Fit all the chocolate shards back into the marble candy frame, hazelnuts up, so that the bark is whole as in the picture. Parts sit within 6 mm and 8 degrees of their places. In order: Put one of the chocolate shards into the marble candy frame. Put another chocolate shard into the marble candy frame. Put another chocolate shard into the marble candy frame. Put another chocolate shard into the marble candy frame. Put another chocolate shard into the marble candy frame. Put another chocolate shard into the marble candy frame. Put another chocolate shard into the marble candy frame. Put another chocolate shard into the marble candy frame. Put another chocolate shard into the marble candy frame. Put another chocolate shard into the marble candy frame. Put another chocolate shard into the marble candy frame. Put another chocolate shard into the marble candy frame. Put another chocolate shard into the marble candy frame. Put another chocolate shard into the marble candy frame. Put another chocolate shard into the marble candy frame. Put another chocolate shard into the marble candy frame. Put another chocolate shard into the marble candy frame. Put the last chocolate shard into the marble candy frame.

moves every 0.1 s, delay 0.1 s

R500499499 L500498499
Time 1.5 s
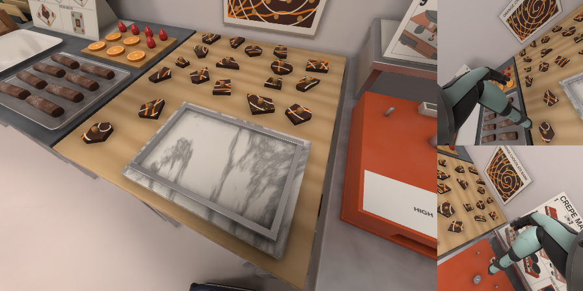C553 R565508299500600500512500599081t513490603i518589604m503590605e612495228 L446507315500600500488500401081t513510603i518411604m503410605e390508267 E507532

Rm500499500
Ri498500500m500484499
Ri496500500m500463488 L500499498
Ri496500500m501452468
Ri497500500m502463463
Rm502482471
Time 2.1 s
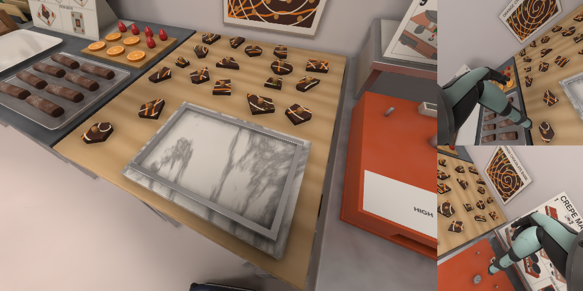C553 R565508299500600500512500599065t513490603i514589604m504546586e612495228 L446508315500600500488500401081t513510603i518411604m503410605e390508267 E507532

Rm501495487
Rm500498494
Rm500500496
R500495498 L500495498
R500488496501500500500e499494501 L500488497501500500500e500487494
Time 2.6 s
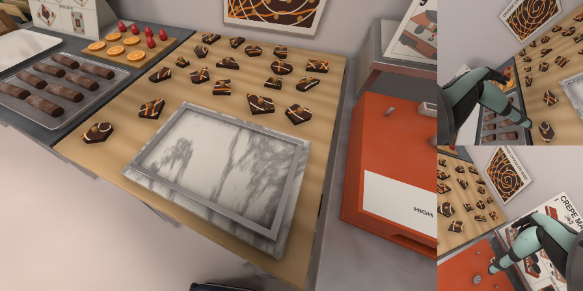C553 R566508299500600500512500599061t513489603i513589604m505536564e612495228 L446507315500600500488500401081t513510603i518411604m503410605e390508267 E507532

R499481495e499486500 L500481496e498476488
R499475495501500500500e498478499 L499474494e499471488
R500472496e497475499 L499472495501500500500e501470490
R500473498e496474498 L500473498e502471492
R500476500e496475498 L500476500e502473493
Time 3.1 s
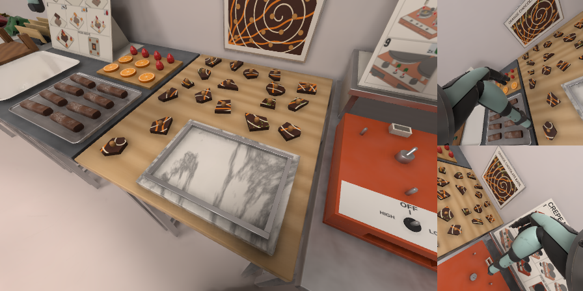C550 R566510304500600501512499599061t513489603i513589604m505537563e612500234 L447509321500600501488501401081t513510603i518411604m503410605e390510269 E507532

R500479501e497476497 L500479501e502475493
R500480501e497477497 L500480500e502476494
R500480499e497478498 L500480499e502477495
R500478499e497478498 L500478499e502476495
R500479500e497477498 L500478500e503476495
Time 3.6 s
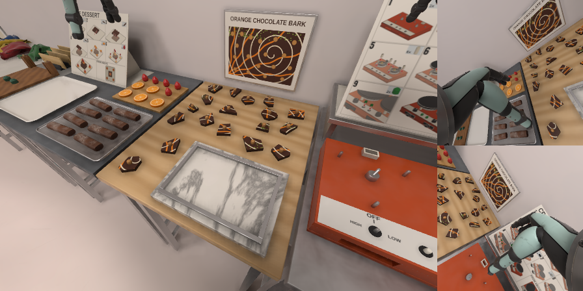C545 R568515314500600501513499599061t513489603i513589604m505537563e611504240 L449515331500600501488501401081t513510603i518411604m503410605e392512274 E507532

R500480500e496477498 L501480500e503477496
R501481501e496479499 L500481501500500500500e503478496
R501482501e497481500 L500482501e503479497
R500485501500500500500e498482500 L500485501499500500500e502481497
R500491501e498486501 L500492501e501486498
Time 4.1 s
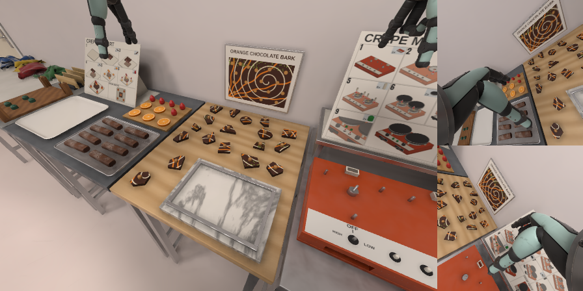C541 R569520323500600501513499599061t513489603i513589604m505537563e610507246 L450520340500600500487500401081t513510603i518411604m503410605e394514280 E507532

R500498500 L500498500
R500500500500500500500
L500498500
hold
hold
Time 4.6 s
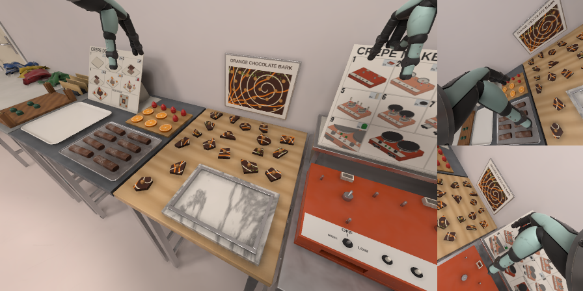C541 R570524325500600500513500599061t513489603i513589604m505537563e611507248 L450523343500600500487500401081t513510603i518411604m503410605e394514281 E507532

B500502501
B501509505
B504521512
B506534519
B507546525
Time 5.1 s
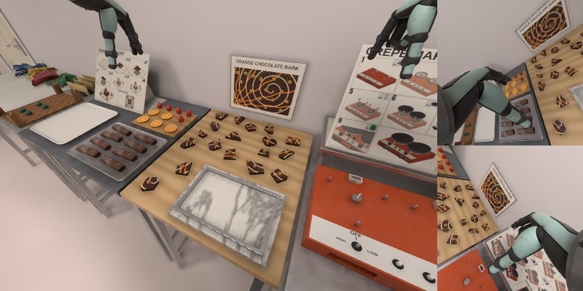C540 R569524326499600501513500599061t513489603i513589604m505537563e610507248 L450522343499600500487500401081t513510603i518411604m503410605e394515282 E507532

B508554530
B509559533
B508560534
B508558533
B508552530
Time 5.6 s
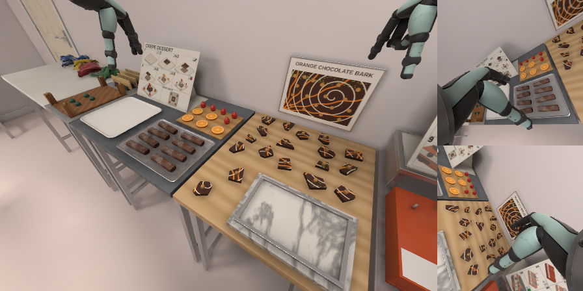C541 R570523325500600500513500599061t513489603i513589604m505537563e615507245 L451523342500600500487500401081t513510603i518411604m503410605e399514280 E507532

B507544525
B505534519
B503521512
B502509505
B506506505
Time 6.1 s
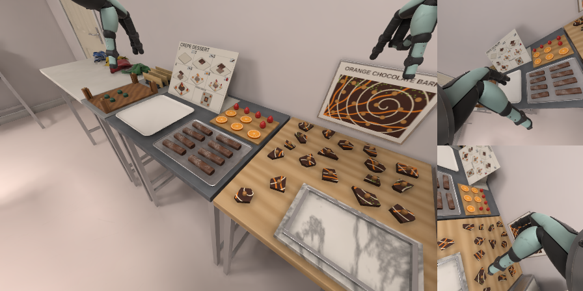C541 R570523325501600500513500599061t513489603i513589604m505537563e614507246 L451523342501600500487500401081t513510603i518411604m503410605e398514280 E507532

B515513512
B525524520
B533533526
B538539531
B541542534
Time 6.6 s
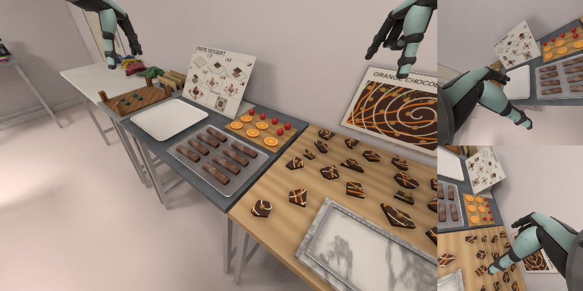C540 R568524326500600500513500599061t513489603i513589604m505537563e611507246 L449523344500600500487500401081t513510603i518411604m503410605e395515281 E507532

R501497496500500500500 B542543534
B540540533
B536536530
B529529524
B521521517
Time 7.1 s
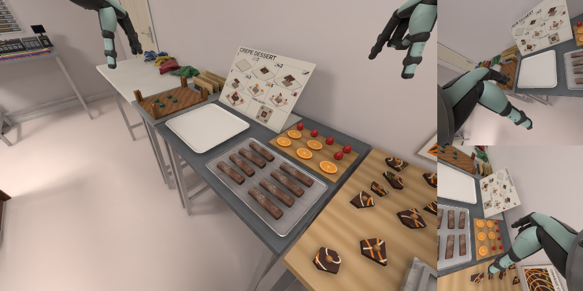C541 R569523325500600500513500599061t513489603i513589604m505537563e613507244 L450523342500600500487500401081t513510603i518411604m503410605e397514279 E507532

B512512509
hold
hold
hold
hold
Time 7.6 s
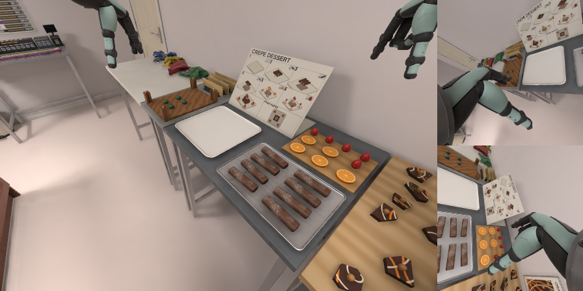C541 R570523325500600500513500599061t513489603i513589604m505537563e611507248 L451522342500600500487500401081t513510603i518411604m503410605e394514281 E507532

hold
hold
hold
hold
hold
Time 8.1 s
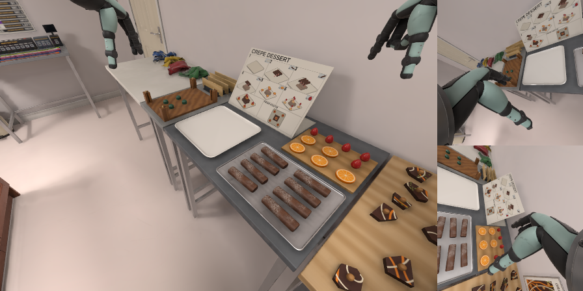C541 R569523325500600500513500599061t513489603i513589604m505537563e611507248 L450523343500600500487500401081t513510603i518411604m503410605e395514280 E507532

hold
E493501
E471504
E440508
E406512
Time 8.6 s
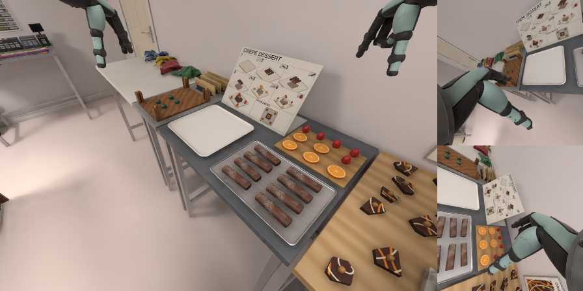C541 R563523330500600500506500600061t513489603i513589604m505537563e609507256 L443523339500600500494500400081t513510603i518411604m503410605e391514274 E504533

E380515
E363517
E361518
E372517
E395514
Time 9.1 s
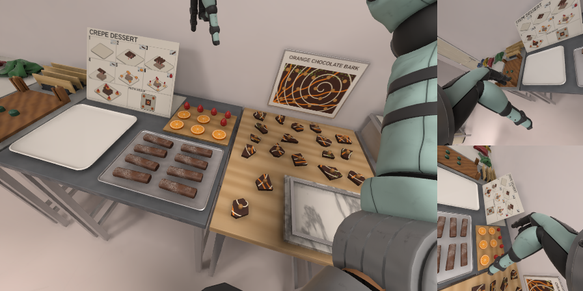C544 R483522348500600500444500583061t513489603i513589604m505537563e564506318 L382521282500600500556500417081t513510603i518411604m503410605e381513198 E465537

E429509
hold
hold
hold
hold
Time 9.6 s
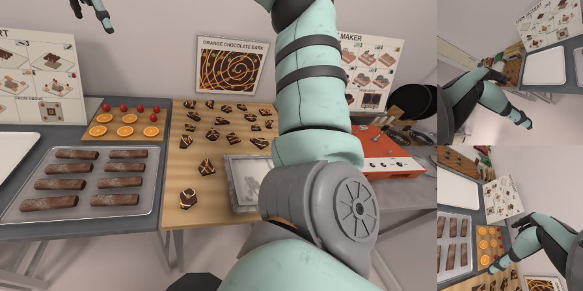C544 R445522338500600500421500561061t513489603i513589604m505537563e532506334 L370521244500600500579500439081t513510603i518411604m503410605e395513164 E447540

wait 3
R503501502500501500500t500505501i499495501
R506503505500502500500t500511501i499490501
R509508510500502500500t500512501i500488501
R512513513500503500500t500513500i500487500
R515519516500505500500t500512500i500488500
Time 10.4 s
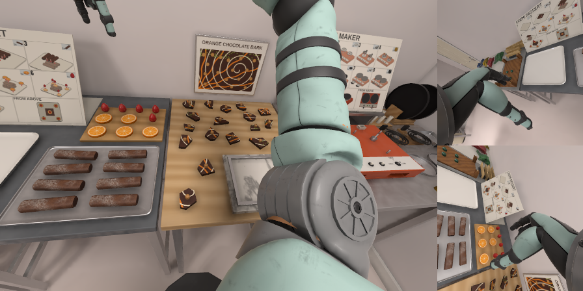C544 R447524340500600500422500563047t513498605i513579605m505537563e534507335 L370521244500600500579500439081t513510603i518411604m503410605e395513164 E447540

R517524519500505501500t500512500i500488500
R518528521500505500500t500513500i500488500
R518531521501506500500t500511500i500488500
R518534521501506500500t500509500i500495500
R518536521500506500500t500504500i500495500
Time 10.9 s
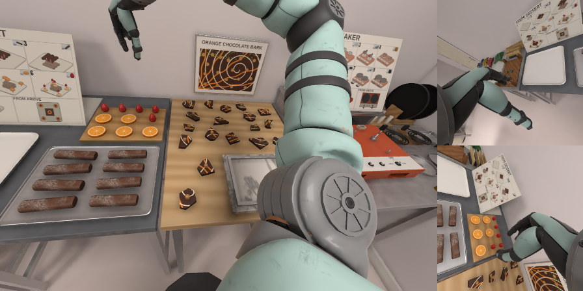C544 R455539351500600500429499570021t513516605i513561605m505537563e544514338 L370521244500600500579500439081t513510603i518411604m503410605e395513164 E447540

R518538521500506500500t500503500i500497500
R518539521500506500500
R518540521500506500500t500511497i501489497m500500498
R518542520501505500500t500502499i500498499m500500499
R518544521501505500500t500508498i501492498m500500498
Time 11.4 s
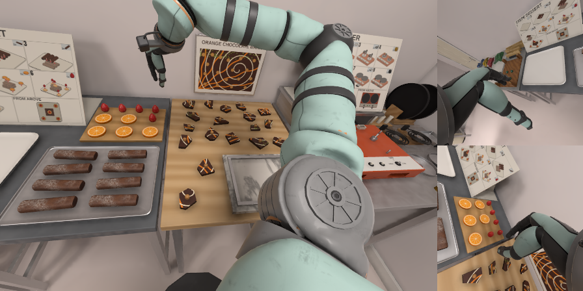C544 R464561363499600500437499578011t513522604i513555605m505537562e554522338 L370521244500600500579500439081t513510603i518411604m503410605e395513164 E447540

R518544521500506501500t500496501i500505501m500500501
R518545521500506501500
R518546521501506500500
R517545520501506500500i499503501
R516543518501505500500
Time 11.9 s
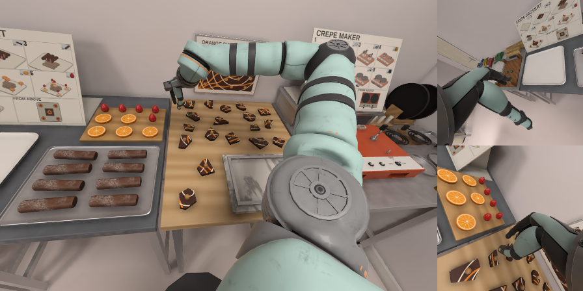C544 R474587376499600501446499584010t513523604i513555605m505537562e559528339 L370521244500600500579500439081t513510603i518411604m503410605e395513164 E447540

R515538516501504500500e494507504
R513533514500504500500
R509524510500503500500
R506516506501502500500
R503507503
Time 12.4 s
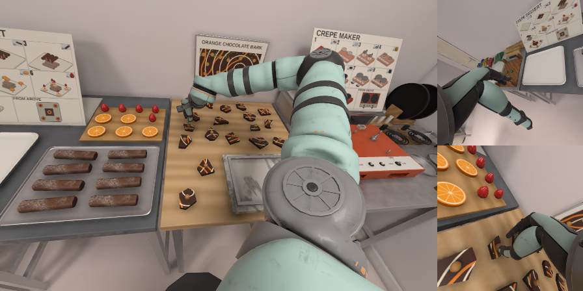C544 R481607384499600501453499588012t513522604i513557605m505537562e557533340 L370521244500600500579500439081t513510603i518411604m503410605e395513164 E447540

hold
hold
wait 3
R500497498
R500496497
R501497498
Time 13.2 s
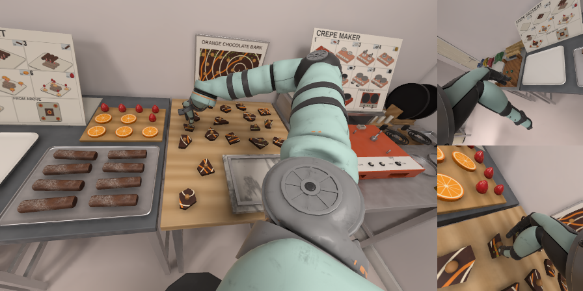C544 R482609385499600502453498588012t513522604i513557605m505537562e557533341 L370521244500600500579500439081t513510603i518411604m503410605e395513164 E447540

hold
hold
R501507499500500501500t500501500i500499500
R501514498499500501500t500503499i500496499m500500499
R500510498t500502500i500498500m500499500
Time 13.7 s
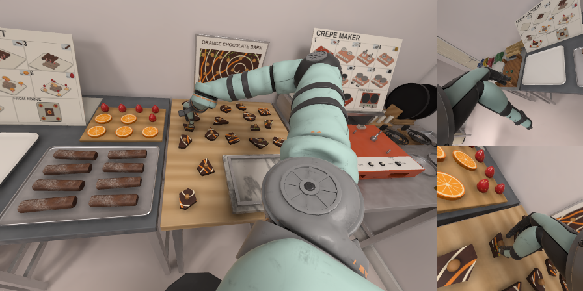C544 R482612385499600502453498588011t513523604i513556605m505537562e557534341 L370521244500600500579500439081t513510603i518411604m503410605e395513164 E447540

Rt500504500i500495500m499500500
R501498499t500502501m500500501
Rt500503500i501495500
Rt500503500i501495500
Rt500504500i501495500
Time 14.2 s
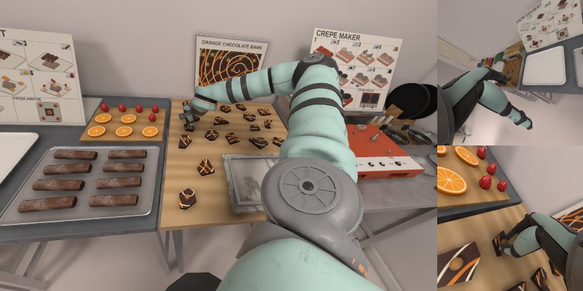C544 R482613385498600501453498588005t513526604i513551605m505537563e556535341 L370521244500600500579500439081t513510603i518411604m503410605e395513164 E447540

Rt500501500i500499500
Rt500502499i500497498m500500499
Rm500500497
R500497499t500505499i501495499
R500491499m500500497
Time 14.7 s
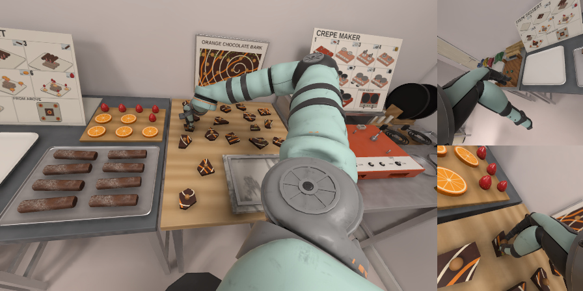C544 R482613385498600501453498588004t513527604i513549605m505537561e556535341 L370521244500600500579500439081t513510603i518411604m503410605e395513164 E447540

R501483499500501500500m500500498
R503476497500505500500
R504473495500510500500
R506475492500518500500
R509479490500526500500
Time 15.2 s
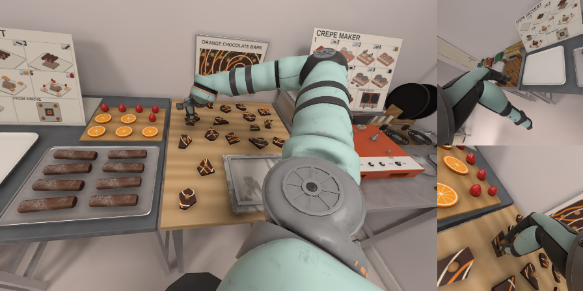C544 R483603384498600501464498593003t513528605i514549606m505537559e559532340 L370521244500600500579500439081t513510603i518411604m503410605e395513164 E447540

R512486487500533499500
R513492485500539499500
R514496484500542499500
R514498484500542499500
R514498484500542499500
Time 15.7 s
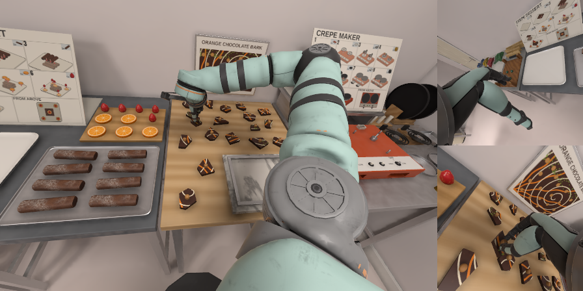C544 R490598377500600501531499595003t513528605i514549606m505537559e555531341 L370521244500600500579500439081t513510603i518411604m503410605e395513164 E447540

R515499484500542499500e478498505
R515499484499542499500
R515499484499542499500
R515499485500542499500
R515499485500542499500
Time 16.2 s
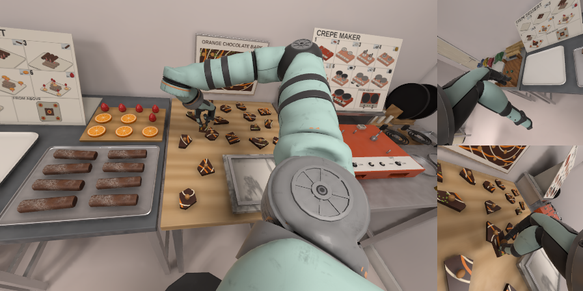C544 R498598368501600501589499545003t513528605i514549606m505537559e546530343 L370521244500600500579500439081t513510603i518411604m503410605e395513164 E447540

R515499484499542500500
R515499484499541500500
R515499485499541499500
R515499485499541499500
R515499484500541500500t502504499i500496499m500500499
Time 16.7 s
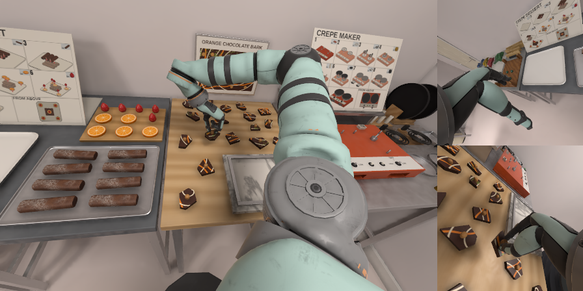C544 R506598360501600499595498468003t513528605i514549606m505537559e547533343 L370521244500600500579500439081t513510603i518411604m503410605e395513164 E447540

R515499484500541500500
R515499485499541500500
R515499485499542500500
R515499484499542500500
R515499484500541500500
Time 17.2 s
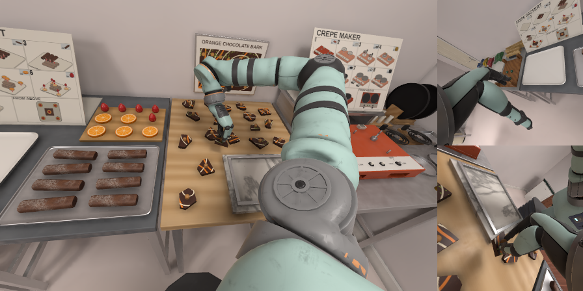C544 R514598352500600498544498410003t514528605i513549606m505537558e559535340 L370521244500600500579500439081t513510603i518411604m503410605e395513164 E447540

R515498484500541500500
R515498484500541500500t499504499
R515499484500541500500
R515500484500541501500
R514503485500538501500
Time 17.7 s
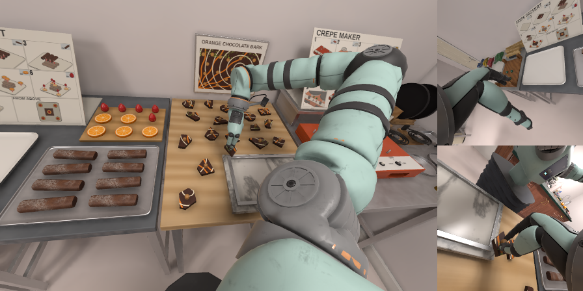C544 R522598344499600498468498405003t514528605i513549606m505537558e575525328 L370521244500600500579500439081t513510603i518411604m503410605e395513164 E447540

R512506487500532501500e517487477
R508506491499523500500
R505506494500515500500
R503507496500507500500
R501505498
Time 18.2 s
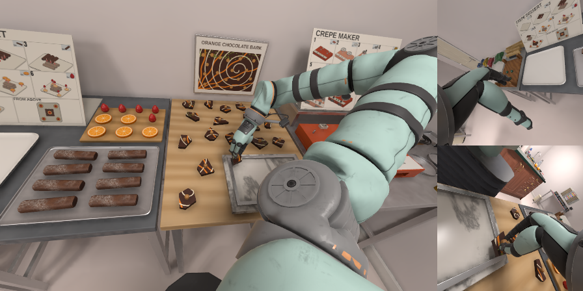C544 R526602340498600498428497430003t513528605i513549606m505537558e583518317 L369522244500600500579500439081t513510603i518411604m503410605e394513164 E447540

R501502499
hold
hold
hold
R500500499499496501500
R500501500497492502500
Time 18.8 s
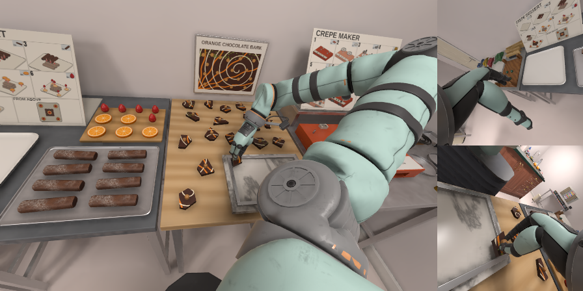C544 R526604339498600498428497430003t513528605i513549606m505537558e583518317 L369521244500600500579500439081t513510603i518411604m503410605e394513164 E447540

R501503501498493501500
R501505500
R500506499
R500506498
R500506498
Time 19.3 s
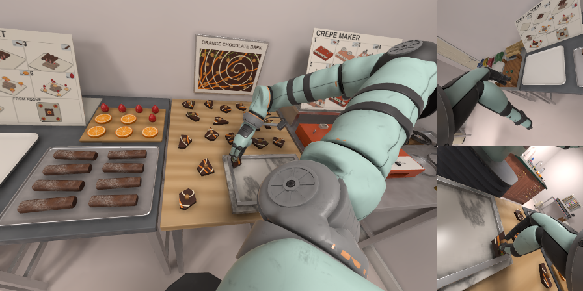C544 R526607340497600495435494425003t513528605i513549606m505537558e581520321 L369522244500600500579500439081t513510603i518411604m503410605e394513164 E447540

R500506499
hold
hold
hold
Rt499503499
R500498499t500501500i500499500
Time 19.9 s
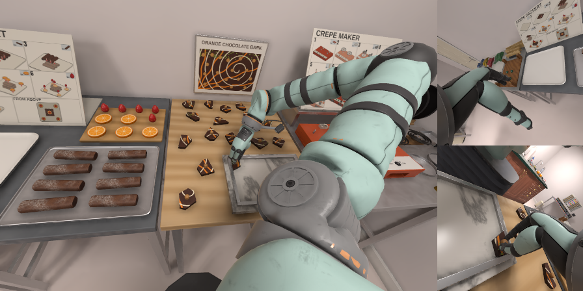C544 R526609340497600495435494425003t513527605i513549606m505537558e581521322 L369522244500600500579500439081t513510603i518411604m503410605e394513164 E447540

Rt500499500i500501500
R500497499t500499500i500501500
R500496499t500498500i500502500
R501495499t500497500i499503500
R501490499t500494500i499507500m500500501
R501484499t500496500m500500502
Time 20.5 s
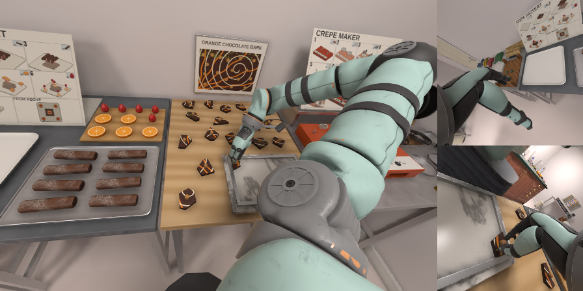C544 R526608340497600495435494425007t513525605i513551606m506537558e581521322 L369522244500600500579500439081t513510603i518411604m503410605e394513164 E447540

R503483504500503500500t500499500
R506486511500507500500m500500502
R510490521500514500500m500500502
R515493531500521500500
R520496541501527499500m500500502
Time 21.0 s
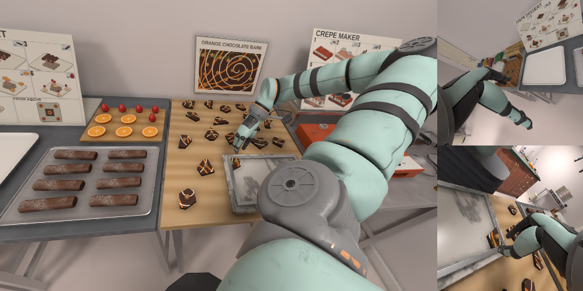C544 R529601347496600495423494436012t513523605i512557606m506537561e583518318 L369522244500600500579500439081t513510603i518411604m503410605e394513164 E447540

R523498547501531499500i500499499
R524499549501532499500e501507503
R524499550502533499500
R524502550502533499500
R524506549501533499500
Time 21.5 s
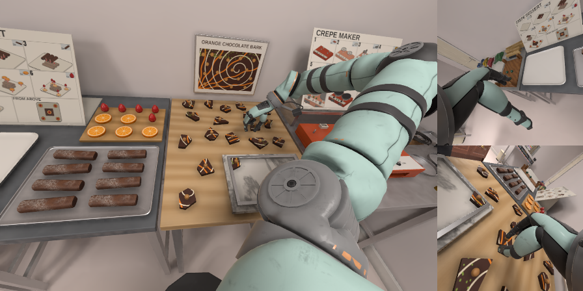C544 R542601374496600498401496489011t513523605i512556605m506537562e583520319 L369521244500600500579500439081t513510603i518411604m503410605e394513164 E447540

R522511544501530499500
R518513538501526498500
R514513528501519498500
R509512517501512499500
R504507507501506500500
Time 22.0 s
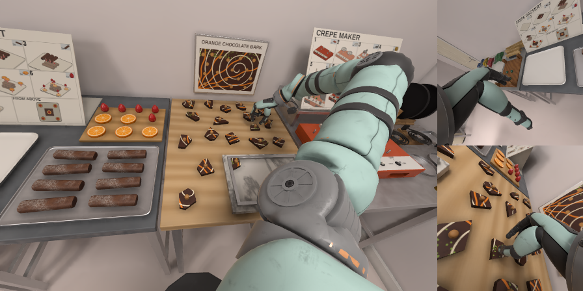C544 R552608394498600500406498535011t513523605i512556605m506537562e578526326 L369521244500600500579500439081t513510603i518411604m503410605e394513164 E447540

hold
R500499499
hold
R500500499
R500507498
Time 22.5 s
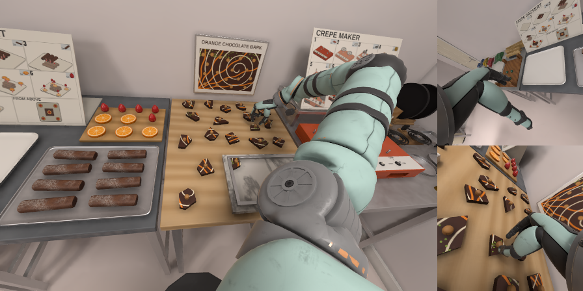C544 R552609396497600500408498538011t513523605i512556605m506537562e577528328 L369521244500600500579500439081t513510603i518411604m503410605e394513164 E447540

R500513498501500499500t499504500i500498500
R500509498t499506500i500496500
hold
Rt500505500i500496500
Rt500505500i500496500
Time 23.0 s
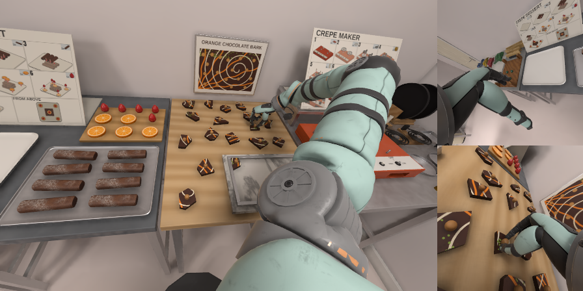C544 R552613396499600501408498538005t512528605i513553605m506537562e576529329 L369521244500600500579500439081t513510603i518411604m503410605e394513164 E447540

Rt500506500i500501500
Rt500502499i500498499
Rt501504498i501496498m500500498
R500498499i501493499m500500497
R500491499i501494499
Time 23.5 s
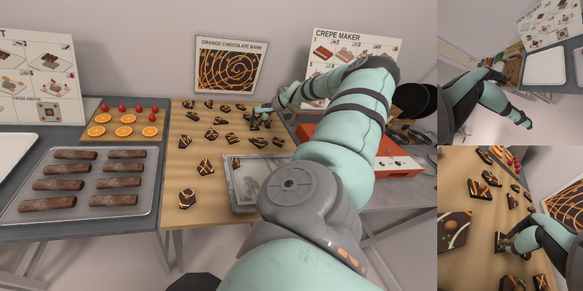C544 R552614396499600501407498538002t513530605i513552605m506537562e576529329 L369521244500600500579500439081t513510603i518411604m503410605e394513164 E447540

R500482498t500504499m500500498
R498476493500497500500
R496473487500492500500
R493474477500485500500
R490479467500478500500
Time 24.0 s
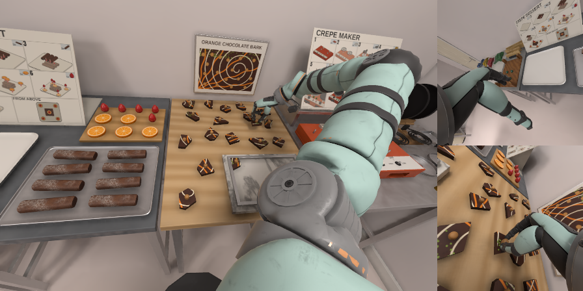C544 R551603392499600501405498530002t512529605i513551605m506537559e579525325 L369521244500600500579500439081t513510603i518411604m503410605e394513164 E447540

R487486459499471501500
R485491453499467501500e507494490
R484496449499465500500e507496490
R484498449499464500500
R484499449499464500500
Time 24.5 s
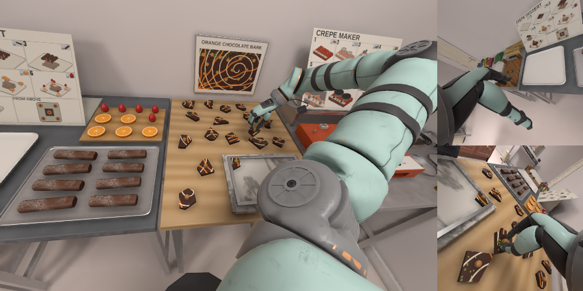C544 R543599368498600500404499473002t512529605i513551605m506537559e583519318 L369521244500600500579500439081t513510603i518411604m503410605e394513164 E447540

R484500450499465500500
R485503453499468500500
R487505460499473500500
R491506471499480500500
R494507481499487500500
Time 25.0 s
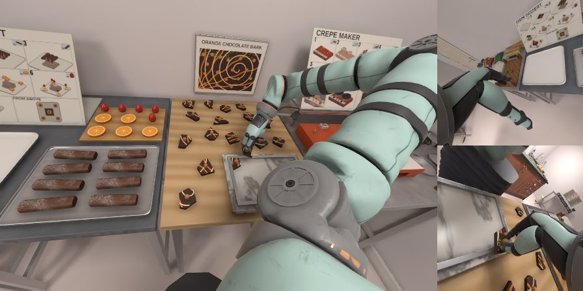C544 R535601345499600499434499425002t512529605i513551605m506537559e584517316 L369521244500600500579500439081t513510603i518411604m503410605e395513164 E447540

R497506489499493501500
R499505496
R500503499
hold
hold
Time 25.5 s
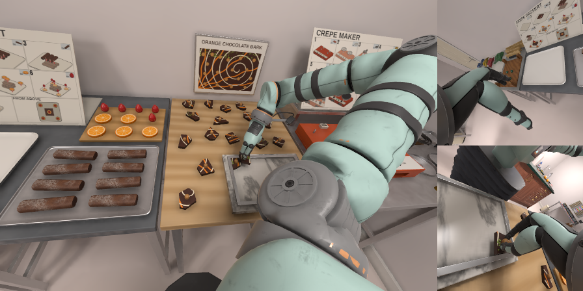C544 R534604341499600498441498419002t512529605i513551605m506537559e583518317 L370521244500600500579500439081t513510603i518411604m503410605e394513164 E447540

hold
R502499499498501500500
R504501500496501501500
R503504500
R501505499
R500506498
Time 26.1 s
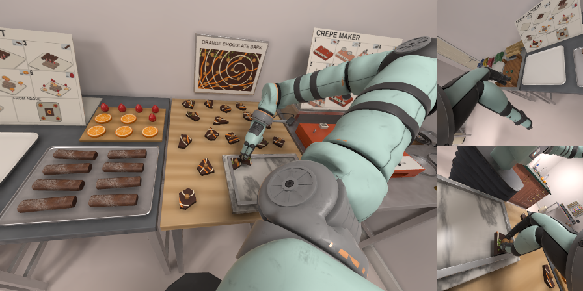C544 R535605342498600495440494420002t512529605i513551605m506537559e582519319 L369521244500600500579500439081t513510603i518411604m503410605e394513164 E447540

R500507498
R501506499
R501505499
R500502499
hold
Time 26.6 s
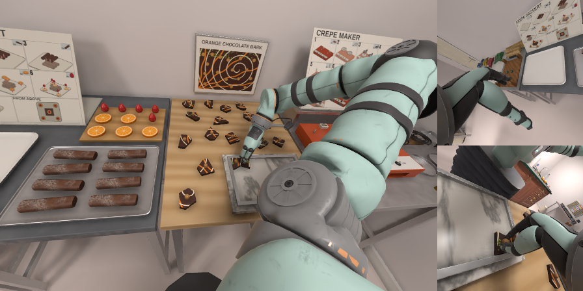C544 R535609342498600494440494420002t512529605i513551605m506537559e581520321 L370521244500600500579500439081t513510603i518411604m503410605e394513164 E447540

hold
Rt501502500i500498500
Rt501500500i500500501
R500498499t500499500i500501500
Rt500498500i500502500
R500497499t500498500i500502499
R501495499t500497500i500503500
R501489499t500495500i500504500m500500501
R500484499500499500500m500500502
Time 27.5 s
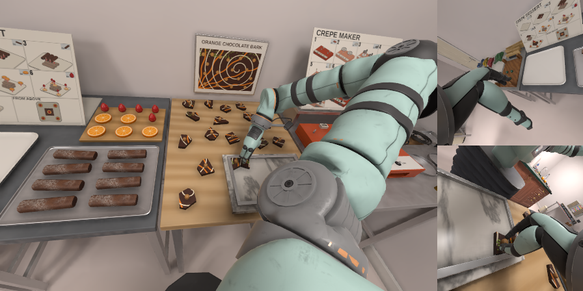C544 R535609342498600495440494420006t513527605i513553606m506537559e581520320 L370521244500600500579500439081t513510603i518411604m503410605e394513164 E447540

R500484503500495500500
R501486508500490500500
R501490516500483500500m500500501
R501493524500475500500m500500501
R502496531501467500500
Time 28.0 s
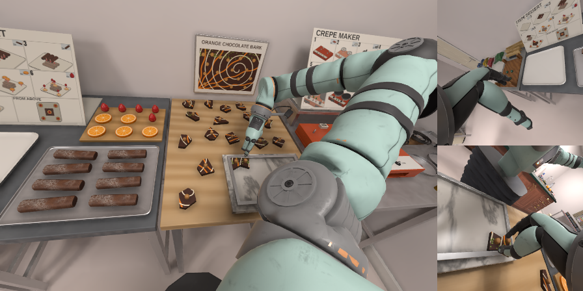C544 R535602346498600494454494412012t513523605i513557606m506537561e580520322 L369521244500600500579500439081t513510603i518411604m503410605e394513165 E447540

R502498536501462500500
R502499537501460500500
R502499537501459500500
R502498537501459500500e471520521
R502498537502460499500e471513517
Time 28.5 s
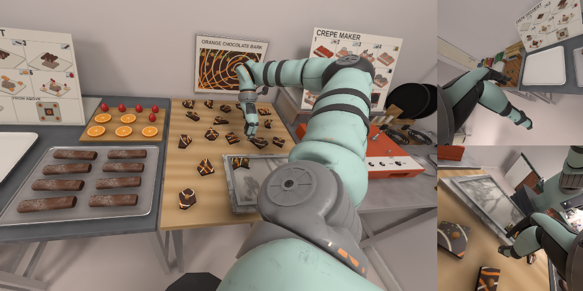C544 R537601365501600495522495403012t513523605i513557606m506537562e568533335 L370521244500600500579500439081t513510603i518411604m503410605e395513164 E447540

R501498538502459499500e470507514
R502499537501459500500
R502498538501459500500
R503498538502458500500
R503498538502458500500
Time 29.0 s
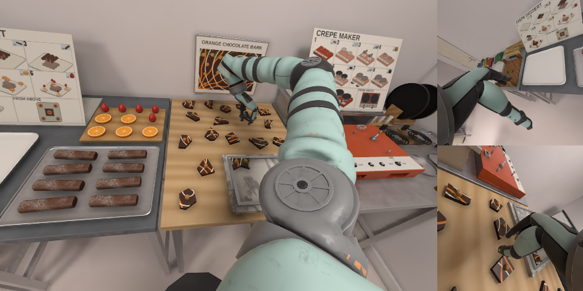C544 R538601387503600497583496444012t513523605i513557606m506537562e555537342 L370521244500600500579500439081t513510603i518411604m503410605e395513164 E447540

R503498537501459500500
R503498538501459500500
R503498538502458501500
R503498538501458501500
R502498538501459500500
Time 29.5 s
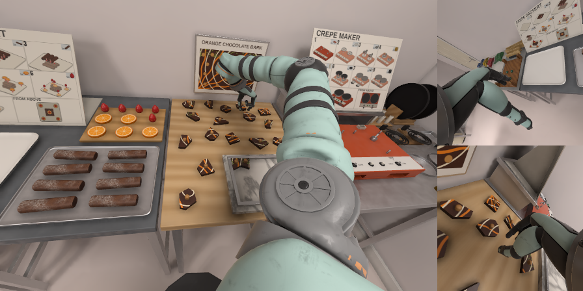C544 R539601408503600500598497518012t513523605i513557606m506537562e554538342 L370521244500600500579500439081t513510603i518411604m503410605e395513164 E447540

R502501538501459501500
R502505537501459501500
R502509534501463501500
R502511529501468501500
R502512521502476501500
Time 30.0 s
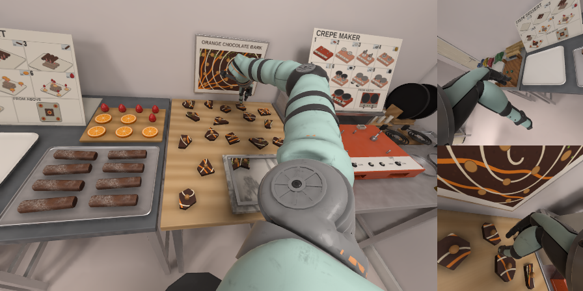C544 R540604429502600500561499580012t513523605i513557606m506537562e555542343 L370521244500600500579500439081t513510603i518411604m503410605e395513164 E447540

R502512513502485501500
R501506506502492500500
R501500501501497500500
hold
hold
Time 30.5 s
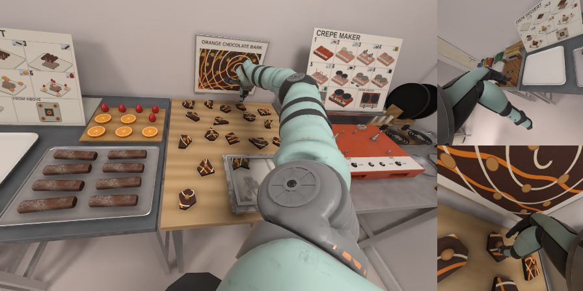C544 R540609436501600502538498592012t513523605i513557606m506537562e553547343 L370521244500600500579500439081t513510603i518411604m503410605e395513164 E447540

R499506498i499499500
R499513498t500504500i500496500
R499510498t500506500i500493500
R500502499500500501500i501493500
Rt500506500i501493500
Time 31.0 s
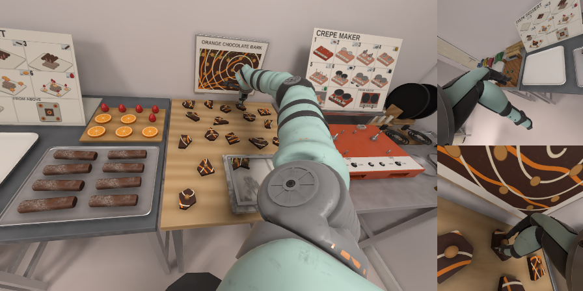C544 R540614435501600502538498592008t513525605i513554606m506537562e552549344 L370521244500600500579500439081t513510603i518411604m503410605e395513164 E447540

Rt500506500i501494500
Rt500503499i500495499
R500498498t500504498i500494497m500500499
R500491498m500500498
R500483497i501496498m500500497
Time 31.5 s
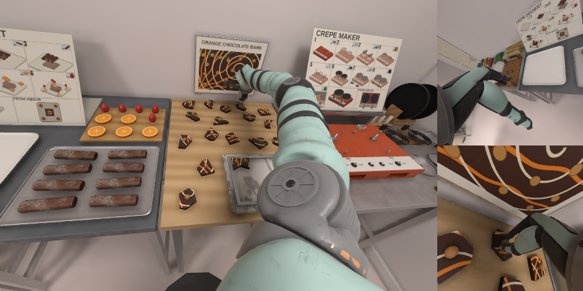C544 R540614436500600502538498592003t512527605i513549606m506537562e552550344 L370521244500600500579500439081t513510603i518411604m503410605e395513164 E447540

R500475491500504500500
R499472482500509500500
R498474469500516500500
R497478456500524500500
R496485443499531500500
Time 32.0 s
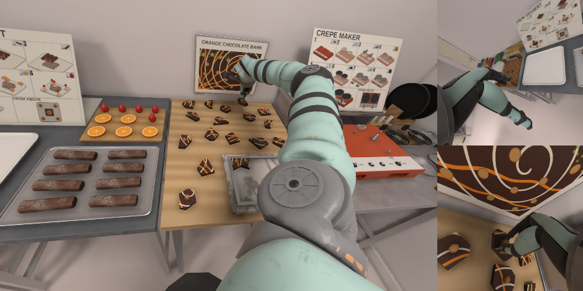C544 R539603428500600502550498586003t512527605i513549605m506537559e559539341 L370521244500600500579500439081t513510603i518411604m503410605e395513164 E447540

R495491435499535500500
R494495432499538500500
R494498431498538500500
R494499430498538500500
R495499430498539500500
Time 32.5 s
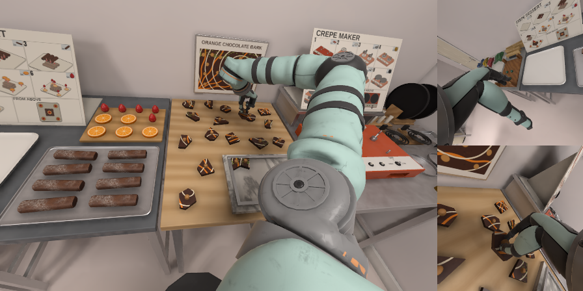C544 R537599395500600502592499539003t512527605i513549605m506537559e567531336 L370521244500600500579500439081t513510603i518411604m503410605e395513164 E447540

R495499430498539500500
R495499431498538500500
R495499431497538500500
R495500432497538500500
R495503438498535500500
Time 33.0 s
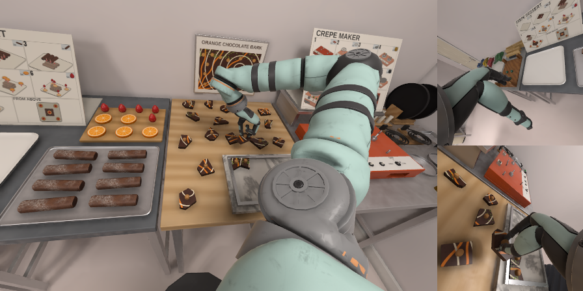C544 R534599357501600501595500469003t512527605i513549605m506537559e571528333 L370521244500600500579500439081t513510603i518411604m503410605e395513164 E447540

R496505446498530500500t502504499m500500499
R497506460498522500500
R498506474498515500500
R499507486
R500506495499503501500
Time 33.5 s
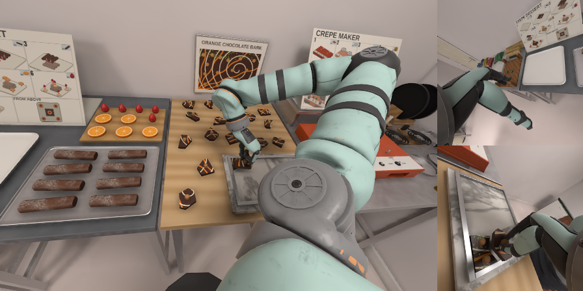C544 R532602333501600499570499428003t513527605i513549605m506537558e574526330 L369521244500600500579500439081t513510603i518411604m503410605e394513164 E447540

hold
hold
hold
R501501498500498500500
R502504498501496500500
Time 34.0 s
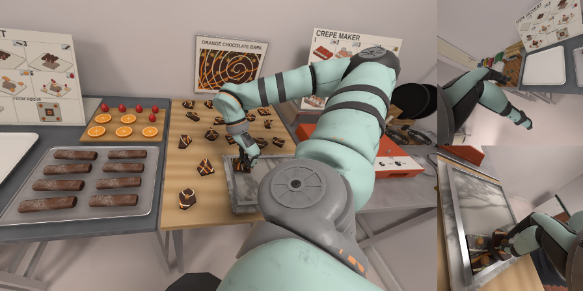C544 R532604332500600498568498427003t514527605i513549605m506537558e574526330 L369521244500600500579500439081t513510603i518411604m503410605e395513164 E447540

R502505499
R501505499
R500506499
R500507499
R500506500
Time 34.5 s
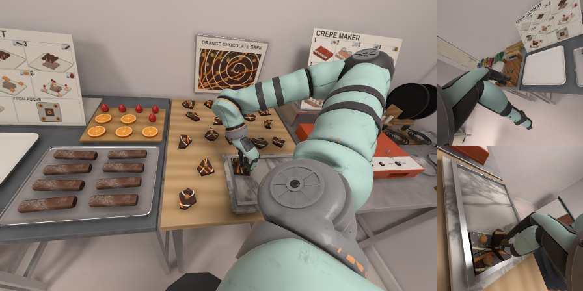C544 R532608331501600499570499429003t514527605i513549605m506537558e573528331 L369521244500600500579500439081t513510603i518411604m503410605e395513164 E447540

R499505500t499504499
R499503500500499500500
hold
hold
hold
Rt499502500i500498500
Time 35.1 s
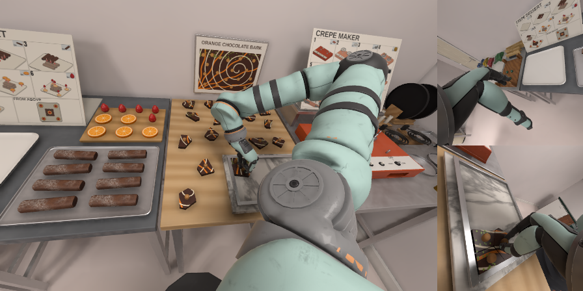C544 R532610332501600499571499430003t514528604i513550606m506537558e572529332 L369522244500600500579500439081t513510603i518411604m503410605e394513164 E447540

R500499499t501500500i500499500
Rt500499500i500501500
R500498500t500498500i500502500
R500497500t500497500i500503500
R501495499t500497500i500503500
R501489498t500497500i500505500m500500502
R500484500t499497500
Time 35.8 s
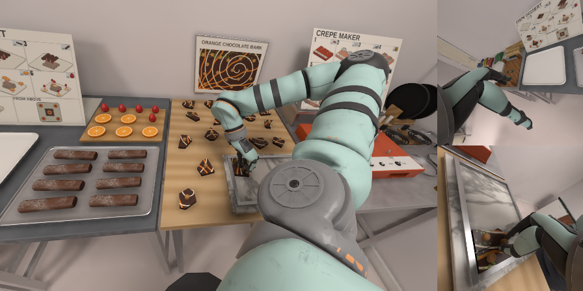C544 R532609332501600499571499430007t514525605i513553606m506537558e573528331 L369521244500600500579500439081t513510603i518411604m503410605e395513164 E447540

R499484506500497500500t499498500
R499486514500493500500i499501500m499500503
R497490527500486500500
R495494541500479500500
R493499553500473499500m500500501
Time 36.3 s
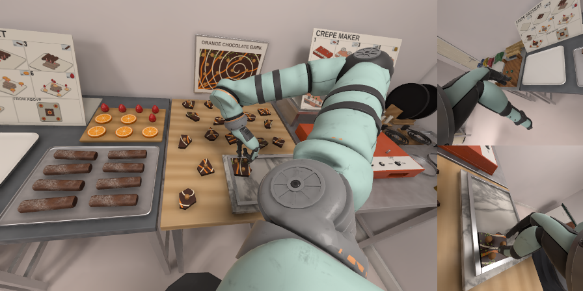C544 R531602339500600499579499438012t513523605i513557606m505537561e572528332 L369521244500600500579500439081t513510603i518411604m503410605e394513164 E447540

R492504560501470499500e475512517
R492509557501471500500
R494511549502474500500
R496513536502481499500
R497512523502487500500
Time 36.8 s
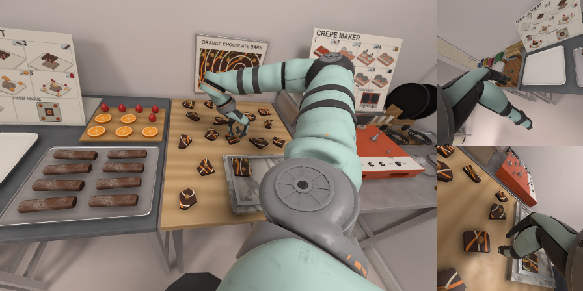C544 R527606368502600498599498484012t513523605i513557606m505537562e562533339 L370521244500600500579500439081t513510603i518411604m503410605e395513164 E447540

R499507511501493500500
R500501503501498500500
R500499499
hold
hold
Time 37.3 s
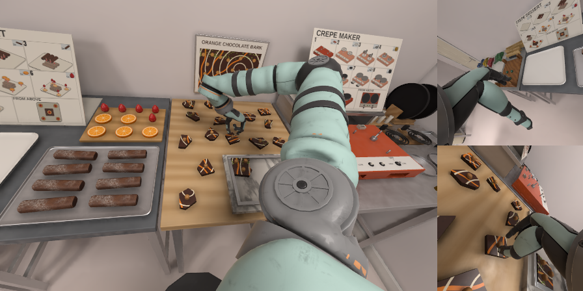C544 R526609375502600500600498495012t513523605i513557606m505537562e559536340 L370521244500600500579500439081t513510603i518411604m503410605e395513164 E447540

hold
R500507499t500501500i500499500
R500514499t500503500i500495500
R500509499501500500500t500506500i501492500
Ri501492500
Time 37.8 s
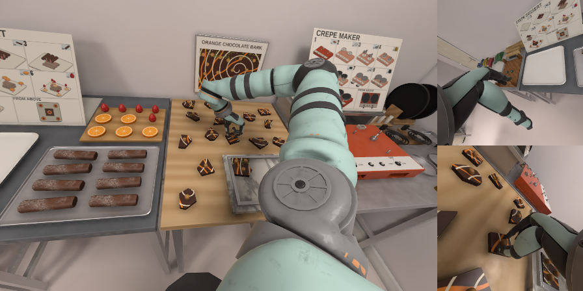C544 R526613375502600500600498496009t513524605i513555606m505537562e558537341 L370521244500600500579500439081t513510603i518411604m503410605e395513164 E447540

R501499498t500505500i501492499
Rt500505500
Rt500504499i501494498
R500498499m500500498
R500491499m500500497
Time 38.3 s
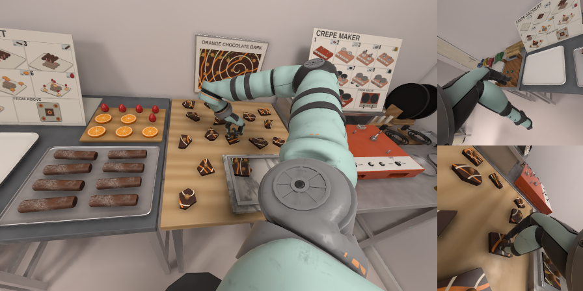C544 R526613375502600501600498496003t513527605i513549606m505537562e558538341 L370521244500600500579500439081t513510603i518411604m503410605e395513164 E447540

R501483498500501500500
R501476495500504500500i500496499m500500498
R501473491500508500500
R502475484500516500500
R503480477500524500500
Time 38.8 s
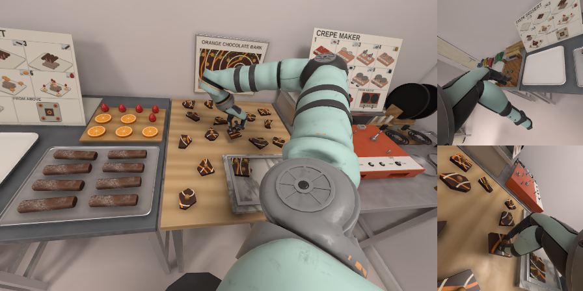C544 R527603372502600501599498486003t513527605i513549606m505537559e560534340 L370521244500600500579500439081t513510603i518411604m503410605e395513164 E447540

R503487471500530500500
R503492466499535501500
R504496464499537501500
R505498464499538500500
R504499464499538500500
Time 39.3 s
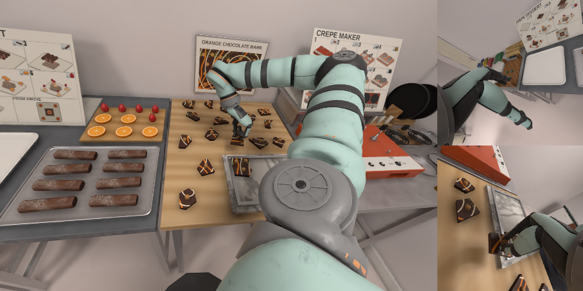C544 R528599356501600500573499432003t513527605i513549606m505537559e566531336 L370521244500600500579500439081t513510603i518411604m503410605e395513164 E447540

R504499464499538500500
R504499464499538501500
R504499464499538501500
R504500464499538501500
R504501465499537501500e524488472
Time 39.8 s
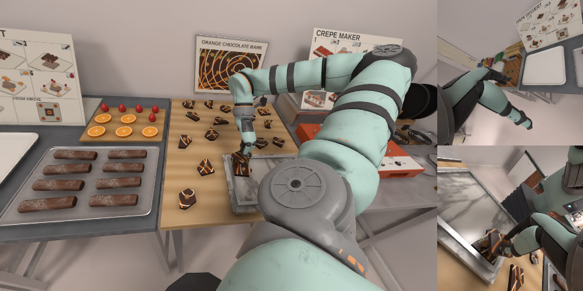C544 R530599337500600499511499401003t513527605i513549606m505537559e577524326 L370521244500600500579500439081t513510603i518411604m503410605e395513164 E447540

R503503468499534500500e522492473
R502505472499530500500
R502506479500522501500
R502506486500514501500
R501506493500507500500
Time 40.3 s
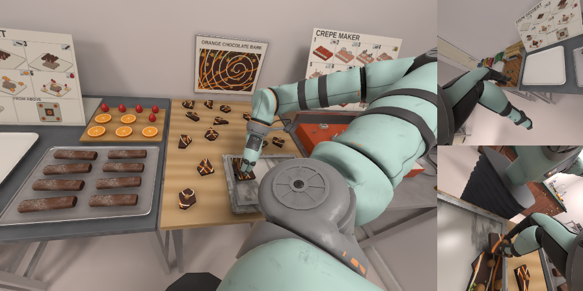C544 R531602323499600499459499409003t513527605i513549606m505537559e588519312 L369521244500600500579500439081t513510603i518411604m503410605e394513164 E447540

R500506498
hold
hold
hold
hold
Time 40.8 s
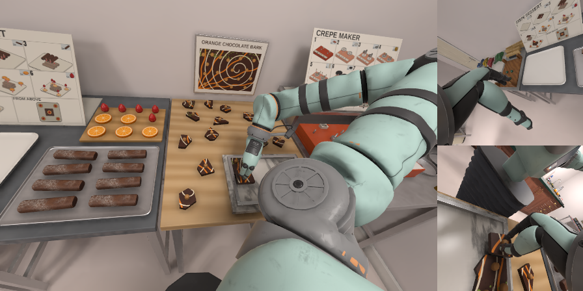C544 R531604322499600499456499410003t513527605i513549606m505537559e588518312 L369521244500600500579500439081t513510603i518411604m503410605e394513164 E447540

R501501498
R501504498501499499500
R501507499
R500508499501500499500
R500508499
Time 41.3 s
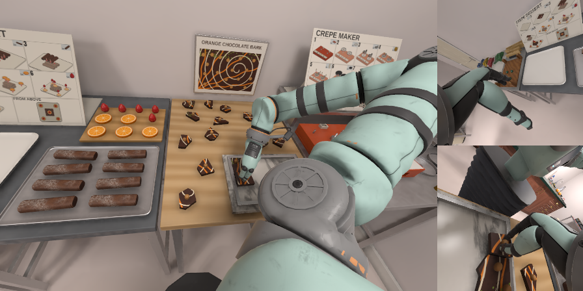C544 R531607322500600500456500410003t513527605i513549606m505537559e587519313 L369521244500600500579500439081t513510603i518411604m503410605e394513164 E447540

R500507500
hold
R500499499
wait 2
Rt500502499i500498499
Rt500501500i500501500
R500498499t500499500
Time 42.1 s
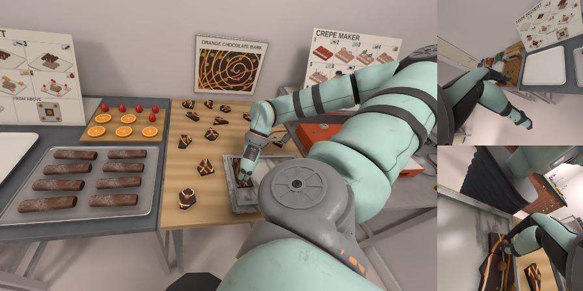C544 R531610322501600500456501410004t513527605i513548606m505537559e586520315 L369521244500600500579500439081t513510603i518411604m503410605e394513164 E447540

Rt500498500i500502500
R500497499t500498500i500502500
R500495499t500497500i499503500
R501489499t500496500i499507500m500500501
R501484500500499500500t500498500m500500502
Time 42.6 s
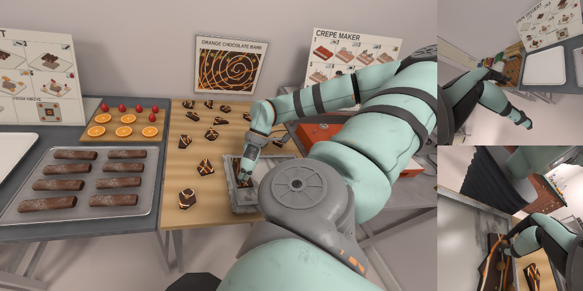C544 R531609322501600500456501410007t512524605i513551606m505537559e586519315 L369521244500600500579500439081t513510603i518411604m503410605e394513164 E447540

R503484504500495500500i500504500
R506486512500491500500m500500502
R511490523500484500500
R517494534500477500500m500500501
R521497544500470500500
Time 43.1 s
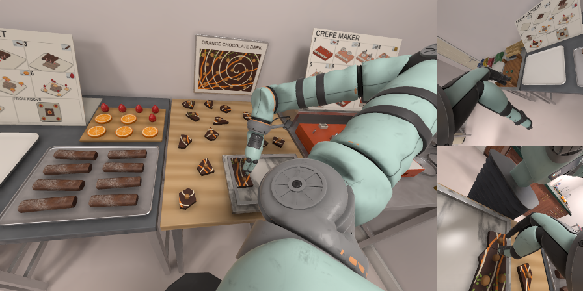C544 R534602328500600501470501405012t512522605i513556606m505537562e586518315 L369521244500600500579500439081t513510603i518411604m503410605e394513165 E447540

R524498551500465500500
R526499553500463499500
R526499553500462499500
R526499553500462499500
R526499553501463499500
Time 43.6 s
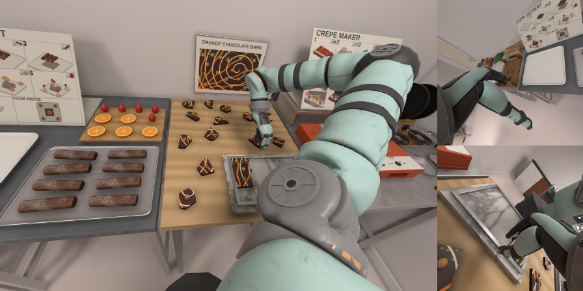C544 R547601355499600499533499406012t512522605i513556606m505537562e577524327 L369521244500600500579500439081t513510603i518411604m503410605e394513164 E447540

R526499553501463499500
R526499554501462499500
R526502554502462499500
R525505552502463498500
R523509548502466498500e487512510
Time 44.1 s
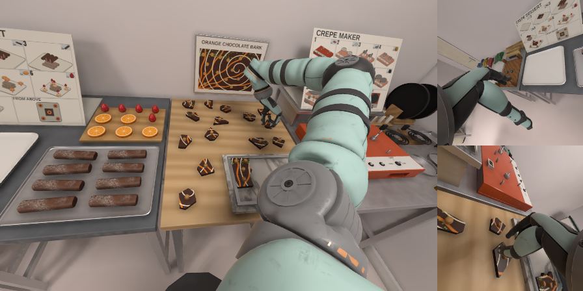C544 R560602385500600498586499449012t512522605i513556606m505537562e569533335 L370521244500600500579500439081t513510603i518411604m503410605e395513164 E447540

R520512541502470499500
R515512530502477499500
R510512519502485499500
R505506509
R502501502501498500500
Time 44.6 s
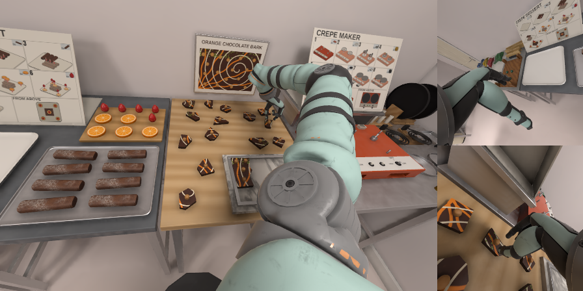C544 R570609405502600499600498494012t512522605i513556606m505537562e565539338 L370521244500600500579500439081t513510603i518411604m503410605e395513164 E447540

L500499498
hold
R500499499t500501500i500499500
R500506499
R500513499t500505500i500496500
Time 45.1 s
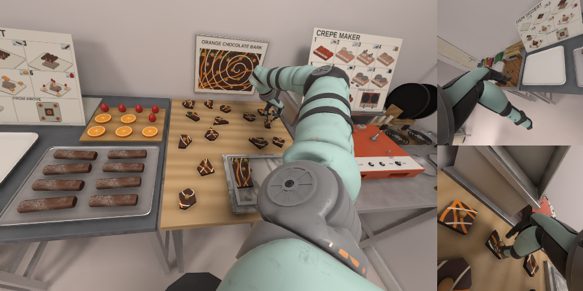C544 R570610406502600500600498495012t512522605i513556606m505537562e564539339 L370521244500600500579500439081t513510603i518411604m503410605e395513164 E447540

R500510499t500507500i500493500
Ri500493500
R500499498t500507499i501492499
Rt500508499i500497499
Rt500503499i501496499
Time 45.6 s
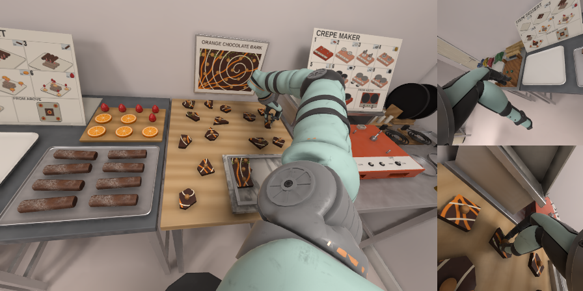C544 R570613406502600500600498495003t513528605i513550606m505537562e564542340 L370521244500600500579500439081t513510603i518411604m503410605e395513164 E447540

Rt501505498i501493498m500500499
Rm500500498
R500498499m500500497
R500491499
R500483497
R498476492
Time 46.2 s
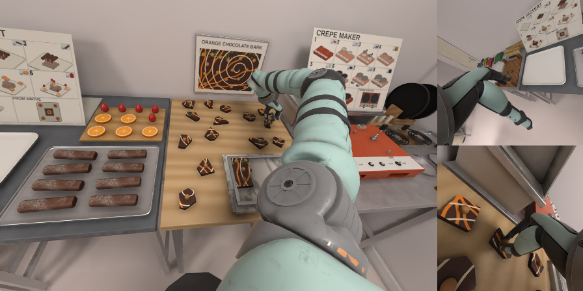C544 R570612406502600500600498495003t513528605i513549606m505537559e564541339 L370521244500600500579500439081t513510603i518411604m503410605e394513164 E447540

R495472484501499500500
R489474472
R485479461500498500500
R480486451499498500500
R477492443499498500500
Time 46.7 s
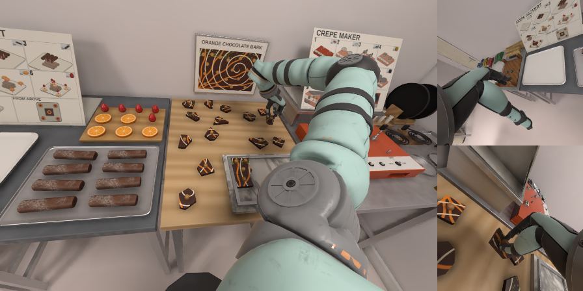C544 R566600395502600501600498498003t513528605i513549606m505537559e572530332 L370521244500600500579500439081t513510603i518411604m503410605e394513164 E447540

R476496440499498500500
R475498439499498500500
R475500439499498500500
R476501440498498501500e506498493
R479503446498498501500
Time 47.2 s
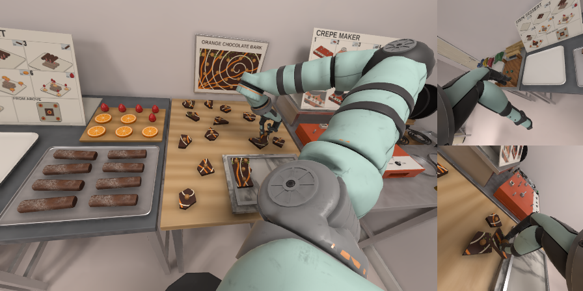C544 R552599363503600502600497502003t513528605i513549606m505537559e579520323 L369521244500600500579500439081t513510603i518411604m503410605e394513164 E447540

R481505454
R486507466499499500500
R491508477
R496507488
R499505495
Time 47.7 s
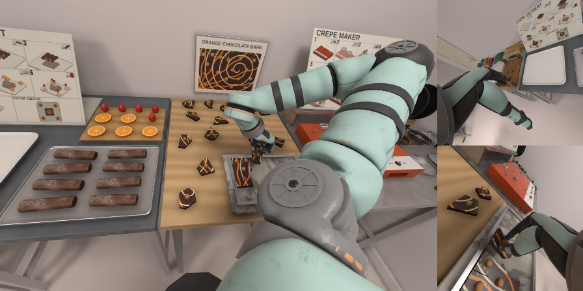C544 R543602342502600502600498505003t513528605i513549606m505537559e579522324 L370521244500600500579500439081t513510603i518411604m503410605e395513164 E447540

R501502498
R501500499
hold
hold
R500501500499499500500
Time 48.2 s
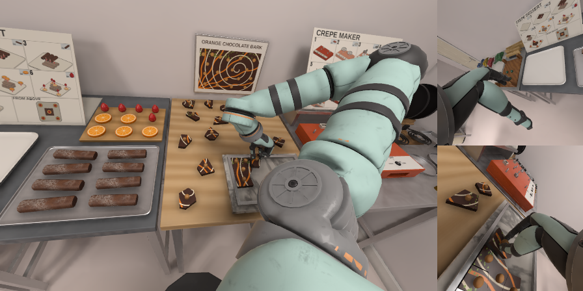C544 R543604341502600501600498505003t513528605i513549606m505537559e579522324 L370521244500600500579500439081t513510603i518411604m503410605e395513164 E447540

R500504500499498499500
R501506499
R501508499
R500508499500499500500
R500507500
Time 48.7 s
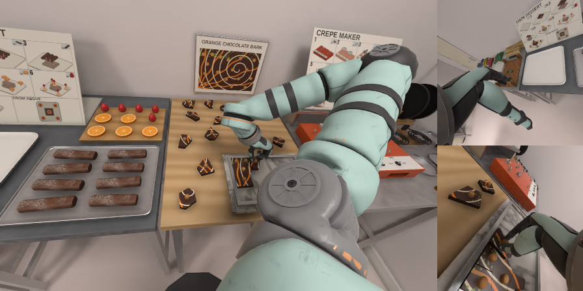C544 R543608341503600500600497507003t513528605i513549606m505537559e577524326 L370521244500600500579500439081t513510603i518411604m503410605e395513164 E447540

hold
R500500499
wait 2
R501499499t500504499i501496499m500500499
Rt500501500i500499500
Rt500499500i500501500m500500501
R501498499i500501500m500500501
R501497499t500498500i500502500
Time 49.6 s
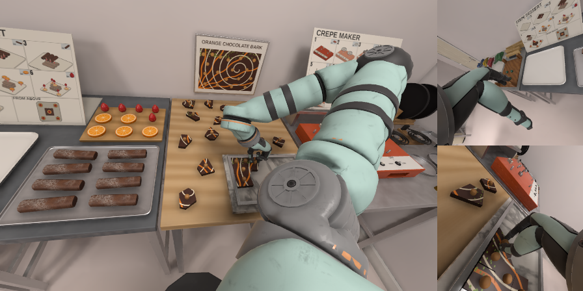C544 R543609341503600500600497508004t513527605i513550606m505537559e577525327 L370521244500600500579500439081t513510603i518411604m503410605e395513164 E447540

R500495499t500497500i499503500
R500489499t500494500i499507500
R501484500t500496500i499505499m500500501
R503484505501497500500t500498500m500500502
R504486512500494500500
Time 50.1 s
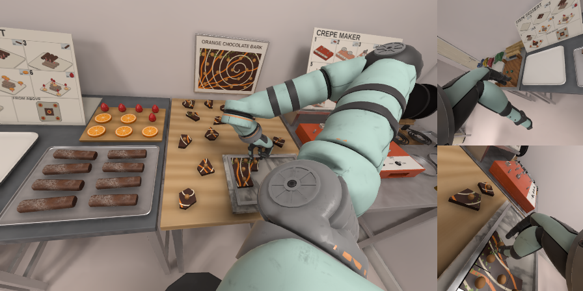C544 R543605342503600500600497508012t513522605i512556606m505537560e578523325 L370521244500600500579500439081t513510603i518411604m503410605e395513164 E447540

R508489524500490500500
R511493536500485500500m500500501
R515496546501480500500e505498494
R517498553501477500500
R518498556501476500500
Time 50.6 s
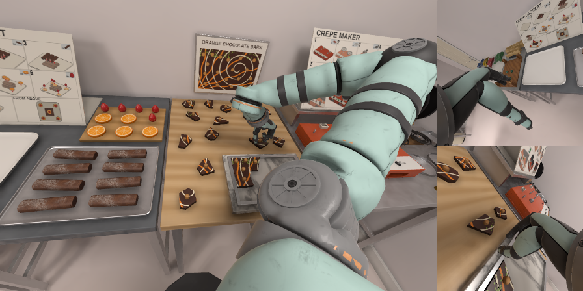C544 R549601361503600500594497535012t513522605i512556605m505537562e581520321 L369521244500600500579500439081t513510603i518411604m503410605e395513164 E447540

R519499556501476500500
R518498556501476501500
R518498556501476501500
R518498556501475500500
R518499556501475500500
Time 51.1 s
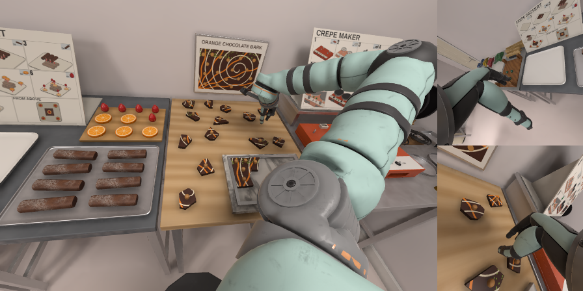C544 R558601392502600500569499572012t513522605i512556605m505537562e581520321 L369521244500600500579500439081t513510603i518411604m503410605e394513164 E447540

R517502556502476501500
R517505556501476501500
R516509550501478500500
R514512543502481500500
R511512532502486500500
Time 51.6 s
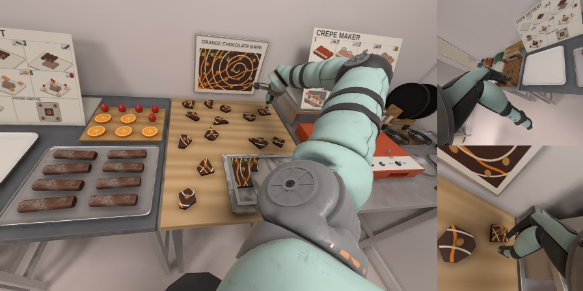C544 R567605421501600500532500595012t513522605i512556605m505537562e574529331 L369521244500600500579500439081t513510603i518411604m503410605e394513164 E447540

R507511521502491500500
R503506510
R501501502
hold
hold
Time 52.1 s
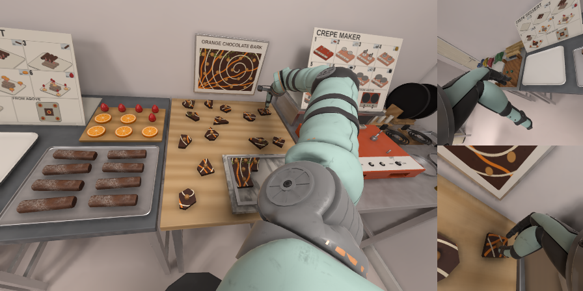C544 R570609429501600502522498598012t513522605i512556605m505537562e568539337 L370521244500600500579500439081t513510603i518411604m503410605e394513164 E447540

R500507499t500502500i500499500
R500514499t500504500i500497500
R500510499501500500500t500506500i501495500
Rt500506500i501495500
Rt500506500i500495500
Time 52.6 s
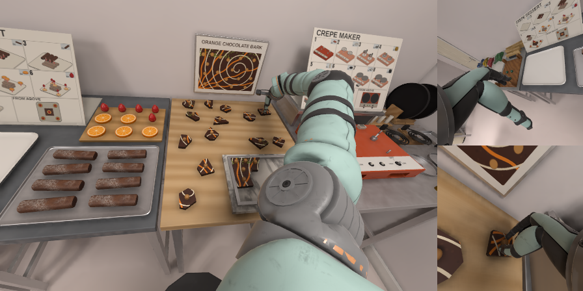C544 R569613429500600502522498598007t512525605i513553605m505537562e567541338 L369521244500600500579500439081t513510603i518411604m503410605e395513164 E447540

Rt500506499i500495500
Rt500506500i499500500
Rt500504499i500497499
Rt501505498i501496498m500499498
R500498499t501503498
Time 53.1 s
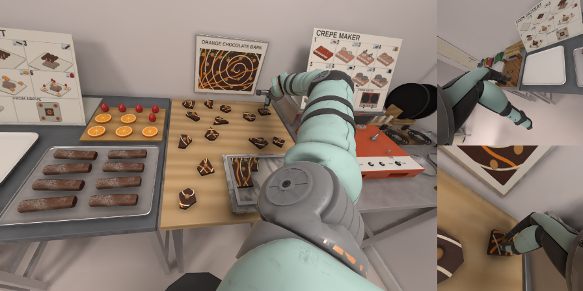C544 R569613430500600502522498598002t512530605i513552606m505537562e567541338 L369521244500600500579500439081t513510603i518411604m503410605e395513164 E447540

R500491499m500500497
R500483498t500504499
R499476493500504501500
R497472485500510501500
R493474474499519500500
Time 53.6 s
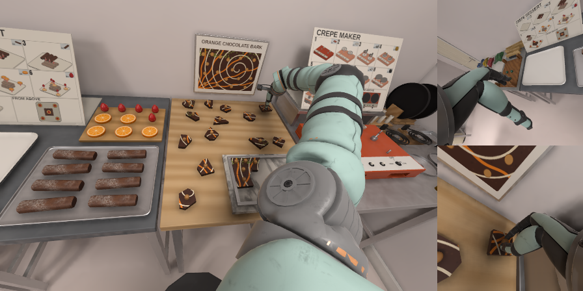C544 R569606427500600502526498596002t513529605i513551605m505537559e569537336 L370521244500600500579500439081t513510603i518411604m503410605e394513164 E447540

R489479464499527500500
R486485455500535500500
R485491449500541500500
R484495446500544500500
R483498445499544500500
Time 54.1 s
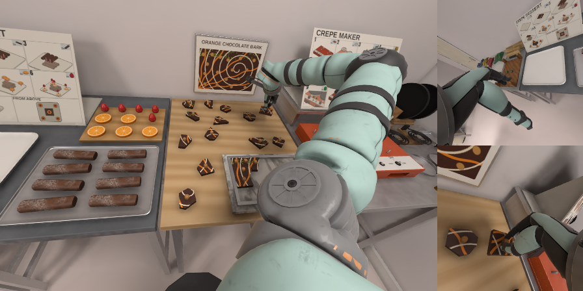C544 R562599406501600503577498564002t512529605i513551605m505537559e576526328 L369521244500600500579500439081t513510603i518411604m503410605e394513164 E447540

R483499445498544500500
R483499445498544500500
R483499444498544500500
R483500443498544501500
R484500444498544501500
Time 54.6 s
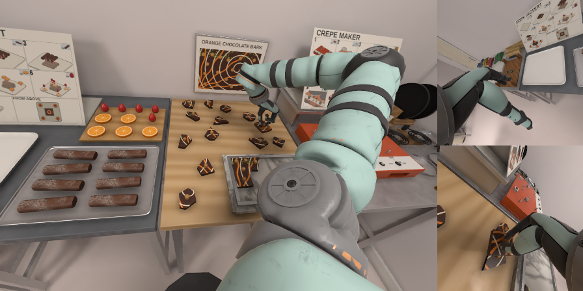C544 R553598376502600502599499487002t512529605i513551605m505537559e575526329 L370521244500600500579500439081t513510603i518411604m503410605e395513164 E447540

R484499445498544501500
R483499444497544501500e506501496
R483499444497544501500e511501492
R483499444498544501500
R484499444498544501500
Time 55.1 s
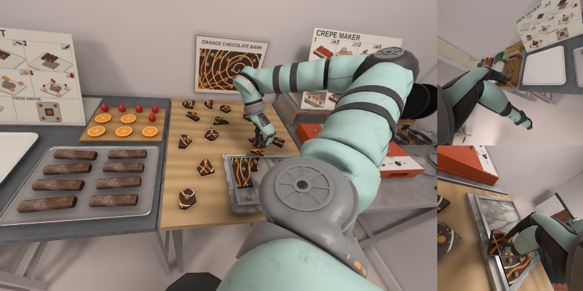C544 R544599347501600500558500419002t512529605i513551605m505537559e579525326 L370521244500600500579500439081t513510603i518411604m503410605e395513164 E447540

R484499444498544501500
R484500445498543502500t502504499m500500499
R485502450498540502500e523501471
R486505457498535501500e520504474
R490506468498526501500
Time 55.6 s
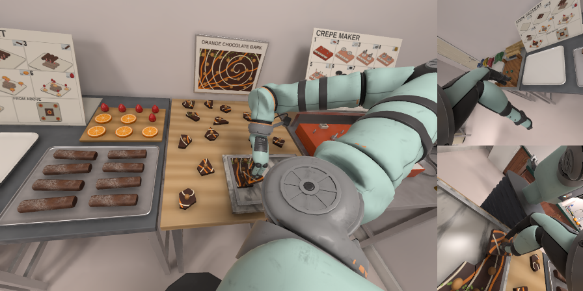C544 R536600319500600499485500401002t513529605i513551605m506537558e590523312 L369521244500600500579500439081t513510603i518411604m503410605e394513164 E447540

R494506480499517501500
R497506490
R499505496499502501500
R500503499
hold
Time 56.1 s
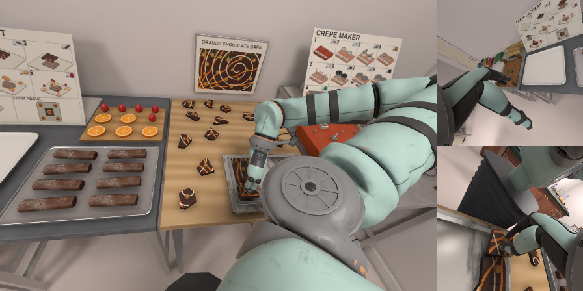C544 R533604312499600498464498407002t514529605i513551605m506537558e594523307 L369521244500600500579500439081t513510603i518411604m503410605e394513165 E447540

hold
hold
R502499499501497501500
R503501499502494501500t499505499i500497500
R502503499501495501500
R501504499
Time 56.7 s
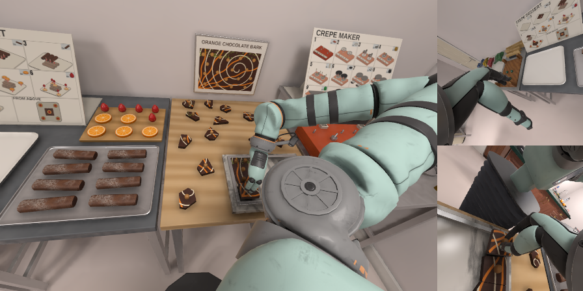C544 R534605312498600499468499405002t514529605i513551605m506537558e593523307 L369521244500600500579500439081t513510603i518411604m503410605e394513164 E447540

R500506499
R500507499
R500506498
R500505498
R500503498501499500500
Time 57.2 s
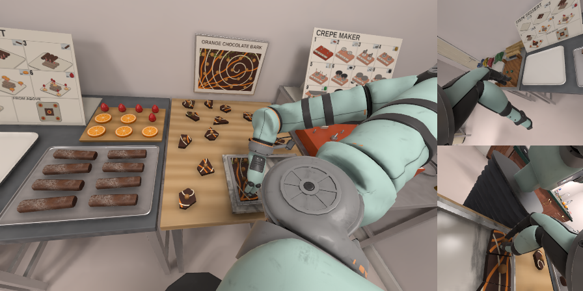C544 R534609312498600499470498405002t513530605i513551606m506537558e592523310 L369521244500600500579500439081t513510603i518411604m503410605e394513164 E447540

hold
R500500499
hold
Rt500503499
Rt500501500i500499500
R500499499t500499500i500501500
Rt500498500i500502500
R500498499t500498500i500502500
R500497499t500497500i500503500
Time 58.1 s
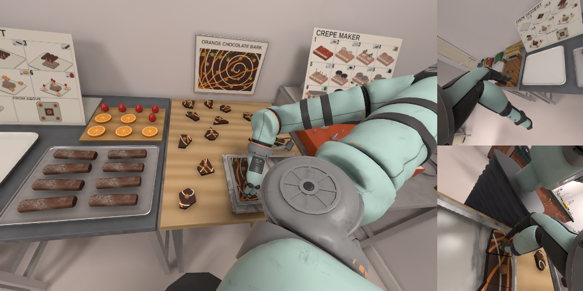C544 R533609312498600500471499404004t513528605i513552606m506537558e592523310 L369521244500600500579500439081t513510603i518411604m503410605e394513165 E447540

R501495499t500494500i500505500m500500501
R501490499m500500502
R500485500t500497500i500502500
R497484505500496500500m500500502e500503502
R494486511499491499500m500500502
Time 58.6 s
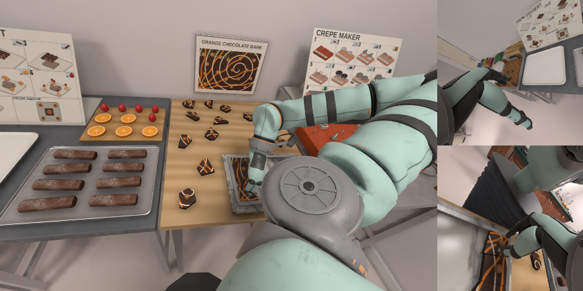C544 R533605312498600500472499404012t513522605i513557606m506537560e593523308 L369521244500600500579500439081t513510603i518411604m503410605e394513164 E447540

R489490523500483499500
R483493534500476500500
R477496543500469500500m500500501
R473498549500464500500
R472499552500462500500
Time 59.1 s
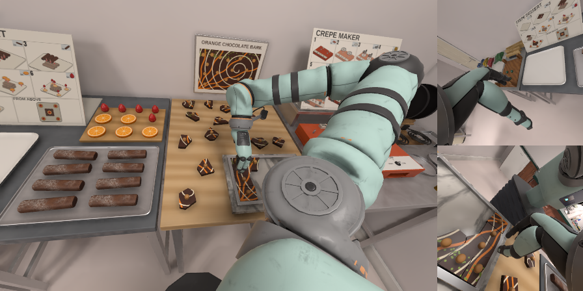C544 R524601330499600498515498401012t513522605i513556606m506537562e580526324 L369522244500600500579500439081t513510603i518411604m503410605e394513164 E447540

R472499552501461500500
R472498552502461500500e444510528
R473498552502461500500e444505521
R473498552502461500500e444501515
R473499552502461499500
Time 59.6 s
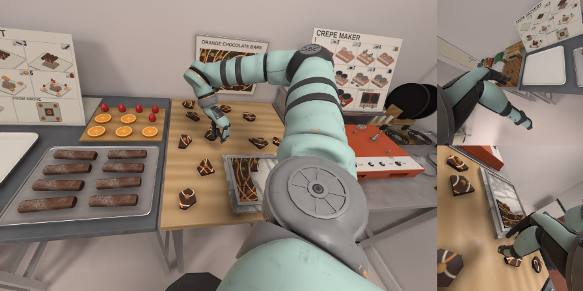C544 R509601359500600497577498436012t513522605i513556606m506537562e552531342 L370521244500600500579500439081t513510603i518411604m503410605e395513164 E447540

R473498553502461499500
R473498553502461500500
R473501553502461500500
R474505552503461500500
R477509548503464500500
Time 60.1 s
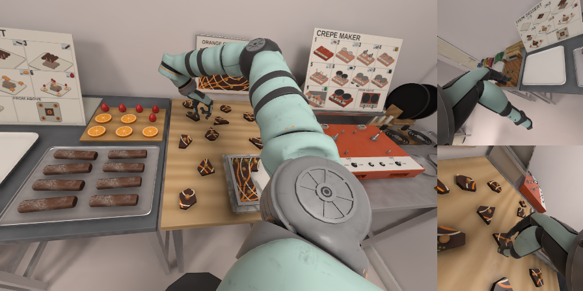C544 R493602388502600498600498503012t513522605i513556606m506537562e526532344 L370521244500600500579500439081t513510603i518411604m503410605e395513164 E447540

R481512541502469500500
R486513530502477501500
R492512519502485501500
R497507509501492500500
hold
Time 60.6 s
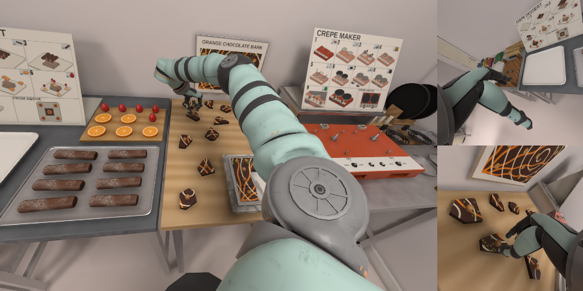C544 R485609405502600500589498545012t513522605i513556606m506537562e514541344 L370521244500600500579500439081t513510603i518411604m503410605e395513164 E447540

R501499500
R501498500501500501500
R501498499
hold
R501500499t500501499i500499499
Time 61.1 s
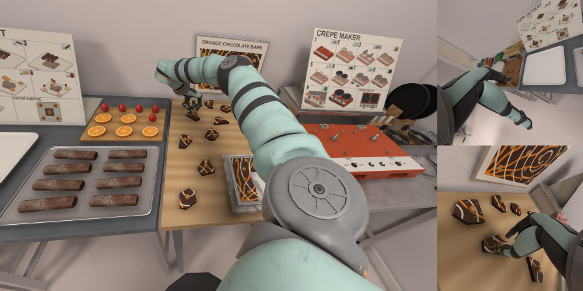C544 R485609405502600501589498546012t513522605i513556606m506537562e514542344 L370521244500600500579500439081t513510603i518411604m503410605e395513164 E447540

R501507499
R501512499501500500500t500504500i500496500
R501509499t500504500
Ri500496500
Rt499505500i500494500
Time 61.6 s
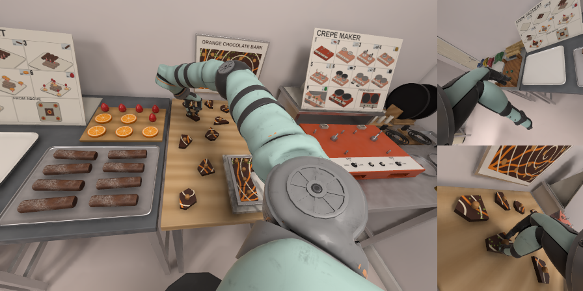C544 R485613406502600502589498546007t513526605i513553606m506537562e513545344 L370521244500600500579500439081t513510603i518411604m503410605e395513164 E447540

Ri500494500
Rt500505500i500498500
Rt500502499i500496499
Rt501504498i501495498m500500499
R501498498m500500497
R501491498t500504499
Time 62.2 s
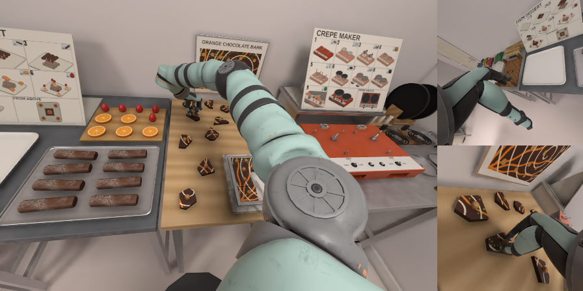C544 R485613406502600502589498546003t513528605i513550606m506537562e513545344 L370521244500600500579500439081t513510603i518411604m503410605e395513164 E447540

R502482498t500504499
R506476494500502500500
R511473488500505500500
R520475480500510500500
R529479472500515500500
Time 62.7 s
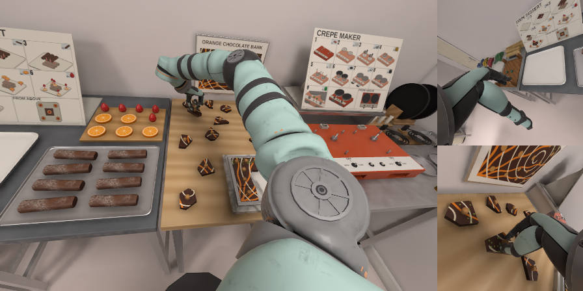C544 R487605403502600502590498543003t513528605i513549605m506537559e518537344 L370521244500600500579500439081t513510603i518411604m503410605e395513164 E447540

R536486464499519500500
R542492458499521500500
R544496456499522500500
R544499456499523500500
R545500456499523500500
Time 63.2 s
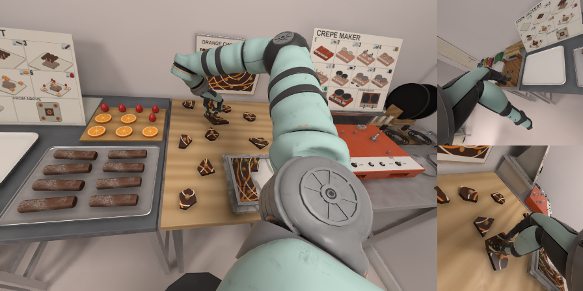C544 R506599384501600502599499510003t513528605i513549605m506537559e540527343 L370521244500600500579500439081t513510603i518411604m503410605e395513164 E447540

R545499455498523500500
R544499455498523500500
R544499456499524499500
R544500456499524499500
R543501456499523500500
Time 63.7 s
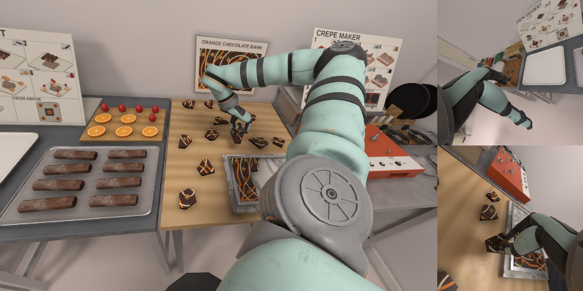C544 R530599361501600501595499468003t513528604i513549605m506537559e566527335 L370521244500600500579500439081t513510603i518411604m503410605e395513164 E447540

R540503460499520500500
R534505466499517500500
R525507475499513499500
R516507483499509499500
R508506492499505500500
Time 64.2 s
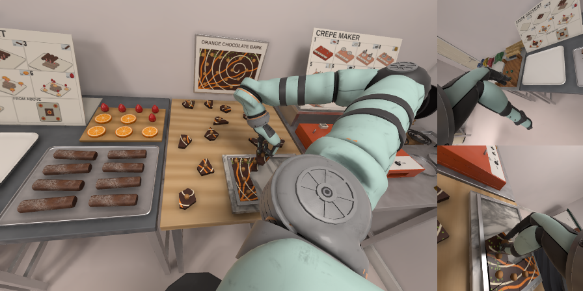C544 R549602342501600500578499438003t513528604i513549605m506537559e585529321 L369521244500600500579500439081t513510603i518411604m503410605e394513164 E447540

R503505497
Rt501504499i500497499m500500499
hold
hold
R501500500499503499500
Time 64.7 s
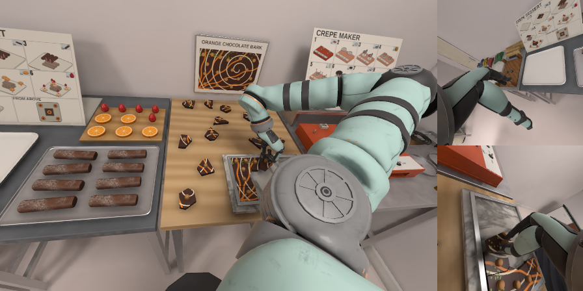C544 R551605340501600499576499435003t513528605i513549605m506537559e586529320 L369521244500600500579500439081t513510603i518411604m503410605e394513164 E447540

R502501501498505498500
R502503500e498504504
R501505499500501500500
R501506499
R501506499
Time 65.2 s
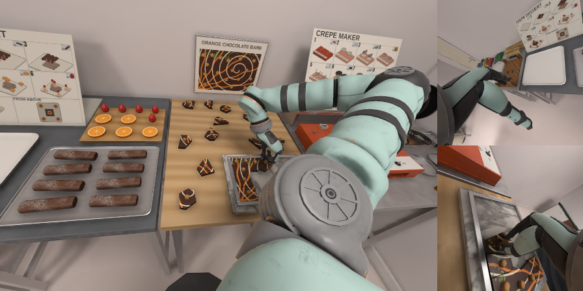C544 R552607340503600497572496431003t513528604i513549605m506537559e585531321 L369522244500600500579500439081t513510603i518411604m503410605e394513164 E447540

R499506499
R499505499
R500502499
hold
hold
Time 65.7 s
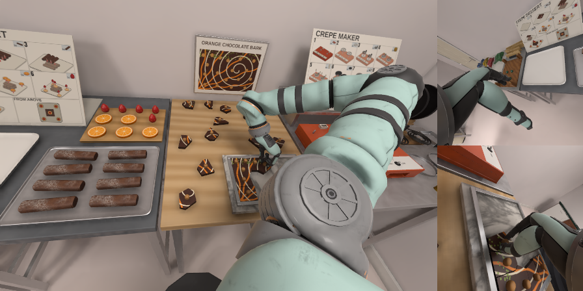C544 R551610340502600498572497431003t513528604i513550606m506537559e584531323 L369522244500600500579500439081t513510603i518411604m503410605e394513165 E447540

hold
Rt500502500i500498500
R500500499t501500500i500499500
Rt500499500i500501500
R501499499t500498500i500502500
R501498499t500497500i500503500
R501496499t500496500i500503500
R500490499t500495500i500504500
R500484499t500497500i500504500m500500502
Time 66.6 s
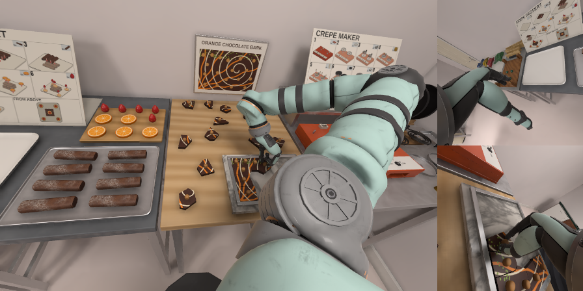C544 R551609340502600498572497431007t513526604i513553606m506537558e584531322 L369522244500600500579500439081t513510603i518411604m503410605e394513164 E447540

R500483500500504500500
R500486502500510500500
R499490506500519500500m500500502
R498493510500527500500
R496496514500535500500t499500500
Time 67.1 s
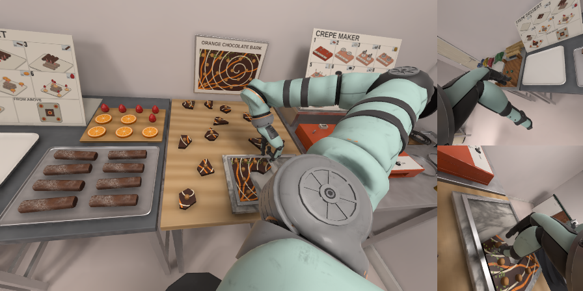C544 R551603342502600497560497420011t513523604i513557606m506537561e586530321 L369522244500600500579500439081t513510603i518411604m503410605e394513164 E447540

R493498518500540500500
R492498522500542500500
R491498525501542500500
R491498529501543500500
R491499532501543500500e490496508
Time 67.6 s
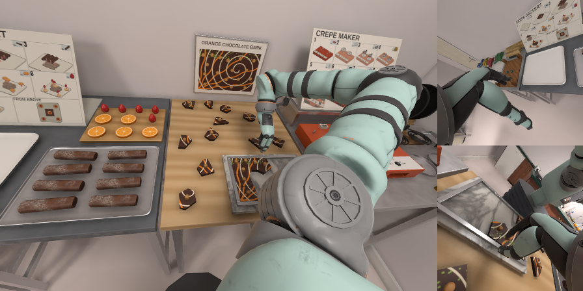C544 R547602353500600496490496401012t512523604i513557606m506537562e583531323 L369522244500600500579500439081t513510603i518411604m503410605e394513164 E447540

R491499536501542500500e488495509
R493498539501542500500e488497509
R495498542502543500500
R497499544502543500500
R500498546501543500500
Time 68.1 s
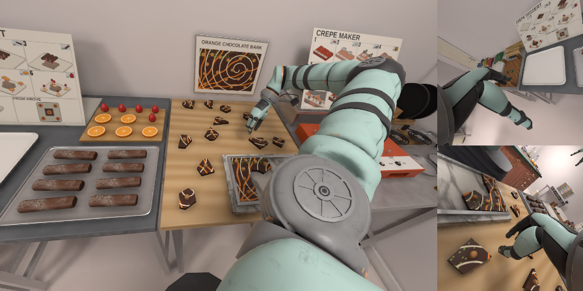C544 R543602374498600498421497439012t512523604i513557606m506537562e578529328 L369521244500600500579500439081t513510603i518411604m503410605e394513164 E447540

R502499548501542500500
R506501549501542500500
R509504550502542499500
R511509545502539499500
R511512538501533500500e487515511
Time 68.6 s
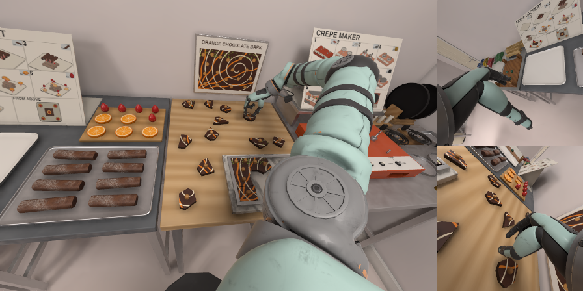C544 R544603402498600499401498516012t512523604i513557606m506537562e570532334 L369521244500600500579500439081t513510603i518411604m503410605e394513164 E447540

R510514527501524500500e489516510
R508514516501516499500
R504508507501508499500
R502502501
hold
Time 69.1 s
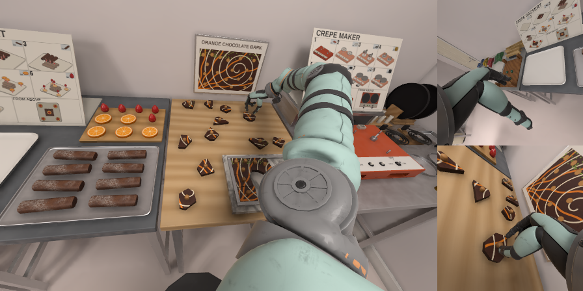C544 R549610415498600500416498553012t512523604i513557606m506537562e564538338 L369521244500600500579500439081t513510603i518411604m503410605e394513164 E447540

hold
R500506498i499499499
R500513498t501502500i500496499
R500510498t500504500i500494500
R500502498t500504500i500496500
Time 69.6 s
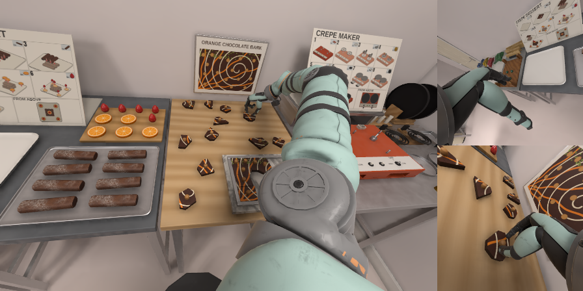C544 R549613416498600501415498553011t512523604i513555605m506537562e563540339 L369522244500600500579500439081t513510603i518411604m503410605e394513164 E447540

Rt500504500i500496500
Rt500504500i501494500
Rt500504500i500499500
Rt500504500
Rt500502500i500496499
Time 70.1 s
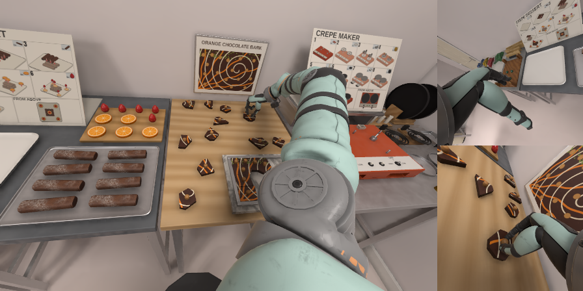C544 R549614416498600501415498553004t513527605i513550606m506537562e563540339 L369522244500600500579500439081t513510603i518411604m503410605e394513164 E447540

R500498499t500503499i501494499m500500499
R500491499i501493499m500500498
R500483498m500500497
R500476491500496500500t501504499
R499472482500490500500i501496499
R498473468500482500500
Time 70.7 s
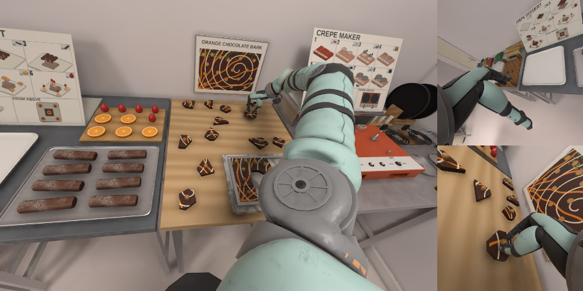C544 R549608414498600501414498551003t512527605i513548606m506537559e566536337 L369521244500600500579500439081t513510603i518411604m503410605e394513164 E447540

R498478455500474500500
R497485443500466501500
R497491434499460501500
R496495430499458500500
R496498430499458500500e520495478
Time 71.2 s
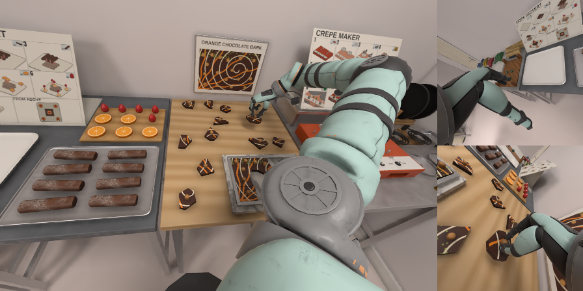C544 R547599389498600501400498501003t513527605i514548606m506537559e580528325 L369521244500600500579500439081t513510603i518411604m503410605e394513164 E447540

R496498430498458500500
R496498430498458500500
R497499430499458500500
R497500431498458500500
R497502437498462500500e505496489
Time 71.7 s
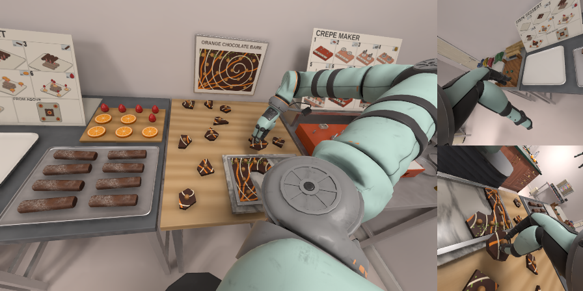C544 R545599352498600500428499430003t513527605i514548606m506537559e590523312 L369522244500600500579500439081t513510603i518411604m503410605e394513164 E447540

R497505446499467500500e503498493
R498506460499476500500e500498498
R499506473498484500500e499499502
R500506486498492500500
R500506495
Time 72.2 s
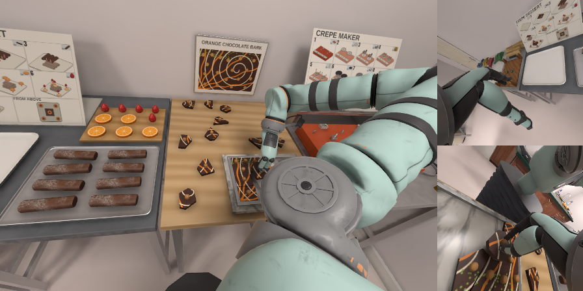C544 R544602327499600499474499403003t513527605i514548606m506537559e592521308 L369522244500600500579500439081t513510603i518411604m503410605e394513165 E447540

hold
hold
hold
R501499499499504500500
R501500499498507500500
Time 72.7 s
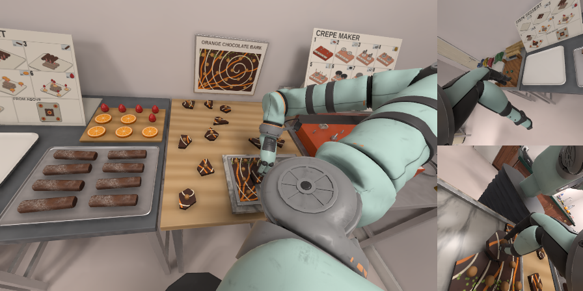C544 R544604326499600498476497403003t513527605i514548606m506537559e591522309 L369522244500600500579500439081t513510603i518411604m503410605e394513164 E447540

R501503499
R501505499
R500506499500501500500
R500506499
R500506499500499500500
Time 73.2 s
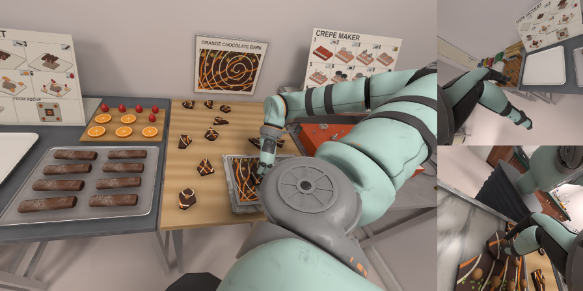C544 R544607326499600496469496405003t513527605i514548606m506537559e591522310 L369522244500600500579500439081t513510603i518411604m503410605e394513164 E447540

R499505500
R500503500
hold
hold
hold
R500498499t501503499i500498499
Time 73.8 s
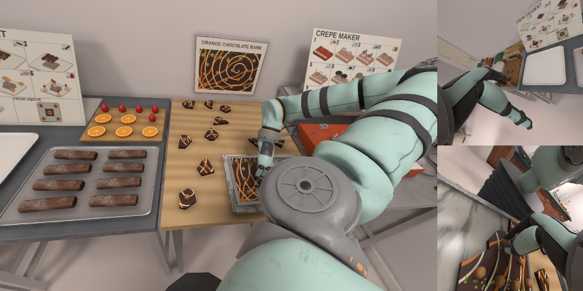C544 R544610326499600495470495405003t513527605i514548606m506537559e590523313 L369522244500600500579500439081t513510603i518411604m503410605e394513164 E447540

Rt500501500i500499500
R500498499t500499500i500501500
R500497499t500498500i500501500
R501496499t500498500i500502500
R501495499t500497500i500503500
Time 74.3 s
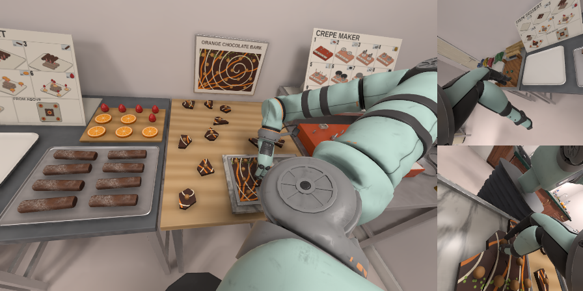C544 R543609326499600496470495405005t513526605i514550606m506537559e590523312 L369522244500600500579500439081t513510603i518411604m503410605e394513164 E447540

R500490499t500495500i499507500m500500501
R499484499t500497500m500500502
R497483504500503501500t500499500
R493486511500508501500
R486490521500514500500i500500499m499500502e497506508
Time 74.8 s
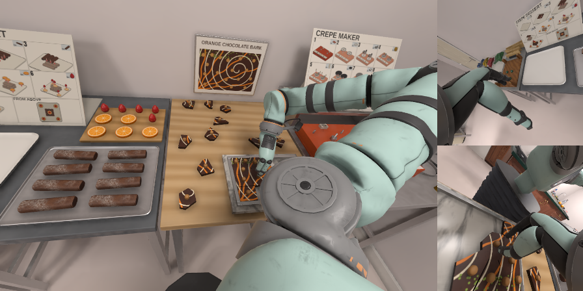C544 R542603328498600496467495406012t513522605i513557606m506537561e591522310 L369522244500600500579500439081t513510603i518411604m503410605e394513164 E447540

R479493531500520500500e493509515
R473496541500526500500e489509520
R469498548501530500500
R467499550501532500500
R467498550501532500500
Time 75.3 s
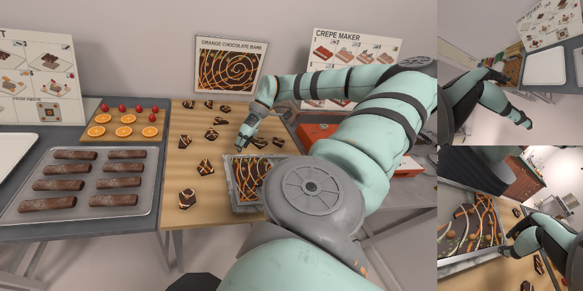C544 R529601349498600496429496430012t513522605i513556605m505537562e586525318 L369522244500600500579500439081t513510603i518411604m503410605e394513164 E447540

R467498550502532500500
R467498550502532500500
R466498551502533500500
R466498551502533500500
R467499550502532500500
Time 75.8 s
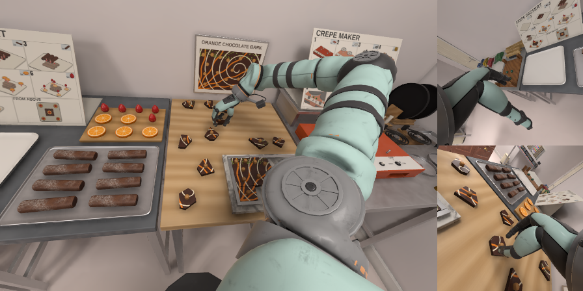C544 R510601378497600498402497483012t513522605i513556605m505537562e574528330 L369521244500600500579500439081t513510603i518411604m503410605e394513164 E447540

R467499550502532500500
R466498550501533500500e464506519
R466499550501533500500e458505518
R466502551502532500500
R467506550502532500500
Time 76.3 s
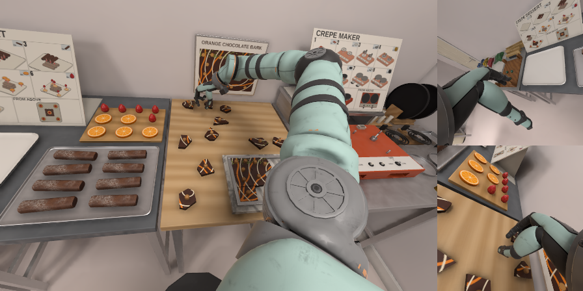C544 R492601406498600499409498542012t513522605i513556605m505537562e556532341 L369522244500600500579500439081t513510603i518411604m503410605e394513164 E447540

R470510545502529499500
R474512539502525499500
R481513529502519500500
R488512518502512500500
R495507508502506500500
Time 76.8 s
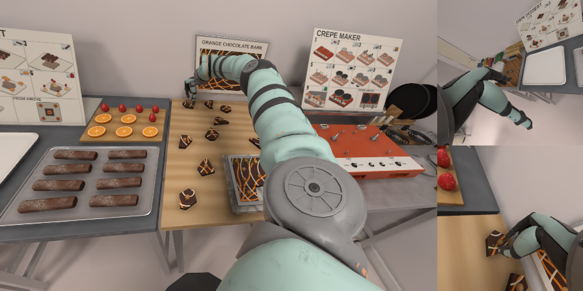C544 R478608426498600500436499577012t513522605i513556605m505537562e528543346 L370522244500600500579500439081t513510603i518411604m503410605e395513164 E447540

hold
hold
hold
hold
hold
hold
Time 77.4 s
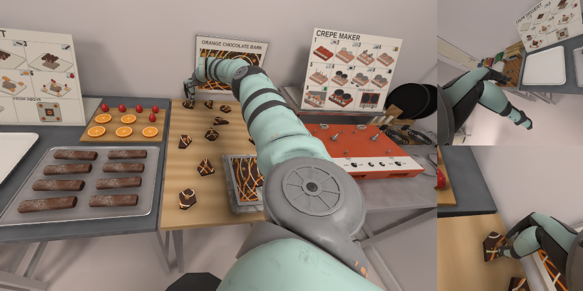C544 R477609428498600502439497579012t513522605i513556605m505537562e523547346 L370521244500600500579500439081t513510603i518411604m503410605e395513164 E447540

R501498497
R501498497
hold
hold
R500506497t500501499i500499500
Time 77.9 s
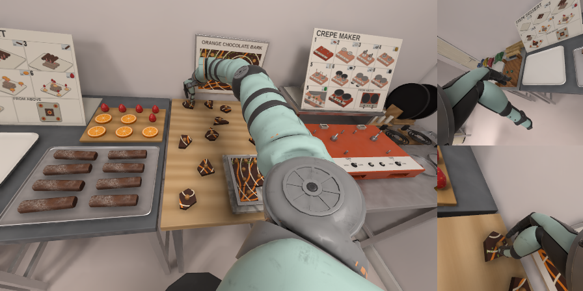C544 R477610428498600502439497579012t513522605i513556605m505537562e524546346 L370521244500600500579500439081t513510603i518411604m503410605e395513164 E447540

R500513496t500504499i500498500
R500509497499500500500t500506500i500496500
Rt500504500i500496500
Rt500503500i500496500
Rt500505500i500496500
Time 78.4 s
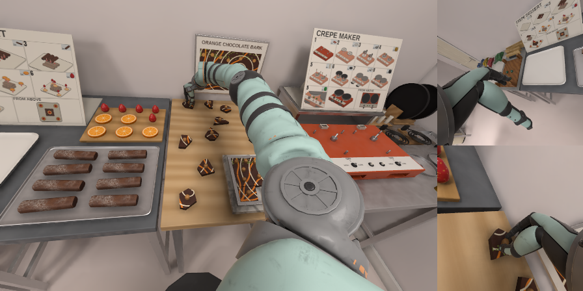C544 R477614428498600501439498579006t513527604i513553605m505537562e523550346 L370522244500600500579500439081t513510603i518411604m503410605e395513164 E447540

Ri500501500
Rt500504500i500501500
Rt500502499i500497499
R501497498t500502499i501494499m500500498
R501491498
R502483498m500500497
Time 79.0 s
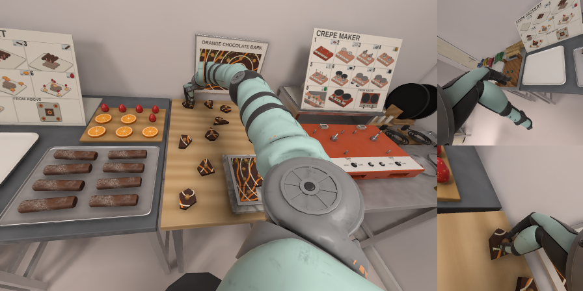C544 R477614428498600501439498579003t513529604i513551605m505537562e523549346 L370522244500600500579500439081t513510603i518411604m503410605e395513164 E447540

R506475493501497500500t500504499i500497499
R510471487500494500500m500500498
R520473479500489500500
R528479471500484500500
R536485463499479500500
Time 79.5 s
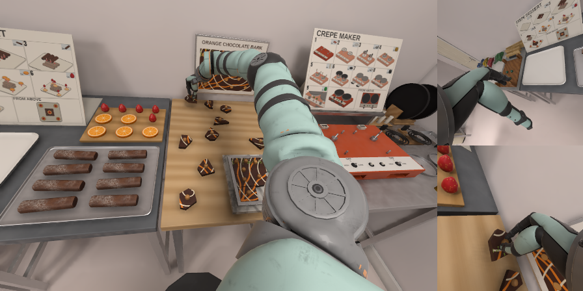C544 R482602423499600502432498573003t512529605i513550605m505537559e534537345 L370522244500600500579500439081t513510603i518411604m503410605e395513164 E447540

R541491458499476500500
R544495455499475500500
R544497455499474500500
R543497456499474500500
R544498456499474500500
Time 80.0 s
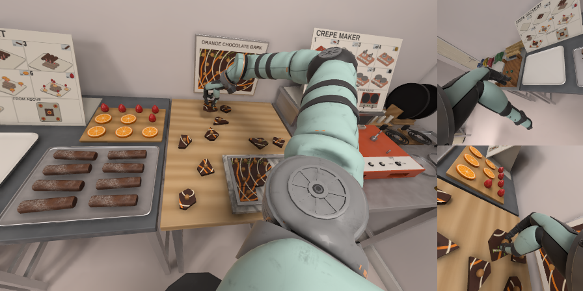C544 R503599401498600501407498537003t512529605i513550605m505537559e564530337 L370521244500600500579500439081t513510603i518411604m503410605e394513164 E447540

R544498455499474500500
R543498455499474500500
R544498456499474500500e526499477
R544498456498474500500
R543498456498474500500
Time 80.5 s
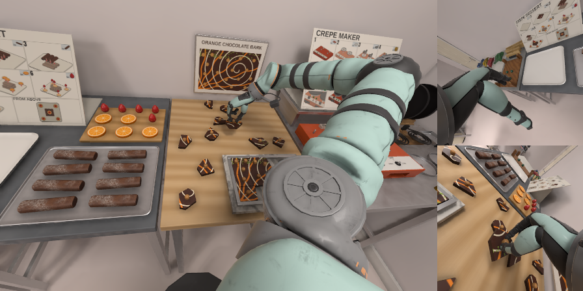C544 R527599378498600501401498490003t512529605i513550605m505537559e582527323 L369521244500600500579500439081t513510603i518411604m503410605e394513164 E447540

R544498456499474499500t501504499
R544499456499474499500e517496476
R543499457499475499500e515496477
R539502461499477500500e510494480
R534505466499480500500e506494485
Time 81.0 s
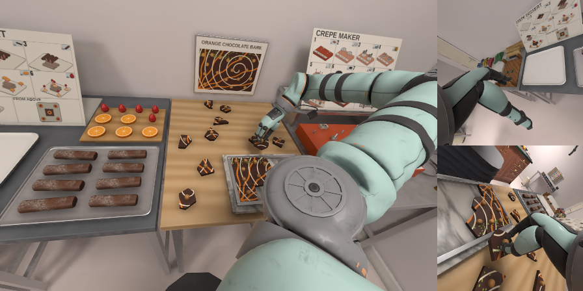C544 R550599354498600500416498445003t513529605i513550605m505537559e593525309 L369522244500600500579500439081t513510603i518411604m503410605e394513164 E447540

R525506475499485499500e503496491
R516506483499490499500
R509506491
R503504497
R501502499
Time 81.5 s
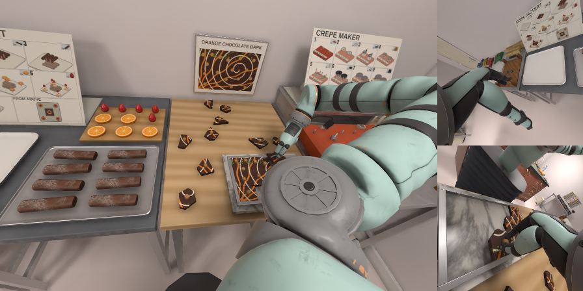C544 R562603343498600499432498427003t513529605i513550605m505537559e595523303 L369521244500600500579500439081t513510603i518411604m503410605e394513164 E447540

hold
hold
hold
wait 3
R500498500
hold
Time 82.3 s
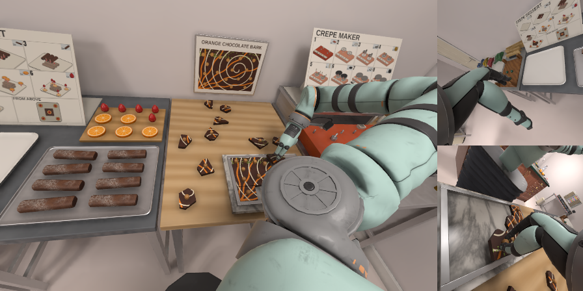C544 R562604343498600498432498427003t513529605i513550605m505537559e595523304 L369521244500600500579500439081t513510603i518411604m503410605e394513164 E447540

hold
hold
R502499500500502500500
R504500501501504500500
R503503501
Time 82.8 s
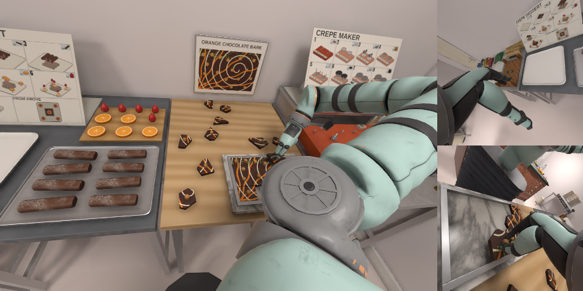C544 R563604344498600498430498428003t513529605i513550605m505537559e595523304 L369521244500600500579500439081t513510603i518411604m503410605e394513164 E447540

R501506499
R500507499
R500507499
R500507499
R499505499
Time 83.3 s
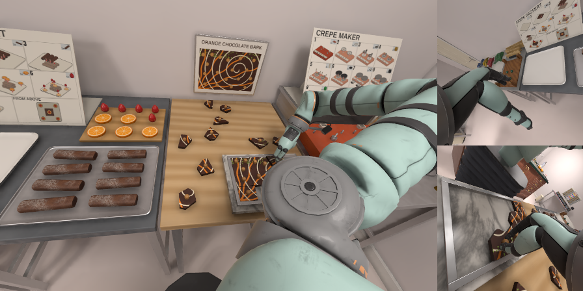C544 R563608344498600499429498429003t513529605i513550605m505537559e595524305 L369521244500600500579500439081t513510603i518411604m503410605e394513164 E447540

R499502499
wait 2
Rt501503499i500498499
R500498499t500501500i500499500
R500497499t500499500i500501500
Rt500498500i500501500
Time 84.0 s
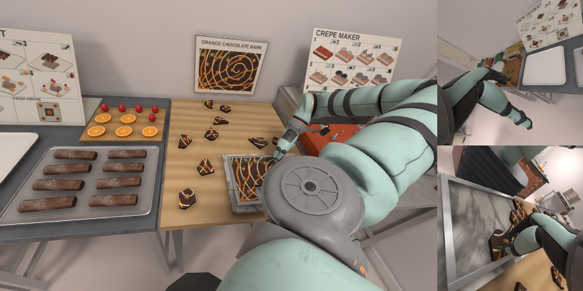C544 R563609344498600499429498429003t513529605i513550605m505537559e594525306 L369521244500600500579500439081t513510603i518411604m503410605e394513164 E447540

R501496499t500498500i500502500
R501495499t500497500i500503500
R500490499t500496500i500505500
R499484499500499500500t500496500i499503500m500500501e503499495
R496483498500495500500i499502500m500500503
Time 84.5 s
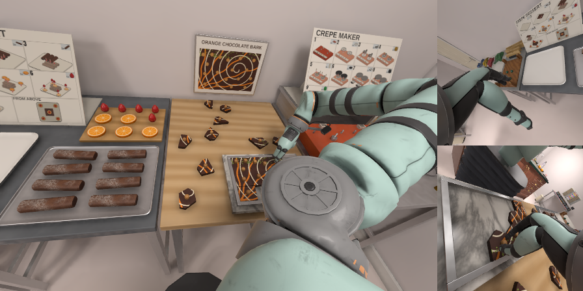C544 R563607344498600499429498429008t512525605i513553605m505537559e594524305 L369521244500600500579500439081t513510603i518411604m503410605e394513164 E447540

R492486497500490501500m500499503
R485490497500482500500i500501500
R478493497500475500500
R471496495500467500500m500500501
R467498495500462500500e481505529
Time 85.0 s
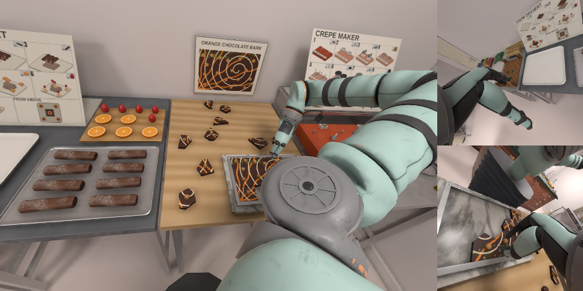C544 R556601343499600499450498413011t512523605i513556605m505536562e592523309 L369522244500600500579500439081t513510603i518411604m503410605e394513165 E447540

R466499494500460500500e478507530
R465498494500459500500e475507531
R466498494500460500500
R466498494500460500500
R466499494500460500500
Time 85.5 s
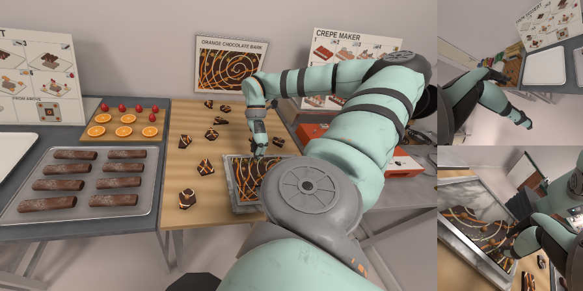C544 R538601341500600498524498403011t512523605i513556605m505536562e580525324 L369521244500600500579500439081t513510603i518411604m503410605e395513164 E447540

R465498494500460500500
R466498494500460500500
R466499494500460500500
R466502494500460500500e460506519
R467506494500461501500
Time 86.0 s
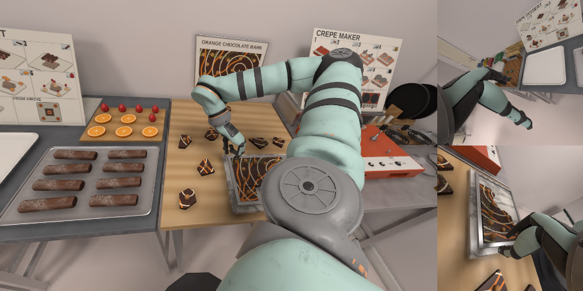C544 R519601338502600499585497448011t512523605i513556605m505536562e562531338 L370521244500600500579500439081t513510603i518411604m503410605e395513164 E447540

R469509495500464501500
R474512496501469500500
R482513496501478500500
R489512497500486501500
R495507498500493501500
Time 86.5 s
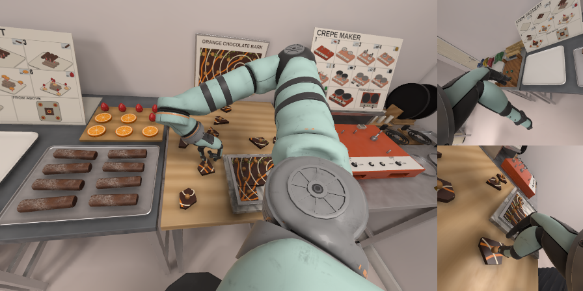C544 R504607336503600501600497507011t512523605i513556605m505536562e543533344 L370521244500600500579500439081t513510603i518411604m503410605e395513164 E447540

hold
hold
hold
hold
R501507500t500501500
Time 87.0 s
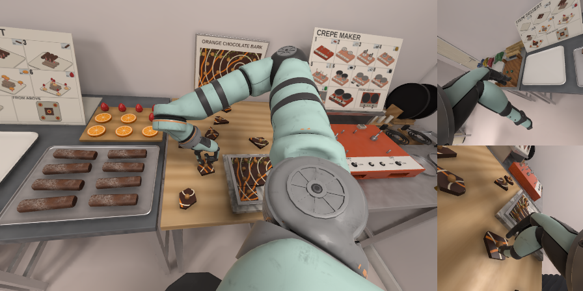C544 R502609336502600501599498513011t512523605i513556605m505536562e541534345 L370521244500600500579500439081t513510603i518411604m503410605e395513164 E447540

R501514500t500503500i500498500
R501510500t500506500i500495500
hold
Rt500505500i500495500
R501499499t500505500i500495500
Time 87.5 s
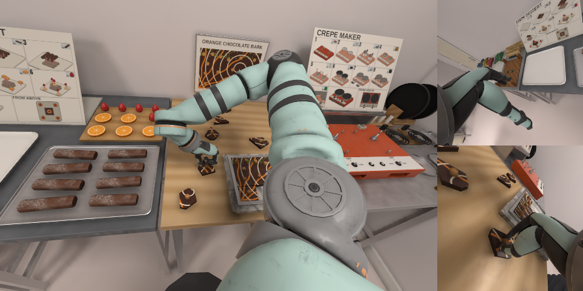C544 R502613336502600501599498513005t512527605i513552605m505536562e540537345 L370521244500600500579500439081t513510603i518411604m503410605e395513164 E447540

Rt500505500i500499500
Rt500502499i500497499
Rt501503498i501496498m500500498
R501498499t500505498i501493498
R501491499i501494499m500500497
R501483499
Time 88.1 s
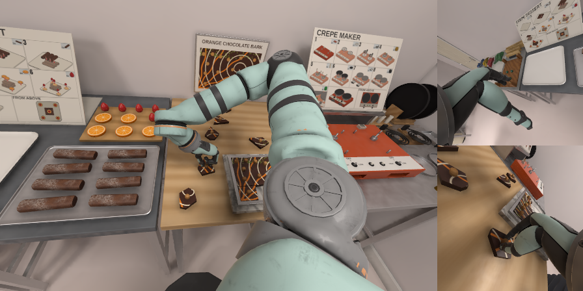C544 R502613336502600501599498513002t513529604i513550605m505536561e540537345 L370521244500600500579500439081t513510603i518411604m503410605e395513164 E447540

R504477497500504500500
R509474495500510500500
R516475492500518500500
R522480488500526500500
R528487485500534500500
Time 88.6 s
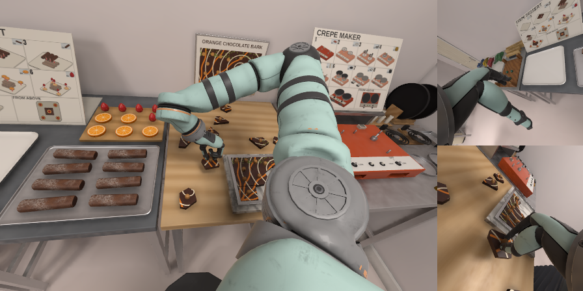C544 R506602334502600500600498498002t512529605i513550606m505536559e547531343 L370521244500600500579500439081t513510603i518411604m503410605e395513164 E447540

R533492483499540500500
R535496482499542500500
R535499481500542500500
R535499481500542500500t502505499m500500499
R535499481499543500500
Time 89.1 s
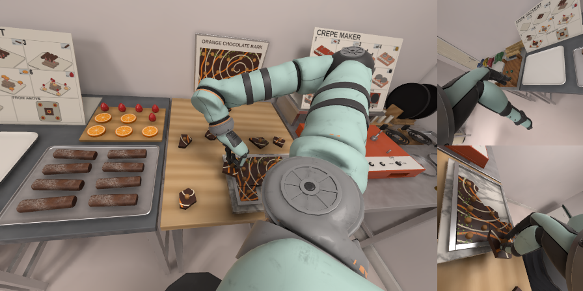C544 R523598325501600499573499432002t512529605i513550606m505536559e570528333 L370521244500600500579500439081t513510603i518411604m503410605e395513164 E447540

R535499481499542500500
R534500482499541500500e538489453
R530503484499537500500e532493455
R526505486500532500500e524496459
R520506489500523499500
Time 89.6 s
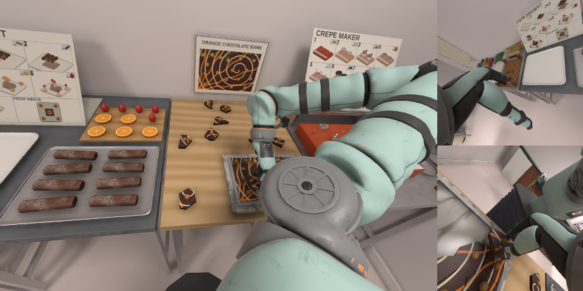C544 R541600316499600498504498400002t513529605i513550606m505537558e591521309 L369521244500600500579500439081t513510603i518411604m503410605e394513164 E447540

R512506492500515499500
R506506496500507500500
R502505499
R501502500500500500500
R500500499
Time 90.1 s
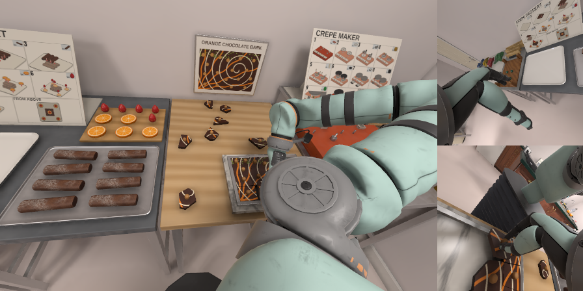C544 R547604313499600498478498402002t513529605i513550606m505537558e596520300 L369522244500600500579500439081t513510603i518411604m503410605e394513165 E447540

hold
hold
R501499499499496500500
R500501500497493500500
R500503501498495500500
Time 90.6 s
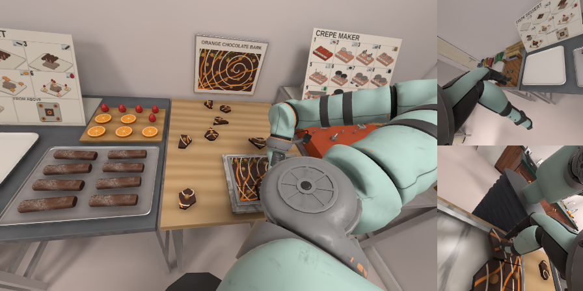C544 R547604313499600498481497402002t513529605i513550606m505537558e595520301 L369521244500600500579500439081t513510603i518411604m503410605e394513165 E447540

R500505500
R501506499
R501506498
R500506498
R499506498500499500500
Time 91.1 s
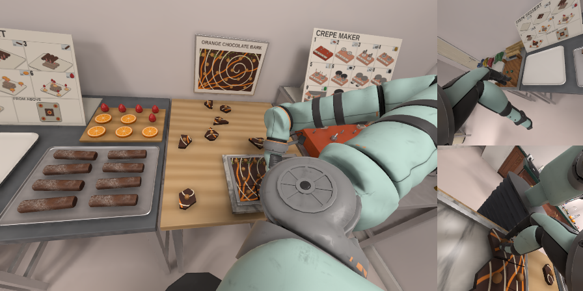C544 R547608313499600496485496401002t513529605i513550606m505537558e594521305 L369521244500600500579500439081t513510603i518411604m503410605e394513164 E447540

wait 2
Rt499505499
hold
Rt499504499i500497499
Rt500501500i500499500
Rt501500500i500501500
R500498499t500499500i500501500
Rt500498500i500502500
R501497499t500497500i500503500
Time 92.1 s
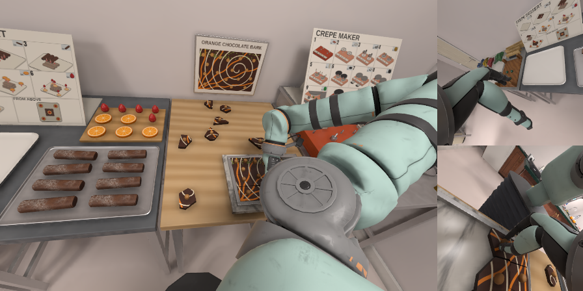C544 R546609313500600495486495401004t514527605i513551606m505537558e593521306 L369522244500600500579500439081t513510603i518411604m503410605e394513164 E447540

R501495499t500494500i500506500m500500501
R500490499t500496499m500500502e504501494
R499484498
R494484498500497500500i499501499m500500502
R486486498500494500500t499500500m500500502
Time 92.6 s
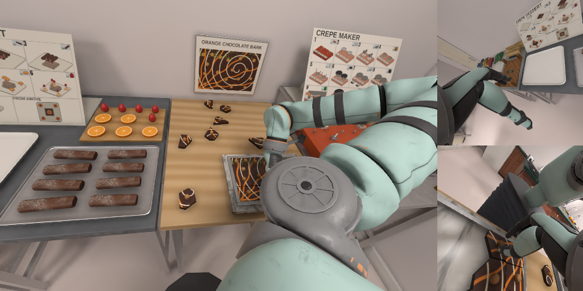C544 R546605312499600496486496401011t513522605i513556606m505536560e594521303 L369521244500600500579500439081t513510603i518411604m503410605e394513164 E447540

R472490497501489500500
R459493495501484500500
R447496494500479501500
R440499493500475501500
R437503493501474501500
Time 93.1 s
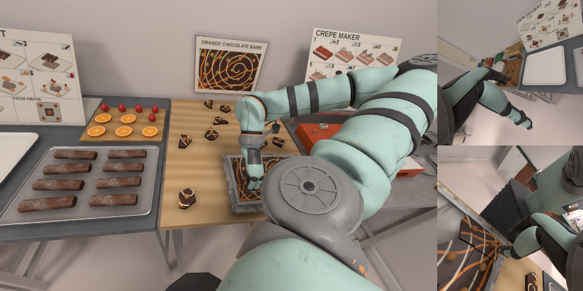C544 R528601311501600496511496401012t513522605i513556605m505536562e584524320 L369521244500600500579500439081t513510603i518411604m503410605e394513165 E447540

R437506493501475501500
R442509492501477501500e419514536
R451512492500480501500e427513523
R465513495500485501500
R477513496500491502500
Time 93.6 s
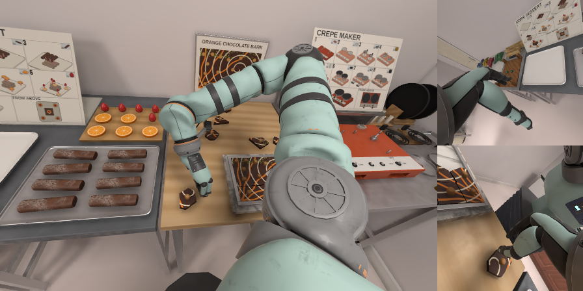C544 R497605307503600498554497416011t512522605i512556605m505536562e544533344 L370522244500600500579500439081t513510603i518411604m503410605e395513164 E447540

R490508498501495502500
hold
R501499500
hold
hold
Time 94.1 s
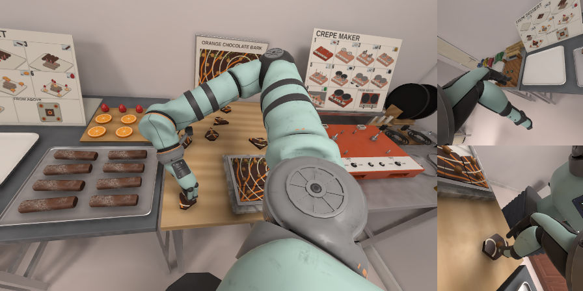C544 R490610307501600499561498421011t512522605i512556605m505536562e535536346 L370522244500600500579500439081t513510603i518411604m503410605e395513164 E447540

hold
R501499500
hold
R501499500
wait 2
R501507499t500501500i500499500
R501514499t501504499i501498500
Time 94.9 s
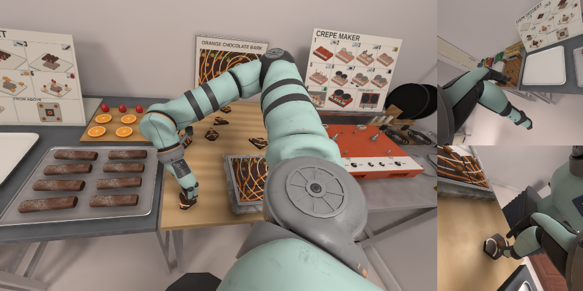C544 R490610307501600499561498421011t512522605i513556605m505536562e535537346 L370522244500600500579500439081t513510603i518411604m503410605e395513164 E447540

R501510500500500499500t500502500i500499500
Rt500505500i500497500
Ri500497500
Rt500504500i500497500
Rt500505500i500496500
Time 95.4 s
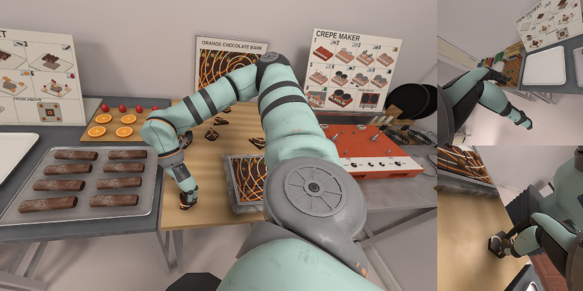C544 R490614307502600499561498421006t513527605i513553605m505536562e534539346 L370522244500600500579500439081t513510603i518411604m503410605e395513164 E447540

hold
Rt500504500i500498500
Rt500502499
Rt500503499i500497499m500500499
R501498499t500504499i501495499m500500498
R501492499m500500497
R501484499
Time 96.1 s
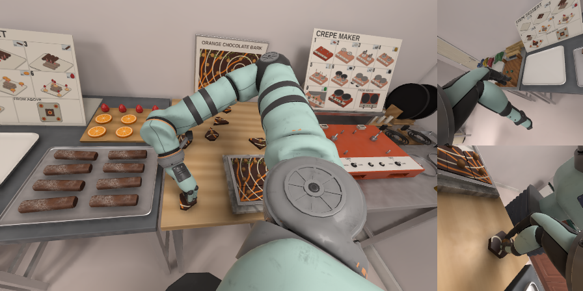C544 R490613307502600499561498421002t513529605i513551605m505537561e534539346 L370522244500600500579500439081t513510603i518411604m503410605e395513164 E447540

R507477501500503500500
R515473504500507500500
R528475509500512500500
R541480514500517500500
R553486517500522500500
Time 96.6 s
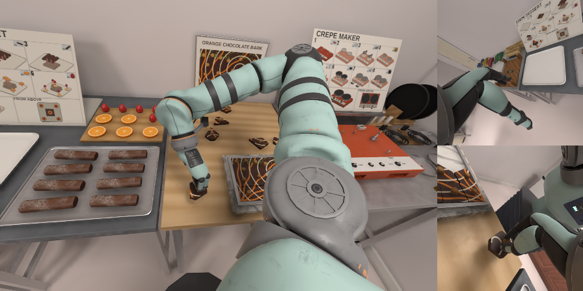C544 R499602310501600499550498413002t513529605i513551605m505537559e547532343 L370522244500600500579500439081t513510603i518411604m503410605e395513164 E447540

R560492519500525500500
R563496521500527499500
R563498521500527499500e556491448
R563499521500527499500e545493448
R561500520500527499500e533493453
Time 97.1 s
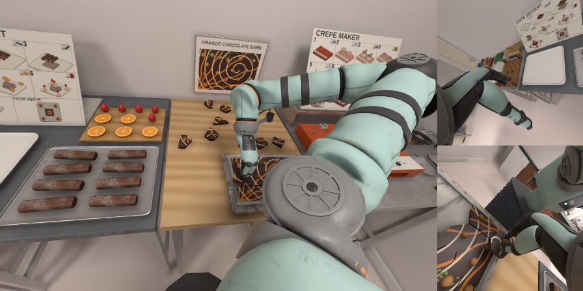C544 R532598322499600498503498400002t513529605i513551605m505537559e584525320 L369521244500600500579500439081t513510603i518411604m503410605e394513164 E447540

R557503519500524499500e521492464
R549506516501520499500e512495475
R536507512501515498500e506498486
R524507508500510498500t501505498i500497499m500500499
R512506504500505499500
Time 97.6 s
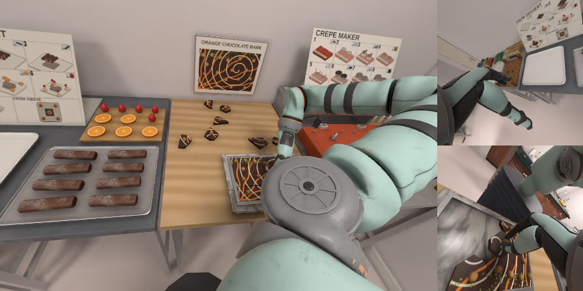C544 R557601330499600498465498406002t513529605i513551605m505537559e595522302 L369521244500600500579500439081t513510603i518411604m503410605e394513165 E447540

R504505500
hold
R500500499
hold
hold
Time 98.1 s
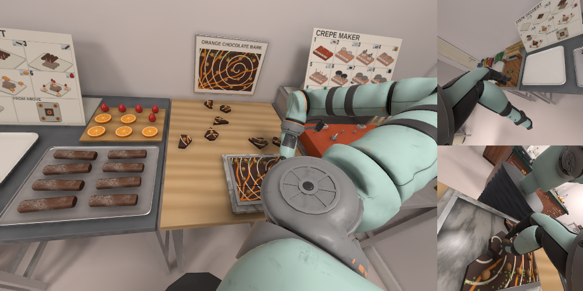C544 R559604331500600498462498407001t513530604i513551605m505537558e596522302 L369521244500600500579500439081t513510603i518411604m503410605e394513164 E447540

R501500501498499500500
R501502502497499501500
R501504501498499501500
R500505499
R500506499t501503500
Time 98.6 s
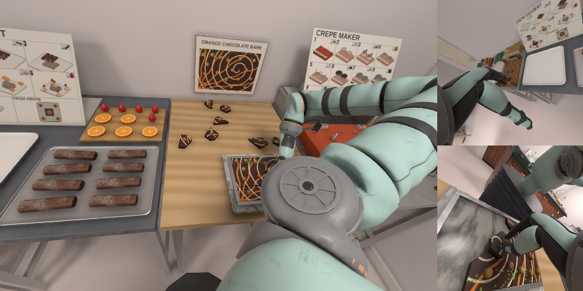C544 R559606332499600495464495407001t513530604i513551605m505537558e594523305 L369521244500600500579500439081t513510603i518411604m503410605e394513164 E447540

R500506499
R500506499
R499505499
R499502499
R500500499
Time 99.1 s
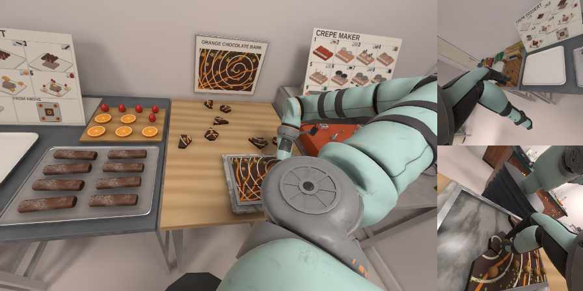C544 R559609332499600495464495407001t514530605i513551605m505537558e593524307 L369521244500600500579500439081t513510603i518411604m503410605e394513164 E447540

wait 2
Rt499503499i500497499
R501499499t500501500i500499500
Rt500499500i500501500
R500498499t500498500i500501500
R500497499t500497500i500502500
R500495499t500497500i500503500
R500490499t500493500i500505500m500500501
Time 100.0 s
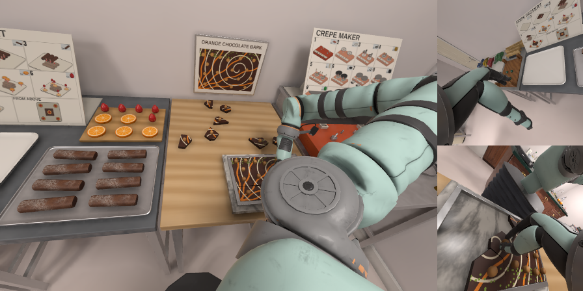C544 R559609332499600495464495407004t513528605i513553605m505537558e593523307 L369521244500600500579500439081t513510603i518411604m503410605e394513164 E447540

R501484499500499500500t500495500i500503500m500500502
R503483504500497500500m500500503
R505486511500493500500t499499500m500500502
R508490521500488500500m500500502e491502516
R511494531501483500500e486503524
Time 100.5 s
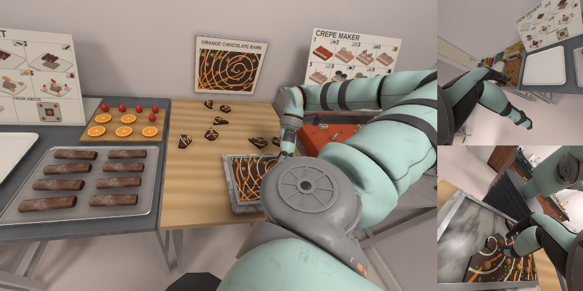C544 R560602336499600495472495404011t513523605i513556605m505536561e593522307 L369521244500600500579500439081t513510603i518411604m503410605e394513165 E447540

R515496541501477500500e480504531
R518498547501473500500m500500501
R519502549502472500500
R519506548502473499500
R517510544502475499500
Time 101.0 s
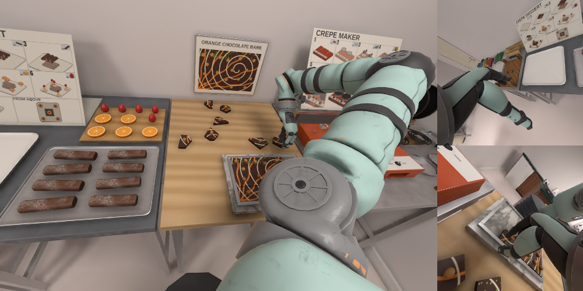C544 R569602360500600496517496401011t513523605i513556605m505536562e582524322 L369522244500600500579500439081t513510603i518411604m503410605e394513164 E447540

R515512538502478500500
R512513528502484500500
R508512518502489500500
R504507508
R502501501501498499500
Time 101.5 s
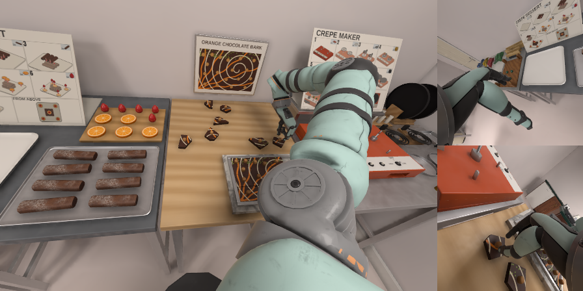C544 R575609376500600497546498411011t513523605i513556605m505536562e571532333 L369521244500600500579500439081t513510603i518411604m503410605e394513164 E447540

hold
hold
hold
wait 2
R499498498
hold
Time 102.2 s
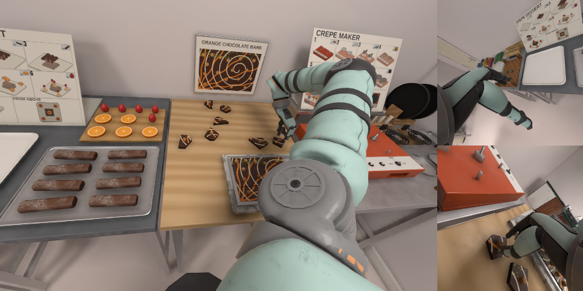C544 R575610377501600498546498411011t513523605i513556605m505536562e571533334 L369521244500600500579500439081t513510603i518411604m503410605e394513164 E447540

hold
hold
R500506498i500499500
R500513498t500505500i500497500
R500509498501500500500t500507500i500495500
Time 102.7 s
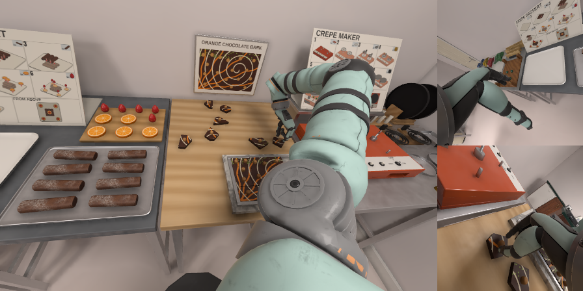C544 R575612376501600498546498411011t513523605i513556605m505536562e571533334 L369521244500600500579500439081t513510603i518411604m503410605e394513164 E447540

R500502499i500495500
Rt500507500i500494500
Rt500507499i500494500
Rt500503499i500498499
Rt501505498i501496498m500500499
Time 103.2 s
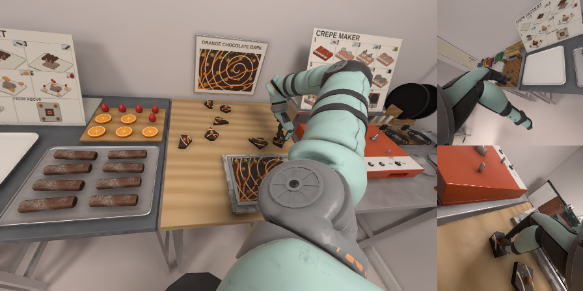C544 R575614376501600499546498411002t513529606i513551606m505536562e570534335 L369522244500600500579500439081t513510603i518411604m503410605e394513164 E447540

Rm500500498
R500498498m500500497
R500491498t500504499
R500483498
R498476492
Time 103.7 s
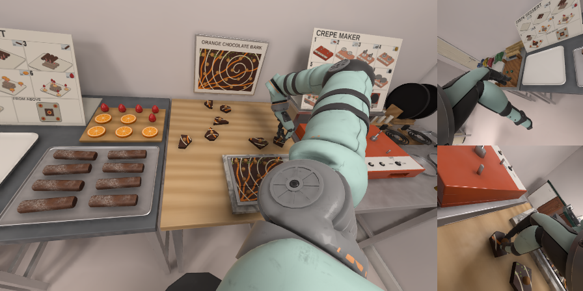C544 R575611376501600499546498411002t513529605i513551605m505537560e571533334 L369521244500600500579500439081t513510603i518411604m503410605e394513164 E447540

R494473483500501500500
R490474470500503500500
R486479458499504500500
R481486446499505500500e525487471
R477492438499506500500e526492469
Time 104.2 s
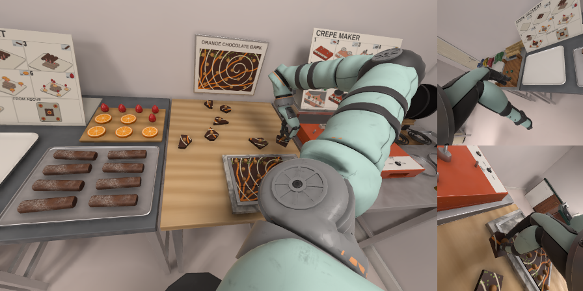C544 R570600362502600499543499410002t513529605i513551605m505536559e580525324 L369521244500600500579500439081t513510603i518411604m503410605e394513164 E447540

R476497435499506501500e523495470
R477500436499506501500e519497473
R479503441499505501500e515501479
R482505449499505501500e511504485
R487507463498504501500e506504492
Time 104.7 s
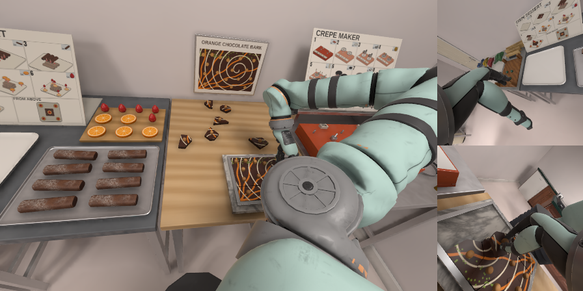C544 R557600329501600500534499406002t513529605i513551605m505536559e592522309 L369521244500600500579500439081t513510603i518411604m503410605e394513165 E447540

R491507475498503501500e503504498
R495506487
R499505496
R501503499500500500500
R501500499
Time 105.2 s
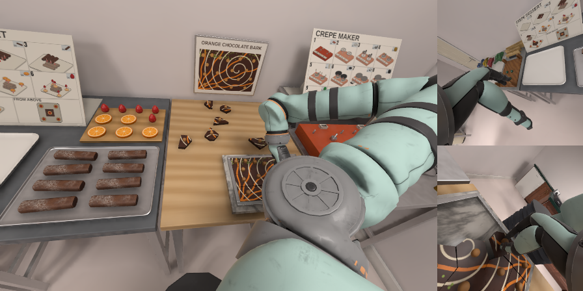C544 R554604320501600498531498405002t512529605i513551605m505536559e594524307 L369522244500600500579500439081t513510603i518411604m503410605e394513164 E447540

hold
hold
R501499500500501500500
R501501501500502500500
R501503500500502500500
R501504499
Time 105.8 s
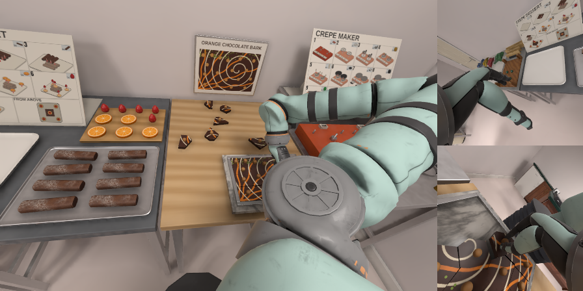C544 R554605321501600498529498404002t512529605i513551605m505536559e594524307 L369522244500600500579500439081t513510603i518411604m503410605e394513164 E447540

R500506499
R500507499
R500507500
R500505500500499500500t501505499m500500499
R500502499
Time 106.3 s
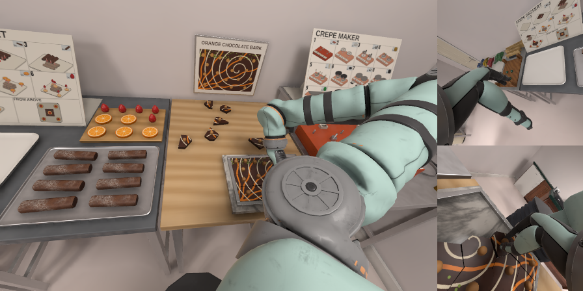C544 R554609321501600498529498404002t513529605i513551605m505536559e593525309 L369522244500600500579500439081t513510603i518411604m503410605e394513164 E447540

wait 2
Rt500502499i500498499
Rt499500500i500501500
R501498499t500499500
R501497499t500498500i500502500
R500497499t500497500i500502500
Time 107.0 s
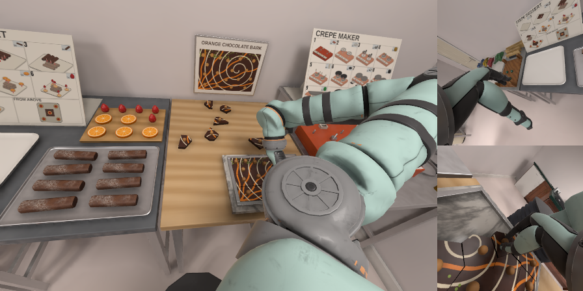C544 R554610321501600498529498404003t512528605i513552605m505537559e592525310 L369522244500600500579500439081t513510603i518411604m503410605e394513164 E447540

R500495499t500497500i500503500
R500489499t500494500i499504500m500500502
R501484500t500496500i499502500
R501484504500504500500
R500486510500509500500m500500502e503503496
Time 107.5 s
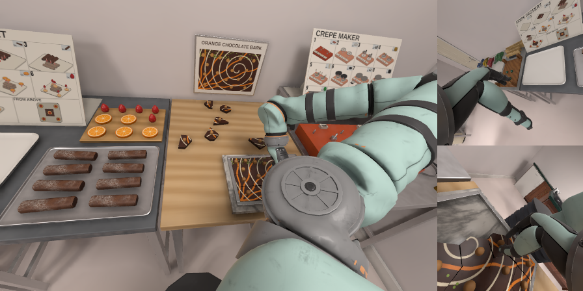C544 R554606321501600498529498404010t512523605i513556605m505536560e593524308 L369522244500600500579500439081t513510603i518411604m503410605e394513164 E447540

R500490519500516500500
R500494529500523500500
R500496538500529500500
R500498544501534500500
R500499546501536500500e494509514
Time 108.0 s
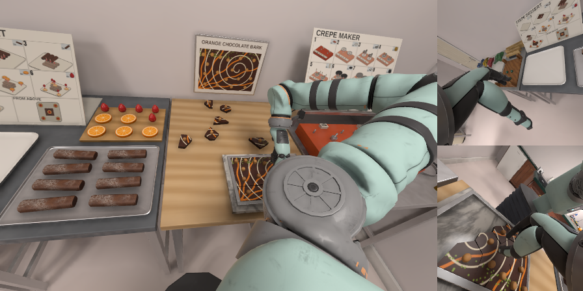C544 R554601334500600497494497400011t512522605i512556605m506536562e593525309 L369521244500600500579500439081t513510603i518411604m503410605e394513164 E447540

R500499546501536500500e493510515
R500502545501536500500e491508516
R500506544501536500500e489506517
R500509541501533500500
R500512535501528500500
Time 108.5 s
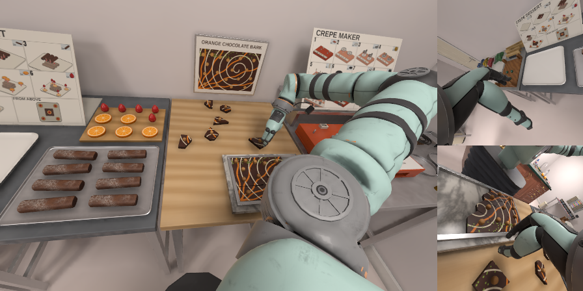C544 R554603360499600497432497427011t512522605i512556605m506536562e588529318 L369521244500600500579500439081t513510603i518411604m503410605e394513164 E447540

R500513525502521500500e485498515
R500512516502514500500
R500508507
R500502501501502500500
hold
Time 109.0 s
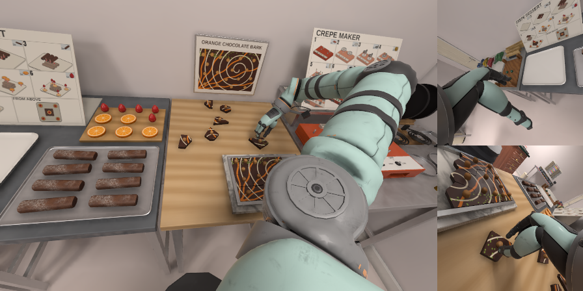C544 R554609373498600499412498453011t512522605i512556605m506536562e581529325 L369521244500600500579500439081t513510603i518411604m503410605e394513164 E447540

R501498498
hold
hold
R500506498t500501500
R500513498t500505500i500497500
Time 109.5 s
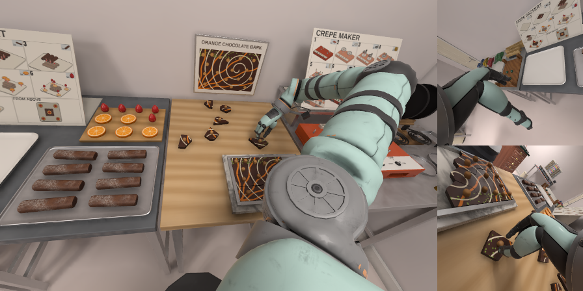C544 R554610373498600499411498454011t512522605i512556605m506536562e581529325 L369521244500600500579500439081t513510603i518411604m503410605e394513164 E447540

R500509498500500499500t501507499i501495500
Rt501507500i501495500
R501498498500500500500t500506500i500494500
Rt500505500i500495500
R500499499t500503499i500497499
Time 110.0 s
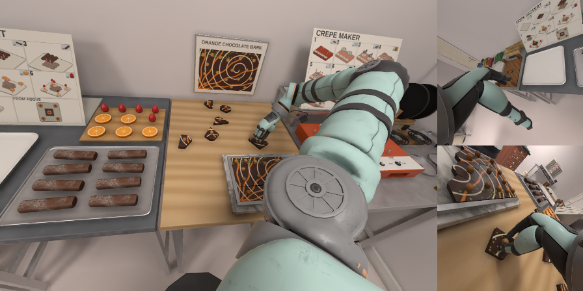C544 R554613373499600499411498454003t513529605i513551606m506536562e579530327 L369521244500600500579500439081t513510603i518411604m503410605e394513164 E447540

R500498499i501496498m500500499
R500491499m500500498
R500483498500499500500e503494496
R501476497500496500500i500498499m500500498
R503473494500490500500
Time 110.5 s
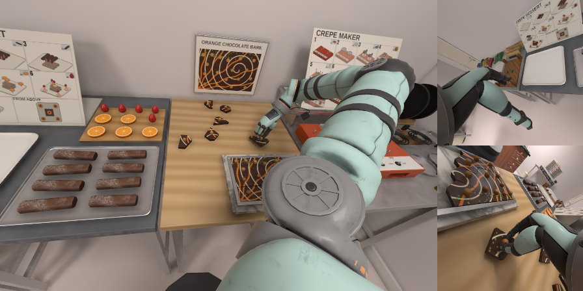C544 R554609372499600499412498453003t512528605i513550605m506537560e580529325 L369522244500600500579500439081t513510603i518411604m503410605e394513164 E447540

R506475491500482500500
R508479489500474500500
R510486487499466500500
R512492484499460500500
R513496483499458500500
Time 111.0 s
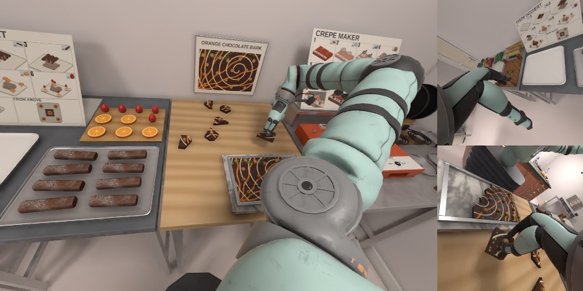C544 R558599367499600498443498418003t512529605i513551605m506537559e581527324 L369522244500600500579500439081t513510603i518411604m503410605e394513164 E447540

R513497483499458500500
R513498482500458500500
R513499482500458500500
R513499483499458500500e506497492
R513498483499458500500t501504499m500500499
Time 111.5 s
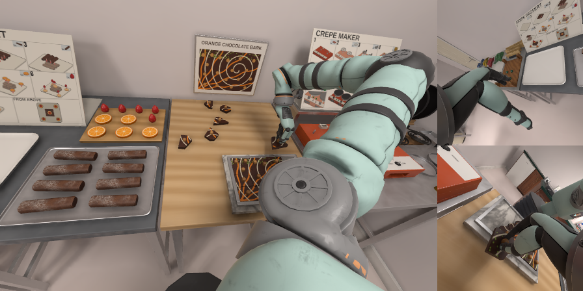C544 R565599359500600498519498402003t512529605i513551605m506537559e582524322 L369522244500600500579500439081t513510603i518411604m503410605e394513164 E447540

R513498483500458500500
R513498483500458499500
R513499482500459499500
R513500483500460500500e511490477
R512502485499463500500e511492478
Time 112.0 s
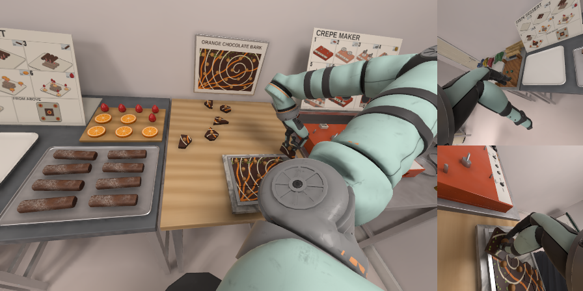C544 R573599350502600499584498445003t513529605i513551605m506537559e587518313 L369521244500600500579500439081t513510603i518411604m503410605e394513164 E447540

R510505486499469500500
R508506490500477500500
R505506493500485500500
R502506496500493500500
R501505498
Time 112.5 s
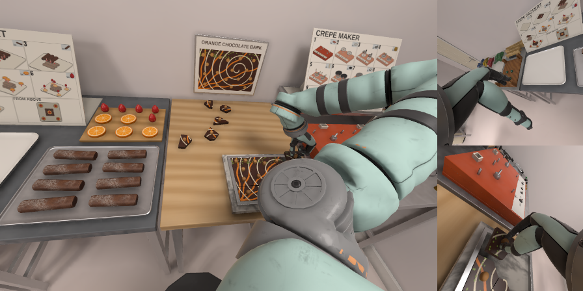C544 R577602345503600499599497489002t513529605i513551605m506537559e591515304 L369521244500600500579500439081t513510603i518411604m503410605e394513165 E447540

R501502499
hold
hold
R500501500499498503500
R500503501498496505500
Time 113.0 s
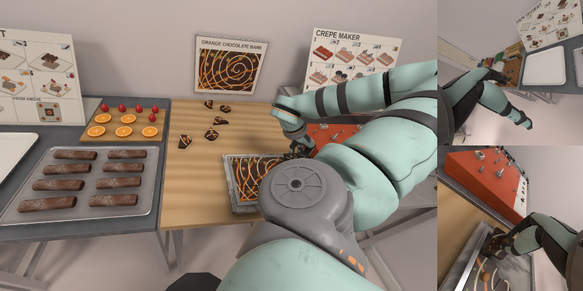C544 R577604345502600499599498489002t513529605i513551605m506537559e591515304 L369521244500600500579500439081t513510603i518411604m503410605e394513164 E447540

R501504501
R501505499500499502500
R500506499500500501500
R500507499
R500507500
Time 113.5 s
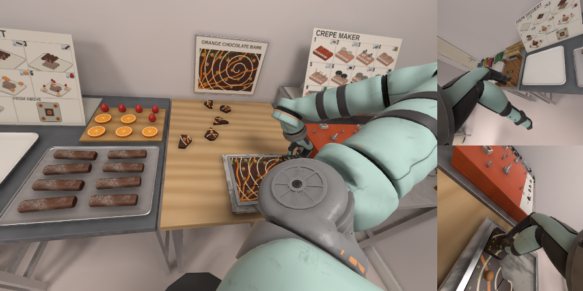C544 R577608345498600497600502493002t513529605i513551605m506537559e591516304 L369521244500600500579500439081t513510603i518411604m503410605e394513164 E447540

R501505500501499500500
R501502499
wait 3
Rt499503499i500498500
Rt500501500i500499500
R500498499t500499500i500501500e502503500
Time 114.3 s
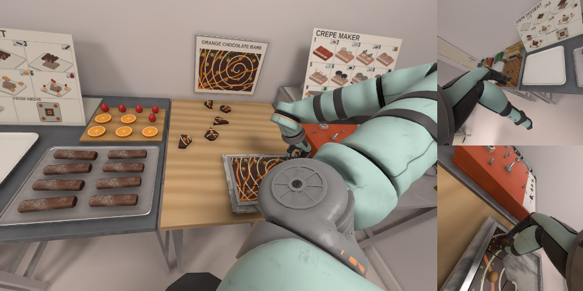C544 R577610346498600498600502493002t513529605i513551605m506537558e591517306 L369521244500600500579500439081t513510603i518411604m503410605e394513165 E447540

Rt500498500i500502500
R501497499t500498500i500502500
R501495499t500497500i500503500
R500489499t500495500i500504500m500500501
R499484499i500502500m500500502
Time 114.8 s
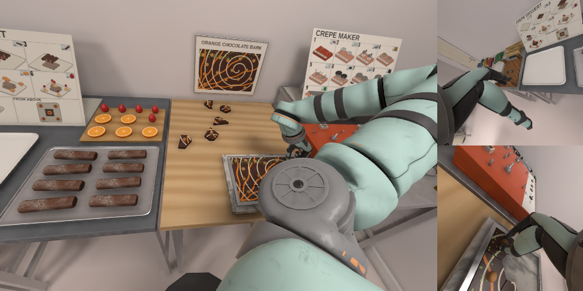C544 R577609346498600498600502493006t513526605i513553605m506537558e591517305 L369522244500600500579500439081t513510603i518411604m503410605e394513164 E447540

R495484501i500501500
R488486505500501500500m500500502
R477489510i500501500m500500502
R466493515500502499500
R456497520500503499500e481516538
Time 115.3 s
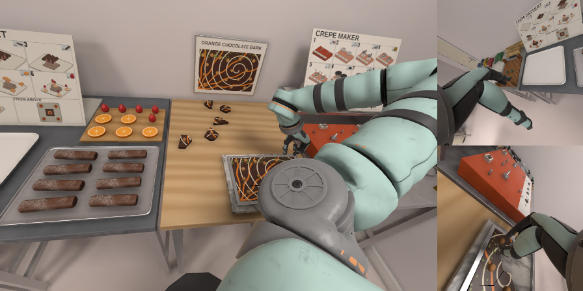C544 R571602348498600498600502492011t513522605i513556605m506537561e590516307 L369522244500600500579500439081t513510603i518411604m503410605e394513165 E447540

R449499522500503499500e475521543
R447498523501503499500
R446498523501503500500
R447499523501503500500
R447499523501503499500
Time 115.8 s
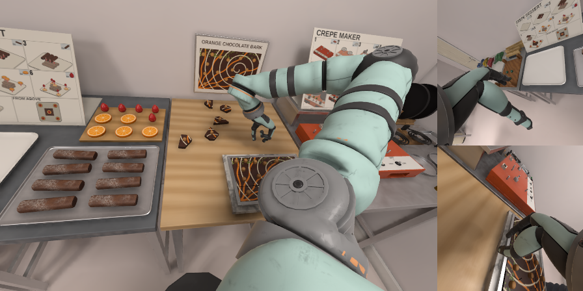C544 R544601360500600498599500487012t513522605i513556605m506537562e576526328 L369521244500600500579500439081t513510603i518411604m503410605e395513164 E447540

R447501523501503499500
R447505523501503500500e449521526
R452509521501503500500
R460511518502502499500
R471512512
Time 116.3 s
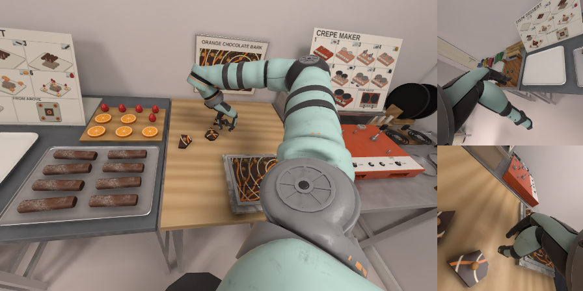C544 R515604374501600498598498480012t513522605i513556605m506537562e551538343 L370521244500600500579500439081t513510603i518411604m503410605e395513164 E447540

R482512507501501500500
R493507503
R499501501
hold
hold
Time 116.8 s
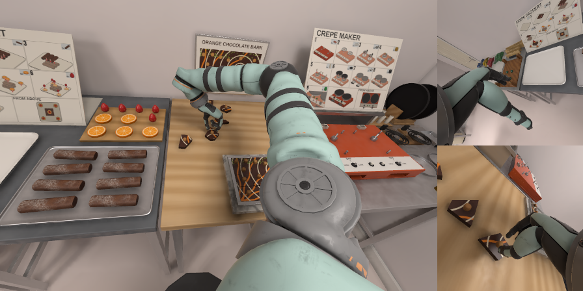C544 R506609378502600499598497478012t513522605i513556605m506537562e540543346 L370521244500600500579500439081t513510603i518411604m503410605e395513164 E447540

hold
hold
R501507499t500501500i500499500
R501513499501500500500t500504500i500498500
R501509499t500506500i500496500
R500502499t500506500i500496500
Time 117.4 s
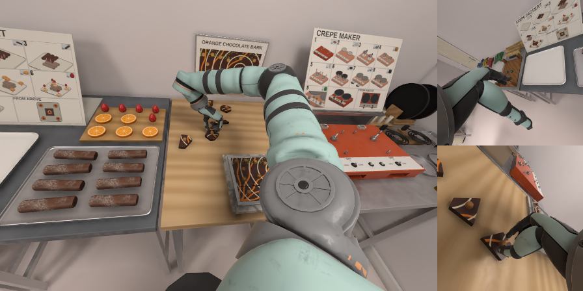C544 R506613378502600500598498478010t513523605i513556605m506537562e540545346 L370521244500600500579500439081t513510603i518411604m503410605e395513164 E447540

Rt500506500i500496500
Rt500506499i500496500
Rt500506499i500496500
Rt500504499i500497499
Rm500500498
R501498499
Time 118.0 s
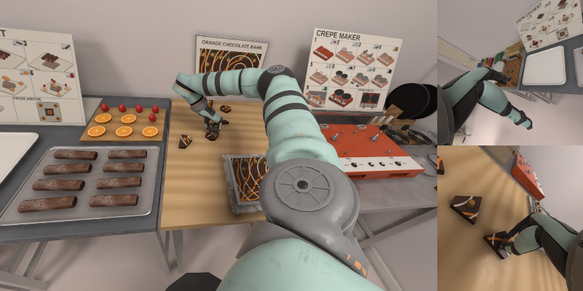C544 R506613378502600500598498478002t513530605i513552606m506537562e540545346 L370521244500600500579500439081t513510603i518411604m503410605e395513164 E447540

R501491499m500500497
R502483498
R506476495500504500500
R512473491500508500500
R522475484500515500500
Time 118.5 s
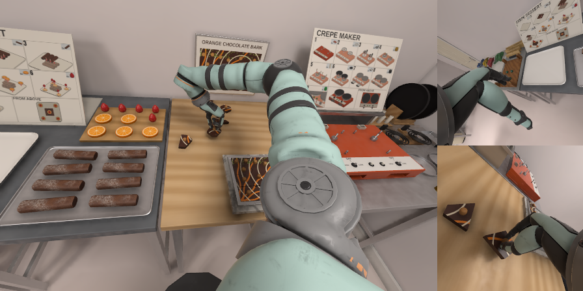C544 R508606377502600500597498475002t513530605i513552605m506537559e542541345 L370521244500600500579500439081t513510603i518411604m503410605e395513164 E447540

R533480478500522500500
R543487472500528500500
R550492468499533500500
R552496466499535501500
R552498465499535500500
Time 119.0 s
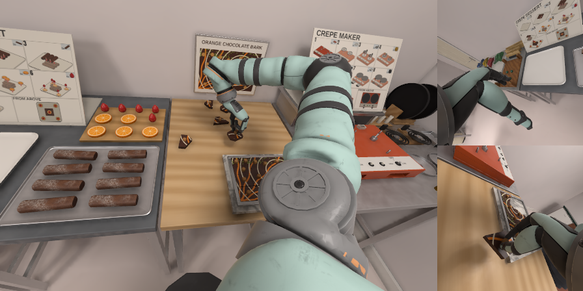C544 R528599363501600500573499432002t513530605i513552605m506537559e562534339 L370521244500600500579500439081t513510603i518411604m503410605e395513164 E447540

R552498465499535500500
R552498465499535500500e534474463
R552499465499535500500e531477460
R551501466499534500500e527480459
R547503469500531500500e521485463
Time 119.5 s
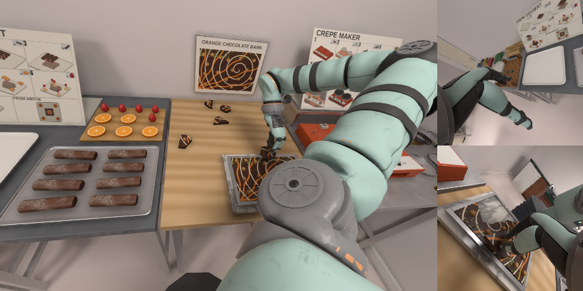C544 R556599345500600499517499401002t513530605i513552605m506537559e583520319 L369521244500600500579500439081t513510603i518411604m503410605e394513164 E447540

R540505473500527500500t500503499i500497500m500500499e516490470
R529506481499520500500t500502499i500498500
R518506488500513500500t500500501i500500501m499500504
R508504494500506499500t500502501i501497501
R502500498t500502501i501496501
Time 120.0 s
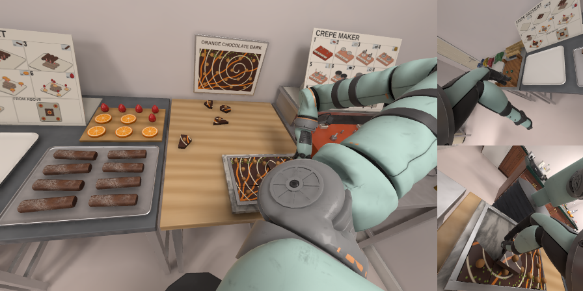C544 R572603335499600499478499402000t513533604i513549605m505536560e590515305 L369521244500600500579500439081t513510603i518411604m503410605e394513165 E447540

Rt500504500i501494500m500500501
Rt500503499i500496499
R497497498503500500500t500500499i500499499
R491494498506500499500t500494500i499505500
R483489499511499497500t500489500i499510500
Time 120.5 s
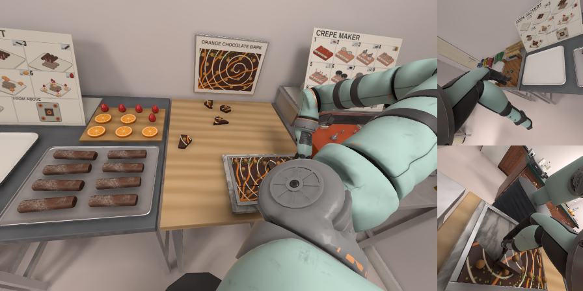C544 R571602334500600501478501403000t513535604i514545606m505536562e591514303 L369521244500600500579500439081t513510603i518411604m503410605e394513164 E447540

R475484499516499495500t500488500i499510500
R476488498516499496500
R483498498512499498500
R492505500506500499500
R498508502502500500500
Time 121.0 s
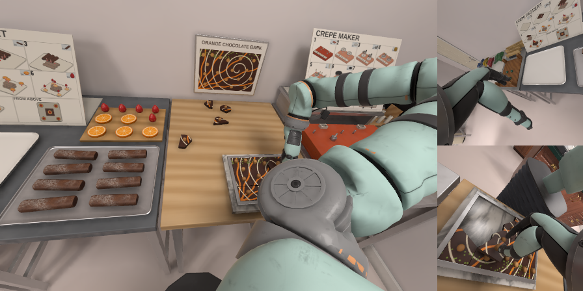C544 R561599336507597525480526405011t513523604i513555606m505536562e593512296 L369522244500600500579500439081t513510603i518411604m503410605e394513165 E447540

R500506502
R501502500
hold
hold
R500507501500499500500t500501500
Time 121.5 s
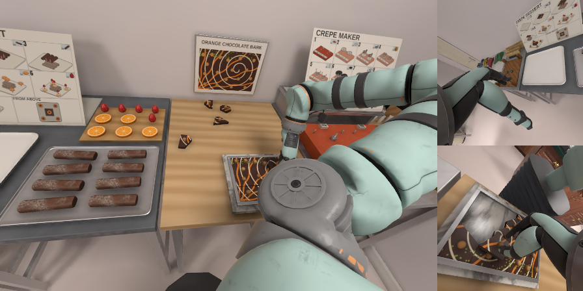C544 R561601336506596526480527406011t513522604i513556606m505536562e593512297 L369521244500600500579500439081t513510603i518411604m503410605e394513164 E447540

R501515503500498501500t500503500i500496500
R501510502t500505500i500494500
R500502500500499500500t500505500i500494500
Rt500504500i501493500
Rt500505500i501493500
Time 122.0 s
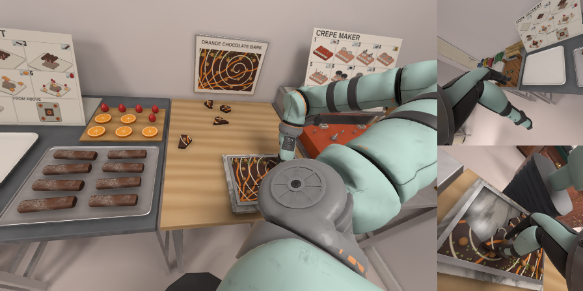C544 R561605337505597526482526405005t513526605i513551606m505536562e592514301 L369521244500600500579500439081t513510603i518411604m503410605e394513164 E447540

R501499499t500501499i501496499
Rt500504499i501496498m500500499e502504500
Ri500496498m500500498
R501498499i500498498m500500497
R500491500i500499498
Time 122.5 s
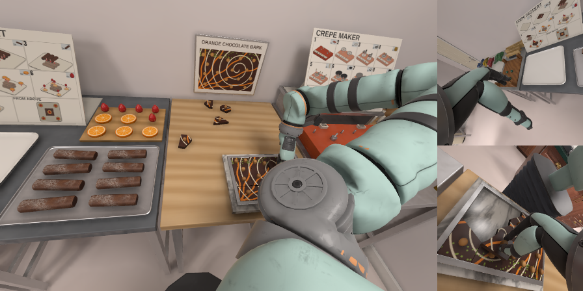C544 R561605337505597526482526405004t513525605i514546606m505536561e593514300 L369521244500600500579500439081t513510603i518411604m503410605e394513165 E447540

R501485500499501500500
R505483498497503501500
R510485497494507502500
R520494496488513504500
R527503495483517505500
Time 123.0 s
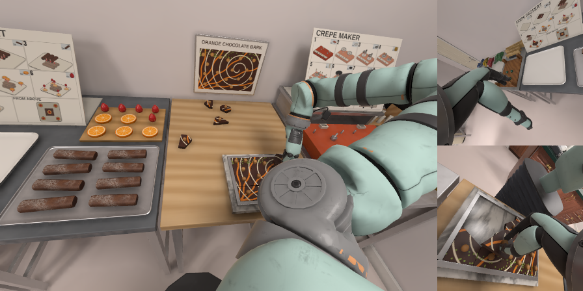C544 R564599336505598518474519405004t513526605i513548605m505536559e593513297 L369521244500600500579500439081t513510603i518411604m503410605e394513165 E447540

R524506496485515505500
R517507498490511504500
R508506498495506502500
R502505498
hold
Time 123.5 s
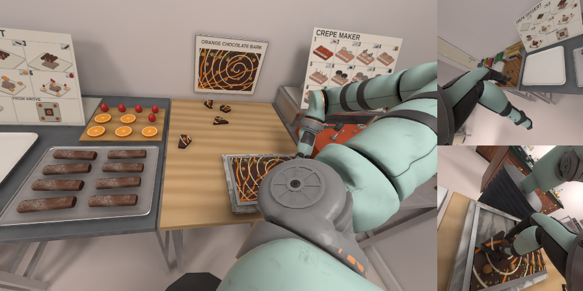C544 R573603334499600497454497411004t513526605i513548605m505536559e592515302 L369521244500600500579500439081t513510603i518411604m503410605e394513164 E447540

hold
hold
hold
R500500498503500498500
R499502497505501497500t501504499m500500499e505501492
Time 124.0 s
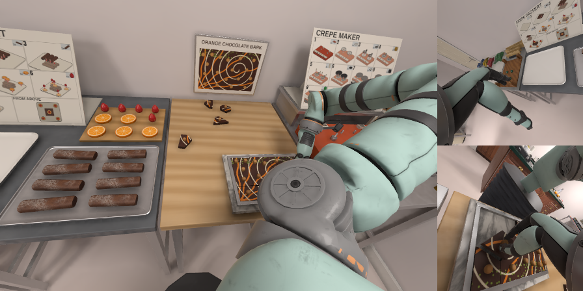C544 R573604334500600498454498411004t513526605i513548605m505536559e592515303 L369521244500600500579500439081t513510603i518411604m503410605e394513164 E447540

R499503497504501498500
R500504498
R500506499
R500507500
R500507500500499500500
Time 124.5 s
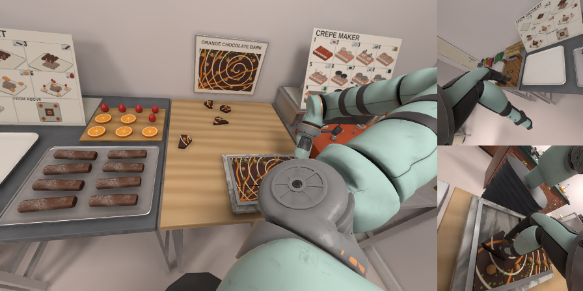C544 R573607334502600503454503412003t513527605i513549605m505537559e593516302 L369521244500600500579500439081t513510603i518411604m503410605e394513165 E447540

R500505499
R500502499
hold
hold
hold
Rt501503499i500498500
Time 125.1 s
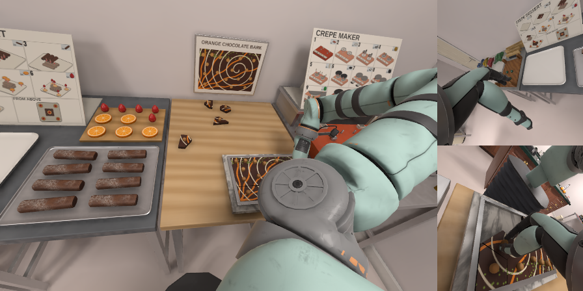C544 R572610334502600503454503411003t513527605i513549605m505537558e592517303 L369521244500600500579500439081t513510603i518411604m503410605e394513164 E447540

R501498499t500501500i500499500
R501497499t500499500i500501500
Rt500498500
R500497498t500498500i500502500
R500495498t500497500i500503500
R500489499t500496500i499506500m500500501
R500484500t500498500m500500502
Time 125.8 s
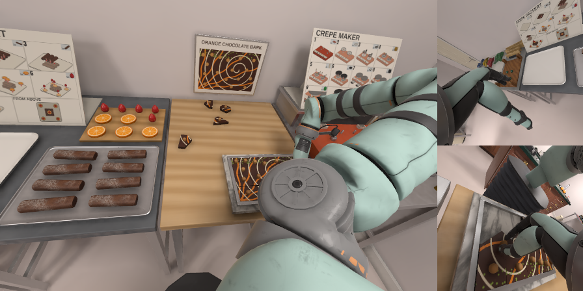C544 R573609334502600503454503411007t513524605i513550605m505537558e592516303 L369521244500600500579500439081t513510603i518411604m503410605e394513164 E447540

R497484504500503500500
R493486511500508501500i500502500m500500502
R488490522500515501500m500500502
R482493533500521500500e497511516
R476496542499527500500e495515522
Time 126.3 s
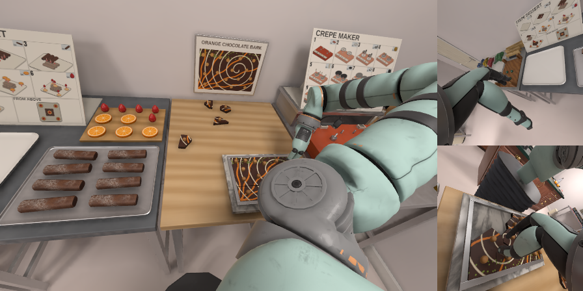C544 R569602340502600502444503417011t513522605i513555605m505537561e592516303 L369521244500600500579500439081t513510603i518411604m503410605e394513165 E447540

R472498549500531501500
R471499552501533501500
R471498551501533501500
R471498551501533502500
R471498552501534501500
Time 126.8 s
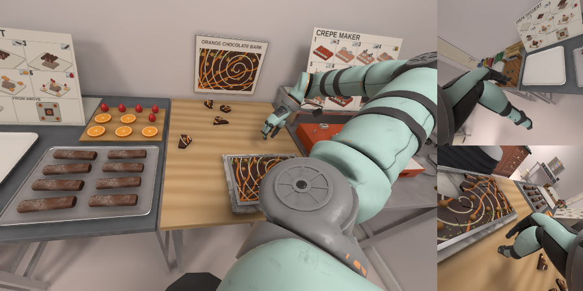C544 R555601366502600499408502461011t513522605i513556605m505537562e587522316 L369521244500600500579500439081t513510603i518411604m503410605e394513164 E447540

R471498552501534501500
R471498552502534501500
R470499552502533501500
R470499551502533501500
R471502551502534501500
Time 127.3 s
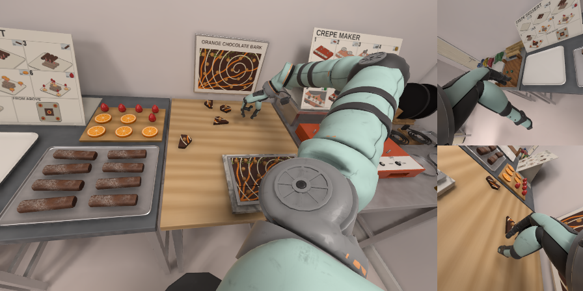C544 R539601395500600498402500522011t513522605i513556605m505537562e576528328 L369521244500600500579500439081t513510603i518411604m503410605e394513164 E447540

R472505551502533501500
R473509547503530500500e465515521
R477512540503526500500e463514519
R483512529502519500500
R489511518502513500500
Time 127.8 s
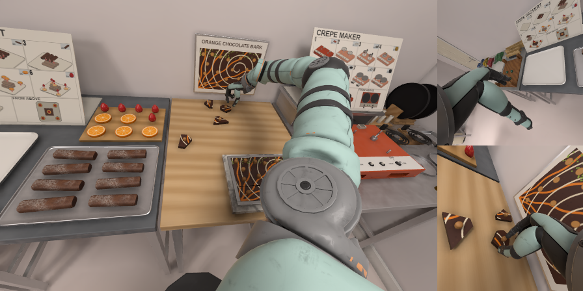C544 R524605421498600500430499571011t513522605i513556605m505537562e560536340 L370521244500600500579500439081t513510603i518411604m503410605e395513164 E447540

R495506508502507500500
hold
hold
hold
R501507498t500501500
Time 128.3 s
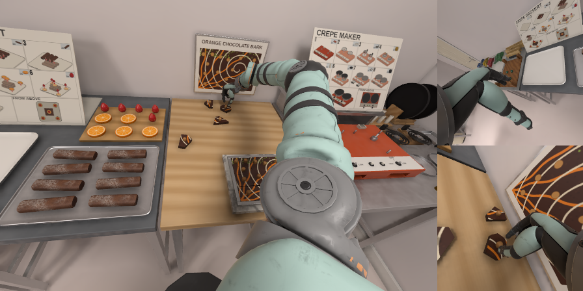C544 R521609427498600502439498579011t513522605i513556605m505537562e554539343 L370521244500600500579500439081t513510603i518411604m503410605e395513164 E447540

R500514498t500504500i500497500
R500509499t500506500i500495500
Rt500506500i500495500
Rt499506500i500495500
R500499498500500500500t500506500i501494500
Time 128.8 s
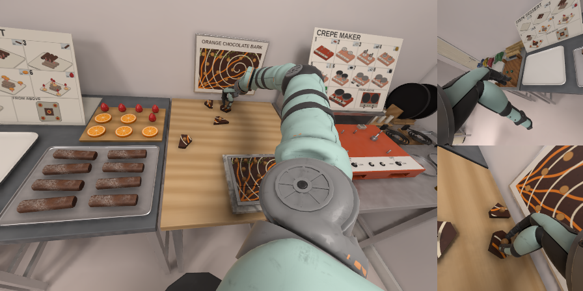C544 R521613427498600502439498579005t513527605i513552606m505537562e553542343 L370521244500600500579500439081t513510603i518411604m503410605e395513164 E447540

R500499498t500502499i500498499
R500498498t501504498i501496498m500500499
R500491499m500500498
R501482498500499500500m500500497
R503475493500496500500
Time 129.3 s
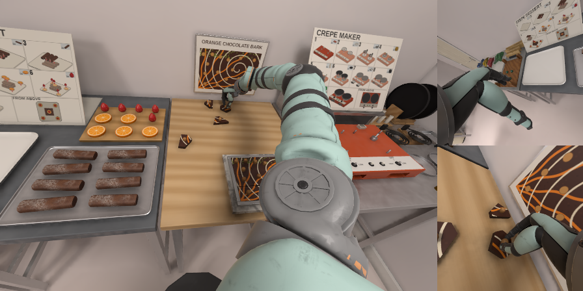C544 R521612427499600501439498579002t513529604i513551605m505537561e553541343 L370521244500600500579500439081t513510603i518411604m503410605e395513164 E447540

R505472487500490500500
R509474477500481500500
R514479468500473500500
R518485460500466500500
R520491455499460500500
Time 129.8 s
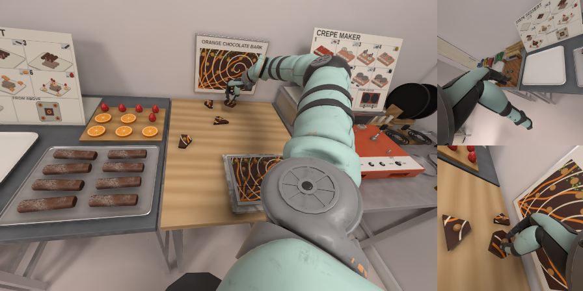C544 R525600418499600502420498560002t513529604i513551605m505537559e563534338 L370521244500600500579500439081t513510603i518411604m503410605e395513164 E447540

R521495452499457501500
R521497451499457501500
R521498451499457500500
R521498451499457500500
R521498452499457500500
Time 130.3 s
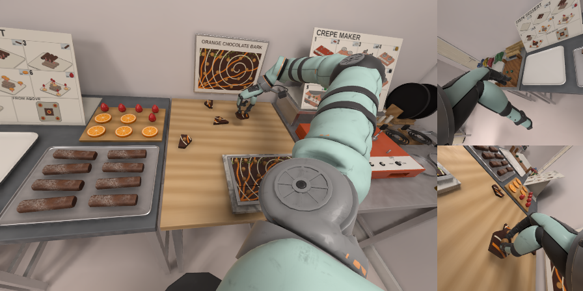C544 R536598393498600501401498486002t513529604i513551605m505537559e573530332 L370521244500600500579500439081t513510603i518411604m503410605e394513164 E447540

R521498452499457500500
R522498451498457500500
R522498451498457499500
R521498451499457499500e514493485
R521498451499457500500
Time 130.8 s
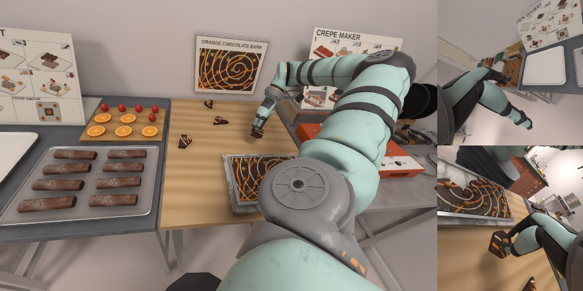C544 R548598367498600499441498419002t513529604i513551605m505537559e579525325 L370521244500600500579500439081t513510603i518411604m503410605e394513164 E447540

R521498451499457500500
R522499451499457499500
R522499452499458499500
R521500452499458500500e511486475
R519502456499462500500e509488476
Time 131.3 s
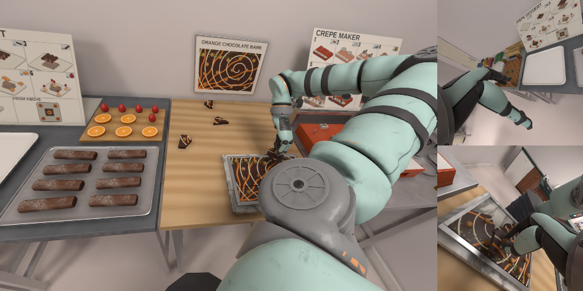C544 R559599341500600499517499402002t513529604i513551605m505537559e587519313 L369521244500600500579500439081t513510603i518411604m503410605e394513164 E447540

R516505462499467499500e506489480
R512506472499475499500
R508506482499484500500
R504506491499492500500
R502505496500498500500
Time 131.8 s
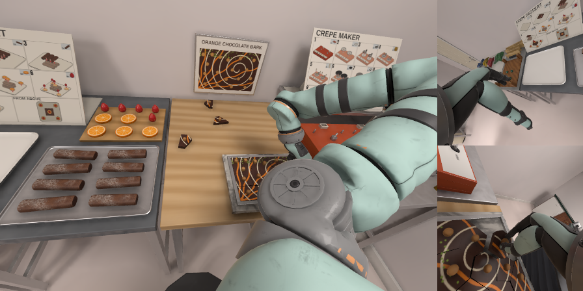C544 R567602324501600498566498425002t513529604i513551605m505537559e591513303 L369521244500600500579500439081t513510603i518411604m503410605e394513165 E447540

R501503498
hold
hold
hold
R501500501499500500500
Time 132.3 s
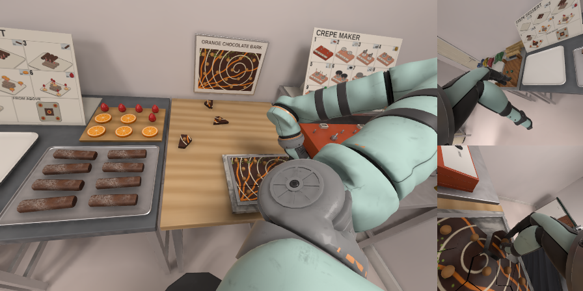C544 R567603323501600498567498426002t513529604i513551605m505537559e590513303 L369521244500600500579500439081t513510603i518411604m503410605e394513164 E447540

R501502502498500500500
R501504501
R501505500
R501506499
R500507499
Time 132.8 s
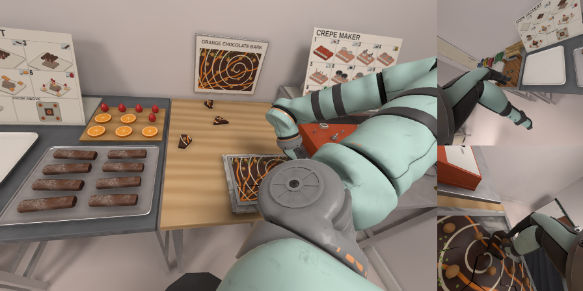C544 R568606324501600496567496426002t513529604i513551605m505537559e590514306 L369521244500600500579500439081t513510603i518411604m503410605e394513164 E447540

R500507499
R500506500500499500500
hold
R500499499
hold
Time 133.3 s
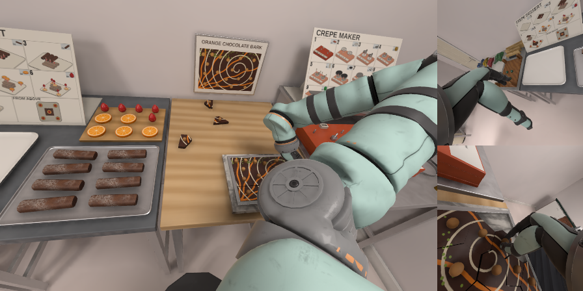C544 R568609324501600496568496427002t513529604i513551605m505537559e589516309 L369521244500600500579500439081t513510603i518411604m503410605e394513164 E447540

R500499499
Rt501502500i500497500m500500499
Rt500501500i500499500
R500498499t500499500i500501500m500500501
Rt500498500m500500501
R501498499t500498500i500502500
R501497499t500497500i500503500
R500495499t500496500i500503500
R500489498m500500501
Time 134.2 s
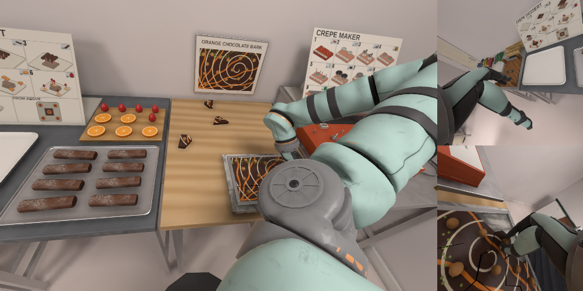C544 R568609324501600496568496427006t513527605i513553605m505537559e589516308 L369521244500600500579500439081t513510603i518411604m503410605e394513164 E447540

R500484499500499500500m500500502
R497484505501496500500i499501500
R493486512501492500500m500500502
R486490523500485500500t499499500e493506517
R479494535500479500500e488511527
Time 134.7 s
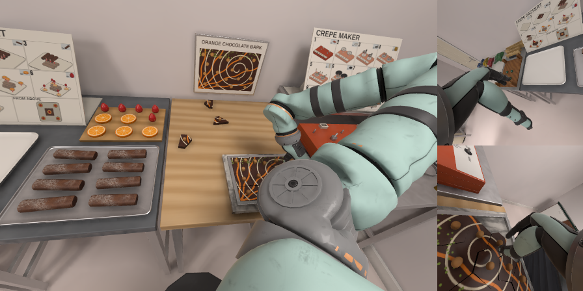C544 R566602327502600497572497431010t513524604i513555605m505537561e588513307 L369521244500600500579500439081t513510603i518411604m503410605e394513165 E447540

R472496545500472500500e482513534
R468498551500468500500e479515535
R467499553501466500500e478518533
R467499554501465501500
R467498554501465501500
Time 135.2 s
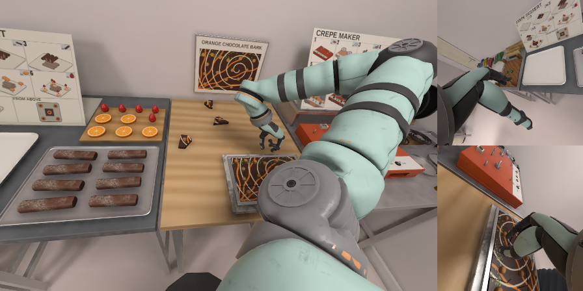C544 R551601352503600497597496477011t512523604i513556605m505537562e579521323 L369522244500600500579500439081t513510603i518411604m503410605e394513164 E447540

R467498554502465500500
R467499554502466500500
R467499554502466501500
R467499554502465501500
R467498554502465501500
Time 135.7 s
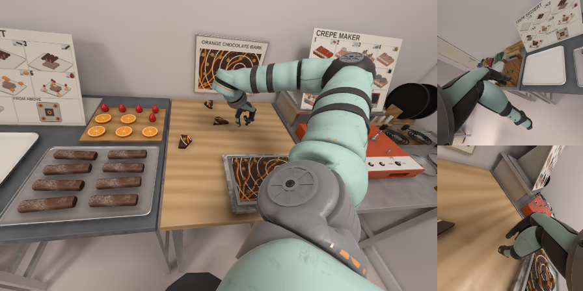C544 R532601382503600499592497540011t512523604i513556605m505537562e568532335 L369521244500600500579500439081t513510603i518411604m503410605e395513164 E447540

R467498554501465501500
R468498554501465501500
R468501555502464501500e476517513
R468505554502465501500
R470508549502469501500
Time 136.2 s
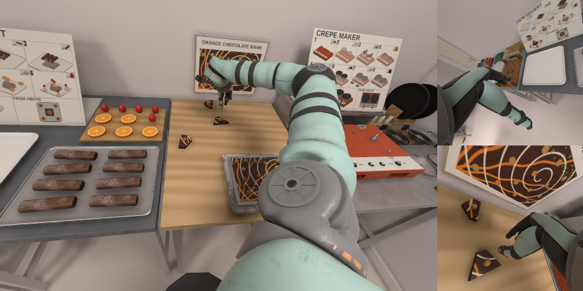C544 R514602412502600500548499588011t512523604i513556605m505537562e557541342 L370521244500600500579500439081t513510603i518411604m503410605e395513164 E447540

R475511542502473501500
R482513530502480501500
R488512519502487501500
R495506509502493501500
hold
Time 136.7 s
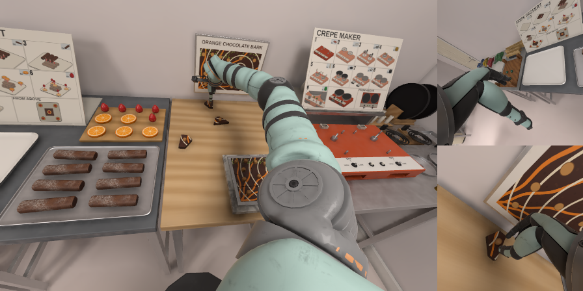C544 R502609432501600501506499600011t512523604i513556605m505537562e540553346 L370521244500600500579500439081t513510603i518411604m503410605e395513164 E447540

R501498499
hold
R500500499
R500506499
R500511498t500503500i500497500
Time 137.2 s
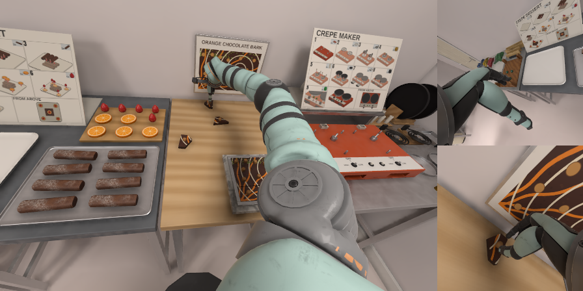C544 R501610433500600502504498600011t512523604i513556605m505537562e539554346 L370521244500600500579500439081t513510603i518411604m503410605e395513164 E447540

R500508498t500505500i500495500
Ri500494500
Rt500505500i501494500
Rt500504500i501494500
Rt500501499i500498499
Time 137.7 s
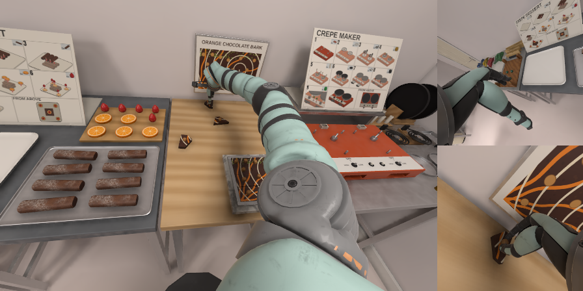C544 R501613433500600502504498600004t512527605i513551606m505537562e539556346 L370521244500600500579500439081t513510603i518411604m503410605e395513164 E447540

R500497498t501503499i501496498m500500499
R501491498m500500498
R501483497t501506499i501495499m500500497
R500474492500502500500
R499467485500504500500
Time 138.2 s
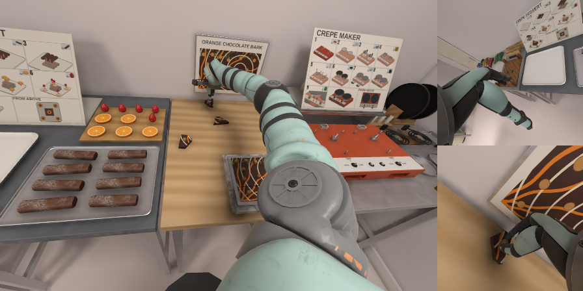C544 R502610433500600502504498600003t513527605i514549605m505537560e540554346 L370521244500600500579500439081t513510603i518411604m503410605e395513164 E447540

R498469473500508500500
R496475461500512500500
R495486450500515500500
R494494443499518500500
R494498441499519500500
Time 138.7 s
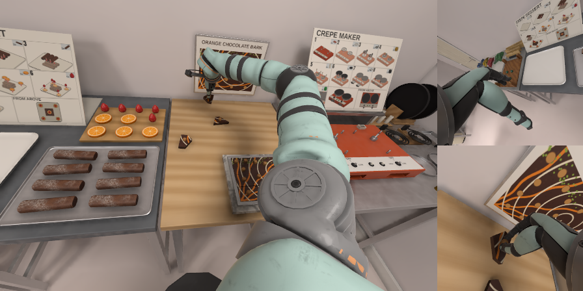C544 R500598417500600503522497597002t513528605i514549606m505537559e551542344 L370521244500600500579500439081t513510603i518411604m503410605e395513164 E447540

R494499440499519500500
R493499440499519500500
R494498441499520500500
R494498440498520500500
R493499440498519500500
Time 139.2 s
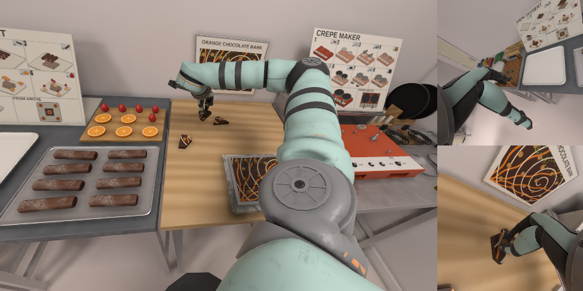C544 R496597385500600503555497583002t513528605i514549606m505537559e554538343 L370521244500600500579500439081t513510603i518411604m503410605e395513164 E447540

R493499440499519500500e479492504 Le499501502
R494499441499519499500e474487503 Le499501502
R494498446498517499500e474487502
R495499454498515500500e476489501
R497499466499511500500e481494501
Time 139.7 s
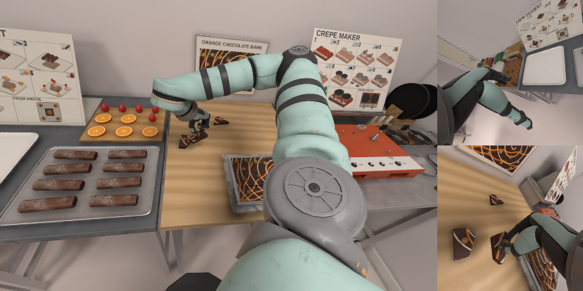C544 R493598354501600502580498560002t513528605i514549606m505537559e544533344 L370521244500600500579500439081t513510603i518411604m503410605e395513164 E447540

R498498478499507499500e486497501
R500498488499504499500e490496500
Re494499500
hold
hold
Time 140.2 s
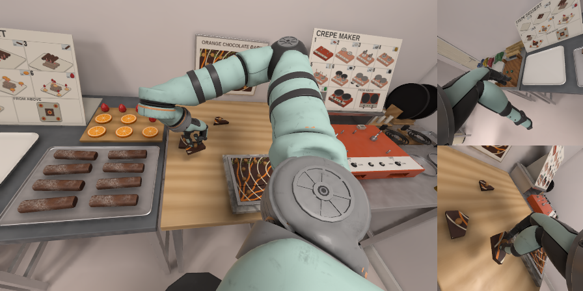C544 R492598344502600502587498550002t513528605i514549606m505537559e538530344 L370521244500600500579500439081t513510603i518411604m503410605e395513164 E447540

hold
hold
B496496500
B488489500
B479480500
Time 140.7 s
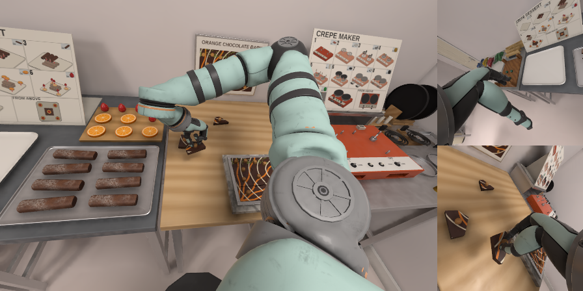C544 R492598344502600501587497550002t513528605i514549606m505537559e539530344 L370522244501600500579499439081t513510603i518411604m503410605e395513164 E447540

B472473501
B465467501
B460462500
B456458500
B454456501
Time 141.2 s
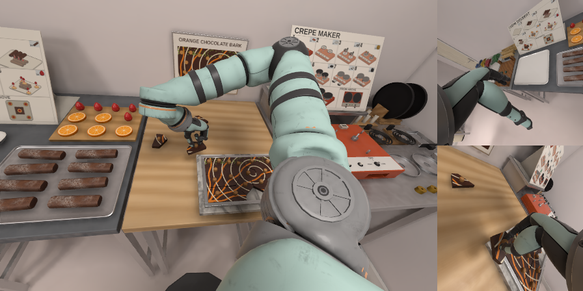C544 R492597343502600501587498550002t513528605i514549606m505537559e536530344 L370521244500600500579500439081t513510603i518411604m503410605e392513164 E447540

B453455501
B454456500
B456459500
B461463501
B467468501
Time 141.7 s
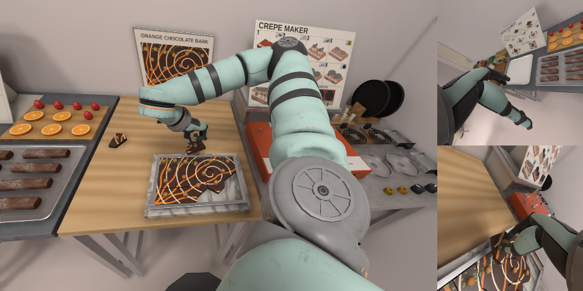C544 R491598344501600501587498550002t513528605i514549606m505537559e534530344 L369521244500600500579500439081t513510603i518411604m503410605e391513164 E447540

B473475500
B481483500
R497498498 B490490500
hold
hold
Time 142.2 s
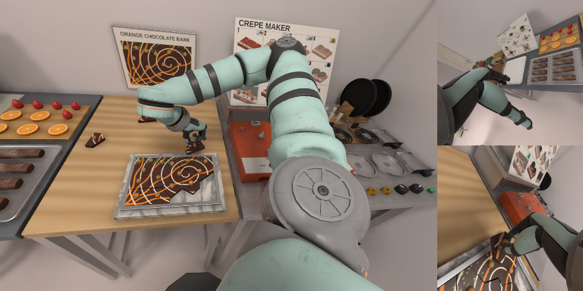C544 R491598344501600501587498550002t513528605i514549606m505537559e536531344 L369521244500600500579500439081t513510603i518411604m503410605e393513164 E447540

hold
hold
hold
hold
hold
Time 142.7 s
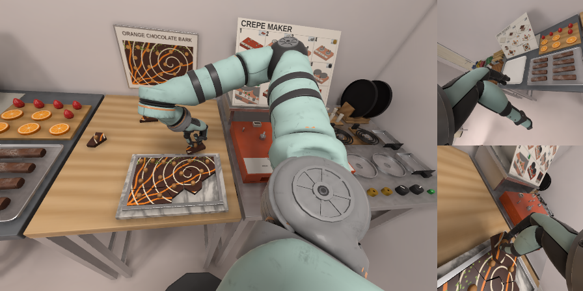C544 R492598344502600501587498550002t513528605i514549606m505537559e538530344 L370521244500600500579500439081t513510603i518411604m503410605e395513164 E447540

hold
hold
hold
R501498492500502500500
R500498483500505500500e491496500
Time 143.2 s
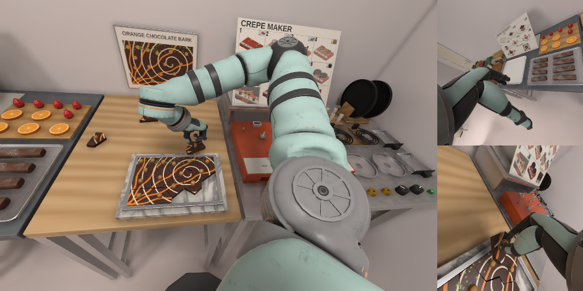C544 R492598343502600501587498549002t513528605i514549606m505537559e538530344 L370522244500600500579500439081t513510603i518411604m503410605e395513164 E447540

R498499472500509500500
R497499461500513500500
R496501452500516500500
R496503447500518500500
R496505450499517500500
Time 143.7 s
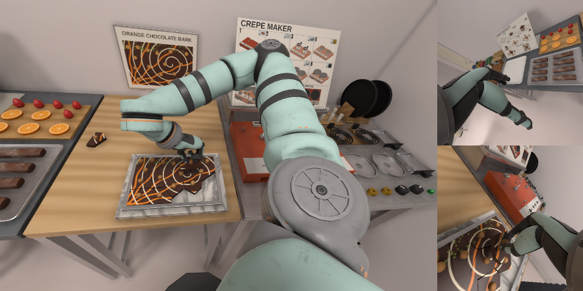C544 R490598324502600502596498529002t513528605i514549606m505537559e530533345 L370521244500600500579500439081t513510603i518411604m503410605e395513164 E447540

R497506457499515500500
R498507468499511500500
R499507479499507500500
R500506489499504500500
R501505496
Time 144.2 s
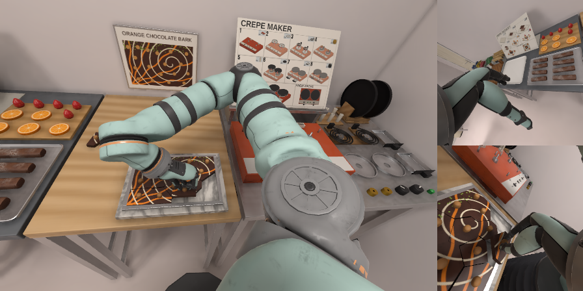C544 R489602306503600501600497509002t513528605i514549606m505537559e519546345 L370521244500600500579500439081t513510603i518411604m503410605e395513164 E447540

R501503499
hold
hold
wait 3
R502499500
hold
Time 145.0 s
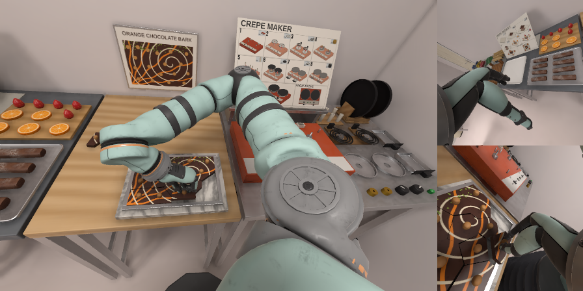C544 R489604306502600500600498508002t513528605i514549606m505537559e519548345 L370521244500600500579500439081t513510603i518411604m503410605e395513164 E447540

hold
hold
R501501500
R501504500500500499500
R500507500
R500509500
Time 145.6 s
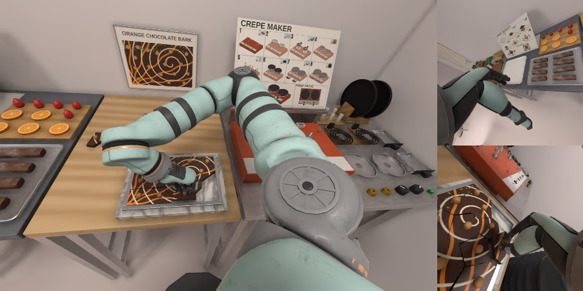C544 R489605306503600500600497508002t513528605i514549606m505537559e519549345 L370521244500600500579500439081t513510603i518411604m503410605e395513164 E447540

R501509499
R501507499
R500503499
hold
R501499500
hold
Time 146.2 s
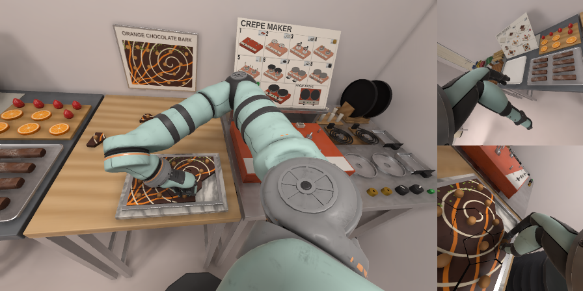C544 R488609306503600500600497508002t513528605i514549606m505537559e518551345 L370521244500600500579500439081t513510603i518411604m503410605e395513164 E447540

Rt501503499i500496499m500500499
Rt500501500i500499500
Rt500499500i500501500m500500501
R501498499t500499500i500501500m500500501
Rt500498500i500502500
R501497500t500497500i500503500
R501495500t500495500i500506500
R501489499t500497500m500500501
R500485500m500500502e500493500
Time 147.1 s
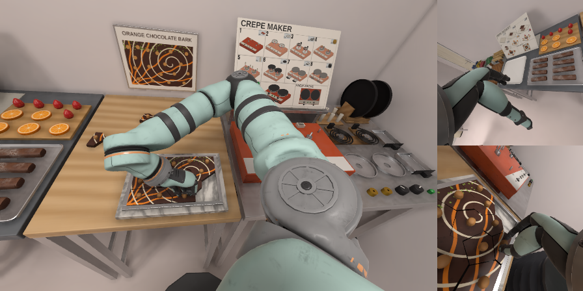C544 R489608306503600500600497508008t513524605i513553606m505537560e518551345 L370521244500600500579500439081t513510603i518411604m503410605e395513164 E447540

R498484504500504500500e504495501
R496486509499510500500e507495501
R492490517500519500500m500500501
R487493525500527500500i499499499
R483497532500535500500
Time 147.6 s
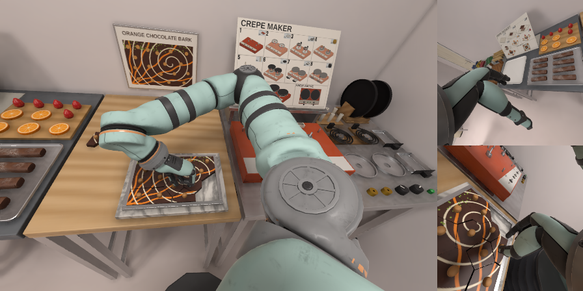C544 R486601310503600499600497492012t513523605i513557606m505537562e522547346 L370521244500600500579500439081t513510603i518411604m503410605e395513164 E447540

R480499537501540500500
R479499539501542500500
R479499539501543501500
R479499539501543501500
R479499539501542500500e499519498
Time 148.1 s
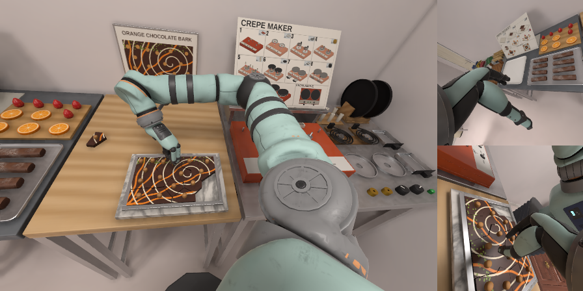C544 R475601330502600497568496426011t513523605i512556605m505537562e528552346 L370521244500600500579500439081t513510603i518411604m503410605e395513164 E447540

R479499539501542500500
R479500539501543500500
R478500539502543501500
R478499539502543500500
R478499539501543500500
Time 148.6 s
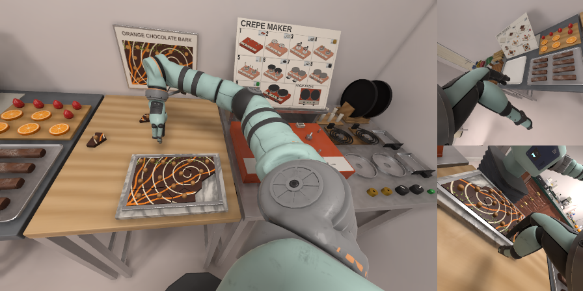C544 R463601352500600496493496400011t513523605i512556605m505537562e526561345 L370521244500600500579500439081t513510603i518411604m503410605e395513164 E447540

R478499538501543501500
R478499538502543500500
R478499538502543500500
R477502538501543500500
R477506538501543500500
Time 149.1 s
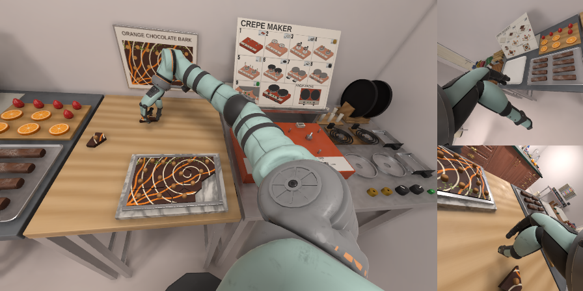C544 R451601374499600498423497437011t513523605i512556605m506537562e521565344 L370521244500600500579500439081t513510603i518411604m503410605e395513164 E447540

R479509534502539501500
R482511529502533501500e483510493
R487513521502525500500
R491513513502517500500
R495506505
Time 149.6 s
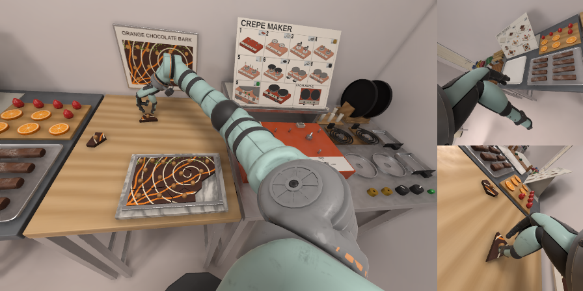C544 R441607392498600498400498498011t513523605i512556605m506537562e513569341 L370521244500600500579500439081t513510603i518411604m503410605e395513164 E447540

R499501500501502500500
hold
hold
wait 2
R500497498
R500497497
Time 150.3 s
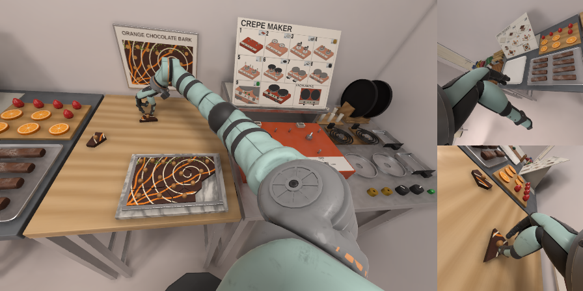C544 R440610394498600500400498505011t513523605i512556605m505537562e512570340 L370521244500600500579500439081t513510603i518411604m503410605e395513164 E447540

hold
hold
hold
R501506498
R502513498t500504499i500498500
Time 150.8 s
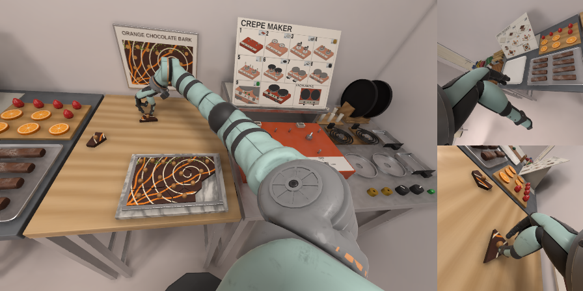C544 R439610393498600500400498504011t513523605i512556605m505537562e512570340 L370521244500600500579500439081t513510603i518411604m503410605e395513164 E447540

R502509498t500506499i500496500
R501502498t500506500
Ri500496500
Rt500503500i500496500
Rt500505500i500495500
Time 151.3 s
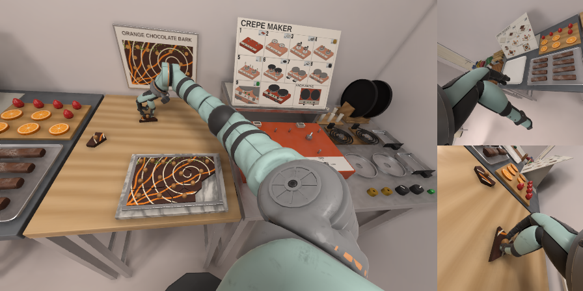C544 R439613393498600500400498504004t512528605i513552605m505537562e512572340 L370521244500600500579500439081t513510603i518411604m503410605e395513164 E447540

Rt500502500i500499500
Rt501504499i501497499m500500499
R501498499m500500498
R501491499m500500497
R502483498t500503499
R506476493500497500500
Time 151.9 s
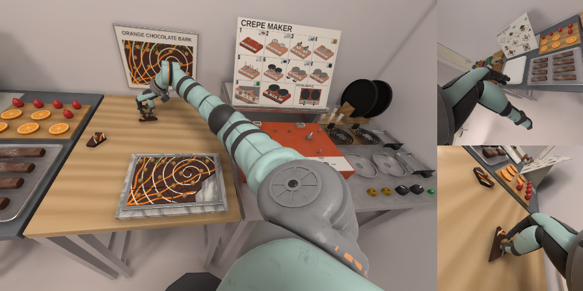C544 R440611393498600500400498504002t513529605i514551606m506537560e512571340 L370521244500600500579500439081t513510603i518411604m503410605e395513164 E447540

R511472487500494500500
R520474477500489501500
R528479468500483501500
R536486459499478500500
R542492453499475500500
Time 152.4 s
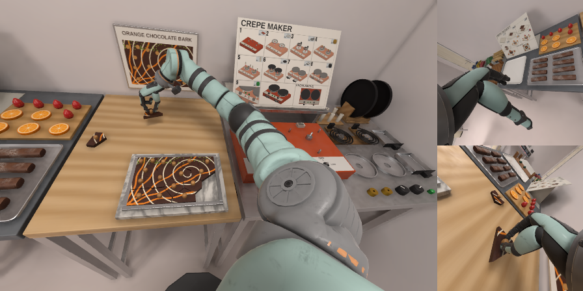C544 R449599382497600500401498484002t513529605i514551606m506537559e526571343 L370521244500600500579500439081t513510603i518411604m503410605e395513164 E447540

R544496450499474500500
R544498449499473500500e542503494
R544498449499473499500e538500493
R544498450499473499500e537496492
R544499450498473499500
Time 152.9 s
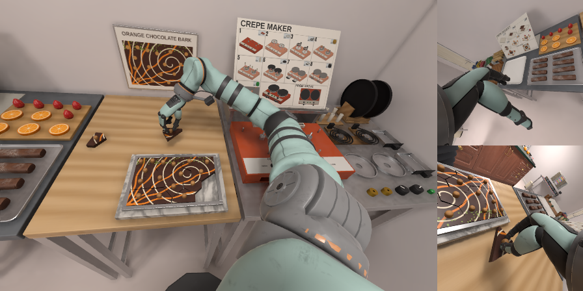C544 R473598355498600500420498439002t513529605i514551606m506537559e551572341 L370521244500600500579500439081t513510603i518411604m503410605e395513164 E447540

R544499450498473500500
R544499450499474500500
R543500450499474499500e530489488
R539503455498476499500e524492489
R534505461499479499500e520493490
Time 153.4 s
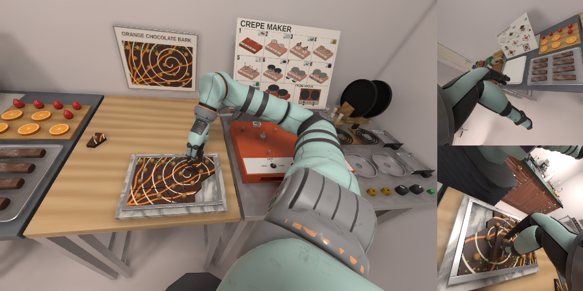C544 R496599329499600499458498409002t513529605i514551606m506537559e571567335 L369521244500600500579500439081t513510603i518411604m503410605e394513164 E447540

R525506471499485499500
R516506481499490500500
R509506491499495500500
R503505497
R501503499
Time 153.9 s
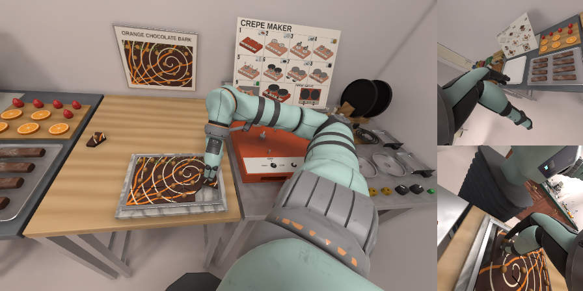C544 R506603318499600498478498403002t513529605i514551606m506537559e579564330 L370521244500600500579500439081t513510603i518411604m503410605e394513164 E447540

hold
hold
hold
R501500501
R502503502500501501500
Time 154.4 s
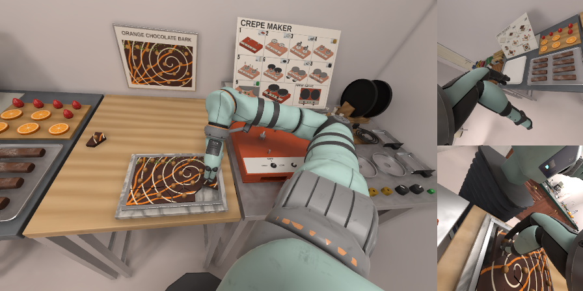C544 R506604318499600497478497403002t513529605i514551606m506537559e579565330 L370521244500600500579500439081t513510603i518411604m503410605e394513164 E447540

R502504502
R501505500t502503499i500497499m500500499
R501506499
R501507499
R501506499
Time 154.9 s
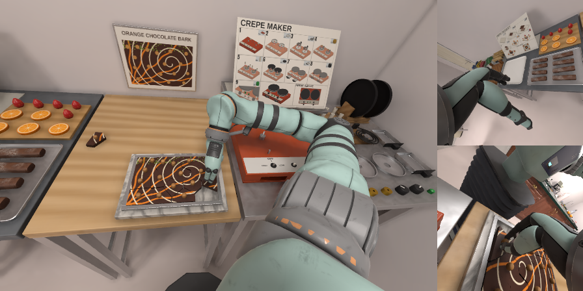C544 R506607319499600497477497403002t514529604i513551605m506537558e580566330 L370521244500600500579500439081t513510603i518411604m503410605e394513164 E447540

R501505499
R501506499
Rt499502500
R501505500
hold
R501504500
R501499499
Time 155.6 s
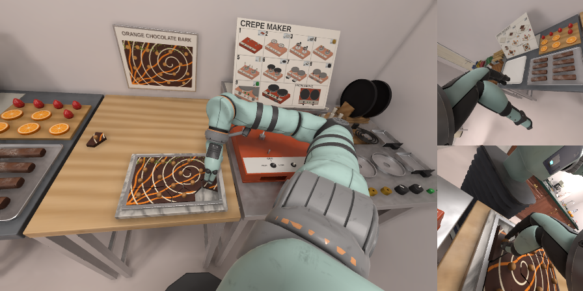C544 R506608319499600498477498403000t513531604i513551605m506537558e580566330 L369521244500600500579500439081t513510603i518411604m503410605e394513165 E447540

R501494499
R501488499
R501485498500500501500
Rt501504499
R501496498
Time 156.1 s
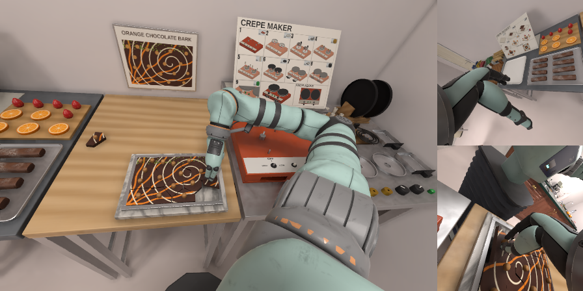C544 R506604319498600498477497403002t512530604i513551605m506537558e580565329 L370521244500600500579500439081t513510603i518411604m503410605e395513164 E447540

hold
hold
hold
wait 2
R500499500
hold
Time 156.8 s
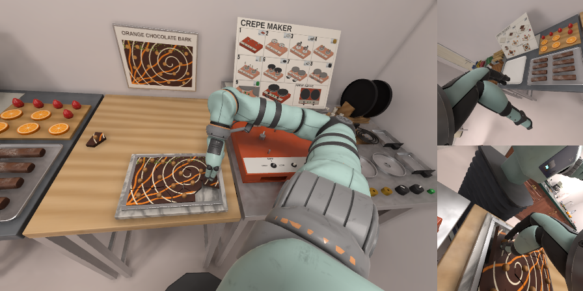C544 R506604319498600497477497403001t513530604i513551605m506537558e580564330 L370521244500600500579500439081t513510603i518411604m503410605e395513164 E447540

hold
hold
R502499498500501505500
R503500498500503514500
R504502499500503514500
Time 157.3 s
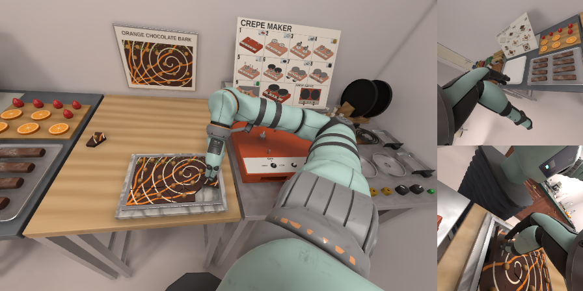C544 R506604319495600497476496403001t513530604i513551605m506537558e582565328 L370521244500600500579500439081t513510603i518411604m503410605e395513164 E447540

R503504499500502507500
R501504499
R500504500
R500504499
R500504499
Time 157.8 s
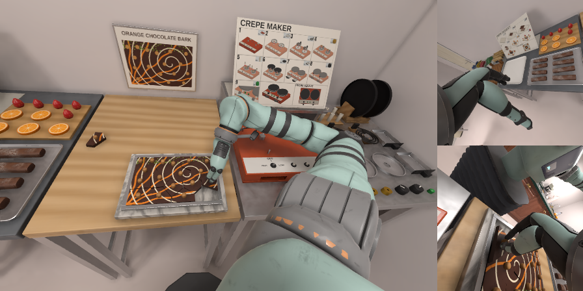C544 R506606319482598498474493404001t513530604i513551605m506537558e586571323 L369521244500600500579500439081t513510603i518411604m503410605e394513164 E447540

R501504499
R501504499
R501503499501499500500
hold
R500500499500500500500
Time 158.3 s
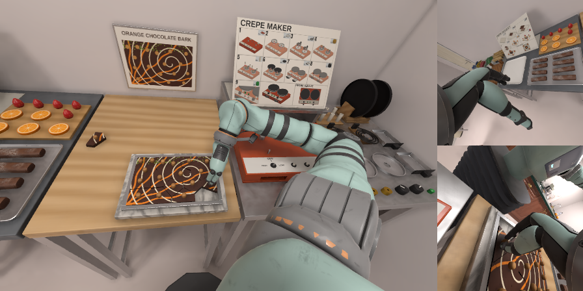C544 R506609319482598498475493404001t513530604i513551605m506537558e586571323 L370521244500600500579500439081t513510603i518411604m503410605e394513164 E447540

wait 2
R500499500t500502500i500498500
Rt500501500i500499500
R501498499t500499500i500501500
R501498499t500498500i500501500
R500497499t500497500i500502500
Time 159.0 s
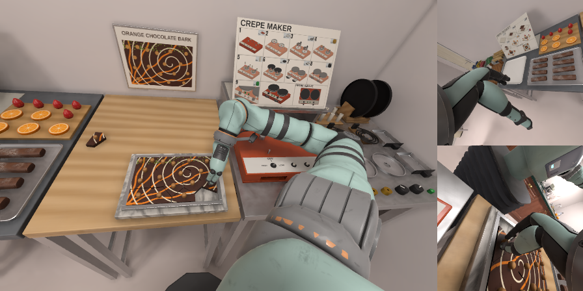C544 R507609319482598498475493404002t513530605i513552606m506537558e586571323 L369521244500600500579500439081t513510603i518411604m503410605e394513164 E447540

R500495499t500497500i500503500
R501490499t500494500i500504500m500500501
R500485499m500500502
R494483501500502500500m500499503
R487485504500505500500e487503509
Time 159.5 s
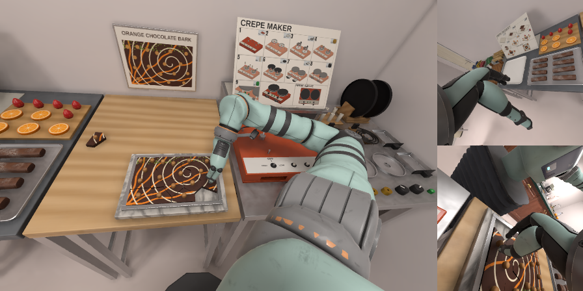C544 R506605319482598498474493404010t513524605i513556606m506537560e586570323 L370521244500600500579500439081t513510603i518411604m503410605e394513164 E447540

R475489509500508499500m500500502e478506515
R464494513500512498500e471507519
R454496516500516498500e463510521
R446497519500518498500e456513521
R443498520499519498500e451514519
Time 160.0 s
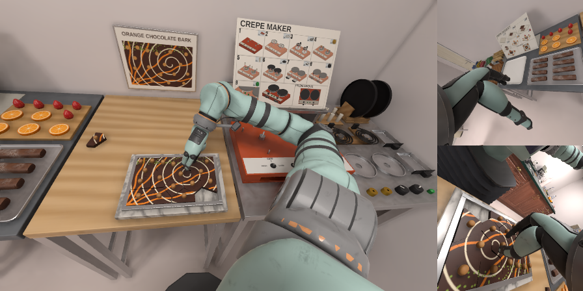C544 R487601327486599501454494411011t513523605i513556606m506536562e573573332 L369522244500600500579500439081t513510603i518411604m503410605e394513164 E447540

R442498520499520498500e450513516
R442498520500520498500e449511512
R442498521500520499500
R442498521500520499500
R443499520499520499500
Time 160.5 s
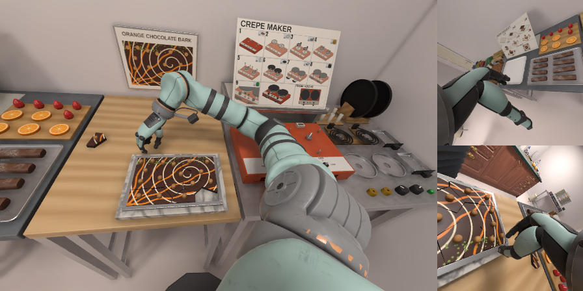C544 R456601338492600503425496434011t513523605i513556606m506537562e546579340 L370522244500600500579500439081t513510603i518411604m503410605e395513164 E447540

R442498521499520499500
R443499521499520499500
R443502521499520499500
R444506520499520499500
R449510518499518499500
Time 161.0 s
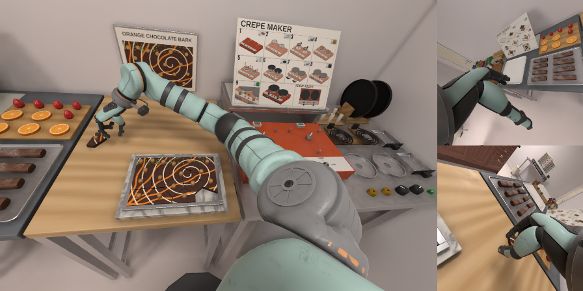C544 R424602350497600501406497466011t513523605i513556606m506537562e517577340 L370522244500600500579500439081t513510603i518411604m503410605e395513164 E447540

R456513516500515500500
R468514511500511500500
R480512507500508500500
R491507503
hold
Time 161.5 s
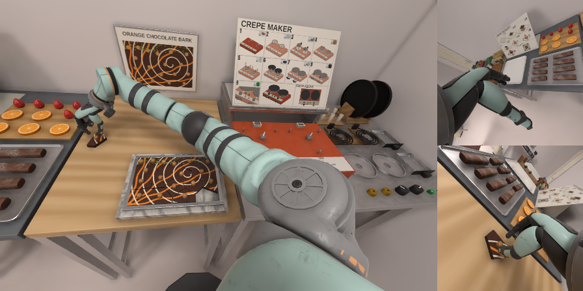C544 R406609357499600499401498487011t513523605i513556606m506537562e496573332 L370522244500600500579500439081t513510603i518411604m503410605e395513164 E447540

hold
R502499500
R501500500i499499500
R501507499
R501513499t500503500i500496500
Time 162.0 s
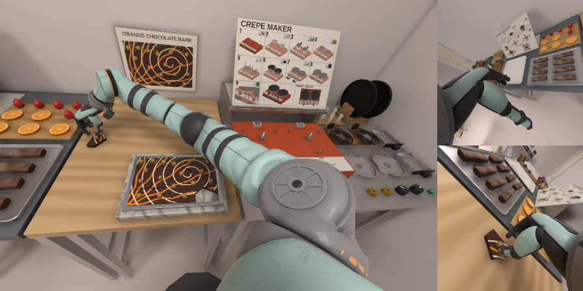C544 R406610357498600499401498487011t513523605i513556606m506537562e495574332 L370522244500600500579500439081t513510603i518411604m503410605e395513164 E447540

R502510499t500505500i501493500
Rt500505500i501493500
Rt500505500i501493500
Rt500505500i501493500
Rt500501500i500496499
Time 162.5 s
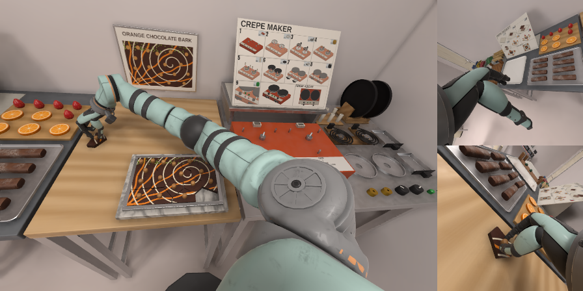C544 R406614357498600499401498487004t513527605i513550606m506537562e495575331 L370522244500600500579500439081t513510603i518411604m503410605e395513164 E447540

R501498499t501503499i501494498m500500499
R501492499i501494497m500500498
R503484499i501497498m500500497
R508476496500497501500
R515472493500493501500
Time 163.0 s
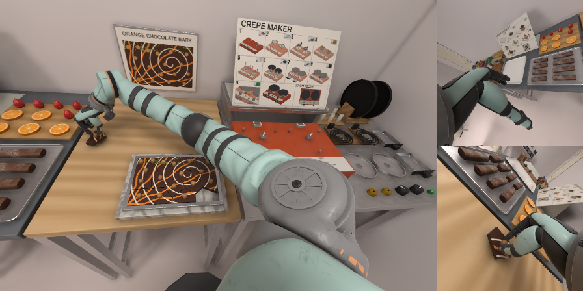C544 R406609357498600499401498486004t513526605i514548606m506537560e495574331 L370522244500600500579500439081t513510603i518411604m503410605e395513164 E447540

R525475487500488500500e519500511
R536480481500483500500e527504512
R547486477500477500500
R554491473499473500500
R557496471499472499500
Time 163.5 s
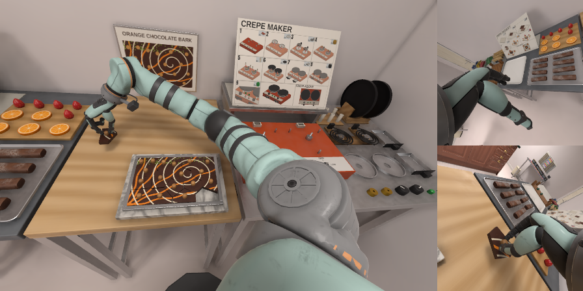C544 R424599348497600500410497457004t513526605i514548606m506537559e510575338 L370522244500600500579500439081t513510603i518411604m503410605e395513164 E447540

R557498471499471499500
R556499471499471499500
R556499471499472499500
R557499471499472499500e535496502
R557499470499471499500e534494500
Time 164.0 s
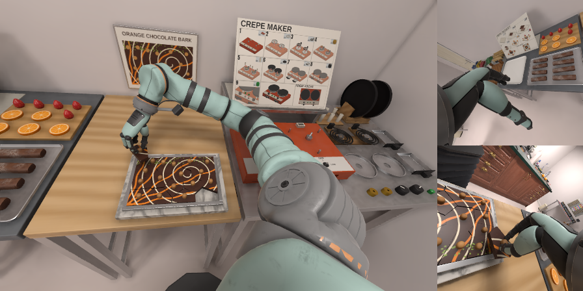C544 R455599332498600499444498417004t513526605i514548606m506537559e533574343 L370522244500600500579500439081t513510603i518411604m503410605e395513164 E447540

R556499471499471499500e533489500
R556499471499471499500e533486499
R556499470499471499500e532484497
R555500471499472499500e531481496
R551503474499475499500e528481495
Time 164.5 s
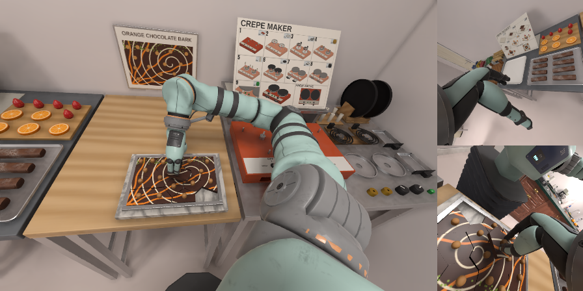C544 R485599317499600498494498400004t513526605i514548606m506537559e553568342 L370521244500600500579500439081t513510603i518411604m503410605e395513164 E447540

R544505477499478499500e523485494
R532506483499483499500e516490495
R521507488500489499500e509494497
R511506494e504498499
R503505498
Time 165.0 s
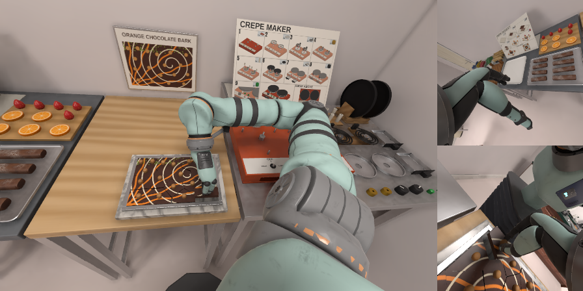C544 R503603308500600498525498403004t513526605i514548606m506537559e565561339 L369522244500600500579500439081t513510603i518411604m503410605e394513164 E447540

hold
hold
hold
R501499499502500502500
R501501500504501504500
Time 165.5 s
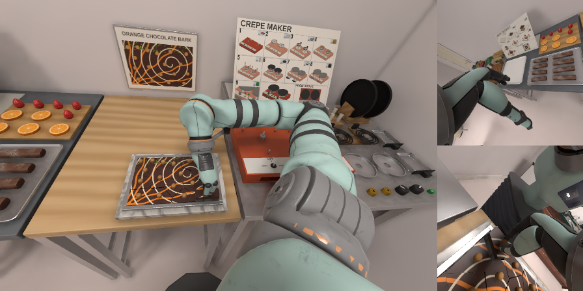C544 R503604307500600498525498403004t513526605i514548606m506537559e566561339 L370521244500600500579500439081t513510603i518411604m503410605e395513164 E447540

R501503500503501503500
R501504500
R501506499
R501507499
R501507499501499500500
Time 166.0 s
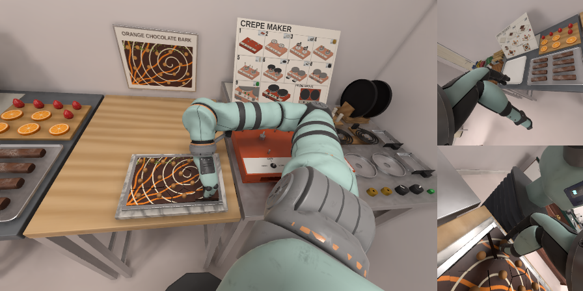C544 R503607308497600502524502403004t513526605i514548606m506537559e567561338 L369521244500600500579500439081t513510603i518411604m503410605e394513164 E447540

R501505499
R500502499
hold
hold
Rt500504499i500498499m500500499
R501498499t500501500i500499500m500500499
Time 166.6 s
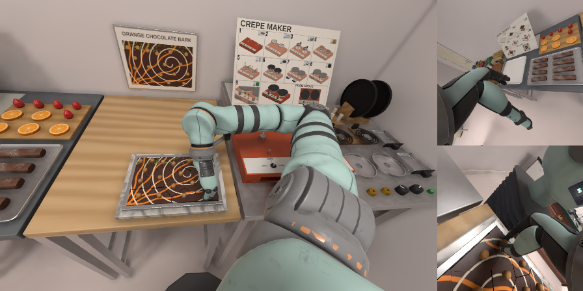C544 R503610308497600502525503403004t513526605i514548606m506537559e567562338 L369521244500600500579500439081t513510603i518411604m503410605e394513164 E447540

Rt500499500i500501500m500500501
R501498499t500498500i500501500m500500501
R501497499t500498500i500502500
R501494499t500497500i500503500
R500489499t500495500i499507500
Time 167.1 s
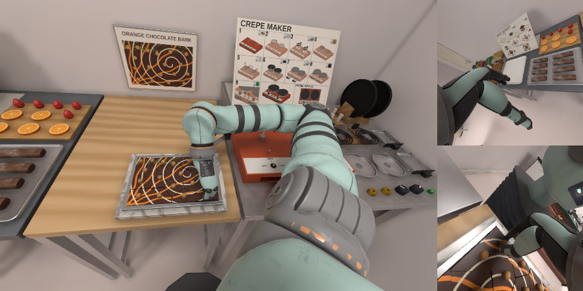C544 R503609308497600502525503403007t513524605i514550606m506537559e567562338 L370521244500600500579500439081t513510603i518411604m503410605e394513164 E447540

R500483500t500500499i499503500m500500502
R499475506t500496500i499507500
R498467513499501500500t500501500i500502500
R496458525499502499500t500495500i500507500m500500502
R493454537499503499500t500500499i500501500
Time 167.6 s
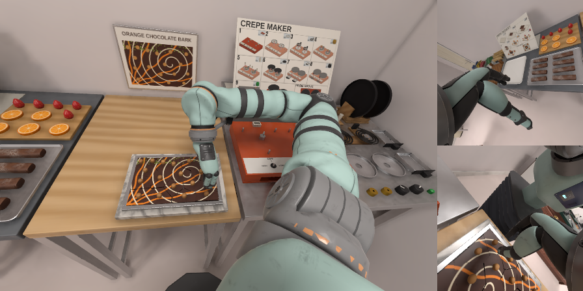C544 R502596312497600502524503403013t513521605i513557606m506537561e567556339 L369521244500600500579500439081t513510603i518411604m503410605e394513164 E447540

R490462549499504499500t500494500i500506500
R489475557499504499500t500499500i500501500
R488487559499504499500t500494500i500506499
R488495558499504499500t500499500i500501500
R490499553500503499500t500494500i500506500
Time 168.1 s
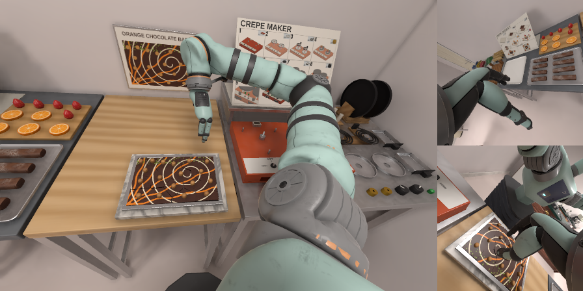C544 R496582341498600498517499401021t512516605i513562605m506537563e559546342 L369522244500600500579500439081t513510603i518411604m503410605e395513164 E447540

R491499546500503499500t500498500i500502500
R493499533501503499500t500493500i500507500
R496499520t500492500i500507500
R499499510501500499500
hold
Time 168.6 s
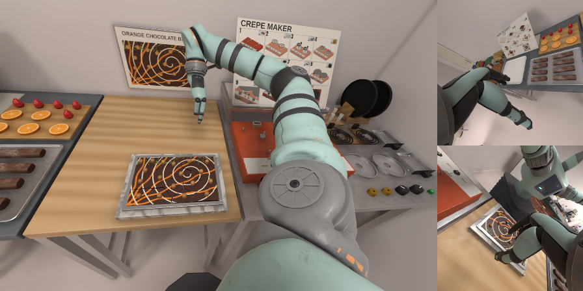C544 R493582360500600497513497401032t512509605i513570606m506537563e547544345 L370521244500600500579500439081t513510603i518411604m503410605e395513164 E447540

R500499499501500500500
Ri500501500
hold
hold
hold
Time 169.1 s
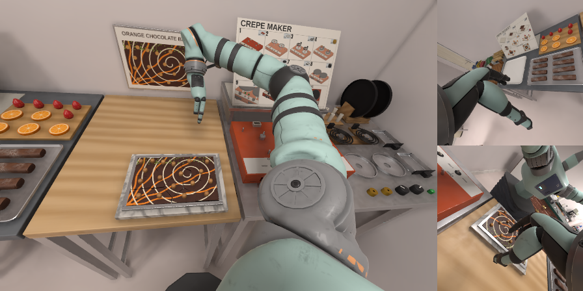C544 R492582361500600498513498401036t512506605i513573606m506537563e546544345 L370521244500600500579500439081t513510603i518411604m503410605e395513164 E447540

hold
hold
hold
hold
hold
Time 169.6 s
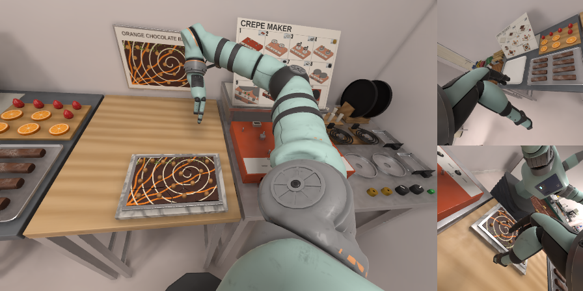C544 R492582361500600498513498401037t512506605i513573606m506537563e546544345 L370521244500600500579500439081t513510603i518411604m503410605e395513164 E447540

done
